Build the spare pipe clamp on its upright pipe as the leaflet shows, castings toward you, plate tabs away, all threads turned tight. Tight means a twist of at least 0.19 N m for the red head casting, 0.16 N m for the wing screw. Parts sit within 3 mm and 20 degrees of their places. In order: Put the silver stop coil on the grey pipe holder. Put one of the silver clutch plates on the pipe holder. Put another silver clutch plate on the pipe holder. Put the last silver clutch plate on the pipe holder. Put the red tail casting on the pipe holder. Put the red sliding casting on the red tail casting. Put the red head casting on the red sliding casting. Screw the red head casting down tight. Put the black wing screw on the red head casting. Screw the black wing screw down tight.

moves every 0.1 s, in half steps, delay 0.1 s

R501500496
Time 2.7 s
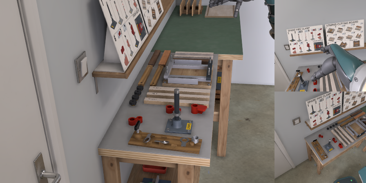C527 R576592615436559451424464554096t515488623i521606624m504606625r487607622l472604602e662637664

B500502502
R501498496 B501509507
B502519515
B503529523
B504539531
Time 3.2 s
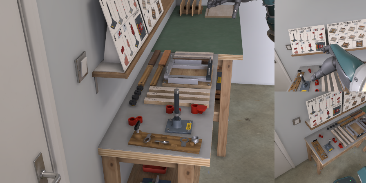C527 R570592607438559448422464551096t515488623i521606624m504606625r487607622l472604602e653637658

B505547538
B505555544
B505560549
B505566552
B506570556
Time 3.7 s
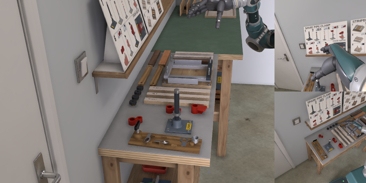C527 R543592569447559439415464539096t515488623i521606624m504606625r487607622l472604602e618637633

B506573558
B506574560
B505574560
B505573559
B505571557
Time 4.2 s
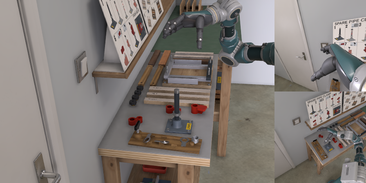C527 R518592513461559430409464520096t515488623i521606624m504606625r487607622l472604602e579637592

B506567553
B505562550
B505555545
B504548539
B504540532
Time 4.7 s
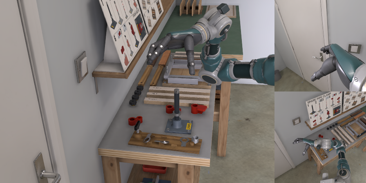C527 R507592465473559424407464505096t515488623i521606624m504606625r487607622l472604602e554637553

B503531525
B503522517
B502512509
hold
hold
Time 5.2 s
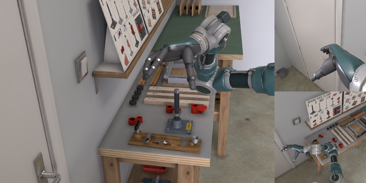C527 R505592448477559423407464499096t515488623i521606624m504606625r487607622l472604602e547637539

hold
hold
hold
hold
hold
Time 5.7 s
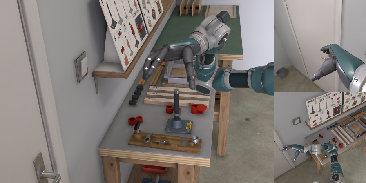C527 R505592449477559423407464500096t515488623i521606624m504606625r487607622l472604602e547637539

hold
hold
Ri499500500m500493500r500499500
Ri497500500m500467494r500480501l501492504
Ri495500500m501445473r501448487l503463506
Ri495500500m502450457r502438457l507439486
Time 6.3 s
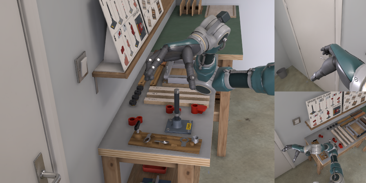C527 R505592449477559423407464500085t515488623i518605624m504571617r488581621l473591608e547637539

Rm502473461r502459447l506447460
Rr502487462l504474456
Rm501497492r501499488l500497474
Rm500499495r500500498l500500492
Rm500500496r500500497l501500495
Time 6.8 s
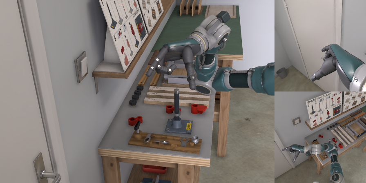C527 R505592449477559423407464500072t515488623i515605624m506543577r490540570l478539563e547637539

hold
Rl501500498
Rl500501499
R503504503t500504501i500491502
R505520520500500498500t500509502i500485502
R506540543503500495500t500511501i500484497
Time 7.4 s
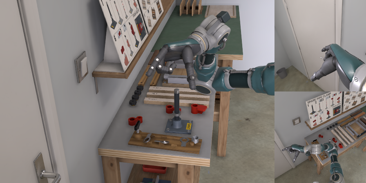C527 R505593450477559423407464499067t515490624i515600625m506543574r490540566l479539560e549638540

R510562568504500493500t500512500i500489492
R512574585504500491500t500510496i500490485e622542556
R515582590507500489500t500510490i501491486e619558535
R516584588507502489500t500512483i500496492e612566515
R518588587507506489500t500508487i500498496e608572497
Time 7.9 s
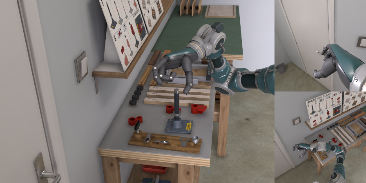C527 R508610469482564425404470498037t516509618i516578609m506543574r490540566l479539560e576650551

R524590588509510488500t500504492i500499499e603576484
R528592589509512488500t499501501i500498499
R530594588511514488500t500506499i501493498m500500497r500500497l500500498
R533594584512516486500t500501499i500501500m500501500r500500499l500499500
R535594583512518486500i500502501m500500501
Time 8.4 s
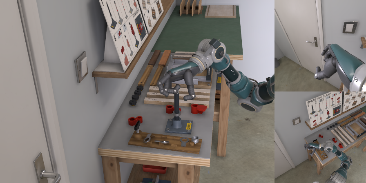C527 R514632492481570431402479505026t515518608i517574606m506544573r490540565l479539559e600668544

R538594581512522486500r500500501l500500501
R542596580514524485500i500501500r500500501e585542447
R545596577514524485500
R546596575514526485500
R544596572514526483500
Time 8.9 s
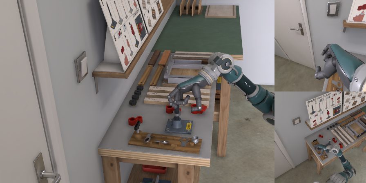C527 R523656513478579442403489522029t516516607i516577607m506544575r490540566l478539560e622677532

R544594572513528482500
R545592571513526482500
R542584564512524484500e550508455
R533566549509520488500
R523548534506516491500
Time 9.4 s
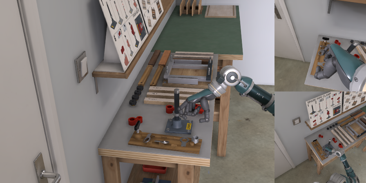C527 R533679531477587456409498542029t516516607i516577607m506544575r490540566l478539560e637679520

R512526517
hold
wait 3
R499498498
R497498495
hold
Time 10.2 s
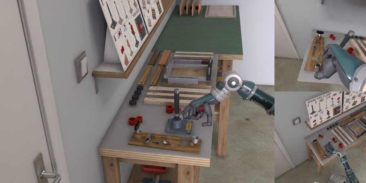C527 R535684535478588458412500547029t516516607i516577607m506544575r490540566l478539560e638679519

hold
hold
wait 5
R500516498
R501534496
R499550494500500498500
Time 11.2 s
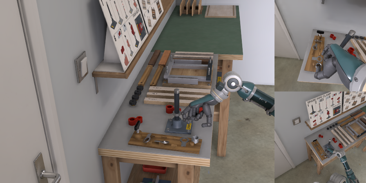C527 R535687534478588458412500547029t516516607i516577607m506544575r490540566l478539560e639679518

R499554494e516500485
R499554496e525486500
R500546498e529478509
R500536498e522480512
R500526498e514486510
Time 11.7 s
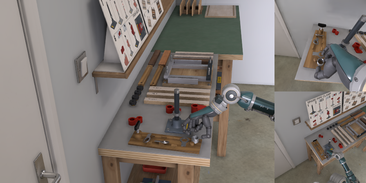C527 R535699534478588459412500547029t516516607i516577607m506544575r490540566l478539560e644677517

R500514498e509492506
R500504498
hold
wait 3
Rt501504499i500497500
Rt501506499i500495500
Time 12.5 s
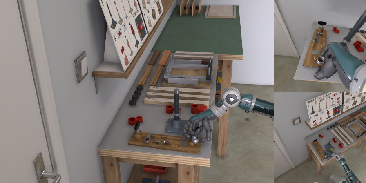C527 R535701534478588459412500547029t516517607i516577607m506544574r490540566l478539560e645676518

hold
Ri501495500
Ri500495500
Rt500501500i500495500
Rt500501500i500495500
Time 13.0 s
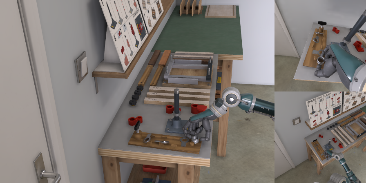C527 R535701534478588459412500547019t517523606i517570608m506543574r490540566l478539560e645676518

Rt501503500i500501500
Rt501504500
Rt501504500
Rt500504500
Rt499500500i500498500m500500499
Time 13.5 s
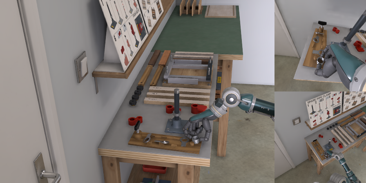C527 R535701534478588459412500547015t517527606i517570608m506543574r490540566l478539560e645676518

Rt500502499i501495499m500500497r500501498l500500498
Rt500504498i501493498r500500497l501500497
R499496498m500500497r500500497
R499480498t501505498i501494498m500500497r500500497l501501497
R500460502m500500497r500500497
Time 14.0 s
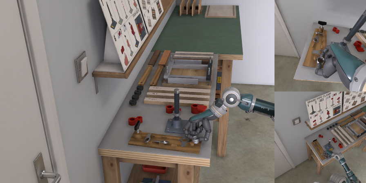C527 R535701534478588459412500547013t517527606i517567607m506544571r490540563l479539557e645675518

R505444520500506500500t501506498m500500497r500500497l500500498
R510434542500510500500m500500497r500500497l500500498
R513428563500514500500m500500497l500500498
R514424578502518500500m500500497r500501497l500501498e489480536
R511422583500520500500e482480541
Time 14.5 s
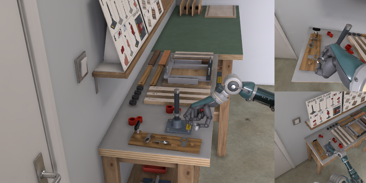C527 R537685544475588460416500553013t518528606i518567607m506544566r490540559l479540553e644671526

R505420581500518500500m500501498l500501498e474474549
R491418580500516498500m500501498r499501499e464466561
R475420576502514499500
R459426566502512500500
R449434556500510500500r500502499l500501500
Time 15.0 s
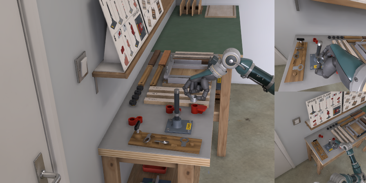C527 R535665564470589465424500565013t518528606i518567607m506545563r490542557l478541551e635662540

R451448540500506500500
R461464524502504500500
R479482509
hold
hold
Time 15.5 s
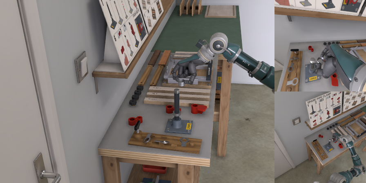C527 R525655572468589466427500568013t518528606i518567607m506545563r490543556l478542551e627656548

hold
hold
hold
R502500499
hold
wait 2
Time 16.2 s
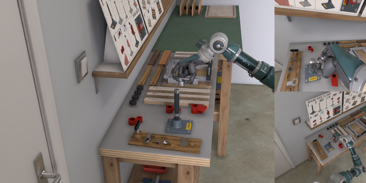C527 R526656572468589466427500568013t518528606i518567607m506545563r490543556l478542551e627656548

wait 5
R488498483
R475498469498500500500
R470496464
R474498471
R486502482
R496506493
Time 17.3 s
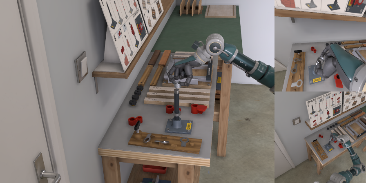C527 R520655566468588465427501568013t518528606i518567607m506545563r490543556l478542551e625655550

R501510496
R501510496500500502500
R500510498
R500508498
R502506499
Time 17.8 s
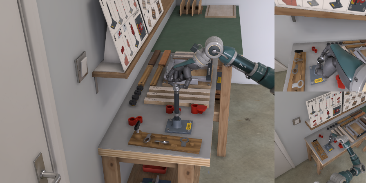C527 R520658566468588465427500568013t518528606i518567607m506545563r490543556l478542551e626656549

hold
hold
hold
R500518498
R501538496
R501558496
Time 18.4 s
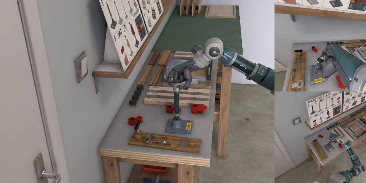C527 R520661566468588465427500568013t518528606i518567607m506545563r490543556l478542551e627658548

R501562496
R501568496
R501566496
R501560496
R503548497
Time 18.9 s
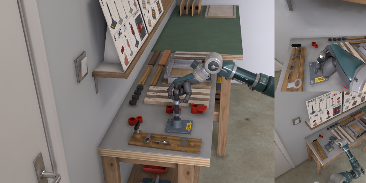C527 R520677566468588465427500568013t517528606i518567608m506545563r490543556l478542551e630663543

R501532496
R501520496
hold
R501502496
hold
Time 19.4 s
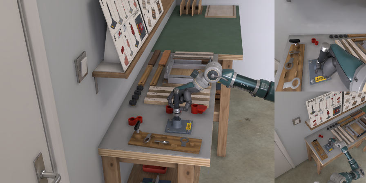C527 R520684566468588465427500568013t517528606i518567608m506545563r490543556l478542551e631664541

hold
Rt500503500i500496499
Rt501500500i500499500
Rt500499500i500501500
Rt500498500i500502500
Rt500497500i500502500
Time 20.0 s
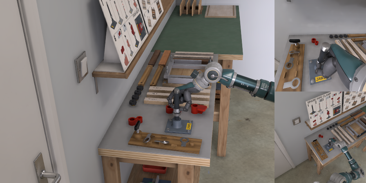C527 R520684565468588465427500568014t517527606i517568608m506545563r490543556l478542551e631664541

Rt500497500i500503500
Rt499492501i499508500m500499504r500498503l501498502
Rt498491501m500498507r500499503l500499503
Rm500499508r500498506l501498506
Rt500497500m500500506r500499503l500499504
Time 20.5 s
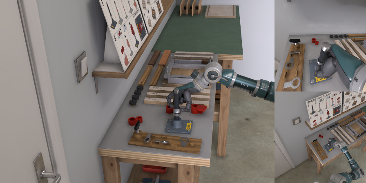C527 R520684565468588465427500568027t516518607i516577608m506543568r490542559l478541553e631664541

Rm500500502
Rm500500503r500500502l500500502
R509494506m500501503
R523486522m500501504r500500502
R537482525500512498500m500501502r500500502l501500501
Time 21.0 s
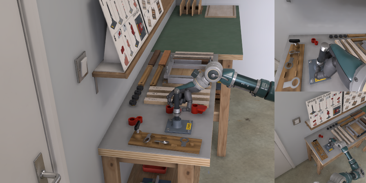C527 R522682567468588465427500569029t516516607i516577608m506544574r490541563l478540558e632663541

R543482510499530496500m499500500r500500502e521510482
R538484489499544494500m500500499l500500501e518520476
R531488473498552493500r500499501e510522476
R524494462498558491500r500499501e499520479
R516498452496558491500
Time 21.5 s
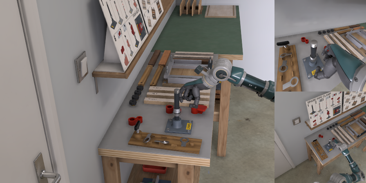C527 R531680566462589477457505590030t516516607i516577608m506544574r490540566l478540559e636667536

R505502446494558492500
R494504441494558492500
R478510437494558490500e432494541
R465516432492556490500e412470565
R454524435490554489500e392458571
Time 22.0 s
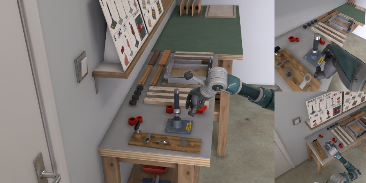C527 R528682552460591492506512599030t516516607i516577608m506544574r490540566l478540559e623668541

R444528441490550491500e379460557
R438528442490544491500e374446554
R439526446490538491500e379428551
R444524451489534493500e388424539
R447524456489532493500e396438520
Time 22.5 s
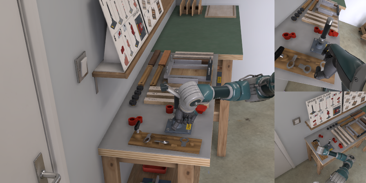C527 R514689539465594499544517588030t516516607i516577608m506544574r490540566l478540559e592654553

R452524460491528496500e411456503
R459520465493524496500e427472495
R475512475494516499500e456486493
Re484494498
hold
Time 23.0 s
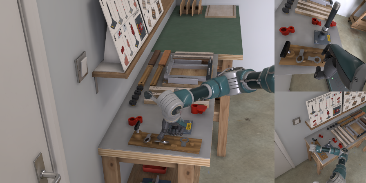C527 R506693533468595501560520577030t516516607i516577608m506544574r490540566l478540559e576648552

hold
hold
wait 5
R503512505e504488507
R502526509e505480512
R502532509500500502500e503478511
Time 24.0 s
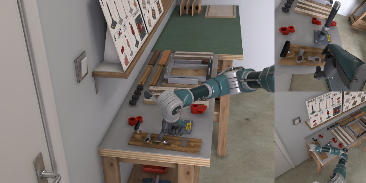C527 R506695534468595501560520578030t516516607i516577608m506544574r490540566l478540559e577646553

R503532503e502482509
R504526501
R502522499
R502512499
hold
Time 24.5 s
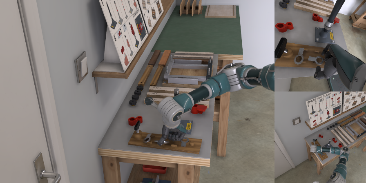C527 R506702535467594501560521577029t516516607i517577608m506544574r490540566l478540559e577645554

hold
hold
Rt500502500i500497500
Rt500505500i500495500
Ri500495500
Rt500505500i500495500
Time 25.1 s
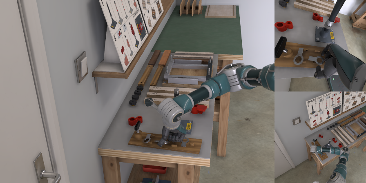C527 R506702535467594500560521578023t516520607i517573608m506544574r490540566l478540559e577645554

Ri500495500
Rt501502500i501495500
Ri501495500
Rt501503500i500499500
Rt500504500
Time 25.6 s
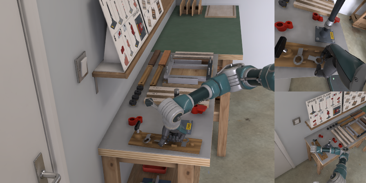C527 R506702535467594500560521578017t517523607i518566608m506544574r490540566l478540559e577645554

Rt500501499i500498499
Rt500502498i501494498m500500498r500501498l501500499
Ri501495498m500500497r500500497l501500497
R500496498t500503499i500496499m500500497r500500497
R502478499t500503500i500497500m500500497r500500497
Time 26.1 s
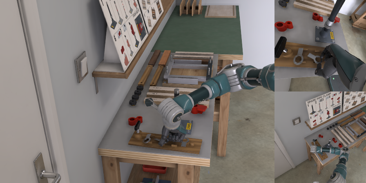C527 R506702535467594500560521577011t517527605i518562606m506544571r490540563l479540557e577645554

R504454501m500500497r500500497l500500498
R515430516504496501500t501503500i501497500m500500497r500500497l500500498
R527416533506494499500t501501501i500500502m500500505r500500505l500499504
R539408544508492500500t500504501i500497502
R527436531506494499500t500504501i500496501l500500504
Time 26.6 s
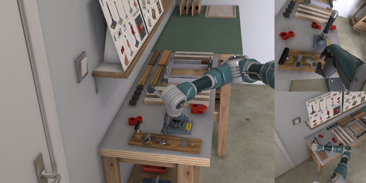C527 R511685541467594502557518580006t518530606i518559608m506543573r490540565l479539559e582634559

R514472512t500505500i500495500
Rt500504500i501494500
Rt500503500i501495500
R502498499t500503500
R501502496500502502500t500497499i499509499
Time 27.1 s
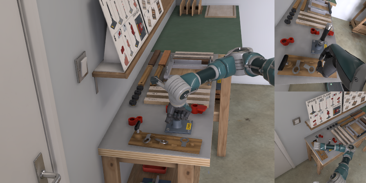C527 R512682542467594503556517581000t518536607i519552608m506544574r490540566l479539560e584631561

R495516486497506503500t500490501i498516500
R485532476495510503500t499485500i497518499
R478544470495512505500t498485501i497517500
R477544468494514507500t498490501
R484538471495512505500t498494500
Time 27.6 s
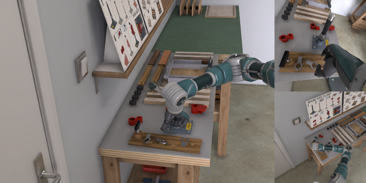C527 R508690537464593502562522576026t516519607i516575608m506544574r490540566l479539560e579638557

R491526479497510503500i500502500
R497514489t500498499
R499504496500502502500t501499500
hold
hold
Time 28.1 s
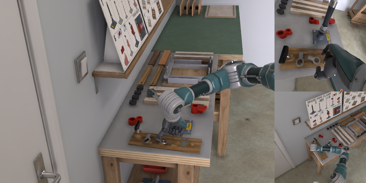C527 R506694535462593503565524572030t516516607i516577608m506544574r490540566l479539560e577642555

hold
hold
R502496499
hold
R502496499
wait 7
R500514502
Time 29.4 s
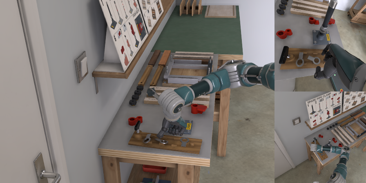C527 R507693535462593502565524572030t516516607i516577608m506544574r490540566l479539560e577642555

R497528503
R497536503
R498532500
R500526500
R502520499
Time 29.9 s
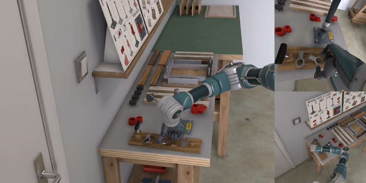C527 R505701536462593502565524572030t516516607i516577608m506544574r490540566l479539560e577644554

R502512499
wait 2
Ri499502501
hold
Rt501507500i500496501
Rt501507499
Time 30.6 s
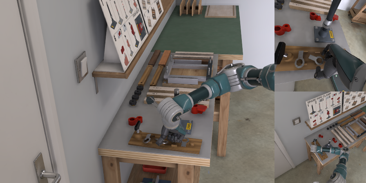C527 R506702536463593503565524572028t516517607i516576607m506544574r490540566l479539560e577645554

Ri501495500
Ri500495500
Ri500495501
Ri500496501
Rt500503500i500496500
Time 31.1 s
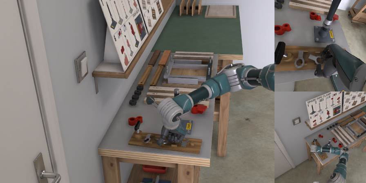C527 R506703536463593503565524572018t517523606i517569608m506544574r490540566l479539560e577645554

Rt500501500i500499500
Rt500502499i501497498m500500499r500500499l500500499
Rt500506498i501493497m500500497r500500497l500500497
Rt500508497i501491496l501500497
Rm500500497r500500497
Ri502490496m500500497r500500497l501501497
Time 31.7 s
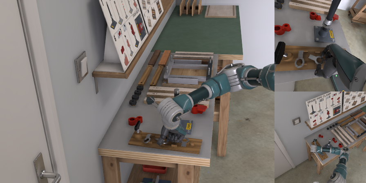C527 R506703536462593503565524572018t517524606i517569607m506544571r490540563l479539557e577645554

Ri502490497m500500497
Rt501508497m500500497r500500497l500500498
Rm500500497r500500497l500500498
hold
Rm500500497r500501497l500501498
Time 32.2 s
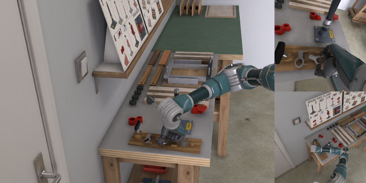C527 R506702536463593503565524572018t517524607i517569608m506544567r491540559l479540553e577645554

hold
R500498498
R500492498m500501498r499501499l500501499
R502480499500498500500
R506460501t500506498i501493497r499501499l500501499
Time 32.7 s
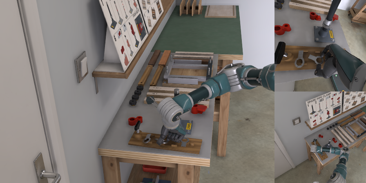C527 R505701536463593502564524573018t517524607i517569608m506545563r490541557l478542551e577644554

R510444509502494500500t500503499i501495498r500502499
R523428524504488499500r500501500
R538418538509480498500m500500501l500499501
R549408545511476497500i500495498r500500501
R553406544511474497500t500504499i500496499
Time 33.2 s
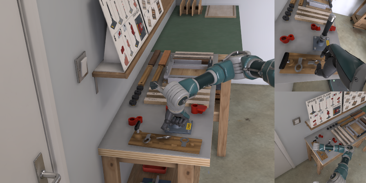C527 R512683543463593503555519581013t517526606i518564607m506545564r490543557l478541552e585629561

R554402540511474497500t500501500i500499501m500499511r500498510l501498508
R554402540513474497500t500503501i500497502
R549406545515476497500t500503501i500497501
R535428541513482499500t500504500i500495500r500500502
R517464523506490499500t500504500i500495500
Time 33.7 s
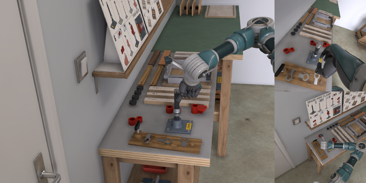C527 R524660554464593506537509592006t517531606i518559608m506544574r490541566l479539560e603599564

R505490505t500504500i500495500
Ri501495500
Rt500503500i501495500
Rt500503500
Rt500503500
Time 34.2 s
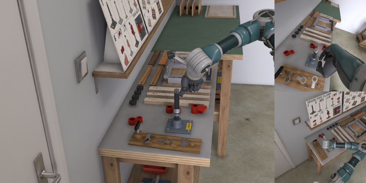C527 R525659555464593506536508593000t517536607i519552608m506544574r490541566l479539560e605597563

R502506492t500496500i498509500
R503524480502500500500t500490500i498515499
R497548468504502499500t499485500i498516499
R485570461504500499500t498484501i498517500
R471586458504500499500i498512500
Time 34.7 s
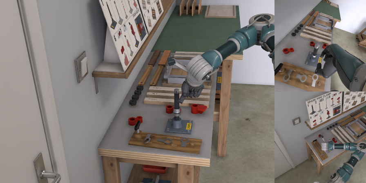C527 R524668550465593508536506593020t517523607i517570608m506544575r490541566l479539560e599606564

R463594458507498498500t499493500i499508500
R459594455507498498500
R460586453506498499500
R467572457504498499500
R476554465504498499500
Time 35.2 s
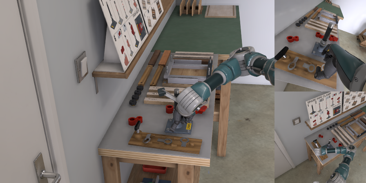C527 R514690540467594511535501594030t516516607i516578608m506544575r490541566l479539560e585636559

R485534478
R495516488
hold
hold
hold
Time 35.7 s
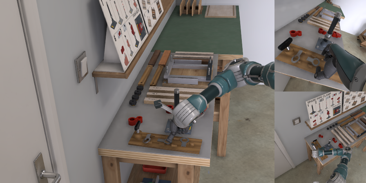C527 R512695538467594512534500594030t516516607i516578608m506544575r490541566l479539560e582641557

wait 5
R496512501
R491526504
R491536504
R496534501
R500528500
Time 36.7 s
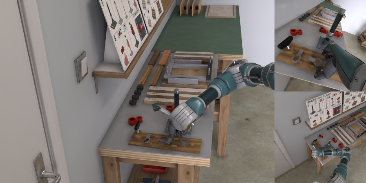C527 R510700539467594512534500594030t516516607i516578608m506544575r490541566l479539560e581644556

R502522499
hold
hold
R502504499
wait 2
Rt500505500i500495500
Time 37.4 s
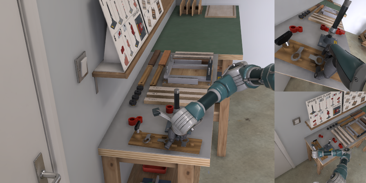C527 R510704539467593512534500594030t516516607i516578608m506544575r490541566l479539560e581645556

hold
Ri500495500
Rt500504500i500495500
Ri500495500
Ri500495500
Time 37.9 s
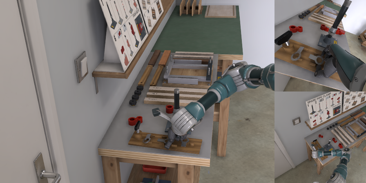C527 R510704539467594512534500594020t517522607i517570608m506544575r490540566l479539560e581645555

Rt500502500i500495500
Rt500503500i500495500
Ri500498500
Rt500502499i501497498m500500499r500500499
Rt500506498i501494497m500500497r500500497l500500497
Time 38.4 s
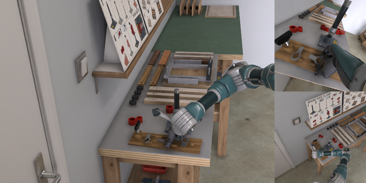C527 R510704539467594512534500594018t517523607i517567608m506544574r490540566l479539560e581645555

Rt500508497i502491496l501500497
Rm500500497r500500497
Rm500500497r500500497l501501498
Rm500500497r500500497l501500498
Rm500500497r500500497l500500498
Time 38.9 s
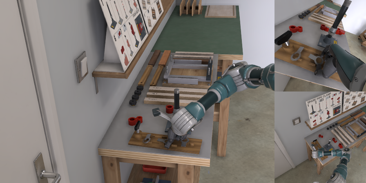C527 R510704539467594512534500594017t517524607i518568608m506544569r490540562l479540555e581645556

Rm500500497r500500497l500500498
hold
Rm500500497r500501497l500501498
R500500498
R500488498m500500497l500501498
R502470500
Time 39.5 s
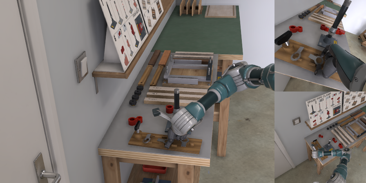C527 R510704539467594512534500594017t517524607i518568608m506544565r490541557l479541552e581645556

R509446506t500505498i501492496m500501498r499501499l500501499
R517428516t501505499i500495499
R530410530500498500500t500497502i499502503m500499511r500499509l501498508
R533416533t500501502i499499504
R522450520500498500500t500502502i500498503
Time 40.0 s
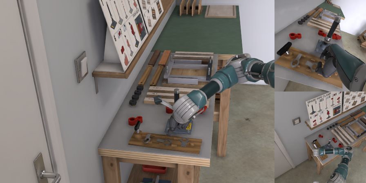C527 R513688543467593512533500594006t517530605i518559606m507543569r490540561l479540555e587630561

Rl500500502
Rt500504500i501495500
R500498498t500504500i501495500
Rt500504500i500495500
Rt500503500
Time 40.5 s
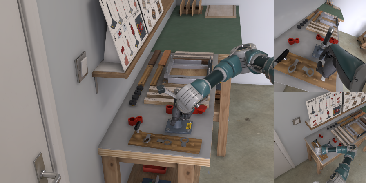C527 R515684545467594512533500594000t517536607i519553608m507543574r490540566l479539559e588628562

R499504494500498498500t500503500
R487514478498494493500t500504500
R476524465497488489500t500505499
R471526460497486487500t500501499i500499499
R477524466498488489500t501502498i501497497m500500499r500500499l500500499
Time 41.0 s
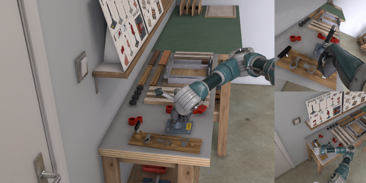C527 R512687540471595508528500596000t517540607i519552609m507543574r490540566l479539559e583636559

R488512481499494494500m500500497r500500497l500500498
R498504493l500500497
Rt500502499i500497499m500500497r500500497
Rm500500497r500501498l500501498
Rr500501498
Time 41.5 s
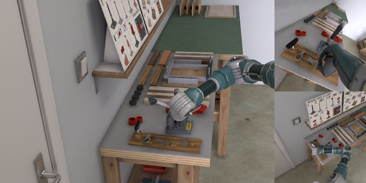C527 R510690537475597507524499597000t518540606i519551608m507543570r490540562l479539556e581639558

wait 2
Rt502501501i499504503m500500502
Rt525514500i497525512m499501521r500496507l501500501
Rt541529493i500565508m497530552r498508541l500499519
Rt540542480i503577492m496584546r494553559l492522545
Rt519546471i509562478m499605509r493597533l481565539
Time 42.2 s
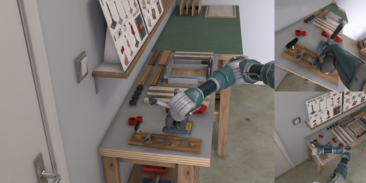C527 R510690537475597507524500597004t551558605i517597622m504556610r490540589l479538567e581639558

Rt498540471i508526484m501578480r494594494l480580510
Rt494523481i505508493m502527485l486554489
Rt492509494i500495505m500505496l498517491
Rt497491506i493472520m499475516r501490508l500501499
Rt493475514i491438526m499423513r503441520l504478511
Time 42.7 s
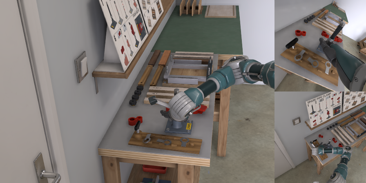C527 R510690537475597507524500597024t558603574i525636605m504648607r482643600l459616592e581639558

Rt483461512i494422516m502401477r506405494l513438503
Rt470455501i499439503m503429454r507417459l517428473
Rt474467494i501467496m503473460r499459450l512451457
Rt482479494i501487497m501496486r501491470l507485469
Rt492492497i500495499m500498493l503499490
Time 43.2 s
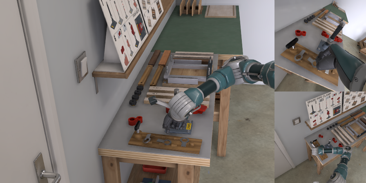C527 R510690537475597507524500597000t528550583i517552626m506545579r489540572l476539567e581639558

Rt497498498i500497499r501500496l501500496
R502510499t498499499i500499500m500500497
R502526499t499499500
R502538499498500500500
R500538498
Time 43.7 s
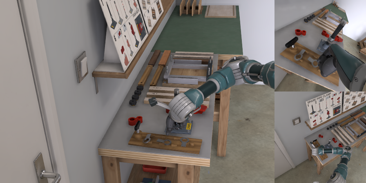C527 R510693537475597506524500597000t521544580i517548624m506543574r490540566l478539560e581640557

R502530499
R503524497
R502514499
hold
R509500498
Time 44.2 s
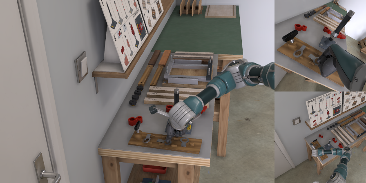C527 R510700537475597506524500597000t521544580i517547624m506543574r490540566l478539560e581642556

R517500498
R525500500
R527500500
R516496500i500501500
R502490499
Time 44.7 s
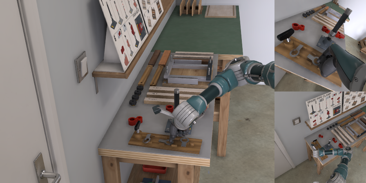C527 R514700537475597506524500597000t521544580i517547624m506543574r490540566l478539560e584639558

R499478498i500501501
R505466497i500499500
R517454496i499500500
R528446494i499500500
R537448491i500501500
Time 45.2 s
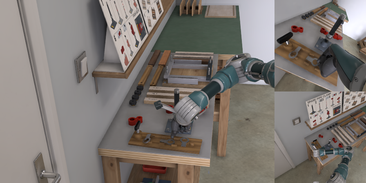C527 R516693537475597506524500597000t521544580i517547624m506543574r490540566l478539560e585635560

R544456488
R535470490
R518486494i500499500
Ri500500501
hold
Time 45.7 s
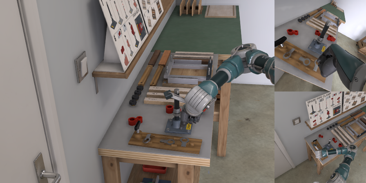C527 R523685535475597506524500597000t521544580i517548624m506543574r490540566l478539560e588629562

hold
hold
Ri500502501
Rt499500509i498513503
Rt497488533i497531505
Rt495462543i498542502
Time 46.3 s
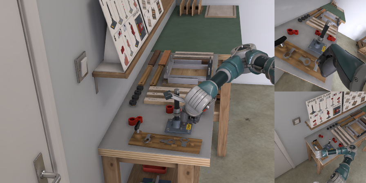C527 R523685535475597506524500597000t521544586i517555626m506543574r490540566l478539560e588629562

Rt495450531i499539498l501500500
Rt497458511i500530495
Rt499478499
Rt500490498
hold
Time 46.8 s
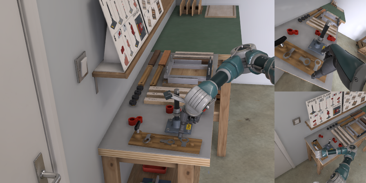C527 R523685535475597506524500597067t515491624i515603624m506544574r490540566l479539560e588629562

hold
R490510500500502500500t500501500i500499500
R477524503500506500500t500506501i500493501
R464538506500508500500t500512501i500489501
R457542506500508500500t500514500i500491500
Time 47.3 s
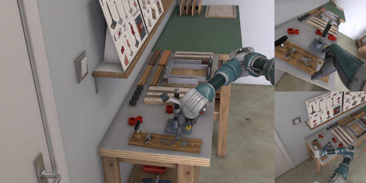C527 R518689536476597507527500596060t515494624i515595627m506544574r490540566l479539560e585634560

R462536505500508500500t499512495i500495498
R473528502500506500500t499512488i500493490
R487514501t500512484i500490484
R496504499501502502500t501508490i501492489
Rt500503499i500496496m500500499r500500499l500501499
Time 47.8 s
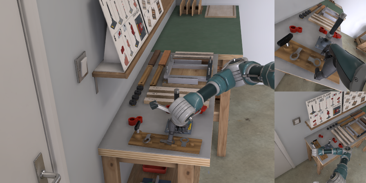C527 R512696537476597507531500595032t516515610i515580612m506544574r490540566l479539560e581641557

Rt500501497i500500497m500500499r500500501
Rt500500499i500500499r500500501
Rt500504498i501496499m500500498r500500498l501500499
Rt500500498i500499497m500500501r500500499l501500500
Rt500501499i500499499m500500501
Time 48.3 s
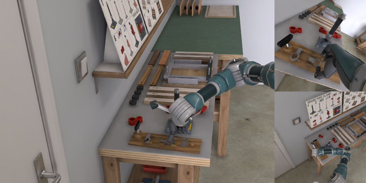C527 R512696537476597508532500595028t516517607i516577609m506543573r490540565l479539559e581641557

Rt500504499i500497499m500500498r500501498l500500499
Rt500499500i500501499m500500501r500500501l500500501
Ri500501498m500500501
R502506499
R500520500499500498500
R500530500
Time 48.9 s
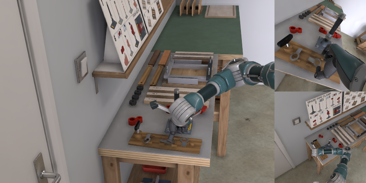C527 R512697537476597508532500595029t516516607i516578607m506544574r490540566l479539560e581641557

R500530500
R502528499
R502524499
R502516499
hold
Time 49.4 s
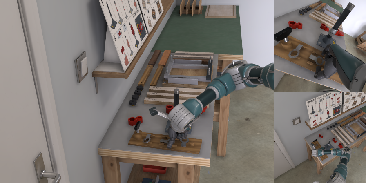C527 R512704538477597507532501595030t516516607i516578607m506544574r490540566l479539560e581644556

hold
Rt500504499i500497500
Rt501506499i501495500
hold
Ri500495500
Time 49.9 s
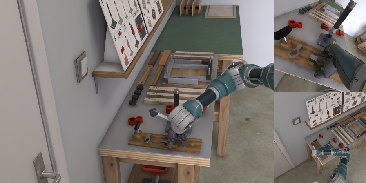C527 R512704538477597507532501595023t517521606i517574607m506544574r490540566l479539560e581644556

Rt500502500i500496500
Ri500496500
Rt499496501i501496501
Ri501496501
Rt499501500i500499500
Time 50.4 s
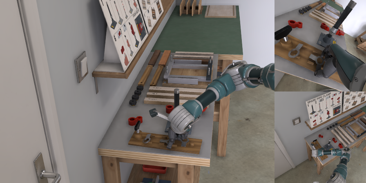C527 R512704538477597507532501595020t517520607i518567608m506544574r490540566l479539560e581644556

Rt500506499i500497499m500500498r500500498l500500498
Rt500508498i500497498m500500497r500500497
Ri501495498m500500497r500500497l500500497
Ri501494498m500500497r500500497
Rt500507498i501493498m500500497r500500497l501501498
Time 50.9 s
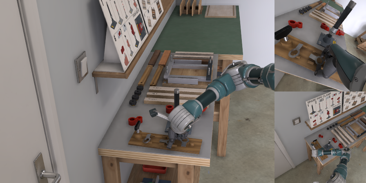C527 R512704538477597507532501595018t517523607i517568607m506544571r490540563l479539557e581644556

Rm500500497r500500497l501501498
Rt500508497i502492497m500500497r500500497l500501498
hold
Rt500509497i502491497m500500497r500501498l500500498
R500498500
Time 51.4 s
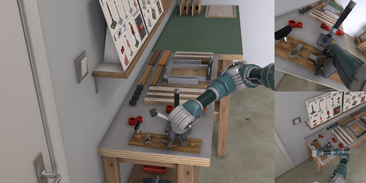C527 R512704538477597507532501595018t518523607i518568608m506544566r490540559l478541554e581644556

R500492500m500500497r500501498l500501498
R500486498
R502480499t499506498i500493497m500501498r499501498l500501498
R502476499t500503498i500495498
R502474499m500501500r499502500
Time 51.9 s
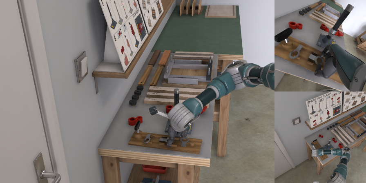C527 R512701538477597507532501595018t517523607i517568608m506545563r490542556l478542551e581642556

R500478498m500500501l500500501
Rr500501501
Rt500504499m500500501
Rt500504500i500497500
Rt500500501i500500501m500499511r500497509l501497508
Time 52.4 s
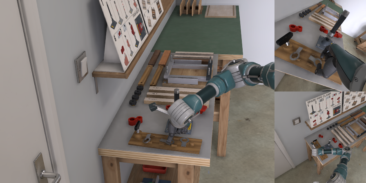C527 R512698538477597507532501595011t517528605i518563606m506545564r490543557l478542552e581642557

Rt500503501i500497502
Rt500503501i500496501
R502498499t500504500
Rt500504500i500495500
Rt500504500i500495500
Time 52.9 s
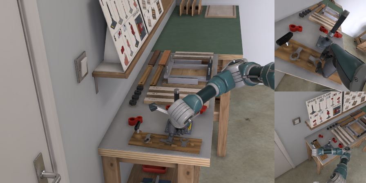C527 R512698538477597507532501595004t517532606i518558608m506543574r490540566l478539560e581641557

Ri500495500
Rt500503500i501495500
Rt500503500i500496500
Rt500501500i500499500
R500496498499498496500t500495500i499511499
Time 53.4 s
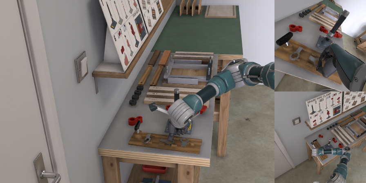C527 R512698538477597507532501595000t517537607i519552608m506543574r490540566l479539560e581641557

R501490496495494486500t500489500i498516499
R501488496495492480500t499484500i498516500e487484503
R503488497495492480500t498486501i498516500e485482503
R502490499497494485500t498490501
Rt498495500
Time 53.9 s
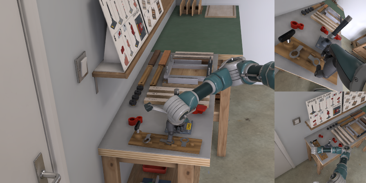C527 R512696537490599502527501596026t516518608i516576608m506544575r490540566l479539560e578639557

hold
Rt501499499
hold
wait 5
R500512498
R499526498
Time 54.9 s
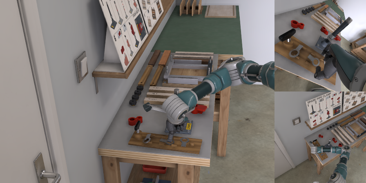C527 R512696537491600502526500597030t516516607i516578608m506544575r490540566l479539560e577639556

R499532498
R499530498
R500524498
R502520500
R502510499
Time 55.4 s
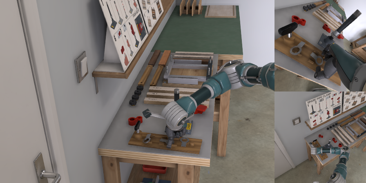C527 R512703537491600502526500596030t516516607i516578608m506544575r490540566l479539560e577642555

hold
R502504499498500500500
hold
hold
Rt500505500i500495501
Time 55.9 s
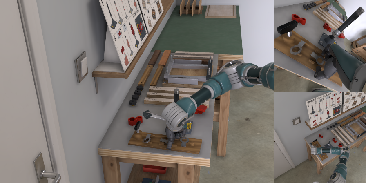C527 R512704537490600501526501596029t516516607i516578607m506544575r490540566l479539560e577642555

hold
hold
Rt501503500i501495501
Ri501495500
Ri500495500
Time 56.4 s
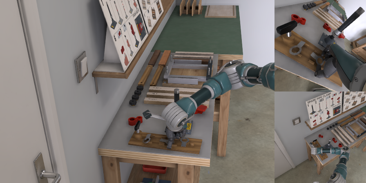C527 R512704538491600502527501596021t517522607i517571607m506544575r490540566l479539560e577642555

Rt500501500i500495500
Rt500503500i500496501
Rt500504500i500496501
Rt500501499i500499499m500500499r500500499l500500499
Rt500503498i501497498m500500497r500500497l501500497
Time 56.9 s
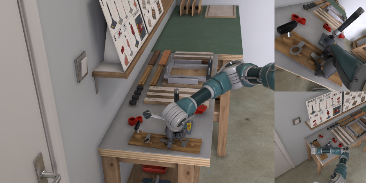C527 R512704538490600502526501596018t517523607i517568608m506544574r490540566l478539560e577642555

hold
Rt500504499i501495499m500500497r500500497l501501497
Rm500500497r500500497l501500497
hold
Rm500500497r500500497l500500498
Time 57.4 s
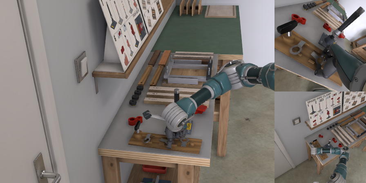C527 R512704537491600502526501596017t517524606i517568607m506544569r490540561l479539555e577642555

hold
Rm500500497r500501498l500501498
hold
R502500499m500500497r500501499l500501499
R502494499
R500488498
R500482498m500501500r500501499l500501499
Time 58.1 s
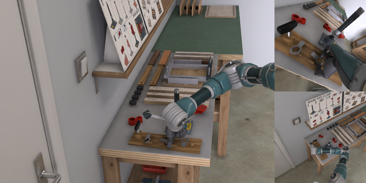C527 R512703538491600501526501596017t517524607i517568608m506544564r490541558l478540553e577642555

R503478497
R502476499
R502478499
R500478498
R500480498
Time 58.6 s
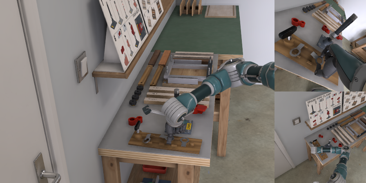C527 R512698537491600501526501596017t517524607i517568608m506545565r490542557l478541552e577640556

R500486498
hold
hold
hold
R508474502502494500500
R515444508501488502500
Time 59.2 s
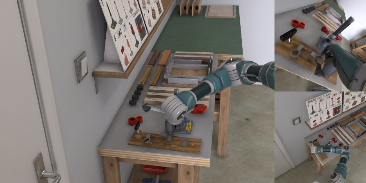C527 R512696537491600502525501597017t517524607i517568608m506545565r490542557l478541552e578639557

R525410516500484502500
R532394522500480500500
R536384531500476500500
R537384542500476500500
R541394559500478500500
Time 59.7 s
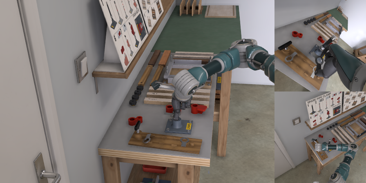C527 R519670544490599500507501600017t517524607i517568608m506545565r490542557l478541552e591618564

R546410575500482500500
R544442591500486500500
R536472599500490500500
R526496587500494500500
R517506564500496502500
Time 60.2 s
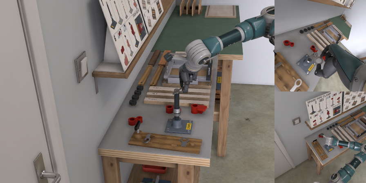C527 R528657566489599498496501600013t517526606i518564606m506545565r490542557l478541552e613592561

R508508533t500503500i500497500r500501500
R503502511t500501501i499500502m500499510r500499509l501498508
Rt500503501i500497502
Rt500504501i500496501
Ri501495500
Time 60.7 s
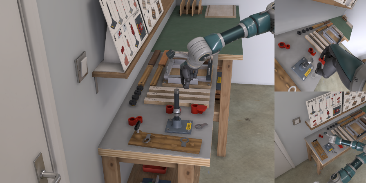C527 R529658571489599498495502600007t517530607i518561608m506543574r490541566l479539559e615589560

Rt501504500i501494500
Rt501503500i501495500
Rt500503500i500495500
Rt500503499i500495499
Rt499503499
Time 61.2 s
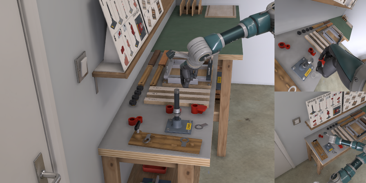C527 R529658571489599498495501600000t518535607i519553608m506544575r490541566l479539560e615589560

R505508495500502500500t500496500i499510500
R514526493500506500500t499490500i498516500
R526548488500512498500t499485501i498516500
R535570484501516496500t498486501i498517499
R542584481501520496500t499490501
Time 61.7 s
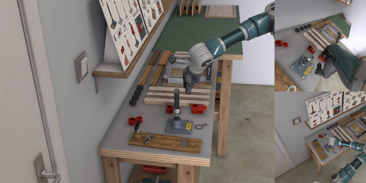C527 R534667569490599499502501600020t516522607i517570608m506544575r490541566l479539560e614590561

R544594480501522496500t498494500
R544592480501522496500t499497500i500502500
R542588479501520496500t501498500
R537574482500518498500t501499500
R530556487500514498500
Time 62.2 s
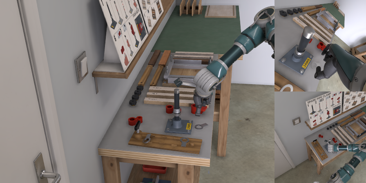C527 R544690565493600501520500598030t516516607i516577607m506544575r490541566l479539560e607597563

R518532492
R509514496
hold
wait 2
R499498496
hold
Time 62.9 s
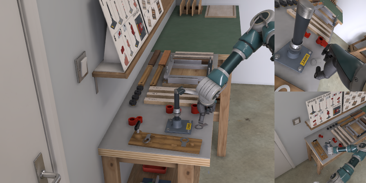C527 R546694565493600502523500597030t516516607i516577607m506544575r490541566l479539560e605599563

R498498493 B499498499
R496498491 B499497498
R495500488 B499496497
R493500486 B499496497
R490498483500498500500 B498495497
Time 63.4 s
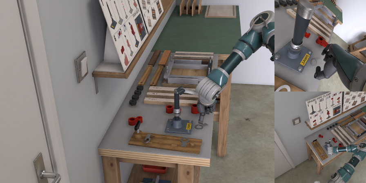C527 R546694564493600502524500597030t516516607i516577607m506544575r490541566l479539560e606601565

R490498481 B497494496
R488500481500498500500 B497493495
R487500478 B497492495
R485498476500498500500 B497492495
R484498471 B496491494
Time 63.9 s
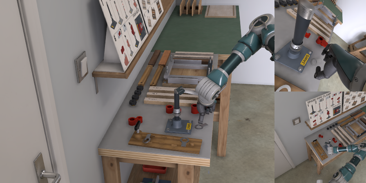C527 R546694564494600502524500597030t516516607i516577607m506544575r490541566l479539560e606605570

R483500469500496500500 B496490493
R481500469 B496489493
R481500469500496502500 B496489492
R478498464 B495488492
R478498462500496500500 B495487491
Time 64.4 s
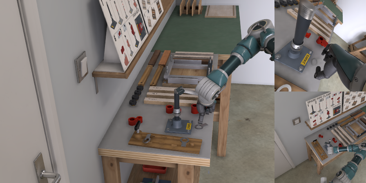C527 R546694564493600501524500597030t516516607i516577607m506544575r490541566l479539560e607612576

R476498461 B495486491
R476500461500496500500 B495486490
R473500458502496500500 B495486490
R474498457502496500500 B494486490
R472498456500496500500 B494485490
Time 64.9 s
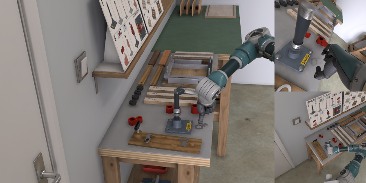C527 R546694564494600502524500597030t516516607i516577607m506544575r490541566l479539560e607623582

R472498456500496502500 B494484490
R472500454500496502500 B494484489
R472500454500496500500 B494483489
R471498452500496500500 B493483489
R471498452500494500500e456530485 B493483489
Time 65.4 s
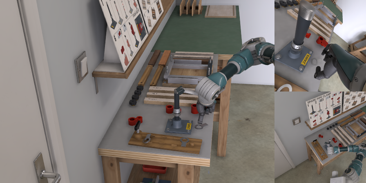C527 R545694564493600502524500597030t516516607i516577607m506544575r490541566l479539560e605634588

R469500449e451518488 B493483488
R469498449500496500500e444506486 B494483488
R467500449500494500500e439494487 B494483488
R469498449500494500500e437486487 B493483488
R469498449500494500500e438486485 B493482488
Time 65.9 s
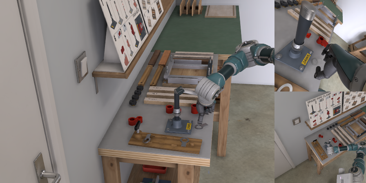C527 R545694564494600501523500597030t516516607i516577607m506544575r490541566l479539560e600636594

R471498450500496500500e440488483 B493482488
R471498452500496500500e441490480 B493482488
R469498451500496500500e442490478 B493483488
R469498451500494500500e446490479 B493483489
R471498452500494500500e448492477 B494483489
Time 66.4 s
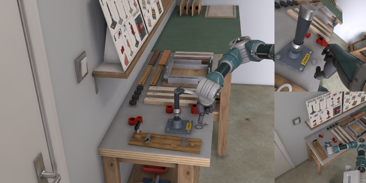C527 R545694564494600502524500597030t516516607i516577607m506544575r490541566l479539560e594633598

R471498452500494502500e450492476 B494483489
R473498452e453496474 B494483488
R472500454500496500500e453496472 B494484489
R474500455500496500500e455496473 B494484489
R472498456500496500500e456496471 B494485490
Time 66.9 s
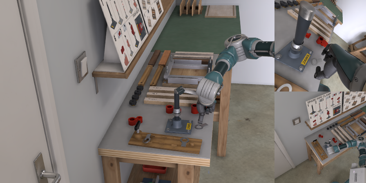C527 R545694564493600501524500597030t516516607i516577607m506544575r490541566l479539560e590632601

R474498457500496500500e460498472 B494485490
R475498459500496500500e463500473 B494486490
R475500459500496500500e465500473 B494486490
R476500461500496500500e467500474 B495487491
R478498462500496500500e469500474 B495487492
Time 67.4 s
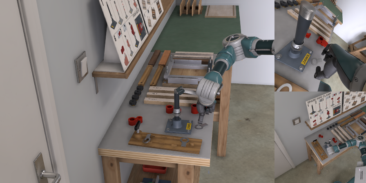C527 R545694564494600502524500597030t516516607i516577607m506544575r490541566l479539560e588632602

R480498464500496500500e473498477 B496488492
R481498467 B496488492
R483498469500496502500 B496489492
R482500471 B496490493
R484500473 B496491494
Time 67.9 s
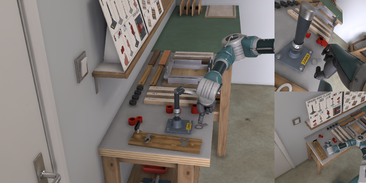C527 R545694564493600501523500597030t516516607i516577607m506544575r490541566l479539560e588632602

R486498474502498500500 B497491495
R487498476 B497492495
R489498479500496500500 B497493495
R490500481 B497494496
R492500484 B498495496
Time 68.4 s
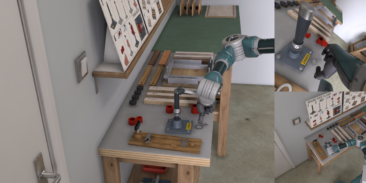C527 R545694564493600502523500597030t516516607i516577607m506544575r490541566l479539560e588632602

R493500486 B499496497
R495500488 B499497497
R496498491 B499497499
R498498493
B500499500
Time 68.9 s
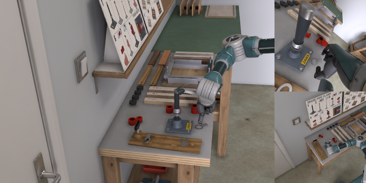C527 R545694564493600502524500597030t516516607i516577607m506544575r490541566l479539560e588633602

R501500496500498500500
hold
hold
hold
hold
R500498498e496492501
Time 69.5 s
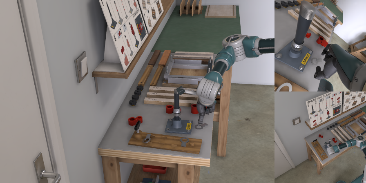C527 R545694564493600501523500597030t516516607i516577607m506544575r490541566l479539560e588633602

Re493492502
Re493496502
Re495500503
Re495498503
Re495500503
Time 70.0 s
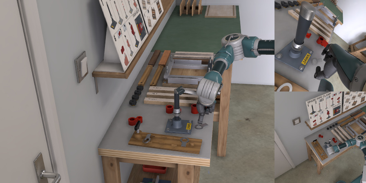C527 R545694564493600501523500597030t516516607i516577607m506544575r490541566l479539560e587632603

Re497502503
Re498504501
Re498502501
R502500499
R502502499
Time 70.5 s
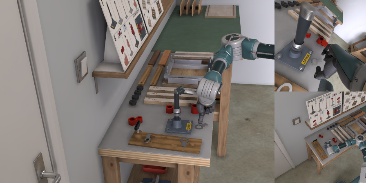C527 R545694564493600501523500597030t516516607i516577607m506544575r490541566l479539560e586632603

R500500498
hold
hold
hold
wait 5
R501518502502502500500e497494497
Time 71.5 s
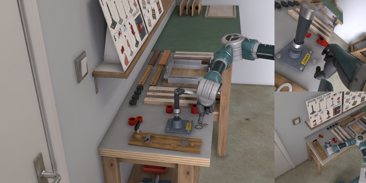C527 R545694564493600501523500597030t516516607i516577607m506544575r490541566l479539560e586632603

R501536506502504500500e495492495
R501546506500506500500e495492495
R501544504500506500500e490490489
R502542500e494496492
R500530498e495498495
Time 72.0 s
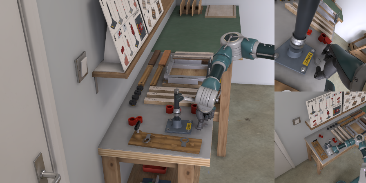C527 R545705565493600502527500596030t516516607i516577607m506544575r490541566l479539560e585630601

R500514498e497494497
Re499498498
hold
hold
Rt500504499i500498500
Rt501506499i500495500
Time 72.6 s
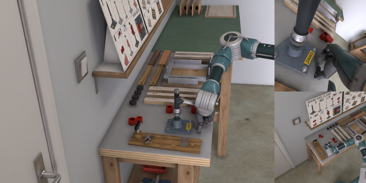C527 R545706565493600502527500596029t516517607i516577607m506544575r490541566l479539560e584630601

hold
Ri501495500
Rt500502500i500496500
Ri500496501
Rt499496501i500496501
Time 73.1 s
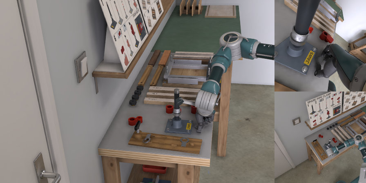C527 R545706565493600502527500596019t517523606i517570607m506544575r490541566l479539560e584630601

Ri500496500
Rt500501500i500499500m500500499r500500499
Rt501506499i501498499m500500497r500500497l500500498
hold
Ri500496499m500500497r500500497l501500497
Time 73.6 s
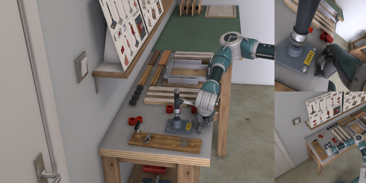C527 R545706565493600502527500596019t517522607i518568607m506544572r490541564l479539558e584630601

Rt500504499i500496499m500500497r500500497
Rm500500497r500500497l501500498
Rm500500497r500500497l500500498
hold
Rm500500497r500501497l500500498
hold
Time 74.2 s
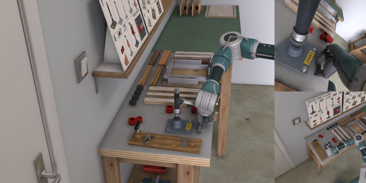C527 R545706565493600502527500596018t517523607i517569608m506544567r490541559l479539554e584630600

R502500499500492500500
R504498499500476500500m500501498r499501499l500501499e503472503
R505498497500460500500
R507498496500448500500e510466509
R507498496500444500500
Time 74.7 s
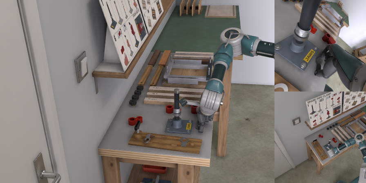C527 R546706565493600500503500600019t517523607i517569608m506545564r490542558l478540553e585624602

R507498496500442500500
R507498496500440500500e529494532
R507498496500440500500
R505498495500442500500
R503500495500442500500
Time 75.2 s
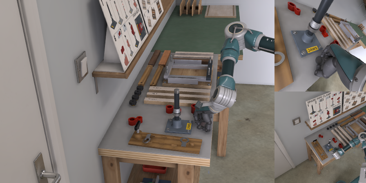C527 R547706565494600497453500588019t517523607i517569608m506545564r490542558l478540553e592621609

R499498494500440500500t498503498l500501499
R499498496500440500500
R499498496500442500500
R499498496500442500500e552502539
R495494495500442500500e558512543
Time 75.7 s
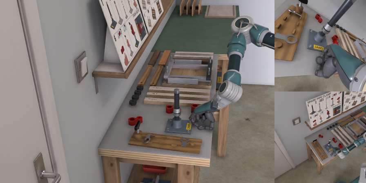C527 R547706564497600495416500553018t516524607i517569608m506545564r490542557l478541552e602618617

R489490493498440500500e555514536
R484486490501444502500e546514530
R480486491503448511500e538520522
R478494490505458520500e532530520
R481504493508472527500t502503500i501497499e525540516
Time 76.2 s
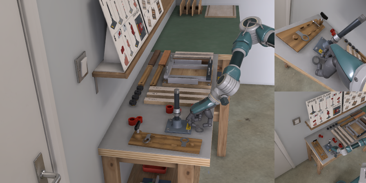C527 R542703562493600495401493510014t515526605i518565607m506545564r490542557l478541552e612622624

R489510495506486524500t502503500i500498500e515544508
Rt502503501i500497501m500499510r500498509l501498508e513528507
R499500498t501504501i500497502
Rt500504501i500496501
Rt500504500i501495500
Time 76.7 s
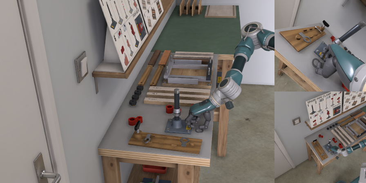C527 R540704562483598498402483503006t518531606i518561608m506544574r490540566l479539559e614628625

Rt500503500i501495500
Rt500503500i501495500
Rt500503500i500495500
Rt500503500i500495500
Rt500503500
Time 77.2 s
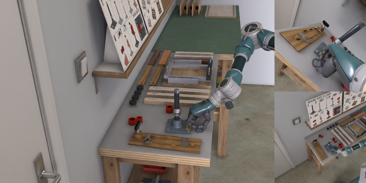C527 R540704562483598498402483503000t518536606i519553608m506544574r490540566l479539560e614628625

R502496499t500499500i499507500
R507482496t500492501i499513500
R514470495500504500500t499487500i498517499
R514468493498520500500t499484500i498517499
R512476493496540499500t498488501i498514500
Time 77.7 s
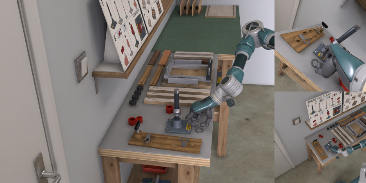C527 R542700562483598498402483509017t517525607i517570607m506544574r490540566l479539560e615626626

R511484490495552497500t498491500i499508500
R511488490493558496500e451508474
R511490490493560496500t500498499e444502468
R511490490493562496500
R508490492493562496500
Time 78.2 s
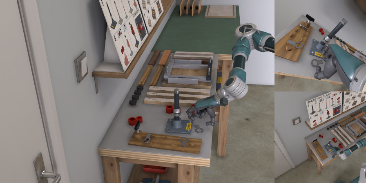C527 R544697560485599499417488555030t516516607i516578607m506544574r490540566l479539560e603628619

R508492492495562497500
R508492494495560497500
R508494494495560497500e454502462
R503498497494560499500
R499502498496560499500
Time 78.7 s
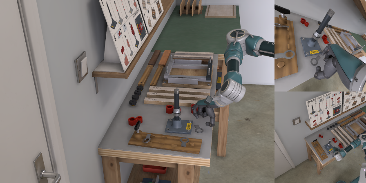C527 R546695559487599501456493590030t516516607i516578607m506544574r490540566l479539560e592630609

R496506499496560499500
R496508499496560499500
R496508499496560499500
R496506501496560499500
R496506499496560499500
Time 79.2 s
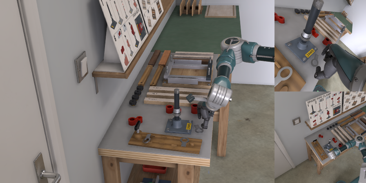C527 R545697559489599504507497600030t516516607i516578607m506544574r490540566l479539560e585637602

R496504499496556499500
R496504499498546500500
R496502499498534500500
R498502500500518500500
R500500498
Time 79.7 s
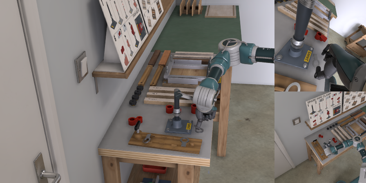C527 R544698560491599505542499591030t516516607i516578607m506544574r490540566l479539560e582635598

R502498499500500500500
hold
hold
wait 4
R501500496
hold
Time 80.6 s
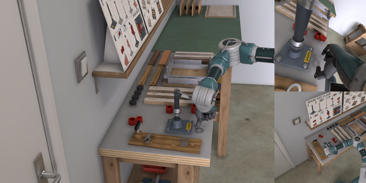C527 R544698560491599505542499591030t516516607i516578607m506544574r490540566l479539560e582635598

R501500496
R501500496
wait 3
Re498486500
hold
hold
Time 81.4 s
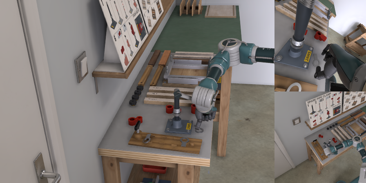C527 R544698559491599505542499591030t516516607i516578607m506544574r490540566l479539560e582634597

hold
hold
R500500498500512500500e493492496
R501502496500522500500e492480490
R499502496502532500500
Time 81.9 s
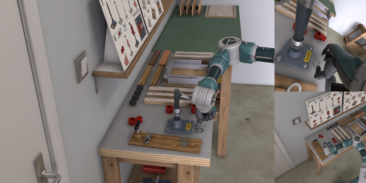C527 R544698559491599505546500589030t516516607i516578607m506544574r490540566l479539560e581632596

R501504496502538500500
R503510497502532500500
R501514496500522500500
R501520496500512500500
R502526499
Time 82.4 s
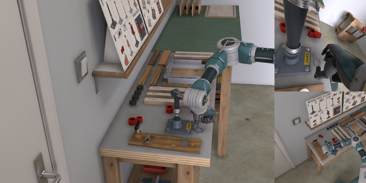C527 R544701559493599508567499574030t516516607i516578607m506544574r490540566l479539560e579635594

R502528499
R500526498
R500518498
hold
hold
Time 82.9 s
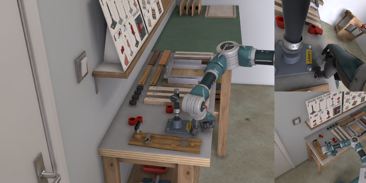C527 R544706559493599508568499574029t516517607i516578607m506544574r490540566l479539560e579637593

Rt500502500i500497500
Rt501505500i501495500
R502502499
Rt501505500i501495500
Ri500495500
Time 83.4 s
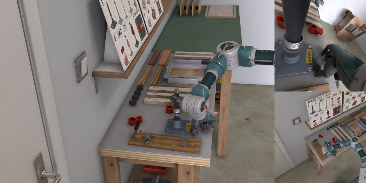C527 R544706559493599508568499574022t517521606i517572608m506544574r490540566l479539560e579637593

Ri500495500
Rt500502500i500495500
Rt500503500i500498500
Rt500501499r500500499l500500499
Rt500503499i501497499m500500497r500500497l500500497
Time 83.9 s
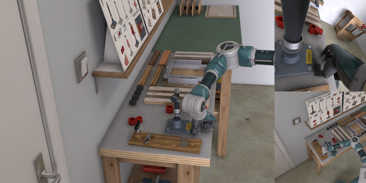C527 R544706559493599508568499574019t517522607i517568608m506544574r490540566l479539560e579637593

hold
Rt500504499i501495499m500500497r500500497l501500497
Rm500500497r500500497l501501498
hold
Rm500500497r500500497l500500498
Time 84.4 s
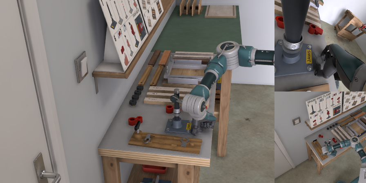C527 R544706559493599508568499574018t517523607i517568608m506544569r490540561l479540555e579637593

hold
R502498499502500507500m500500497r500501497l500500498
R504490499503500521500t500503499i500496499e504472509
R502484499506492528500l500501499e502446509
R498484501508478525500r500501500e499428498
R491490502510466517500e495434488
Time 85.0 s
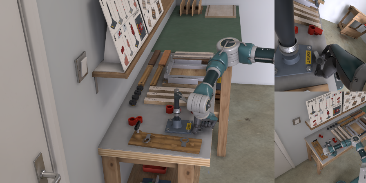C527 R544704559479597510565506576018t517523607i517568608m507544566r490541558l478541553e580628594

R489496503510460511500m500500501l501500501e497450489
R489498503509460506500t500502498e498468491
R491504504510460500500e500486498
R491504502509464498500e500492498
R496504501506470499500
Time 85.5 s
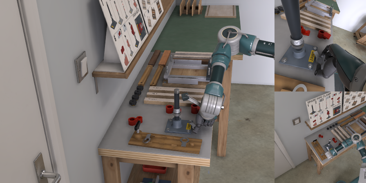C527 R540704561469595509535502594018t517523607i517569608m506544567r490542559l479541554e579620593

R500504498504478499500
hold
Rt500501499m500500501r500500501
hold
Rr500500501l500499501
hold
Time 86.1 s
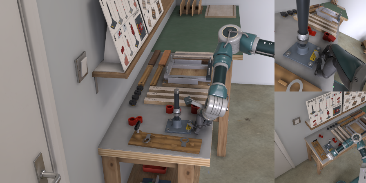C527 R540705561469595508523500597018t517523606i517569608m506544567r490542560l478540555e580620593

hold
hold
hold
R502500500
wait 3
Rt500501500i501497499
Ri500499500
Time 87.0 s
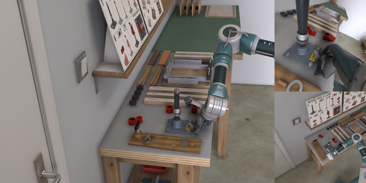C527 R540705561469595508523500597018t517523607i517568608m506544567r490542560l478540555e580620593

R500500498t500499500i500501500
Rt500498499i500502500
Rt500497500i500503500
Rt499496500i499506500m500500501r500500501l500500501
Rt499494501i499508499m500500504r500500502l500500502
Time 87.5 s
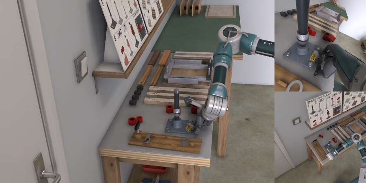C527 R540705561469595508523500597023t517520607i517572608m506544568r490541560l478540555e580620593

Rt499496500m500500505
Rm500500505r500500502l500500502
Rr500500502
R500500498501500502500r500500502l500500502
R502500499503500513500r500500502
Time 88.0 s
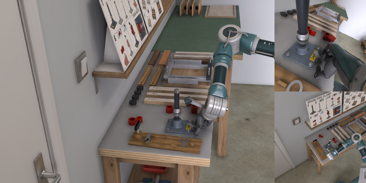C527 R540705561468595508523499597030t516516607i516578607m506544574r490541564l478540558e580620593

R503502497505500524500l501500501
R503502497506500528500r500499501l501500501
R503502497507500531500r500499501
R503502497507502529500l500499501
R503504497506502526500
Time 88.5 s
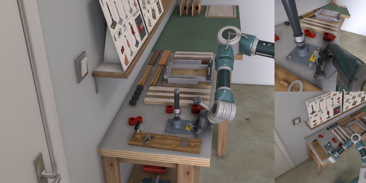C527 R539705561448584513524500597030t516516607i516578607m506544574r490540565l479539559e579622592

R500502498504500517500
hold
R500500498r500500501
hold
Rl501501500
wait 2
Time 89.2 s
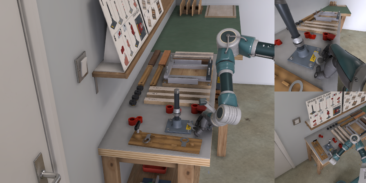C527 R539705561442580515524500597030t516516607i516578607m506544574r490540566l479539560e578623591

R500504500500502502500
R502506500497502503500
hold
Rl499500500
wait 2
R500506500t500505499i500495500
hold
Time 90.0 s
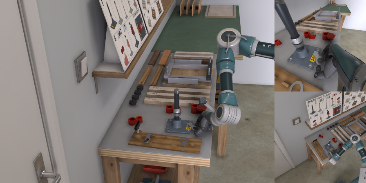C527 R539705562442580514525501597030t516516607i516578607m506544574r490540566l479539559e578623591

Rt501505500i501495500
Ri501495500
Rt501502500i501495500
Ri500495500
Rt500501500i500495500
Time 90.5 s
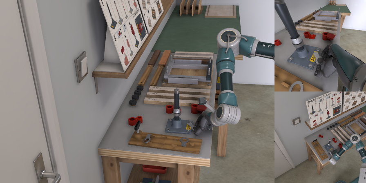C527 R539705562442580514525501597019t517522606i517569607m506544574r490540566l479539559e578623591

Rt500499500i500499500
Rt500502499i501498499m500500499r500500499
Rt500504499m500500497r500500497l500500498
R500502498t500505499i500496499
R500496498i500495499m500500497r500500497l500500497
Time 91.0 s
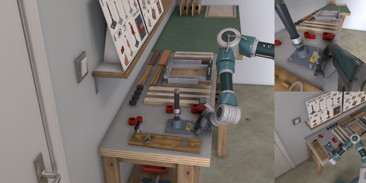C527 R539705562442580514525501597018t517523606i518568607m506544572r490540565l479539558e578623591

R499486498t500505499m500500497r500500497
R500478498i501494498m500500497r500500497l501501498
R500472498501500502500i501494498m500500497r500500497l501501498
R502470499t500503499i501496499m500500497r500500497l500501498
R500474498r500501498
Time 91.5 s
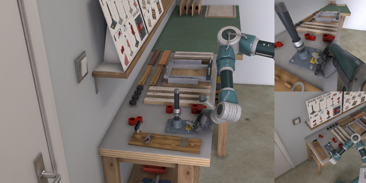C527 R539701562441579514525501597017t517524607i517568608m506544567r490540560l479540554e579620592

hold
Rr500502499
hold
hold
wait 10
R507476506500496498500
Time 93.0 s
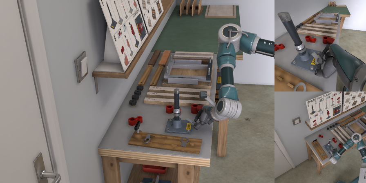C527 R539699562441579514525501597017t517525607i517568608m507544566r490542558l478541553e580619593

R512452517501492494500
R506422534501484488500
R493406544502478484500
R476394550504472483500i500495498
R466394547507470481500
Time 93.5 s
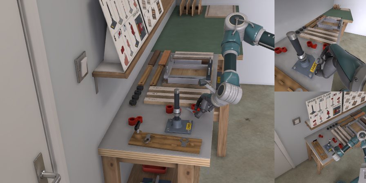C527 R539683569446584508512499599017t517525607i517568608m507544566r490542558l478541553e593603604

R458396531507466481500e565436528
R456404510507464481500
R464424487508468485500
R478452474506476491500
R489476477
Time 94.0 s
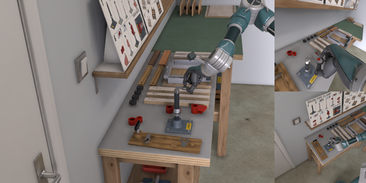C527 R530660572459591498484494598017t517525607i517568608m507544566r490542558l478541553e603591606

hold
hold
hold
R503500497500498500500
hold
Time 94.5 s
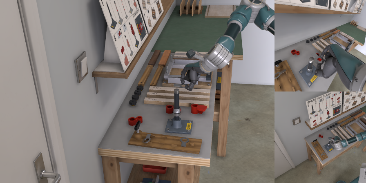C527 R529658571459591498480494598017t517525607i517568608m507544566r490542558l478541553e603591606

hold
hold
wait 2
R483500492500500498500
R466500488
R458500486501500496500
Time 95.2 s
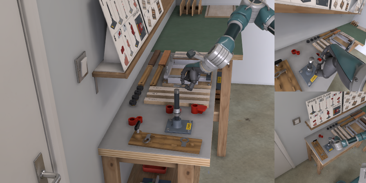C527 R527659570460592497480494598017t517525607i517568608m507544566r490542558l478541553e600591604

R466500488
R482502491502498499500
R495504495
R502508499
R502510499500500502500
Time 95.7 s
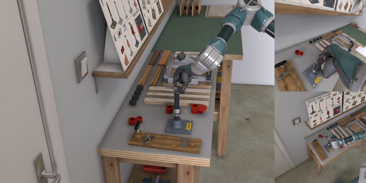C527 R521659568462592498479493597017t517525607i517568608m507544566r490542558l478541553e597592602

R502512499
R501510496
R501506496
hold
hold
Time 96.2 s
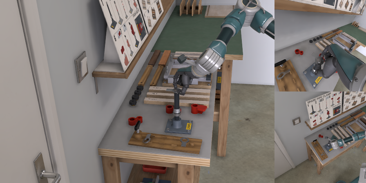C527 R521662568461592498479493597017t517525607i517568608m507544566r490542558l478541553e596593602

R502520499
R502540499
R503560497
R501566496e479528495
R503562497
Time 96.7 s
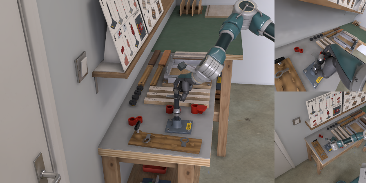C527 R521673568461592498479493597017t517525607i517568608m507544566r490542558l478541553e593598601

R503550497
R503534497
R500522498
hold
hold
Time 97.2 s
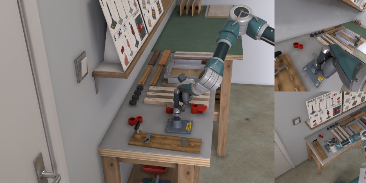C527 R521681568461592498479493598017t517525607i517568608m507544566r490542558l478541553e590602601

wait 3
Rt500501500i501497499
Rt500500499i500499500
Rt500499500i500501500
Rt500498500i500502500
Rt500497500i500503500
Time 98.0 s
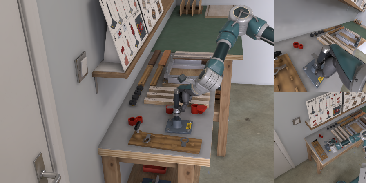C527 R521681568461592498479493598017t517524607i517568609m507544566r490542558l478541553e590602601

Rt499494500i499507500m500500503r500500502l500500502
Rt499492502i499509500m500499505r500498503
Rt499494501m500500506r500497504
Rm500500505r500498504l500500502
Rr500500502
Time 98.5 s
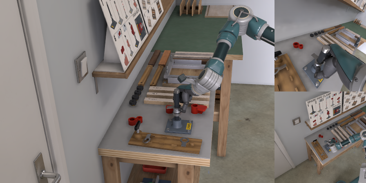C527 R521681568461592498479493598031t516515608i516578609m507543571r491540562l478540555e590602601

R513496499m500500502r500500502l500500502
R532488504r500500502l500500502
R548484495498502501500
R557492477495508505500r500501502l501499502
R545510443494514507500
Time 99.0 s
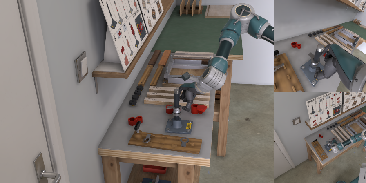C527 R528679568460592497480494598031t516515608i516579609m506544574r491539565l478540558e594601603

R519532414494518509500
R496546396493518511500e422534415
R486548396493518511500e425542410
R489540409494514509500
R494528431496510507500
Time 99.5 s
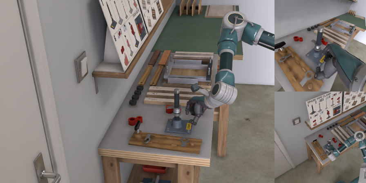C527 R530688547453588499495498600031t516515608i516579609m506544574r491540566l479539559e577609585

R498516456497506505500
R501506480
hold
R500500498500500500500
hold
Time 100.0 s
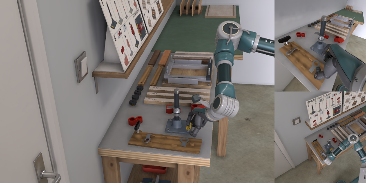C527 R529691539450587500499500600031t516515608i516579609m506544574r491540566l479539559e575612580

hold
Rt514508503i500507502m499500506r499500501
Rt539526501i501529506m498510532r500498514l500499506
Rt551547490i505551498m497553551r496523546l496506528
Rt539561474i507547491m498597528r493575548l487539544
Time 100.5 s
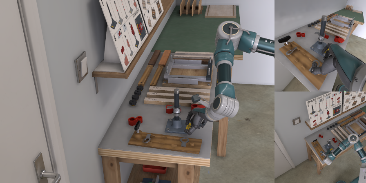C527 R529691539450587500499500600030t554538610i517609615m504556610r490540587l481540570e574612580

Rt507562466i509533483m500596493r492604512l478575523
Rt491544472m501557476l484574496
R502498499t486523485i503505496m501512491r500525487l494542483
Rt492505499i498490510m500492506r501501498l498512491
Rt494486511i492461526m499455520r501478513l500495504
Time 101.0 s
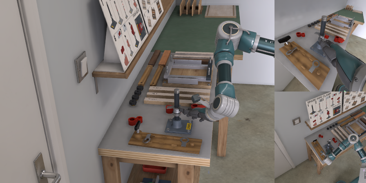C527 R529691539450587500499500600026t560602574i525639602m504645609r483637605l457619589e575612580

Rt488471515i491430527m500413501r504431510l507462516
Rt476459508i495425514m502410464r507408476l517428498
Rt467457495i500444500m503446453r506430451l518432467
Rm502484466r503473454l505461459
Rt488485495i500492498r501497480l504491475
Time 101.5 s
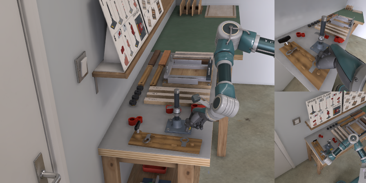C527 R529691539450587500499500600000t526550583i517551625m506545579r490540573l475539570e575612580

Rt496497497i500497499m500499495r500500494l503500494
R500502498t498498499i500498499r500500498l502500496
R498516500t498498499
R494530501i500500501
R494538501l500500499
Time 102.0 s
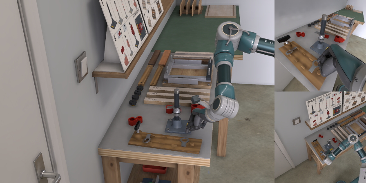C527 R528694540450587500499500600000t521545580i517547624m506544574r490540567l478539560e574614580

R496536499
R499528498
R503520497
R511512497
R519504496i499502501
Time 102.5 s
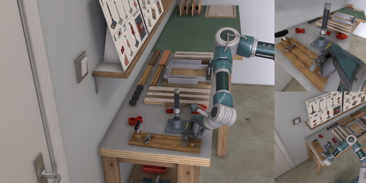C527 R528700540450587500499500600000t521544580i518548624m506544574r490540567l478539560e573618579

R530502495
R537502492i499502501
R541504491i500501500
R540504487
R541502483i499500500
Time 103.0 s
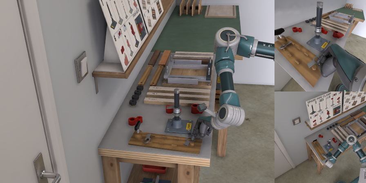C527 R536700539450586500499500600000t521544580i518547624m506544574r490540567l478539560e573618579

R540502479i499500500
R538502478
R536502480i500501500
R530502485i499500500
R524500487i500500501
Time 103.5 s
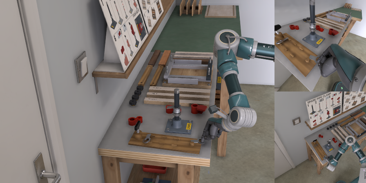C527 R545701534450587500499500600000t521544580i517547624m506544574r490540567l478539560e572620576

hold
R505498495i500501500
R498490500
R493480502
R493472502499506498500i500502501
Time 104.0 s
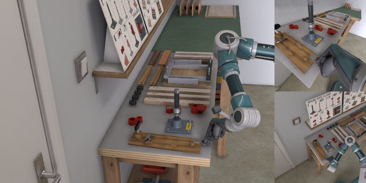C527 R545699534450587500499500600000t521544580i518546624m506544574r490540567l478539560e572619576

R498472500500514492500
R499478498499522487500
R499488496499526485500
R499496496499524487500
R500500498500518490500
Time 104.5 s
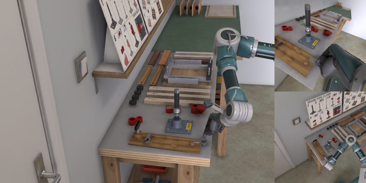C527 R545695534459591507517500599000t521544580i518548625m506544574r490540566l478539560e572618575

R500500498499510496500
R502500499500504498500
hold
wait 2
Rt500500502i499503501
Rt499499516i497517504
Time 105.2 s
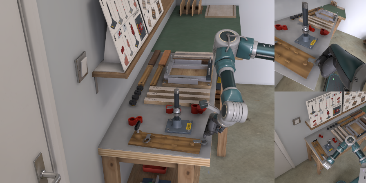C527 R545695534462592508521500598000t521544580i518548625m506544574r490540566l478539560e571619575

Rt497483537i497535504
Rt495455541i498546500l501500500
Rt496450526i500541496
Rt498463506i501525495
Rt499482497
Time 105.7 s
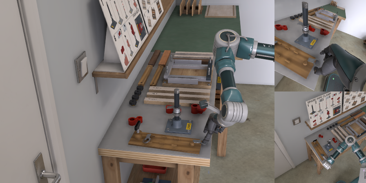C527 R545695534462592508521500598057t516500626i515599626m506544574r490540566l478539560e571619575

Rt499492498
hold
Rt500501500i500499500
Rt500511502i499494502
Rt500514501i499489501
Rt500513499i500485499
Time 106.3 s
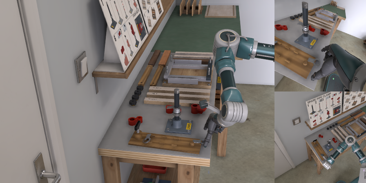C527 R545695534462592508521500598063t515495624i515602625m506544574r490540566l478539560e571619575

Rt500510493i500488496
Rt500511486i500490489
Rt501510484i501489484
Rt501508494i501495496r500500499
Rt500509499i501490495m500500498r500500498l501501498
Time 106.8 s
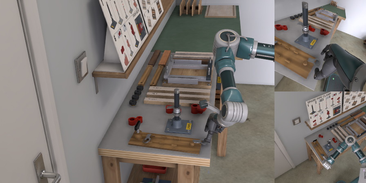C527 R545695534462592508521500598032t516514610i516579611m506544574r490540566l478539560e571619575

Rt500501498i500499497m501500500r501500500l500501500
Rt500505497i501494496m500500499r500500499l500500499
Rt500511496i501491497m500500497r500500497l500500497
Rt500498500i500500498m500500501r500500501l501500500
R498508501t500494499i499506499m500500502r500500502
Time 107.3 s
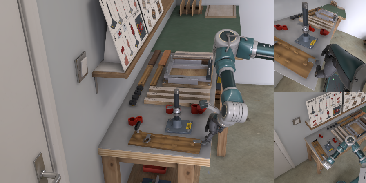C527 R545695534462592508521500598017t516525607i517569608m506544572r490540564l478539557e571619575

R495522505500498500500r500500502l500500502
R494534507l500500501
R495538505
R497534503502498500500
R498528501
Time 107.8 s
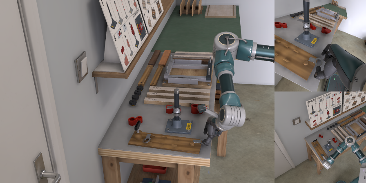C527 R544702536462592508520500598029t516517607i516577608m506544574r490540566l479539559e571623575

R498518500
hold
hold
hold
Rt500503500i500496500
Rt501505500i501495500
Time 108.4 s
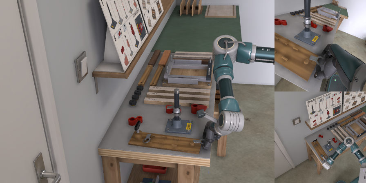C527 R543705536462592509520499598029t516517607i516577608m506544574r490540566l479539560e571625574

Ri501495500
Rt501504500i501495500
Ri500495500
Ri500495500
Rt499497499i500499499
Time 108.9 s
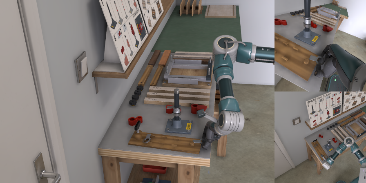C527 R543705536462592509520499598020t517522607i517569608m506544574r490540566l479539560e571625574

Rt499501499i500497498m500500499r500500499l500500499
Rt500504498i501495497m500500497r500500497l500500497
Rt500506499i501494498l501500497
Ri501494499m500500497r500500497
R500492498t501505498i501493498m500500497r500500497l501501498
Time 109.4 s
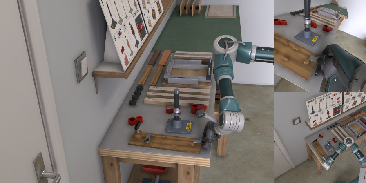C527 R543705536462592509520499598018t516523606i517568607m506544571r490540563l479539557e571625574

R500484498t501506498m500500497l500500498
R496476499i501492497m500500497r500500497l500500498
R494472501m500500497r500500497l500500498
R487468501
R485470501m500500497r500501498l500501498
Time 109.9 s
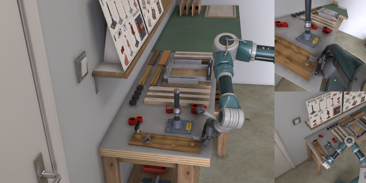C527 R542700536462592508519499598017t517524607i517567608m506544567r491540559l479540554e571621575

R489480502
hold
Rt499504498m500501498r499501499l500501499
hold
hold
R499478506501504496500r500501499
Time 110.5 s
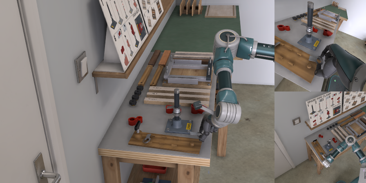C527 R540697537462592508520499598017t517524607i517567608m506545563r490541557l478541551e572619576

R496452517500506492500
R490424533500510490500e521434522
R487408544501514488500e528416519
R482394549502518484500e536406515
R483392553500518482500e539416516
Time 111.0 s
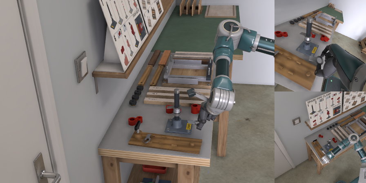C527 R539681544470595511527497596017t517524607i517567608m506545563r490542556l478541551e577604581

R479394561498520481500e542420512
R479404571498522481500e538434511
R474430580498524481500e529454507
R473460586498524481500e517478506
R477488577497522485500e504500507
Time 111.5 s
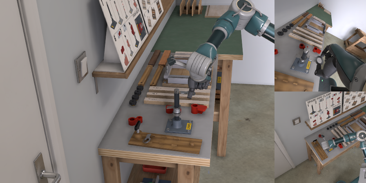C527 R534659562488599512544494590017t517524607i517567608m506545563r490542556l478541551e586589583

R484504556498516489500
R493508527
R498504508
hold
hold
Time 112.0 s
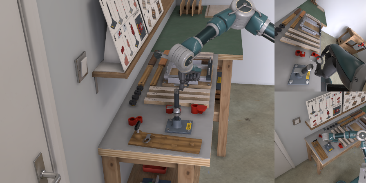C527 R531659572496599511551492586017t517524607i517567608m506545563r490542556l478541551e586591585

hold
hold
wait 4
R490498491501500502500
R477498484502500507500
R468500480502500509500
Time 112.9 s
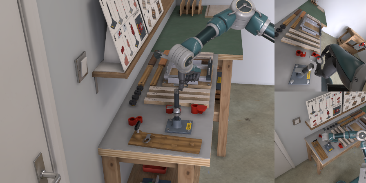C527 R529659571494599512551493586017t517524607i517567608m506545563r490542556l478541551e584591583

R468500480502500509500
R473500483502500507500
R482500487502500507500
R492502492
R499504496
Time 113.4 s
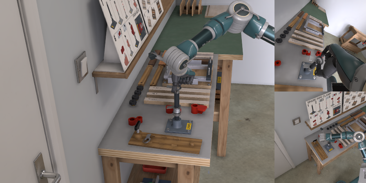C527 R522659567489598514552494585017t517524607i517567608m506545563r490542556l478541551e581593579

R501508496
R502512499
R502512499t498504498r500501499
R502510499
hold
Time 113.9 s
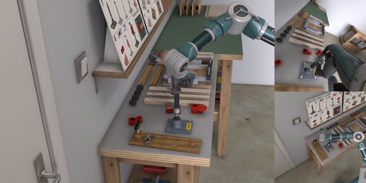C527 R522662568489598514552494585017t516524607i517567608m506545563r490543556l478541551e581594579

R501502496
hold
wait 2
R503504497505498505500
R503510497507498512500
R503514497509498514500
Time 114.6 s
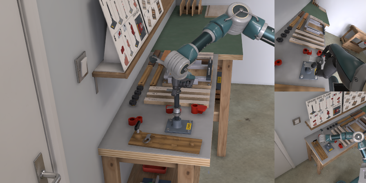C527 R522663567485598516551494586017t516524607i517568608m506545563r490543556l478541551e581594579

R503516497509500514500
R503518497507500512500
R503520497504500509500
R503522497502500507500
R503520497503500505500
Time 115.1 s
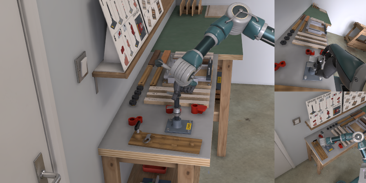C527 R522668568476595521552494585017t516524607i517568608m506545563r490543556l478541551e581595579

hold
hold
hold
R503516497
R503534497
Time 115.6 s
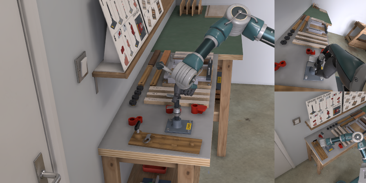C527 R522670568475594522552494585017t516524607i517567608m506545563r490543556l478541551e580596579

R503544497
R503540497
R503532497
R503522497
R503510497
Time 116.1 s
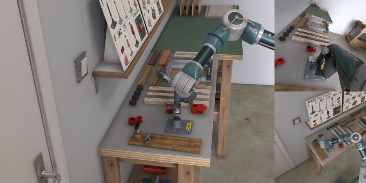C527 R522679568475594522552494585017t516524607i517567608m506545563r490543556l478541551e578601579

hold
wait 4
Rt499503499i501494498
Rt500501499i501498499
Rt500499500i500501500
Rt500498500
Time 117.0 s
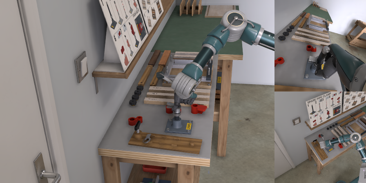C527 R522680568475594522552494585017t517524607i518568608m506545563r490543556l478541551e578601579

Rt499497500i499502500
Rt499495500i499506500m500499503r500499502l500499502
Rt499492501i499510500m500499507r500498506l500499504
Rt500494501m500498507r500498506l500499503
Rm500500506r500498504l501499505
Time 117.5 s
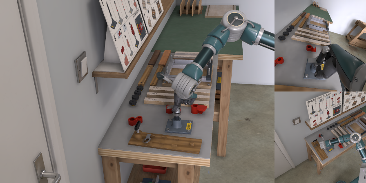C527 R522680567475594522552494585028t516517608i516576608m506544568r490541560l478540554e578601579

Rm500500505r500500504
R505498497l501499504
R519490488r500500502l500500502
R533484473500498500500r500500502e507478496
R529488447501490504500
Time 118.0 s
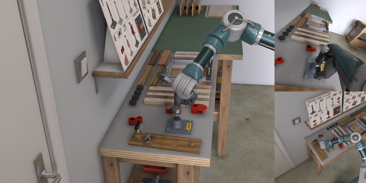C527 R524679566475594522552494585031t516515608i516579608m506543574r490540565l479539559e578599579

R512500427504482509500
R475516416503472513500
R440530417502464517500e471534452
R414536432500460516500e469558468
R401536449499458514500e472572487
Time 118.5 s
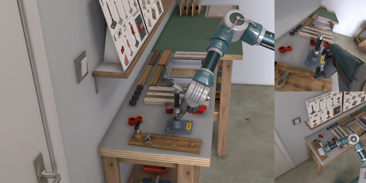C527 R518682548461591517533496594031t516515608i516579608m506543574r490540566l479539559e573603568

R397532465497458512500e479574501
R404530472496462509500e484568500
R422524481498470508500e490548498
R443518488499476506500
R468508494
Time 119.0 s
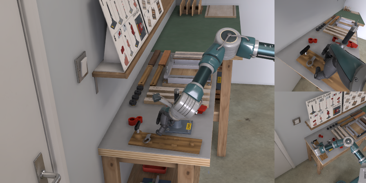C527 R495689540452588502503499600031t516515608i516579608m506543574r490540566l479539559e570617567

hold
hold
hold
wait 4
Rt504502501i499503502m500500502
Rt528516503i500519506m499499515r500499505l500500501
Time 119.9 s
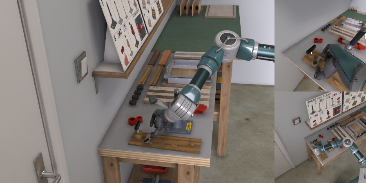C527 R492690540451587500500500600031t516515608i516579608m506543574r490540566l479539559e569617567

Rt547537496i502543502m498528545r498509535l499500517
Rt548556482i506550494m497581544r493551554l492521540
Rt524564469i508539486m499601514r493595531l483565536
Rt497554467i509521487m500576486r495588500l481579508
Rt485533479i506510491l486556489
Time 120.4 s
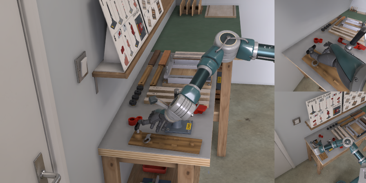C527 R492690540451587500500500600039t575580588i522636604m504631619r483611620l466581605e569617567

Rt490512492i502501500m500506495l497516491
Rt495495506i494478518m500479512r500494504l499501498
Rt492479513i491445530m500431514r502455516l502481510
Rt482465513i492420522m501405481r505414495l512442506
Rt470457503i498429507m502425454r506417458l517428481
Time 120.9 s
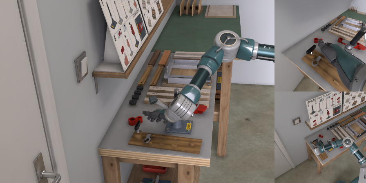C527 R492690540451587500500500600000t555588585i518605624m504598625r484607619l460604599e569617567

Rt471464494i501460497m502467455r505452451l514447461
Rt480477494i501486497l508482464
Rt492491496i500493498m500499493l503498482
Rt498498499i500495498m500500498r500500494
R498506501t498498499i500498499l501500497
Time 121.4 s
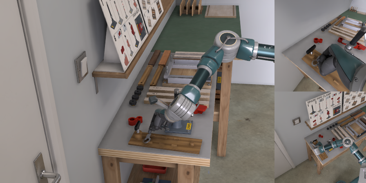C527 R492690540451587500500500600000t524546582i517549625m506543575r490539571l477539561e569617567

R491520504500498502500r500501496e498532508
R488530505i500502501e496544507
R488534507t499500499i500502501e497540503
R491528504e497526495
R498524500e497522495
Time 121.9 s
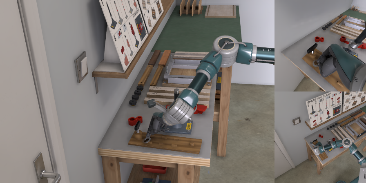C527 R489696542450587499499500600000t522544580i518548625m506544575r490540566l478539560e569625568

R505516497
R512506501
R518502502
R521502505
R522504503i499501500
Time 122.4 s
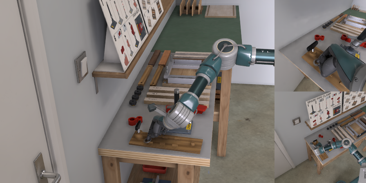C527 R491699542450587499499500600000t521544580i518547624m506544575r490540566l478539560e569625569

R522502503
R525502500
R525500498
R528502494i500499500
R531502493i500500501
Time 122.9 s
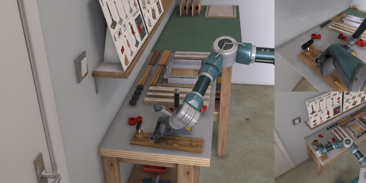C527 R497699543450587499499500600000t521544580i517548624m506544575r490540566l478539560e570624573

R531502491
R531500489
R531500489
R530500489
R523498491
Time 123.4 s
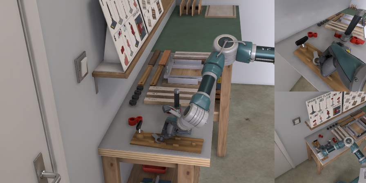C527 R505700541450587499499500600000t521544580i517547624m506544575r490540566l478539560e571623574

hold
hold
hold
R500500498
hold
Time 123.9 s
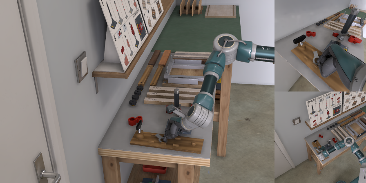C527 R507700540450587499499500600000t521544580i517547624m506544575r490540566l478539560e571623574

R501500496
R501500496
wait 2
R510500494
R518500492
R527500490
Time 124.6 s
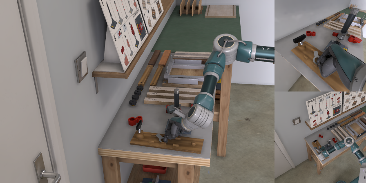C527 R508700539450587499499500600000t521544580i517547624m506544575r490540566l478539560e571623574

R529500491i499502501
R531500489
R534500488
R536500486500500500500
R536502486i499500500
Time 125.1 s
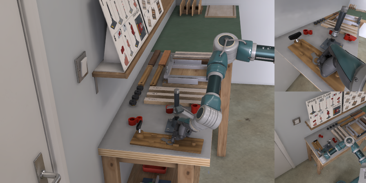C527 R516700537450587499499500600000t521544580i517548625m506544575r490540566l478539560e571622575

R534502488i500499500
R530502489
R518502492i500501500
Ri500501500
Ri499500500
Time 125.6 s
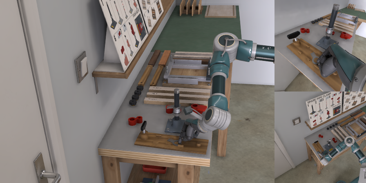C527 R521700535450586500499500600000t521544580i517548624m506544575r490540566l478539560e571622575

Ri499503501
Ri499502501
Ri500501500
hold
R502502500
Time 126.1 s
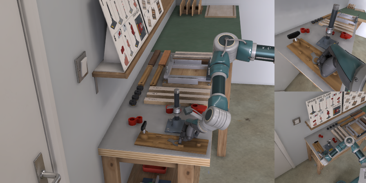C527 R521700535450586500499500600000t521544580i517548624m506544575r490540566l478539560e571622575

R501502506
R502500509i500499500
R507500506
R513500499
R516500494i499502500
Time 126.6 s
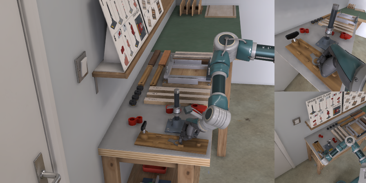C527 R522700537450587499499500600000t521544580i518546624m506544575r490540566l478539560e572622576

R517500490
R517500490i499502500
R513500491i499505502
Ri499501501
Ri499505501
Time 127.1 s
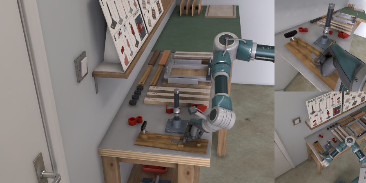C527 R525700535450586499499500600000t521544580i517549625m506544575r490540566l478539560e571622576

R502502499i500499499
Ri500500499
Ri499502500
Ri499503500
hold
R511498497
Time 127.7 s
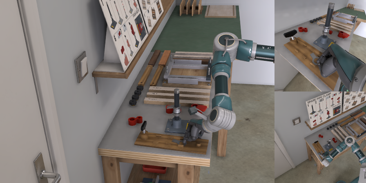C527 R525700535450587500499500600000t521544580i518546624m506544575r490540566l478539560e571622576

R522498495i499504501
R532500495
R535500500i499503501
R537500507
R536500513
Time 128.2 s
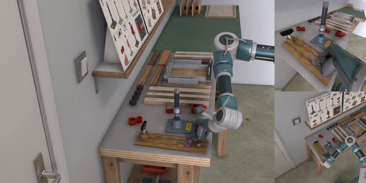C527 R533700535450586500499500600000t521544580i517547624m506544575r490540566l478539560e572622577

R534500512500500500500
R534500512
R535500507i499503501
R536500503
R532500493e499500496
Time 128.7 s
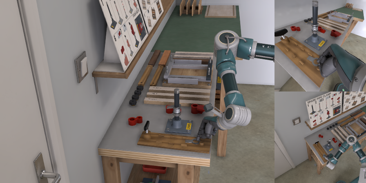C527 R541700538450586499498500600000t521544580i517548625m506544575r490540566l478539560e573622581

R528500488e497498489
R517500490
hold
hold
Ri500499500
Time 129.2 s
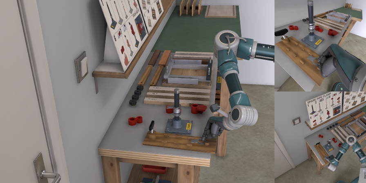C527 R545700537450586500499500600000t521544580i517549625m506544575r490540566l478539560e573621580

hold
hold
R499492496i500499500
R501482494
R513476487
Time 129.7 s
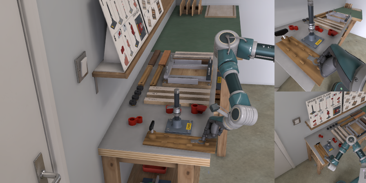C527 R544699536450587499499500600000t521544580i517548625m506544575r490540566l478539560e573620580

R532482479
R542492469
R543502467
R528516476
R511522488
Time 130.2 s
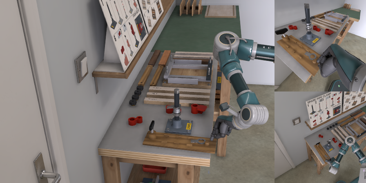C527 R553698531450586500498500600000t521544580i517547624m506544575r490540566l478539560e571622574

R494518499
R485506503
R479500503
R476498505
R474500504
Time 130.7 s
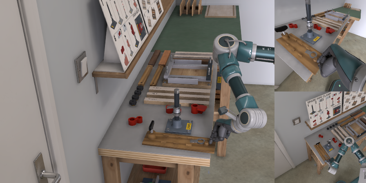C527 R549700531450587500499500600000t521544580i517547624m506544575r490540566l478539560e571623575

R476500505
R476500505i500502501
R474498504
R474500504
R476500505i499502501
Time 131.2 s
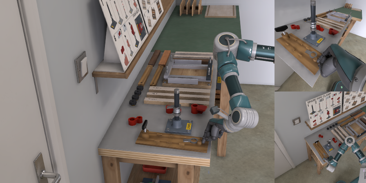C527 R542700533450587500499500600000t521544580i517548625m506544575r490540566l478539560e571622576

R481500504
R483498502
R490500500
R496496499
R500486500
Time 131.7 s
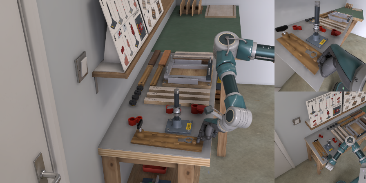C527 R539700534450587500499500600000t521544580i517548624m506544575r490540566l478539560e572621577

R497474503
R482478514
R468492523i500501500
R460502527
R466502523
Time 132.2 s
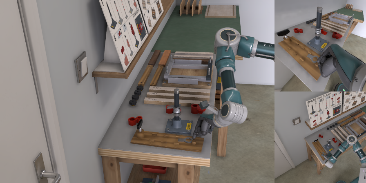C527 R533697538450587499499500600000t521544580i518546624m506544575r490540566l478539560e573619580

R481500512i500502501
R495500503i500502501
hold
hold
R500506498
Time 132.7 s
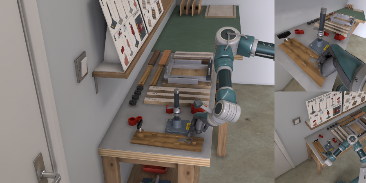C527 R531697540450587499499500600000t521544580i518548625m506544575r490540566l478539560e574618581

R500514500
R500518500
R502516500
R504510507
R507504514
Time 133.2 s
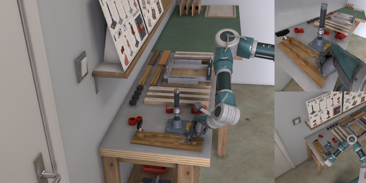C527 R531700541450586499499500600000t521544580i518547624m506544575r490540566l478539560e574620582

R514500518i499501500
R519500517
R525500508i499502501
R525500500
R527500492
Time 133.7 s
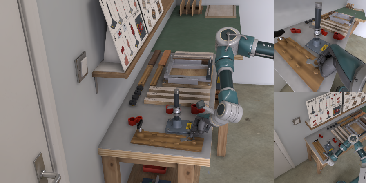C527 R535700544450586499498500600000t521544580i517547624m506544575r490540566l478539560e575620585

R523500491
R514500491i499502501
hold
hold
hold
R510500494
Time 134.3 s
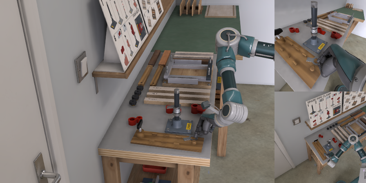C527 R538700543450586499499500600000t521544580i517548624m506544575r490540566l478539560e575620585

R518500492
R526502488
R526502486
R529500484
R529500484
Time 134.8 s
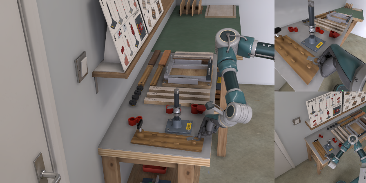C527 R543700541450586500499500600000t521544580i517548625m506544575r490540566l478539560e574621583

R527500484
R525500483
R522500485
R517500488
R510500492i500498500
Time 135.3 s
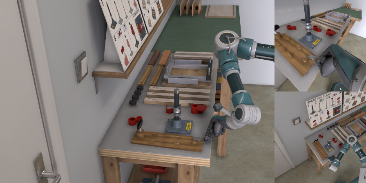C527 R549700538450586500499500600000t521544580i517549625m506544575r490540566l478539560e573622581

R503498497i500499500
R498490500
R493480502500502500500
R493472502499508498500
R496472501500514492500
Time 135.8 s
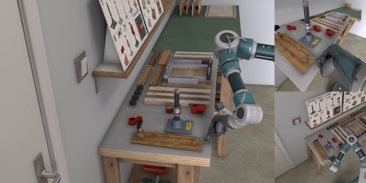C527 R549698538450587500499500600000t521544580i517548625m506544575r490540566l478539560e574620582

R499480498499522487500
R499490496499528485500e494488482
R499496498499526487500e495482480
R499498498500518490500e496478483
R500500498499510494500
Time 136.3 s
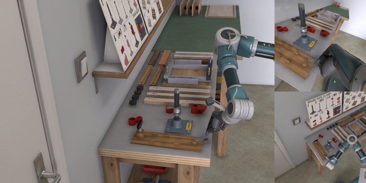C527 R548694538460591507519500598000t521544580i517548625m506544575r490540566l478539560e573617578

hold
hold
hold
Rt500501502i500503501
R502498499t499500515i498517504
Rt496483537i497536504
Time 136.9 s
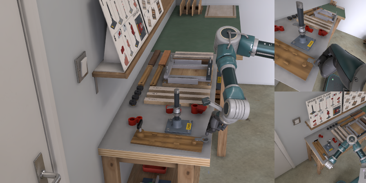C527 R548695538462592508522500598000t521544582i517550625m506544575r490540566l478539560e573617578

Rt494455541i498545500
Rt496449526i500540495l501500500
Rt498463506
Rt499482498
Rt499492498
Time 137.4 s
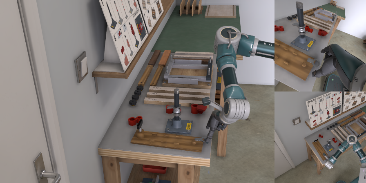C527 R548694538462592508522500598064t516494624i515600625m506544575r490540566l478539560e573616578

hold
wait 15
Rt500505501i499500500
Rt501511501i500495500
Rt500515501i500490500
Rt500513496i500489497
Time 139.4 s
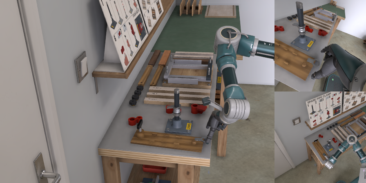C527 R548694538462592508522500598056t515499624i515595626m506544575r490540566l479539560e573616578

Rt500511490i500489490
Rt501512483i501488483
Rt501509489i501493490
Rt499507499i500493496m500500498r500500499l500500499
Rt499502497i500499497m500500499r500499500l501500500
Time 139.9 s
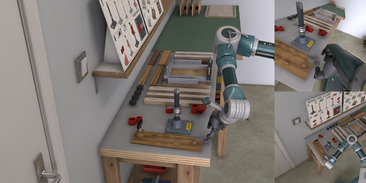C527 R548694538462592508522500598030t516516610i516578611m506544574r490540566l479539559e573616578

Rt499503498i500496498r500500499
Rt500510496i501491497m500500497r500500497l500501498
Rt500499498i500502498m500500501r500500501l500500501
Rl500500501
Rr500500502
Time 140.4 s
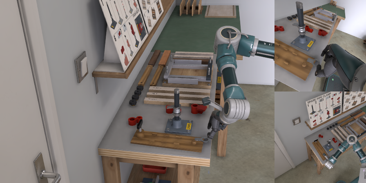C527 R548694538462592508522500598026t516519607i516576607m506544574r490540566l479539560e573616578

R500500498t500497500i500502500
R498510500
R493526502502498500500
R491538502502496499500
R491538502
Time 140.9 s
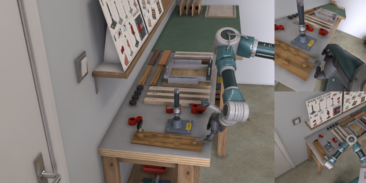C527 R547699539462592509520499598030t516516607i516578607m506544574r490540566l479539560e572619577

R494534501500498498500
R496528499
R499518498
hold
hold
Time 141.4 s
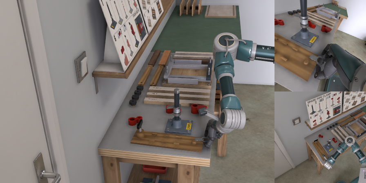C527 R546705539463592508520499598030t516516607i516578607m506544574r490540566l479539560e571623577

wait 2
Rt501501499i500499500
Rt501505499i500495500
hold
Rt500505500i500495500
Ri500495500
Ri500495500
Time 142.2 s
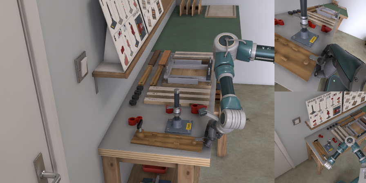C527 R546705539463592508520499598022t516522606i517572607m506544574r490540566l479539560e572623577

Ri501495500
Rt500497500i500500501
Rt500500499i500499499m500500499r500500499l500500499
Rt500501499i500499499m500500497r500500497l500500497
Rt501503500i501496499
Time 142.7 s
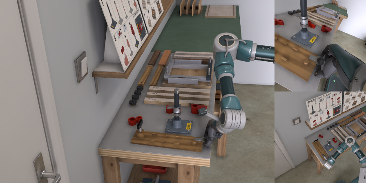C527 R546705539463592508520499598020t516521606i517569607m506544574r490540566l478539559e572623577

R500494498m500500497r500500497l501500497
R500486498t500503500m500500497r500500497l501501498
R498478500t500504499i500496499m500500497l501501498
R496472499m500500497r500501498l500501498
R489468502m500500497r500501498
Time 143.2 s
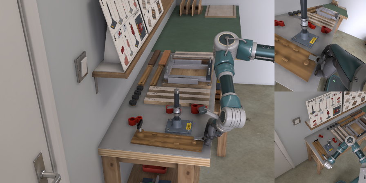C527 R546702539463592508520499598018t517523607i517568608m506544569r490540561l479540555e572620577

R485468501i501495498r500501498l500501498
R487478501m500501498r500501498
hold
Rm500500498r500501499l500500499
R500498498t499504498r500501499
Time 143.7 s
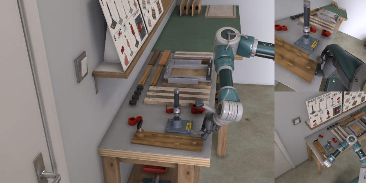C527 R543697540463592508520499598018t517523607i517568608m506545565r490542558l479541553e573618578

Rm500500499l500500499
Rm500501499r499501499
Ri501494498r499501499
R501496502r500501499
R501484521500502500500m500500499r500500499l500501499
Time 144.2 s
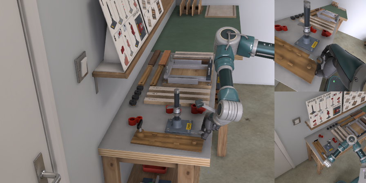C527 R543697540463592508520499598018t517524607i517568608m506545564r490543557l478541552e573617578

R500468543500504500500
R499450570498508500500t500505497e540442557
R498438586499508498500e553426562
R495430596499510498500i501493498e563432569
R491426595497510497500
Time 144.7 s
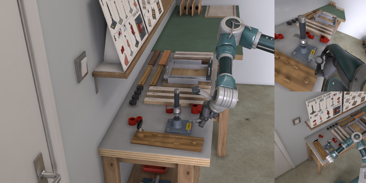C527 R542686555464593509524500597017t517524607i517568608m506545563r490543556l478542551e583604592

R484420591497508497500
R473418576499506498500
R457418549499500498500
R447422522499496498500t499505497i501492497
R451440496499494498500
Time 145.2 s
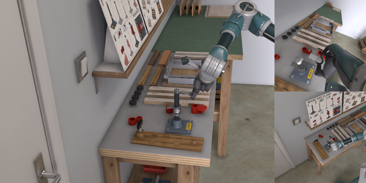C527 R535666574466594506528504596017t517524607i517568608m506545563r490543556l478542551e595596602

R467462484500494500500
R483482484t500506497
hold
hold
R502500499
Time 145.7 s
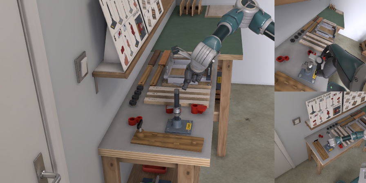C527 R529659572467594505525504597017t517524607i517568608m506545563r490543556l478542551e594594600

hold
hold
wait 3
R499498496499500498500
R484498488498500491500
R468498480496500483500
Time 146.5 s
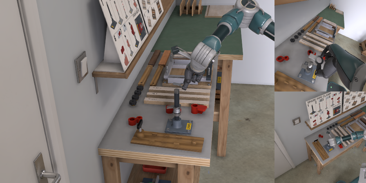C527 R529659571469595504525504597017t517524607i517568608m506545563r490543556l478542551e593594599

R461498474496500481500
R468498478498500483500
R485500486
R495504495499500498500
R502508499
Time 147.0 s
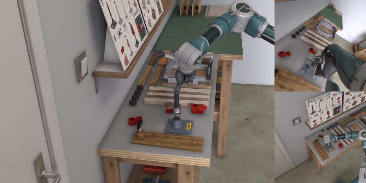C527 R522659567480598502525503597017t517524607i517568608m506545563r490543556l478542551e587596592

R502512499
R500512498
R500510498
hold
R503502497
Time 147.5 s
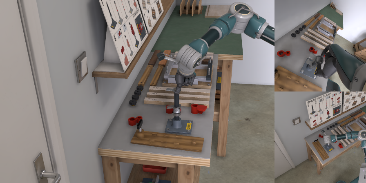C527 R522662567480598501525504597017t517524607i517568608m506545563r490543556l478542551e587597592

hold
hold
R500504498503500505500
R503512497503500511500
R503518497504500515500
R503520497504500517500
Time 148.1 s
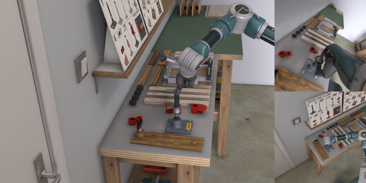C527 R522664567474596503525504597017t517524607i517568608m506545563r490543556l478542551e587598593

R503526497
R503534497e492510498
R501540496
R501542496t499506497
R503542497
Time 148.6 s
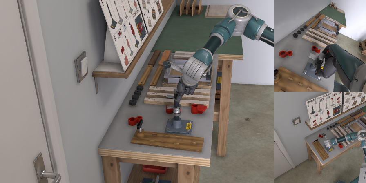C527 R522673567469595505525504597017t517525607i517568608m506545563r490543556l478542551e585601593

R502536499
R503526497500500502500
R503516497
R503506497
hold
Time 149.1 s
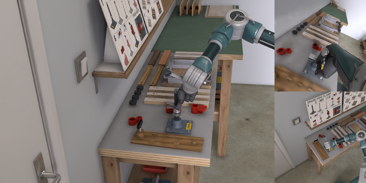C527 R522679567468595504526504597017t517525607i517568608m506545563r490543556l478542551e584604593

hold
Rt499504498i501493497
Rt500501499i501498499
Rt500499500i500501500
Rt500498500
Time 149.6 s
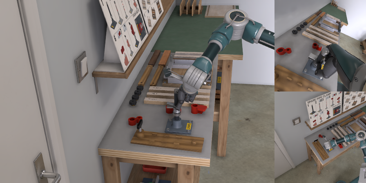C527 R522679567469595504526504597017t517525606i517568608m506545563r490543556l478542551e584604593

Rt500497500i500502500
Rt500497500i500503500
Rt499495500i499507500m500499502r500499501l500499501
Rt499493501i498510500m500499505r500498504l501498504
Ri499507500m500498507r500499503l500499503
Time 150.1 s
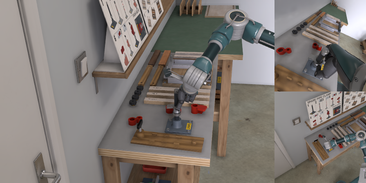C527 R522679567469595504526504597027t516518607i516576608m506544565r490542558l478541552e584604593

Ri500503500m500499507r500499506l501498505
R505498497m500500506r500499505l500500503
R522490493r500499505l500500503
R543484492502496500500r500500502l500500502
R554488507501480506500m500500501r500500502
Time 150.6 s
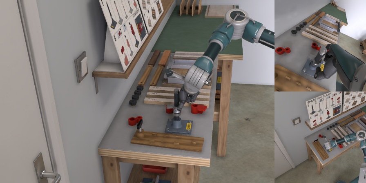C527 R526678567468595505525504597032t516515607i516579608m506543573r490540565l478540558e586603595

R553500527500464510500m500500501
R550510547499450514500l501500501
R545516552498444516500
R543518552496442517500e621534604
R541518551494444515500l500499501e641562606
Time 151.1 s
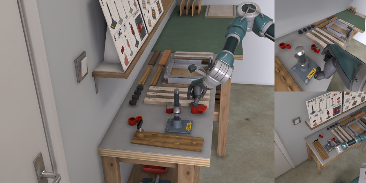C527 R537680577458590488483505598032t516515607i516579608m506543574r490540566l479540559e607604616

R541518553492444515500e662582597
R538518555490442516500e680594579
R540518555490442516500e687588554
R540518557488444514500e673578526
R536518554489446510500e643558506
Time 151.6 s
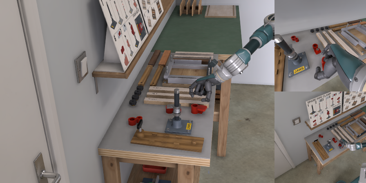C527 R548685590461583460437508578032t516515607i516579608m506543574r490540566l478539560e649624633

R531516551487450509500
R523512543487460509500
R517508533490470508500
R510504517497482505500
R505500505
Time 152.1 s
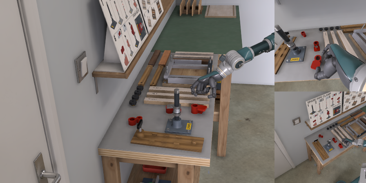C527 R553688599471576442416508553032t516515607i516579608m506543574r490540566l478539560e666630633

hold
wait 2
Rt501499503i500502504m500500503
Rt502493511i501510513m499504520
Rt501484515i502521515m498526542
Rt500477511i506520510m500549544
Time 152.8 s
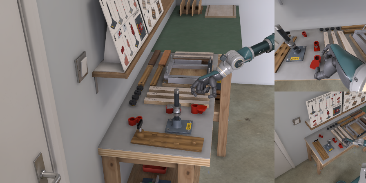C527 R553688599471576442415508553040t517510615i516587618m506544588r490540566l478539560e666630632

Rt498481505i506513503m501556528
Rt500490501i505504501m502533509
Rt499497500i503502500m501518500
Rt499499500i501501500
hold
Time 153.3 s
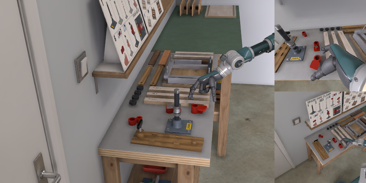C527 R553688599471576442415508553096t516489623i524606624m506603625r490540566l478539560e666630632

R499500496t499502500i500498500m500497500
R492510490t500504501m500498500
R484522482t500515504i500493502m500492501r500500498l501501498
R480530479500502498500t500503501i500498501m500498500r500500499l501500500
R484534482r500500501
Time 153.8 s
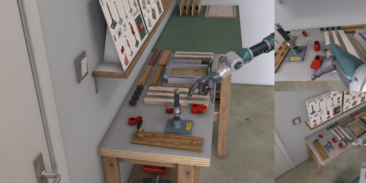C527 R551691598471576442415508553089t515497626i524601625m506600625r490540565l479539559e661629633

R493530488r500500501l500500501
R499526494
R503514497
hold
hold
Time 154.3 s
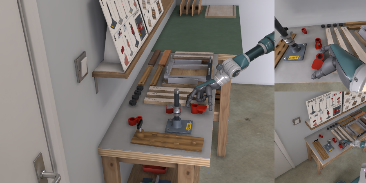C527 R549697596471577443416508554094t515493624i524602626m506601625r490540566l479539560e658630634

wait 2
Rt500505500i500496500m500494500
hold
Rt500504500i500496500m500494500
Rt500504500i500496500m500495501
Rt500504500m500495500
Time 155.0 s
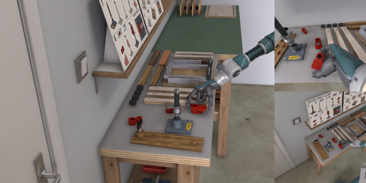C527 R549697596471577443416508554082t515499625i524596626m506594625r490540566l479539560e658630634

Rt500504500i500497500m500495500
Rt500504500i500497500m500495500
Rt500504500i500497500m500495500
Rt500504500i500497500m500499500
R501500496t500504500i500497500m500501500
Rt500504500i500497500m500501500
Rt500499500i500497500
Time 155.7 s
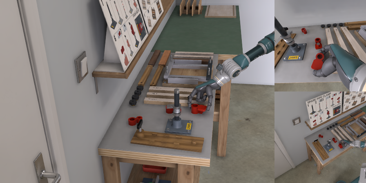C527 R549697596471577443416508554069t515505625i523587626m506589625r490540566l479539560e658630634

Ri500497500
Ri500496500
Rt500501500i500501500
Rt500512500i500496500m500494500r500500499l500500499
Rt501525498i499490500m500488499r500500497l500500497
Rt502534495i499484499m500483497l501500497
R500490498r500500497
R500470498t503534493i499482498m500482496r500500497l501501498
R493446494500498502500l501500498
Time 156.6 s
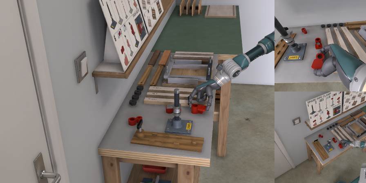C527 R549696596471577443416508554063t514509625i524586626m506587625r490540563l479539557e658630633

R481426485500492502500t503533494r500500497l500500498
R465416473500486500500t503534494m500482497r500500497l500500498
R453406464500480500500
R446400458500478500500m500483497r500501497l500501498
R445396456500478500500
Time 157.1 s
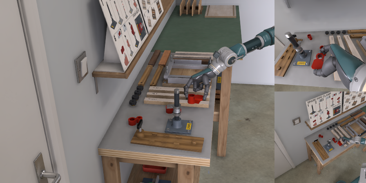C527 R542677591477576440411508544063t514508624i524585626m506587625r490540559l479540553e651624633

R445398456500478500500
R448402461500480500500t504534494r500501499l500501499
R455414464500482500500
R466432471500486500500
R480456481500490502500r499501499
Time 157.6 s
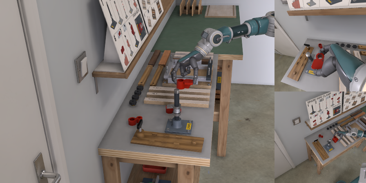C527 R530653581488576436404509528063t515508625i524585626m506587625r490541557l478541551e636616631

R492478492
hold
hold
R501498496
hold
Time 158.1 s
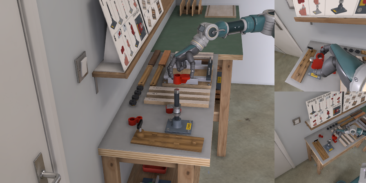C527 R528649580490576436403508525063t515508625i524585626m506587625r490542556l478541551e635615631

hold
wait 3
R498498481502500499500e491488496
R496498464504500499500e485484494
R493496451504500499500e476478490
R493496453504502499500
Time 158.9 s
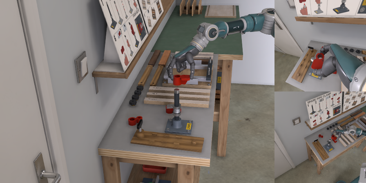C527 R527650575490577437403508525063t515508625i524585626m506587625r490542556l478541551e632612629

R495496460
R497500468502500500500
R500502482
R500504492
R501506496
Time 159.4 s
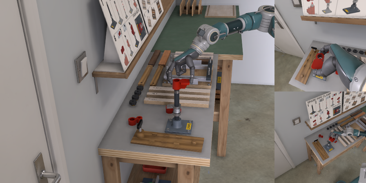C527 R526650568490578439404508526063t515508625i524585626m506587625r490542556l478541551e628610628

R501510496
R503510497
R503508497
R502504499
hold
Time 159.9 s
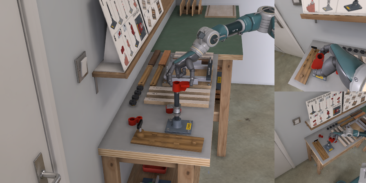C527 R526653568490578439404508526063t515508625i524585626m506587625r490542556l478541551e628611628

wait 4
R503498497
hold
R503496497
hold
hold
hold
R503516497
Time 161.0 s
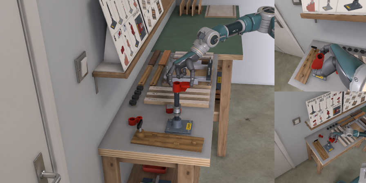C527 R526653568490578438404508526063t515508625i524585626m506587625r490542556l478541551e628611628

R503536497
R503556497
R502560499
R503556497
R503544497t504534493i497483498r500501500e496510501
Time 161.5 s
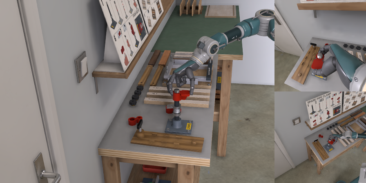C527 R526665568490578439404508526063t515508625i524585626m506587625r490542556l478541551e627616629

R503528497
R503516497
R503508497
hold
hold
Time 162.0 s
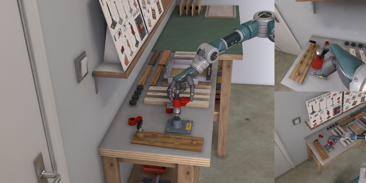C527 R526670568490578439404508526063t516509624i523586625m506587625r490543556l478541551e626616629

hold
Rt501517499i499491500m500491499
Rt500499500i500499500m500499500
Ri500501500m500501500
Rt500499500i500502500m500501500
Rt501499500i500502500m500502500
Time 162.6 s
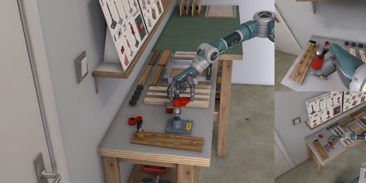C527 R526670568490578439404508526068t516506624i523589625m505589625r490543556l478541551e626616629

Rt501498500i500502500m500502500
Rt500491500i500508500m501508500r500499502l500499501
Rt499487500i500513500m501513500r500498506l501497503
Rt499488500i500511500r500499505l501498505
Ri500504500m500505500r500499503
Rt500499500i500499500m500499500r500500502l500500502
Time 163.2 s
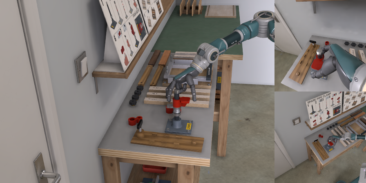C527 R526670568490578439404508526096t515492624i524603625m506602625r490541561l479539555e626616629

Rr500500502l500500502
R504496507m500499500r500500502
R510488527r500500502l501500502
R511492550504498501500r500500502
R507512565510496500500l500500502
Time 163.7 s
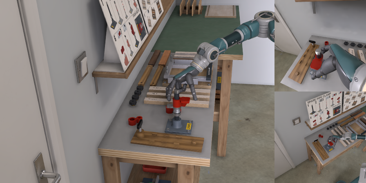C527 R527669572490578439404508526094t515492624i524601625m506601625r490541564l479539558e630617630

R494538575516492500500r500499501l500500501
R482558582523490499500r500499501
R477568587525490500500
R477568585525490500500e478524497
R480558573520492501500e481516495
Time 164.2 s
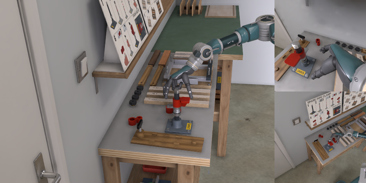C527 R524681593494587452402504520094t515493624i524601625m506601625r490540566l479539559e628623630

R486544556516494502500
R491526535510496502500
R497510514
hold
hold
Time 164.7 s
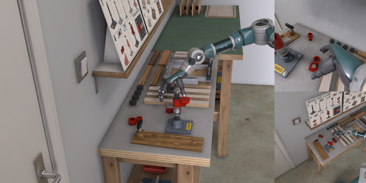C527 R521690604495591460401502516094t516493624i524601625m506601625r490540566l479539559e626625630

hold
hold
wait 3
R498510491t499501500i500498500m500498500e488494497
R495524486500498500500t499504500i500495500m500495500
R496532485i500495500
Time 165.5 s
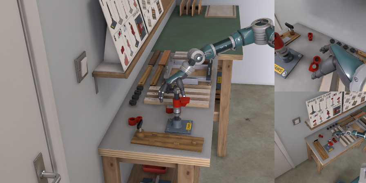C527 R520691603495591460401502515090t515494625i523599626m506599625r490540566l479539559e624624629

R498534489t500501500i501500500m500499500
R499526494t500508501i500496501m500496500r500500499l500500499
R501520496t500501500i500499500m500499500r500501500l501500500
R501512496t500505501i500497500m500497500
Rt501512501i500494501m500493500r500500498l500501498
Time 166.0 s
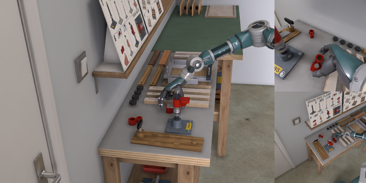C527 R520698602496591460401502515080t515500625i524594626m506595625r490541566l479539559e622627629

Rt500498499i500501500m500501500r500499500l500500501
Rl500500501
hold
Rt500502499i500498499m500495499
Rt500505500m500495500
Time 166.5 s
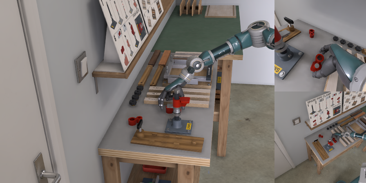C527 R520698602495591460401502515080t515499624i524594626m506594625r490540566l479539560e622627629

Rt500506500i500497500m500495500
Rt500506500i500495500m500495500
Rt500505500i500495500m500495500
Rt500505500i500496500m500495500
Rt500505500i500495500m500495500
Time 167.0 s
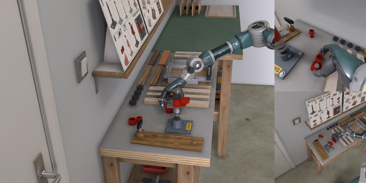C527 R520698602495591460401502515064t515508624i524587625m506586625r490540566l479539560e622627629

Rt500505500i500495500m500495500
Rt500505500i500495500m500495500
Rt500499500i500495500m500495500
Ri500495500m500501500
Rt500507500i500497500m500497500r500501500l500500499
Rt501522497i499493499m500492498r500501498l500500498
Rt502534493i499487498m500485496r500500497l501500497
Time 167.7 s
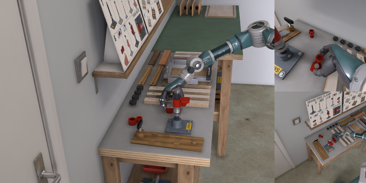C527 R520698602495591460401502515056t515510624i524581626m506581625r490540566l479539559e622627629

R502486499t503535493i499485498m500485496r500500497
R500468498t503535492i498482497m500482495r500500497l501501497
R502444490r500500497
R508426475500502500500r500500497l500500498
R512412460502504500500r500500497l500500498
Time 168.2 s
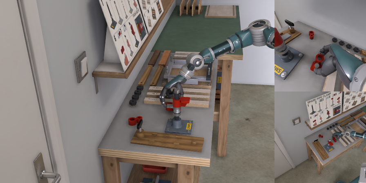C527 R520692601495591460401502515053t515513624i524580625m506580625r490540561l479540555e625624629

R515402446502506500500e518450500
R517396438500508500500r500501497l500501498e517448498
R519394437500508500500e514450495
R519398439500506500500e510452492
R516402442500506500500r499501499l500501499e504458491
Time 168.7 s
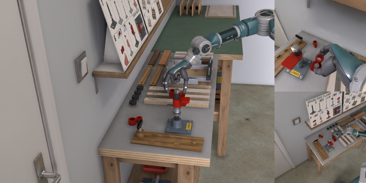C527 R524667588493592461402501521053t515513624i524580625m506580625r490541557l479541552e629611628

R514416450500506500500e502466492
R509436461e499476494
R506460475r500502499e497486495
R503480486e499494498
R503494495
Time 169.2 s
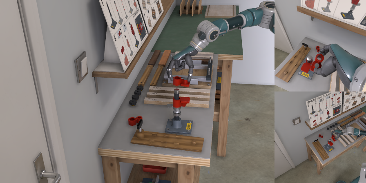C527 R526651578491592461403501524053t515513624i524580625m506580625r490543556l478542551e629605627

hold
R502498499500502500500
hold
hold
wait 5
R498498483500498498500
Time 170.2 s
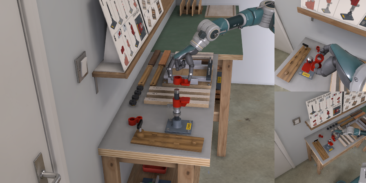C527 R527651578491591461403501525053t515513624i524580625m506580625r490543556l478542551e629605627

R495500468
R494500457500498498500
R494500457502498499500
R494500464500498498500
R496500472500498498500
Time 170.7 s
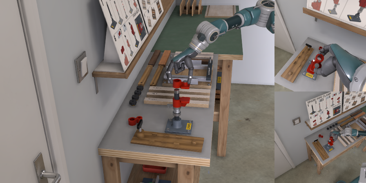C527 R525651570494592461403503523053t515513624i524580625m506580625r490543556l478542551e623603624

R499502485
R501504494
R503508497
R503510497
R501510496
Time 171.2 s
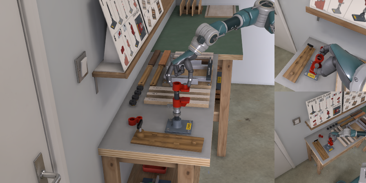C527 R525653568494592461403504523053t515513624i524580625m506580625r490543556l478542551e622603624

R500508498
hold
hold
R503498497
hold
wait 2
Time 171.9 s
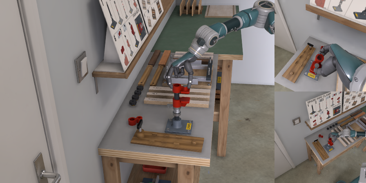C527 R525655568494592461403504523053t515513624i524580625m506580625r490543556l478542551e622603624

R502514499e500500500
R503528497
R503536497
R501532496
R500524498t504535491m500483496
R502514499
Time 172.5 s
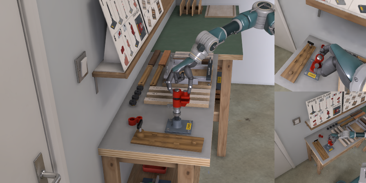C527 R525662568494592461403504523053t515513624i524580625m506580625r490543556l478542551e621605624

hold
R503500497
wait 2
R500500498t502518497i499491499m500491498
Rt500501500i500500501m500499500
Rt500499500i500501500m500501500
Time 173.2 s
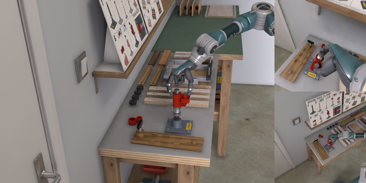C527 R525663568494592461403503523054t515512624i524581625m506580625r490543556l478542551e621606624

Rt500499500i500502500m500502500
Rt500499500i500502500m500502500
Rt500499500i500503500m500503500
Rt500492500i500508500m500508500r500498504l500499502
Rt500488500i500512500m500513500r500499503l501497503
Rt500488500i500512500m500513500r500498507l501498505
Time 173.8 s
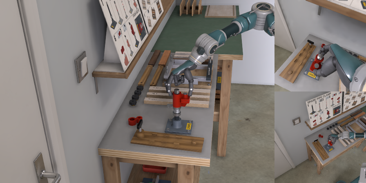C527 R525664568494592461403504523073t515503625i524591626m506590625r490542559l478540553e620606624

Ri500506500m500507500r500500504l500499503
Rt500498500r500500504l500500502
Rr500500502l500500502
R504494507r500500502
R508486527r500500502l501500502
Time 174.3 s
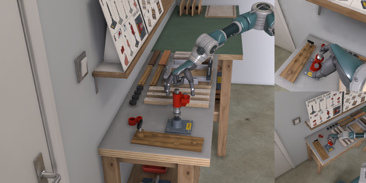C527 R525663569494592461403504523086t515496625i524597626m506597625r490541564l478539558e621606624

R497486547502500500500l501500502
R471498559506498499500r500499501
R437518555511498498500l500500501e460506486
R412536540515500497500e429504470
R398552522515504497500e410508457
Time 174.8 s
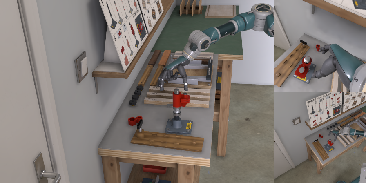C527 R514665582495594467403503522086t515496625i524597626m506597625r490540566l479539560e616607623

R395560507515508499500
R398564496515510499500
R398566489516512500500
R400566486514512501500
R403564483514512501500
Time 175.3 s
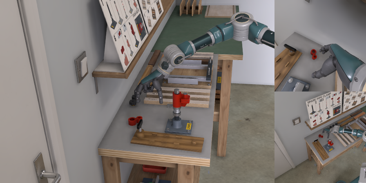C527 R488681583495598479405502530086t515496625i524597626m506597625r490540566l479539560e591614607

R419554485512510501500
R437540487510508500500
R461524491506506501500
R483510494
hold
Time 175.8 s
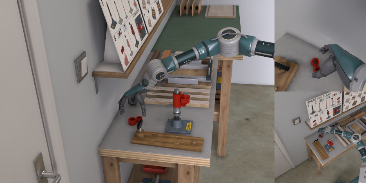C527 R474691581495599485407501536086t515496625i524597626m506597625r490540566l479539560e579623593

hold
hold
hold
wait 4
R501512494t500502500m500498500
R499524494t500507500i500494500m500492500
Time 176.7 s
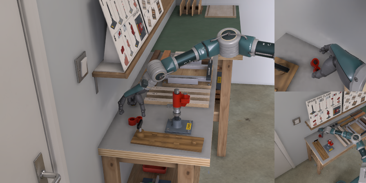C527 R474691581494599485407500536085t515497625i524597626m506597625r490540566l479539560e579623593

R499532494t500511500i500489500m500488500
R499528496t500511500i500490500m500489500
R501524496t500503500i500492500m500495500
R503520497t500503500i500497500m500497500
R503510497t500501500i499501500
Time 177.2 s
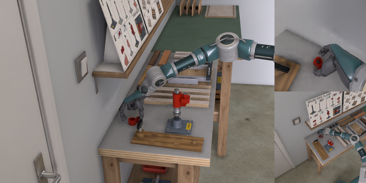C527 R473699580494599485407500536062t515508625i524584626m506584625r490540566l479539560e578628591

R503502497t500512499i499496500m500493499r500500499l500500498
Rt500502500i500498500m500499500r500500501l501500500
Rt500510499i500494499m500495499r500500499l500500499
Rt500496500i500501499m500503500r500500501l500500501
Ri500502500
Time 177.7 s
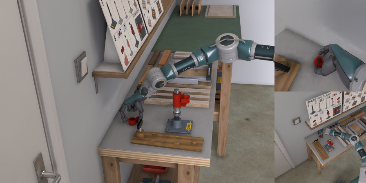C527 R473699580494599485407500536048t515516624i523580625m506579625r490540565l479539559e578628591

hold
Rt500503500i500497500m500497500
Rt500505500i500495500m500495500
Rt500505500i500495500
Rt500504500i500495500m500495500
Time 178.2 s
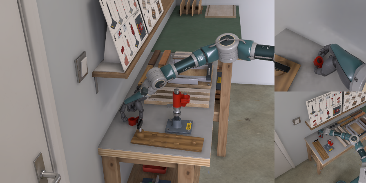C527 R473699580494599485407500536048t515516624i524579625m506578625r490540566l478539560e578628591

Rt500504500i500495500m500495500
Rt500504500i500495500
Rt500504500i500495500m500496500
Rt500504500i500495500m500496500
Rt499504500i500495500m500496500
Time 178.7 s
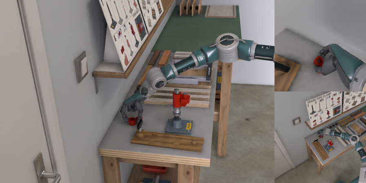C527 R473699580494599485407500536035t516522624i523571625m506571625r490540566l478539560e578628591

Rt499504500i500495500m500496500
Rt500504500i500499500m500496500
Rt500501500i500499500m500501500
Rt501512497i499493498m500496498r500500499l501500499
Rt502523493i499487496m500490496r500500497l501500497
R502496499t502523493
R502478499i498487497m500490497r500500497l501500497
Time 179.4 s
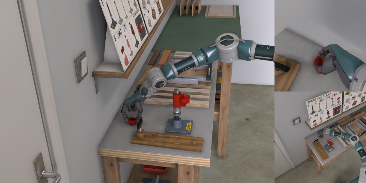C527 R473699580494599486407500536027t515526624i524568625m506568624r490540564l479539557e578628591

R507456498500502500500r500500497l501500497
R525432500502508500500t503523492i498486496m499489496r500500497e514444518
R547422501502514500500r500500497l500500498e529424532
R569412504500518500500t503526491i498485495m500488495r500500497l500500498e543412541
R579412505500522500500t503529490i497483495m500487495l500501498
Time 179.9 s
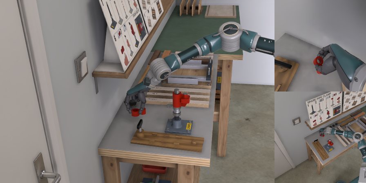C527 R481684581493599486410500544027t515526624i524567625m506567625r490540559l479539554e584613598

R585410504500524498500t504531489m500486495r500501498
R586412502500526498500l500501499e560440539
R587412498500526498500r499501498l500501499e562454540
R589414497500526498500
R592416494500526498500
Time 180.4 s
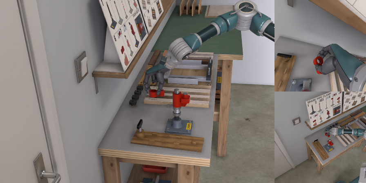C527 R502662582490599488422500562026t515526624i524567626m506567625r490541557l479541552e600596608

R596424486500528500500r500502499l500501499
R595444472500530500500
R589466462500530498500
R572488460500524498500e515472489
R550500465500516498500
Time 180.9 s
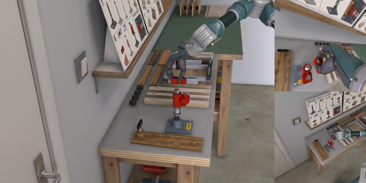C527 R525651576487599491439499579026t515526624i524567626m506567625r490543556l478542551e610586609

R526504478500508498500
hold
hold
R502498499
hold
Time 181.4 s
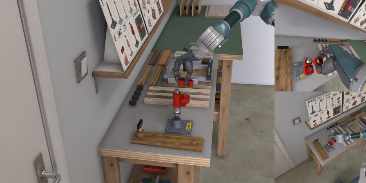C527 R528652573487599491442500581026t515526624i524567626m506567625r490543556l478542551e610585608

hold
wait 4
R487502485503500497500
R472504473504500493500
R467506465504500493500
R474504473503500495500
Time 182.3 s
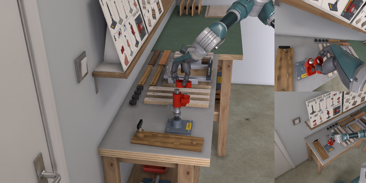C527 R523653569491599493442500581026t515526624i524567626m506567625r490543556l478542551e604585603

R487504485
R497506495
R502508499
R502510499
R501510496
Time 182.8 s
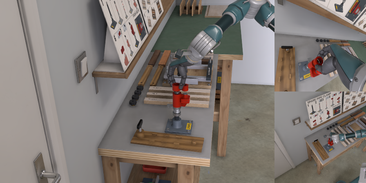C527 R522655568492599494441500581026t515526624i524567626m506567625r490543556l478542551e602586602

R501510496502502500500
R500508498500512500500
R500506498500524500500
R500504498500532498500
R500504498500538498500
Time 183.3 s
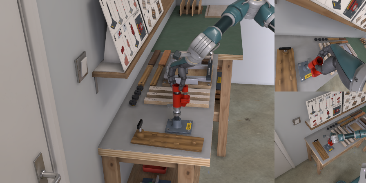C527 R522655568491599495453500588026t515526624i524567626m506566625r490543556l478542551e599585599

R500504498500540500500e474494465
R500504498502542500500
R500504498502542500500
R500502498500538500500
R500498500500524500500
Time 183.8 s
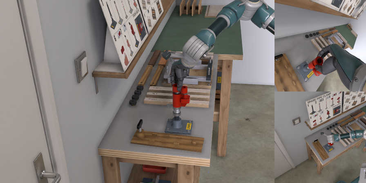C527 R522655568490599498485500599026t514526624i523567626m506567625r490543556l478542551e593584591

R500494500
hold
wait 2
R502492500
hold
hold
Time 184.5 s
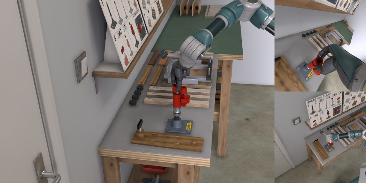C527 R522655568491600499489500599026t514525624i523567626m506566625r490543556l478542551e592584590

hold
R500492500
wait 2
Rt502517496i499492498m500493498
Rt500501500i500499500m500499500
Rt500499500i500501500m500501500
Rt500499500i500502500m500502500
Rt500500499i500503500m500503500
Rt501499500i500503500m500503500
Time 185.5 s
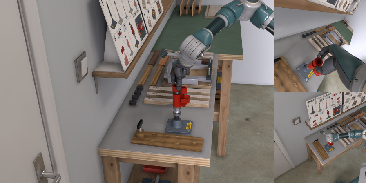C527 R521654568490599499489500599033t514521625i524569626m506569625r490543556l478542551e593584590

Rt501494500i500508500m500508500r500500503l500499503
R503500497t501488500i500512500m500513500r500499504
Rt501488500i500512500m500512500r500498507l501498506
Rt500493500l500499504
Rt500498500r500501503l500500503
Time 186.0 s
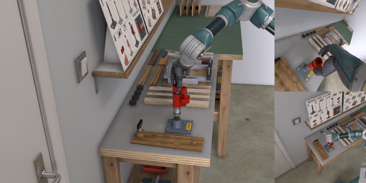C527 R522654568490600499490500599059t515509625i524583626m506583625r490541563l478540556e593584590

Rr500500502l500500502
R500488498t500501500r500500502
R500468498r500499502
R508456500500492498500l501500501
R520464503501474494500r500499501
R531478510504460491500
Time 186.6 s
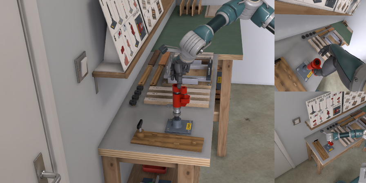C527 R522648568491600499486500599059t515510625i524584626m506584625r490541565l479539559e596581592

R536490511505452489500
R533496510503456488500
R528498505502464490500
R518500502501476494500
hold
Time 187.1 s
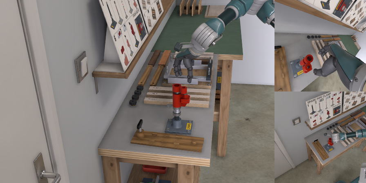C527 R530647571500600500452500588059t515510625i524584626m506584625r490540566l479540559e605581601

R502500499500496500500
hold
hold
Ri500501500
Rt516507501i501510499m500505501r500500501
Rt543530493i502529493m500517502r499500517l500498505
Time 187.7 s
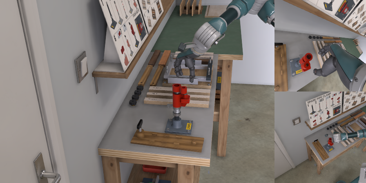C527 R531647571500600500449500586059t515510625i524584626m506584625r490540566l479540559e605581601

Rt554554477i502547481m499541496r496527548l496506529
Rt536570460i502543477m498557481r491579546l488540544
Rt498567456r493598515l476574525
Rt485542470r496575483l482572498
Rt487518488i500506494m500509492r501523488l496543483
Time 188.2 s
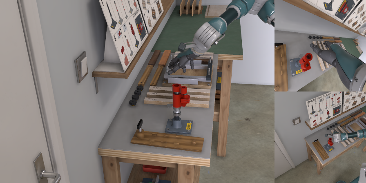C527 R531647571500600500449500586034t567592582i527638602m505645610r482626614l460594604e605581601

Rt495502499i496494506m500498502r501503497l501510493
Rt497487509i491464524m499463518r501479512l502496503
Rt489472513i491429528m500413506r504431509l507460515
Rt478460508i496419514m501407469r506408475l515429495
Rt470457496i499448502m502439452r506431450l516433467
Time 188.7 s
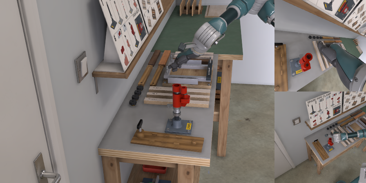C527 R531647571500600500449500586000t551583588i517589628m504582622r486588619l465592603e605581601

Rt476469492i500479497m501480466r503473455l505463460
Rt487484495i499496499r501497480l505492476
Ri500497499m501499494r500500494l503500491
R501500496t498498499i500496499l501500495
R501514496t498498499i500496499
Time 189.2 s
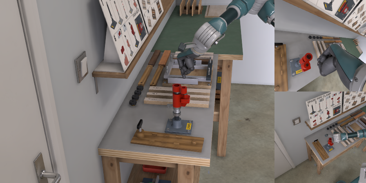C527 R531647571500600500449500586000t523546582i517551626m506543576r490540567l477539562e605581601

R501530496
R500540498e488510499
R501536496i500499500
R504524484
R507514473
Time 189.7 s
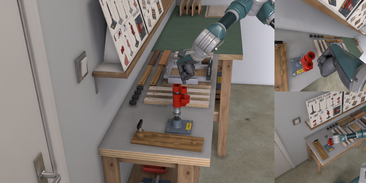C527 R530654571500600500449500586000t522544581i517548625m507543574r490540566l478539560e603583601

R500504457
R487502445
R460500445
R436502458
R424500492
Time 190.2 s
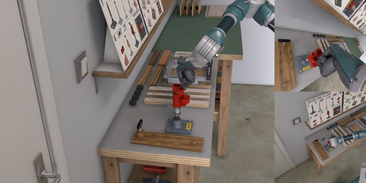C527 R526655560500600500449500586000t522544581i517547624m507543574r490540566l478539560e594584592

R427500528
R454500561500500500500i500502501
R487500577
R527498575e542498549
R556498557i499503501
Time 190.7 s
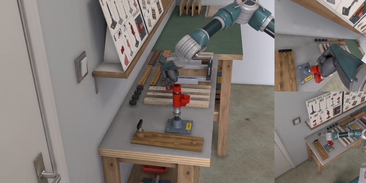C527 R514656571501600500449501586000t522544581i518546624m507543574r490540566l478539560e595588596

R578496519
R580498484i499502501
R560498457
R536500445
R514502450
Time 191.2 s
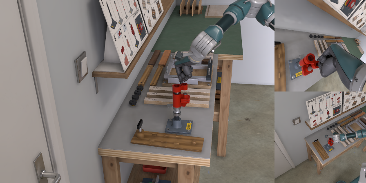C527 R530656572500600500449500586000t522544581i517550625m507543574r490540566l478539560e602584601

R503500462i500499500
R498500475
R498498483
Ri500498499
hold
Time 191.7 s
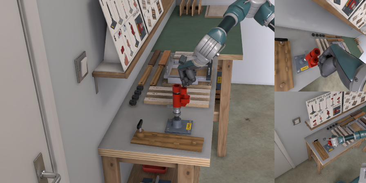C527 R530656565501600500449500586000t522544581i517550625m507543574r490540566l478539560e600583598

Ri500498499
Ri501496499
hold
R498500491i501495498
R492502482i500498499
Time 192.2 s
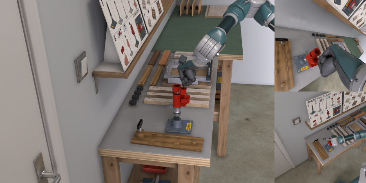C527 R530656564501600500449500586000t522544581i518547624m507543574r490540566l478539560e599583597

R478502470500498502500
R461500466e468502463
R442500478i500501501
R425500502
R433502539
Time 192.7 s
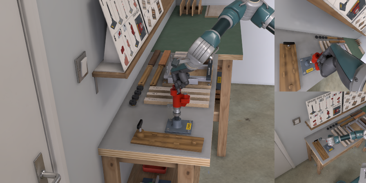C527 R519656560500600500448500586000t522544581i517547624m507543574r490540566l478539560e592585590

R458500570i500499500
R499498582
R542498574
R572498542i499502500
R586498502
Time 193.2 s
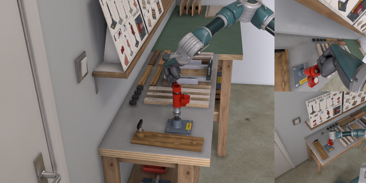C527 R520656577499600499448500586000t522544580i518546624m507543574r490540566l478539560e599587601

R573498460e524478504
R547500425i499502501
R507500413
R464502419i499503501
R434502451
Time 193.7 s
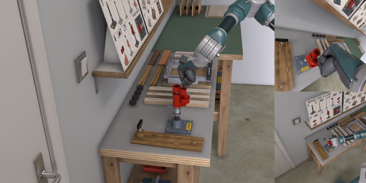C527 R528656562500600500449500586000t522544581i517548625m507543574r490540566l478539560e597583595

R418502488
R428500532500500500500
R453500567i499500500
R492498583
R534498578
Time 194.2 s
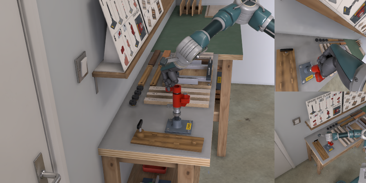C527 R514657570500600500449500586000t522544580i517548624m507543574r490540566l478539560e593588594

R567498547i500501500e556486551
R586498509
R578498466
R554500431i499503501
R511500414i499503501
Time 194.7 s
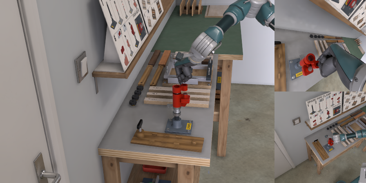C527 R530657571499600500449499586000t522544580i517551625m507543574r490540566l478539560e602584601

R469502416
R438502444
R420502483i500497499
R426500525
R446500563i500496499
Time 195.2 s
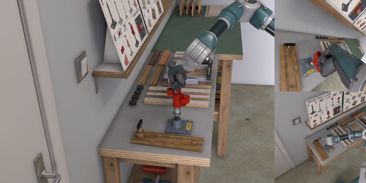C527 R516657561500600500449500586000t522544580i517549625m507543574r490540566l478539560e591587590

R486500581i501496499e521508534
R530500579i501495498
R559496553i500499499
R571496521
R566498491i500501500
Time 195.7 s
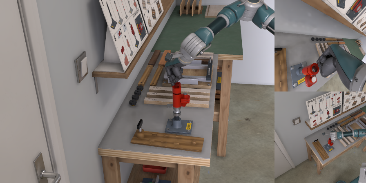C527 R522657577500600500449500586000t522544580i518544623m507543574r490540566l478539560e600587601

R552500472i500501500
R536500463i500501501
R521500464i500499500
R514500468i500495498
R509502471
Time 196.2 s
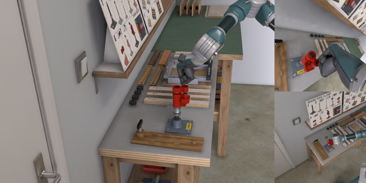C527 R530657571499600500449499586000t522544580i516553626m507543574r490540566l478539560e602584601

R506502475i502488496
R504502476i502487495
R503502480i503483494
R500502482i503483494
Ri503481493
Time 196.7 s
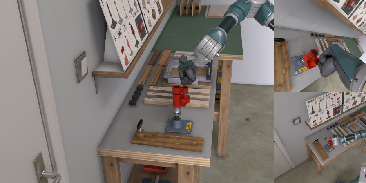C527 R531657568500600501449499586000t522544580i516555626m507543574r490540566l478539560e601584600

hold
Ri504481492
Ri504480492
R501502486
Ri504479491
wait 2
R500502482
R499502477
Ri504478491
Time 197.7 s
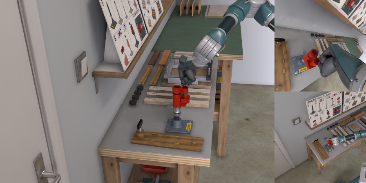C527 R531657568500600501450499586000t522544580i516555626m507543574r490540566l478539560e600584599

hold
Ri504477491
Ri504478492
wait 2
R501502496
R500502510
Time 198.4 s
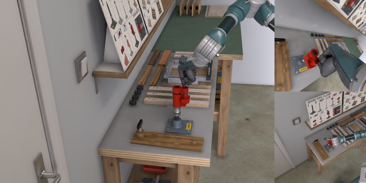C527 R531657568500600501450499586000t522544580i516556627m507543574r490540566l478539560e600584599

R495498521i503482493
R492488523i503483493
R493462519e519488507
R495438511i502490495
R497428505i500499500
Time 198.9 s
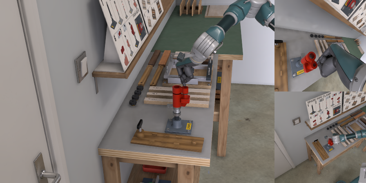C527 R529653573500600500448500586000t521543580i519539621m507543574r490540566l478539560e605582601

R498438501i499505502
R500462500i499507503
R500484498i499504502
Ri499505502
hold
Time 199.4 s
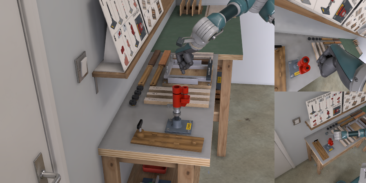C527 R529642574500600500448500586000t522544580i518545624m507543574r490540566l478539560e607580601

hold
Rt499500502i499504501
Rt499498517i498518504
Rt497481538i497536504
Rt495458540i498547500l501500500
Rt495449524i500541496
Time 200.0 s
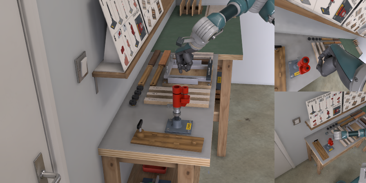C527 R529642574500600500448500586020t518527618i515579629m507543574r490540566l478539560e607580601

Rt497464506i500526495
Rt499483498i500514496
Rt500493498
hold
hold
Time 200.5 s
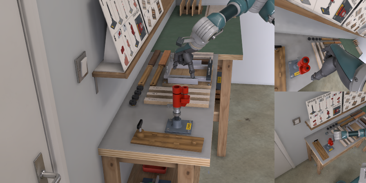C527 R529642574500600500448500586071t515488623i515604624m507543574r490540566l478538560e607580601

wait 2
R482514489500494502500t500504501i500499500
R460532480497484503500t500512501i500493501
R434552467495474505500t500517502i500489501
R417564459492466506500t500515501i500491500
R408572455490460508500t500513500
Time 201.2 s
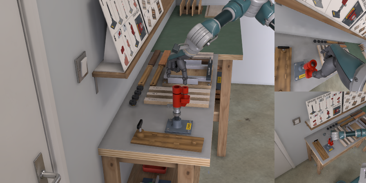C527 R517651568497600496436501577049t515504625i515591626m507543574r490540566l478538560e599586600

R406576455488456507500t500511500i500493499
R408578455486454507500t500511500i500491500
R408578455486456507500t500510500i500490500e447572483
R410576455486458507500t500509500i500489500
R415572459488460505500t500507500i500489500
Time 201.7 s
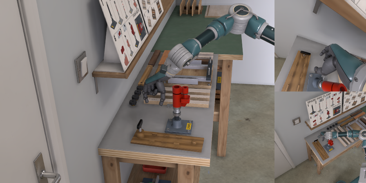C527 R493670557497599484412504547026t515520625i515578626m507543574r490540566l478538560e585603595

R432558467490466506500t500501499i500495499
R450542476493476504500t501513497i502485497m500500498r500500498l501501498
R475520486495488503500t500502500i500496500m500501500r500500499l501501500
Rt500508498i501490498m500500499r500500499l501500499
Rt499496501i499504501m500500501r500500501l500500501
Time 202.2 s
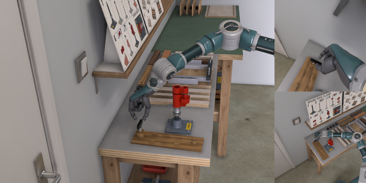C527 R482680552498598478405505530011t515528623i516565625m507544573r490540565l479539559e579614591

hold
hold
hold
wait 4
R501512494
R500526492
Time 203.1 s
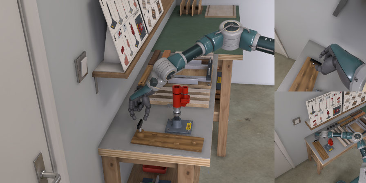C527 R482680552498598478405505531016t515525624i515569625m507543574r490540566l479539559e579615591

R500532492500498498500
R501526494
R503514497
R502506499
hold
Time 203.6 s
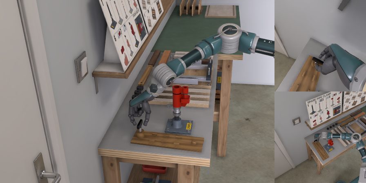C527 R482686551499598479405505530016t515525624i515569625m507543574r490540566l479539559e578618590

hold
hold
Rt501505500i500496500
hold
Rt500504500i500495500
Rt500503500i500495500
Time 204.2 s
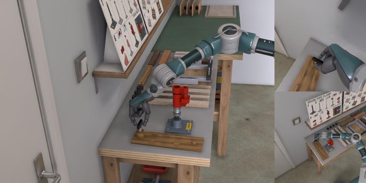C527 R482686552499598479405505530009t515530624i515565625m507543574r490540566l479539559e578618590

Rt500503500i500495500
Rt500503500i501495500
Rt500503500i501495500
Rt500503500i501495500
Rt500503500i500495500
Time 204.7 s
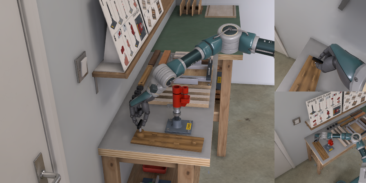C527 R482686552499598479405505530002t515534624i516558626m507543574r490540566l479539559e578618590

Rt500502500i500499500
Rt500504499i500495498
Rt501509497i502491496m500500497r500500497l500500498
Rt501512496i502487495l501500497
Ri502488496m500500497r500500497
R503486497t501512496m500500497r500500497l501501497
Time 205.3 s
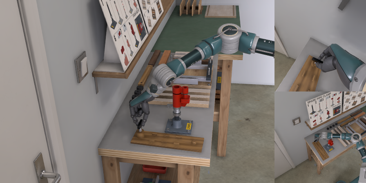C527 R482686552499598479405505530000t515535624i516555625m507543571r490540563l479539557e578618590

R502464499m500500497r500500497
R506444499m500500497r500500497l500500498
R514432503501500502500i502488495m500500497r500501497l500500498
R529424509
R547408518m500500497r500501497l500501498
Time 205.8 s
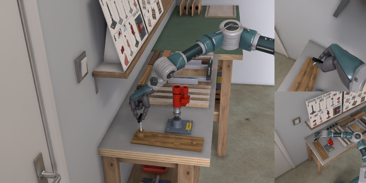C527 R483675552498598479405504530000t515536624i516555625m507544567r490540559l479540554e582611593

R564398524500498500500e555440546
R572394526501496502500e562440548
R574396526m500501498r500501499l500501499e567448547
R576398527e571456546
R581404532500498500500e575462545
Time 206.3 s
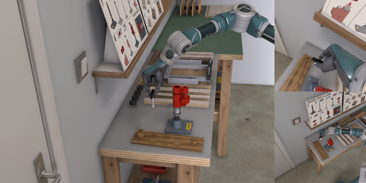C527 R500650559496598480404502528000t515536624i516555625m507544564r490542557l478541552e598596606

R589412534502496500500r499501499
R598438538502496500500
R604472540501496502500
R594500537
R573512528500498500500
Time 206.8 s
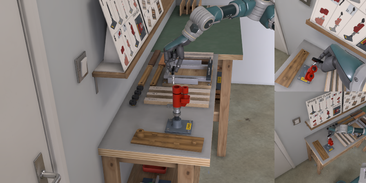C527 R523636568494598480403499526000t515536624i516555625m507545563r489542556l478542551e620594619

R546512515
R521506505500498498500
hold
hold
hold
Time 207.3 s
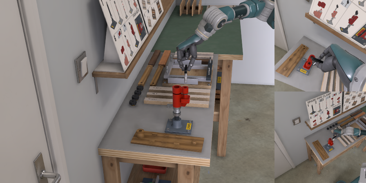C527 R531638572495598480403500525000t515536624i516555625m507545563r489542556l478542551e625596622

hold
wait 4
R498500483500504502500
R495502470498506501500e486486488
R494502466498506501500
R494502472498506501500
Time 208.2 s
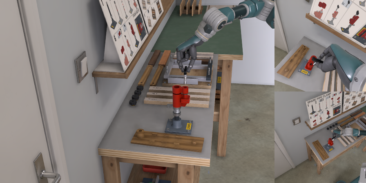C527 R530638568494598479404500528000t515536624i516555625m507545563r489542556l478542551e623594620

R498504483
R502506492
R502510499
R502512499
R501514496
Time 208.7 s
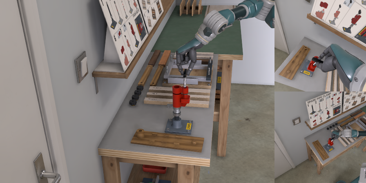C527 R529640566493597479404500529000t515536624i516555625m507545563r489542556l478542551e622594620

R501514496500502500500
R503508497500512500500
R503500497500522500500
R501498494502532500500
R501498496502538500500
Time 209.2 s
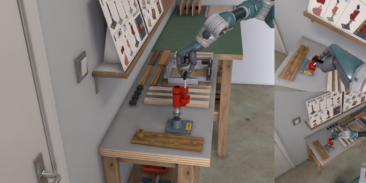C527 R529642566490597480409500542000t514536624i516556625m507545563r489542556l478542551e620593619

R503498497500540500500
R503498497500540500500t505511497r500501500e481474477
R503496497500540500500
R501496496502538500500
R501492496502524500500
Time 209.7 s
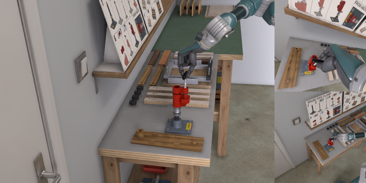C527 R530642566484597484429500570000t513536624i516555625m507545563r490543556l478542551e615587613

R501488496
hold
R501490496500500502500t507512496i502489496
hold
hold
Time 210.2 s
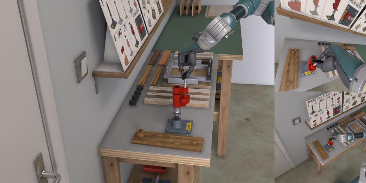C527 R530641566483597485432500573000t514535624i516555625m507545563r490543556l478542551e614586612

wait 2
Rt503506498i501494498
Rt499500500i500500501
Rt500499500i500501500
Rt501499500i500502500
Rt501498500i500502499
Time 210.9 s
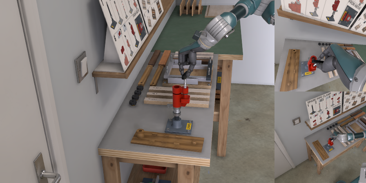C527 R529640566483597485432500573002t513533624i516557626m507545563r490543556l478542551e614586611

Rt501497500i500503500
R502502499t501492500i499509500m500500503r500498503l501498502
Rt501491500i499511500m500500504r500499503l500499503
Rt501494500i499509500m500497506r500498506l501498506
Rm499499506r500500504
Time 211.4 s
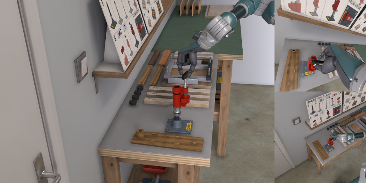C527 R529641566483597485432500573016t515525624i516567625m507544566r490542559l478540554e614586612

Rm499500506r500500502l500500502
Rr500500502l500500502
R500488498r500500502
R500470498m500500502l501499502
R500458502506502493500r500500502l501500501
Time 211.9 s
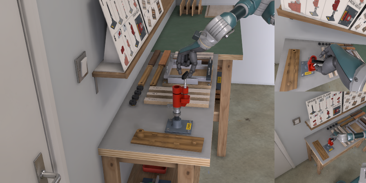C527 R529639566483597485432500573018t515524624i515570626m506544573r490541564l478539558e615585611

R496460509516506483500
R490470514522506477500r500499501
R490484514522506479500r500499501
R496494509514504483500
R501498504
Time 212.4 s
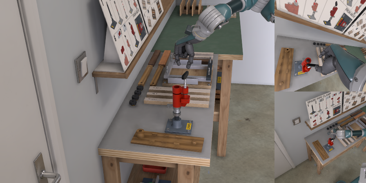C527 R528632570497600498435500576018t515524624i515570626m506543574r490540566l479539559e609580604

hold
R502498499502500500500
hold
hold
Rt515505500i500511500m500500502r500500501
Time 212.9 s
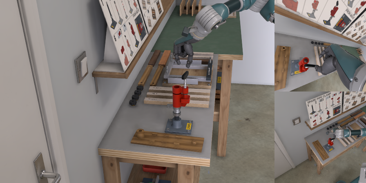C527 R528632570500600500435500576018t515524624i515570626m506543574r490540566l479539559e609580603

Rt540525492i500533497m499512532r500500517l500498505
Rt550545477i507559483m497555551r497527548l497507528
Rt535559462i509555476m498600528r491578546l488540544
Rt501559457i509535478m500596493r493597515l477575524
Rt488538471i506516486r496575483l484571499
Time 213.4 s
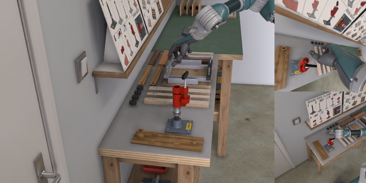C527 R528632570500600500435500576035t572576595i522632608m503620624r484590622l470559600e609580603

Rt488515489i503505496m501511492r501524488l494536489
Rt498499502i498494506m500492506r501504497l500511493
Rt497486510i491463525m499454521r501480512l500495504
Rt490473513i490431527m500412501r504430509l506463512
Rt477461508i495424516m502410464r506408475l516429493
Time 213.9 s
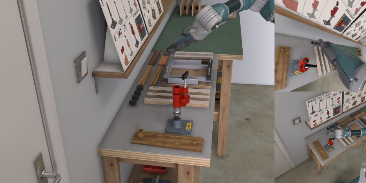C527 R528632570500600500435500576010t557594583i520619618m504619623r484625613l460611595e609580603

Rt468456497i500443501m502445454r506431450l516436468
Rt476469493r503474455l506464458
Rt487485494i500491498l505492473
Rt494496496i500495499m500499494r500500494l503499493
R501502496t498498498i500498499l501500497
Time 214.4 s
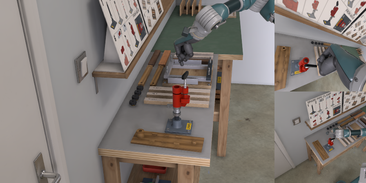C527 R528632570500600500435500576000t524546582i517551625m506544579r490540568l477539562e609580603

R501516496i500498499
R499532496t499498499e494506501
R499540496t499499499l500500499
R499536496
R507526498
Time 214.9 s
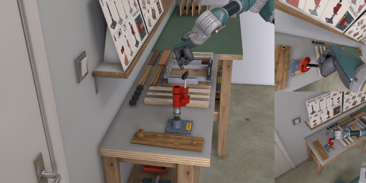C527 R528638570500600500435500576000t521544580i517548624m506543575r490540566l478539560e607581603

R514514501
R526504502
R534500496
R535500474i499503501
R530500454
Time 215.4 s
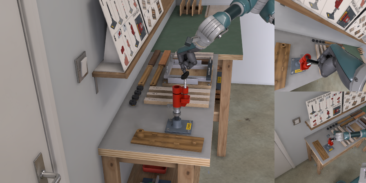C527 R533641570499600500435499576000t521544580i517550625m506543575r490540566l478539560e610581605

R504500443
R473502450
R450504478i501495499
R443502507
R464502539i500498499e502512511
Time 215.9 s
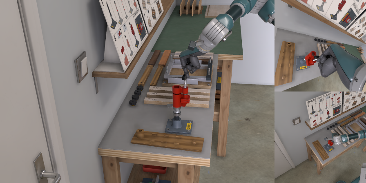C527 R529641561500600501435499576000t521544580i517547624m506543575r490540566l478539560e603581599

R495502554i500498499e522508526
R522500546i500499499
R533500526i500500501
R531498510
R525498500i500499500
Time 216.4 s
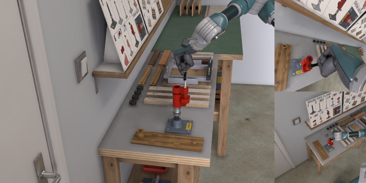C527 R529642571500600500435500576000t521544580i518545623m506543575r490540566l478539560e609582605

R516500494
R510500494i500498499
R505500495i500500499
Ri500499499
Ri500499500
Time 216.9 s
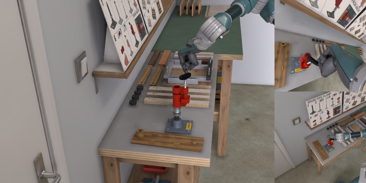C527 R532642571500600500435500576000t521544580i517547624m506543575r490540566l478539560e610582606

Ri500499500
Ri501496499
R505500495i501495498
R510500492i501494498
R516500483498500500500i500496498
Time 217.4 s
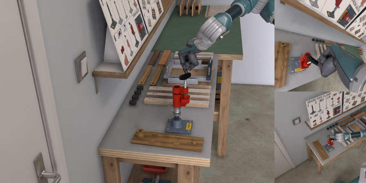C527 R533642570500600500435500576000t521544580i518546624m506543575r490540566l478539560e610582606

R521500474
R511500462
R494500449
R470502456i500498499
R452502478
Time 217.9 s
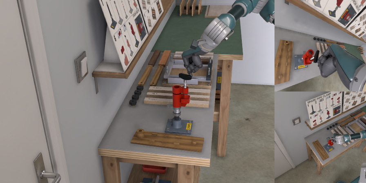C527 R534642562500600499435500576000t521543580i518544623m506543575r490540566l478539560e606581601

R450502511
R466502539i500501500
R496502550e521508526
R529502548i499503501
R550500524i499504501
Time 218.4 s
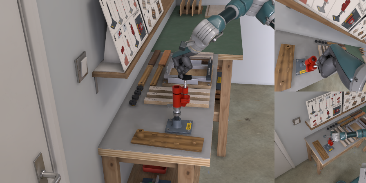C527 R526643568500600499435501576000t521543581i518542622m506543575r490540566l478539560e606583603

R559500494i499504501
R542500461i499504501
R514500442
R480502446
R454502468i499503501
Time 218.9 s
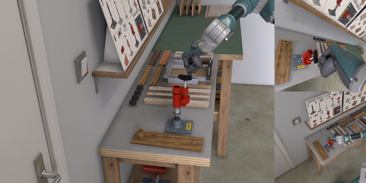C527 R535643563500600500435500576000t521544580i517547624m506543575r490540566l478539560e606581602

R449502500i499503501
R459502531e493510502
R488502549i499505502
R518500552
R543500533i499506502
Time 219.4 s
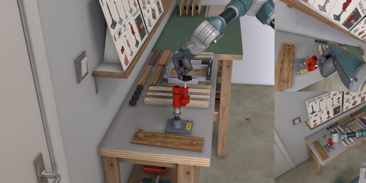C527 R526644567500600499435501576000t521544580i517546624m506543575r490540566l478539560e605583603

R557500504i499503501
R549500469i499502501
R523500446
R489502444i500499500
R460502460i500498499
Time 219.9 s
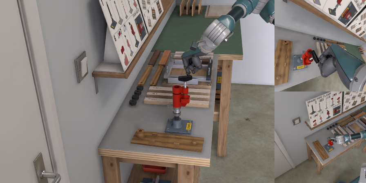C527 R535645564500600500435500576000t521544580i516554626m506543575r490540566l478539560e607581603

R448502487i500497499
R450502521i500499500e485508494
R475504545i500499500
R507500555i500499500
R538500540i500502501
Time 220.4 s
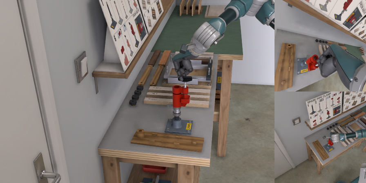C527 R526645566500600499435501576000t521544580i518545624m506543575r490540566l478539560e605583602

R556498514i499505501
R553500478
R531500450
R498502442
R467502451
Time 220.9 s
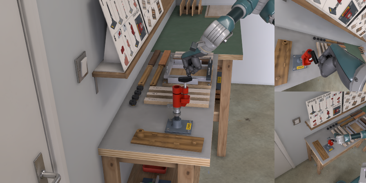C527 R535646565500600500435500576000t521544580i517548625m506543575r490540566l478539560e607582603

R451502480
R452502513i499502501
R468502538i499502501e500510508
R490502543i499504501
R508500535i499506502
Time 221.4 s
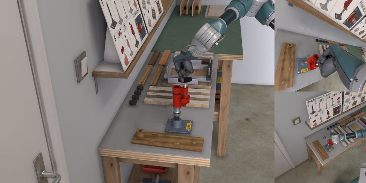C527 R526646565500600499435501576000t521544580i518545623m506543575r490540566l478539560e603583601

R521498526
R523498516
R523498508i499504501
R524500504
R524500504
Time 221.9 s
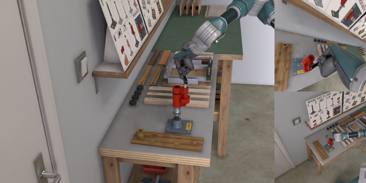C527 R528646570499600499435500576000t521544580i517550625m506543575r490540566l478539560e607584605

R522500503
R520500501
R520502501
Ri500497499
hold
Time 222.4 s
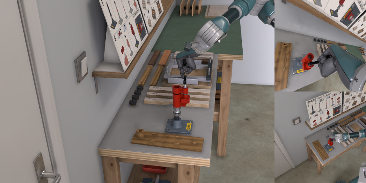C527 R530646570499600499435500576000t521544580i517554626m506543575r490540566l478539560e609584606

Ri500494498
Ri500493498
Ri500492498
Ri500491497
Ri500492497
hold
Ri501490497
R515500499i501488496
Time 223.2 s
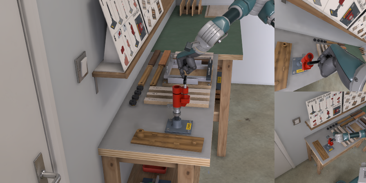C527 R530646570499600499435500576000t521544580i516555627m506543575r490540566l478539560e609584606

R516500500i502487496
R516502500
hold
Ri502485495
Ri502484495
Ri502483494
R517502498i503482494
Ri504480493
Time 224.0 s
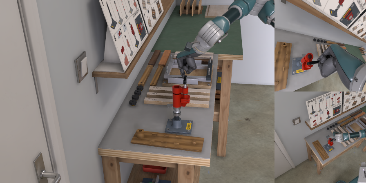C527 R530646570499600499435500576000t521544580i516553626m506543575r490540566l478539560e609583606

R511500497
R497500495i503480492
R492488492
R489468487i504483493
R493454494497496503500i503484493
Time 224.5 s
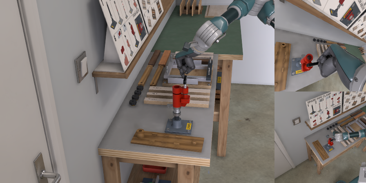C527 R529645571500600499435500576000t521544580i517546624m506543575r490540566l478539560e607583605

R503452511488490514500i503486493
R515466532478484523500i500499500
R524482545468478531500i499504502e600552588
R531496549463476532500e614574591
R537506550461476532500i500503501e621592585
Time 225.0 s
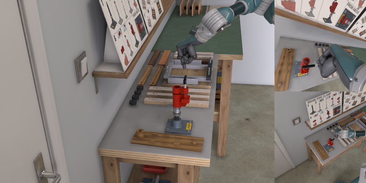C527 R531637576484597482426501567000t521543581i518543623m506543575r490540566l478539560e626591620

R540512549462476530500i500502501e621604571
R539514551462476528500e617600551
R534512547468480523500e599586532
R526508537473486516500i499502501
R516504520483490510500i499502501
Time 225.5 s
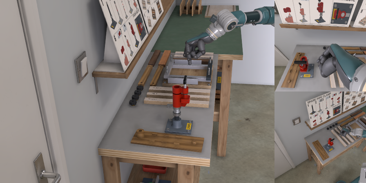C527 R539639588469580449415500552000t521544580i518545624m506543575r490540566l478539560e651613632

R507502506
R502500499
hold
Ri500501500
hold
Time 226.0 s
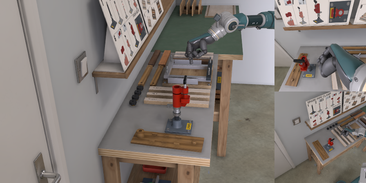C527 R540639590469577444413500549000t521544580i517547624m506543575r490540566l478539560e653615633

hold
hold
Rt500500508i499508503m500500504r500500501
Rt498493528i499527505m499503520r500498513l501498505
Rt496470542i500541503m498525542r499507537l500500526
Rt495451534i504545498m499548543r497544553l497525546
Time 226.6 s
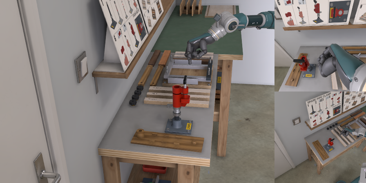C527 R540639590469577444413500549000t520541599i516566629m505544589r490538575l478537563e653615633

Rt496453515i503527497m499557527r498561541l493560538
Rt498473500i502517496r499551516l494563515
Rt499488497i502508498m500519500r500524500l499535497
Rr500513498l501512495
Rl500507496
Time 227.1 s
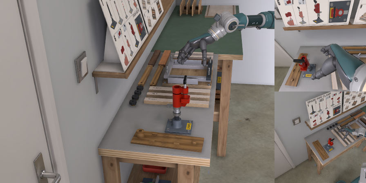C527 R540639590469577444413500549096t515490623i520605625m504605625r488600623l473597606e653615633

Rr500505499l499507497
Rl499504498
hold
hold
hold
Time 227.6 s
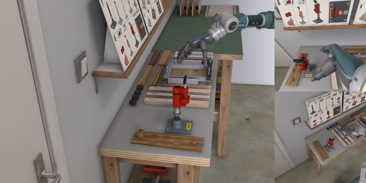C527 R540639590469577444413500549096t515488623i521604625m504606625r488607622l472604602e653615633

hold
hold
hold
hold
hold
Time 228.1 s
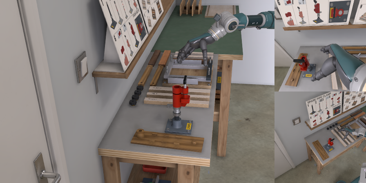C527 R540639590469577444413500549096t515488623i521604625m504606625r488607622l472604602e653615633

hold
hold
hold
hold
hold
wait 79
done
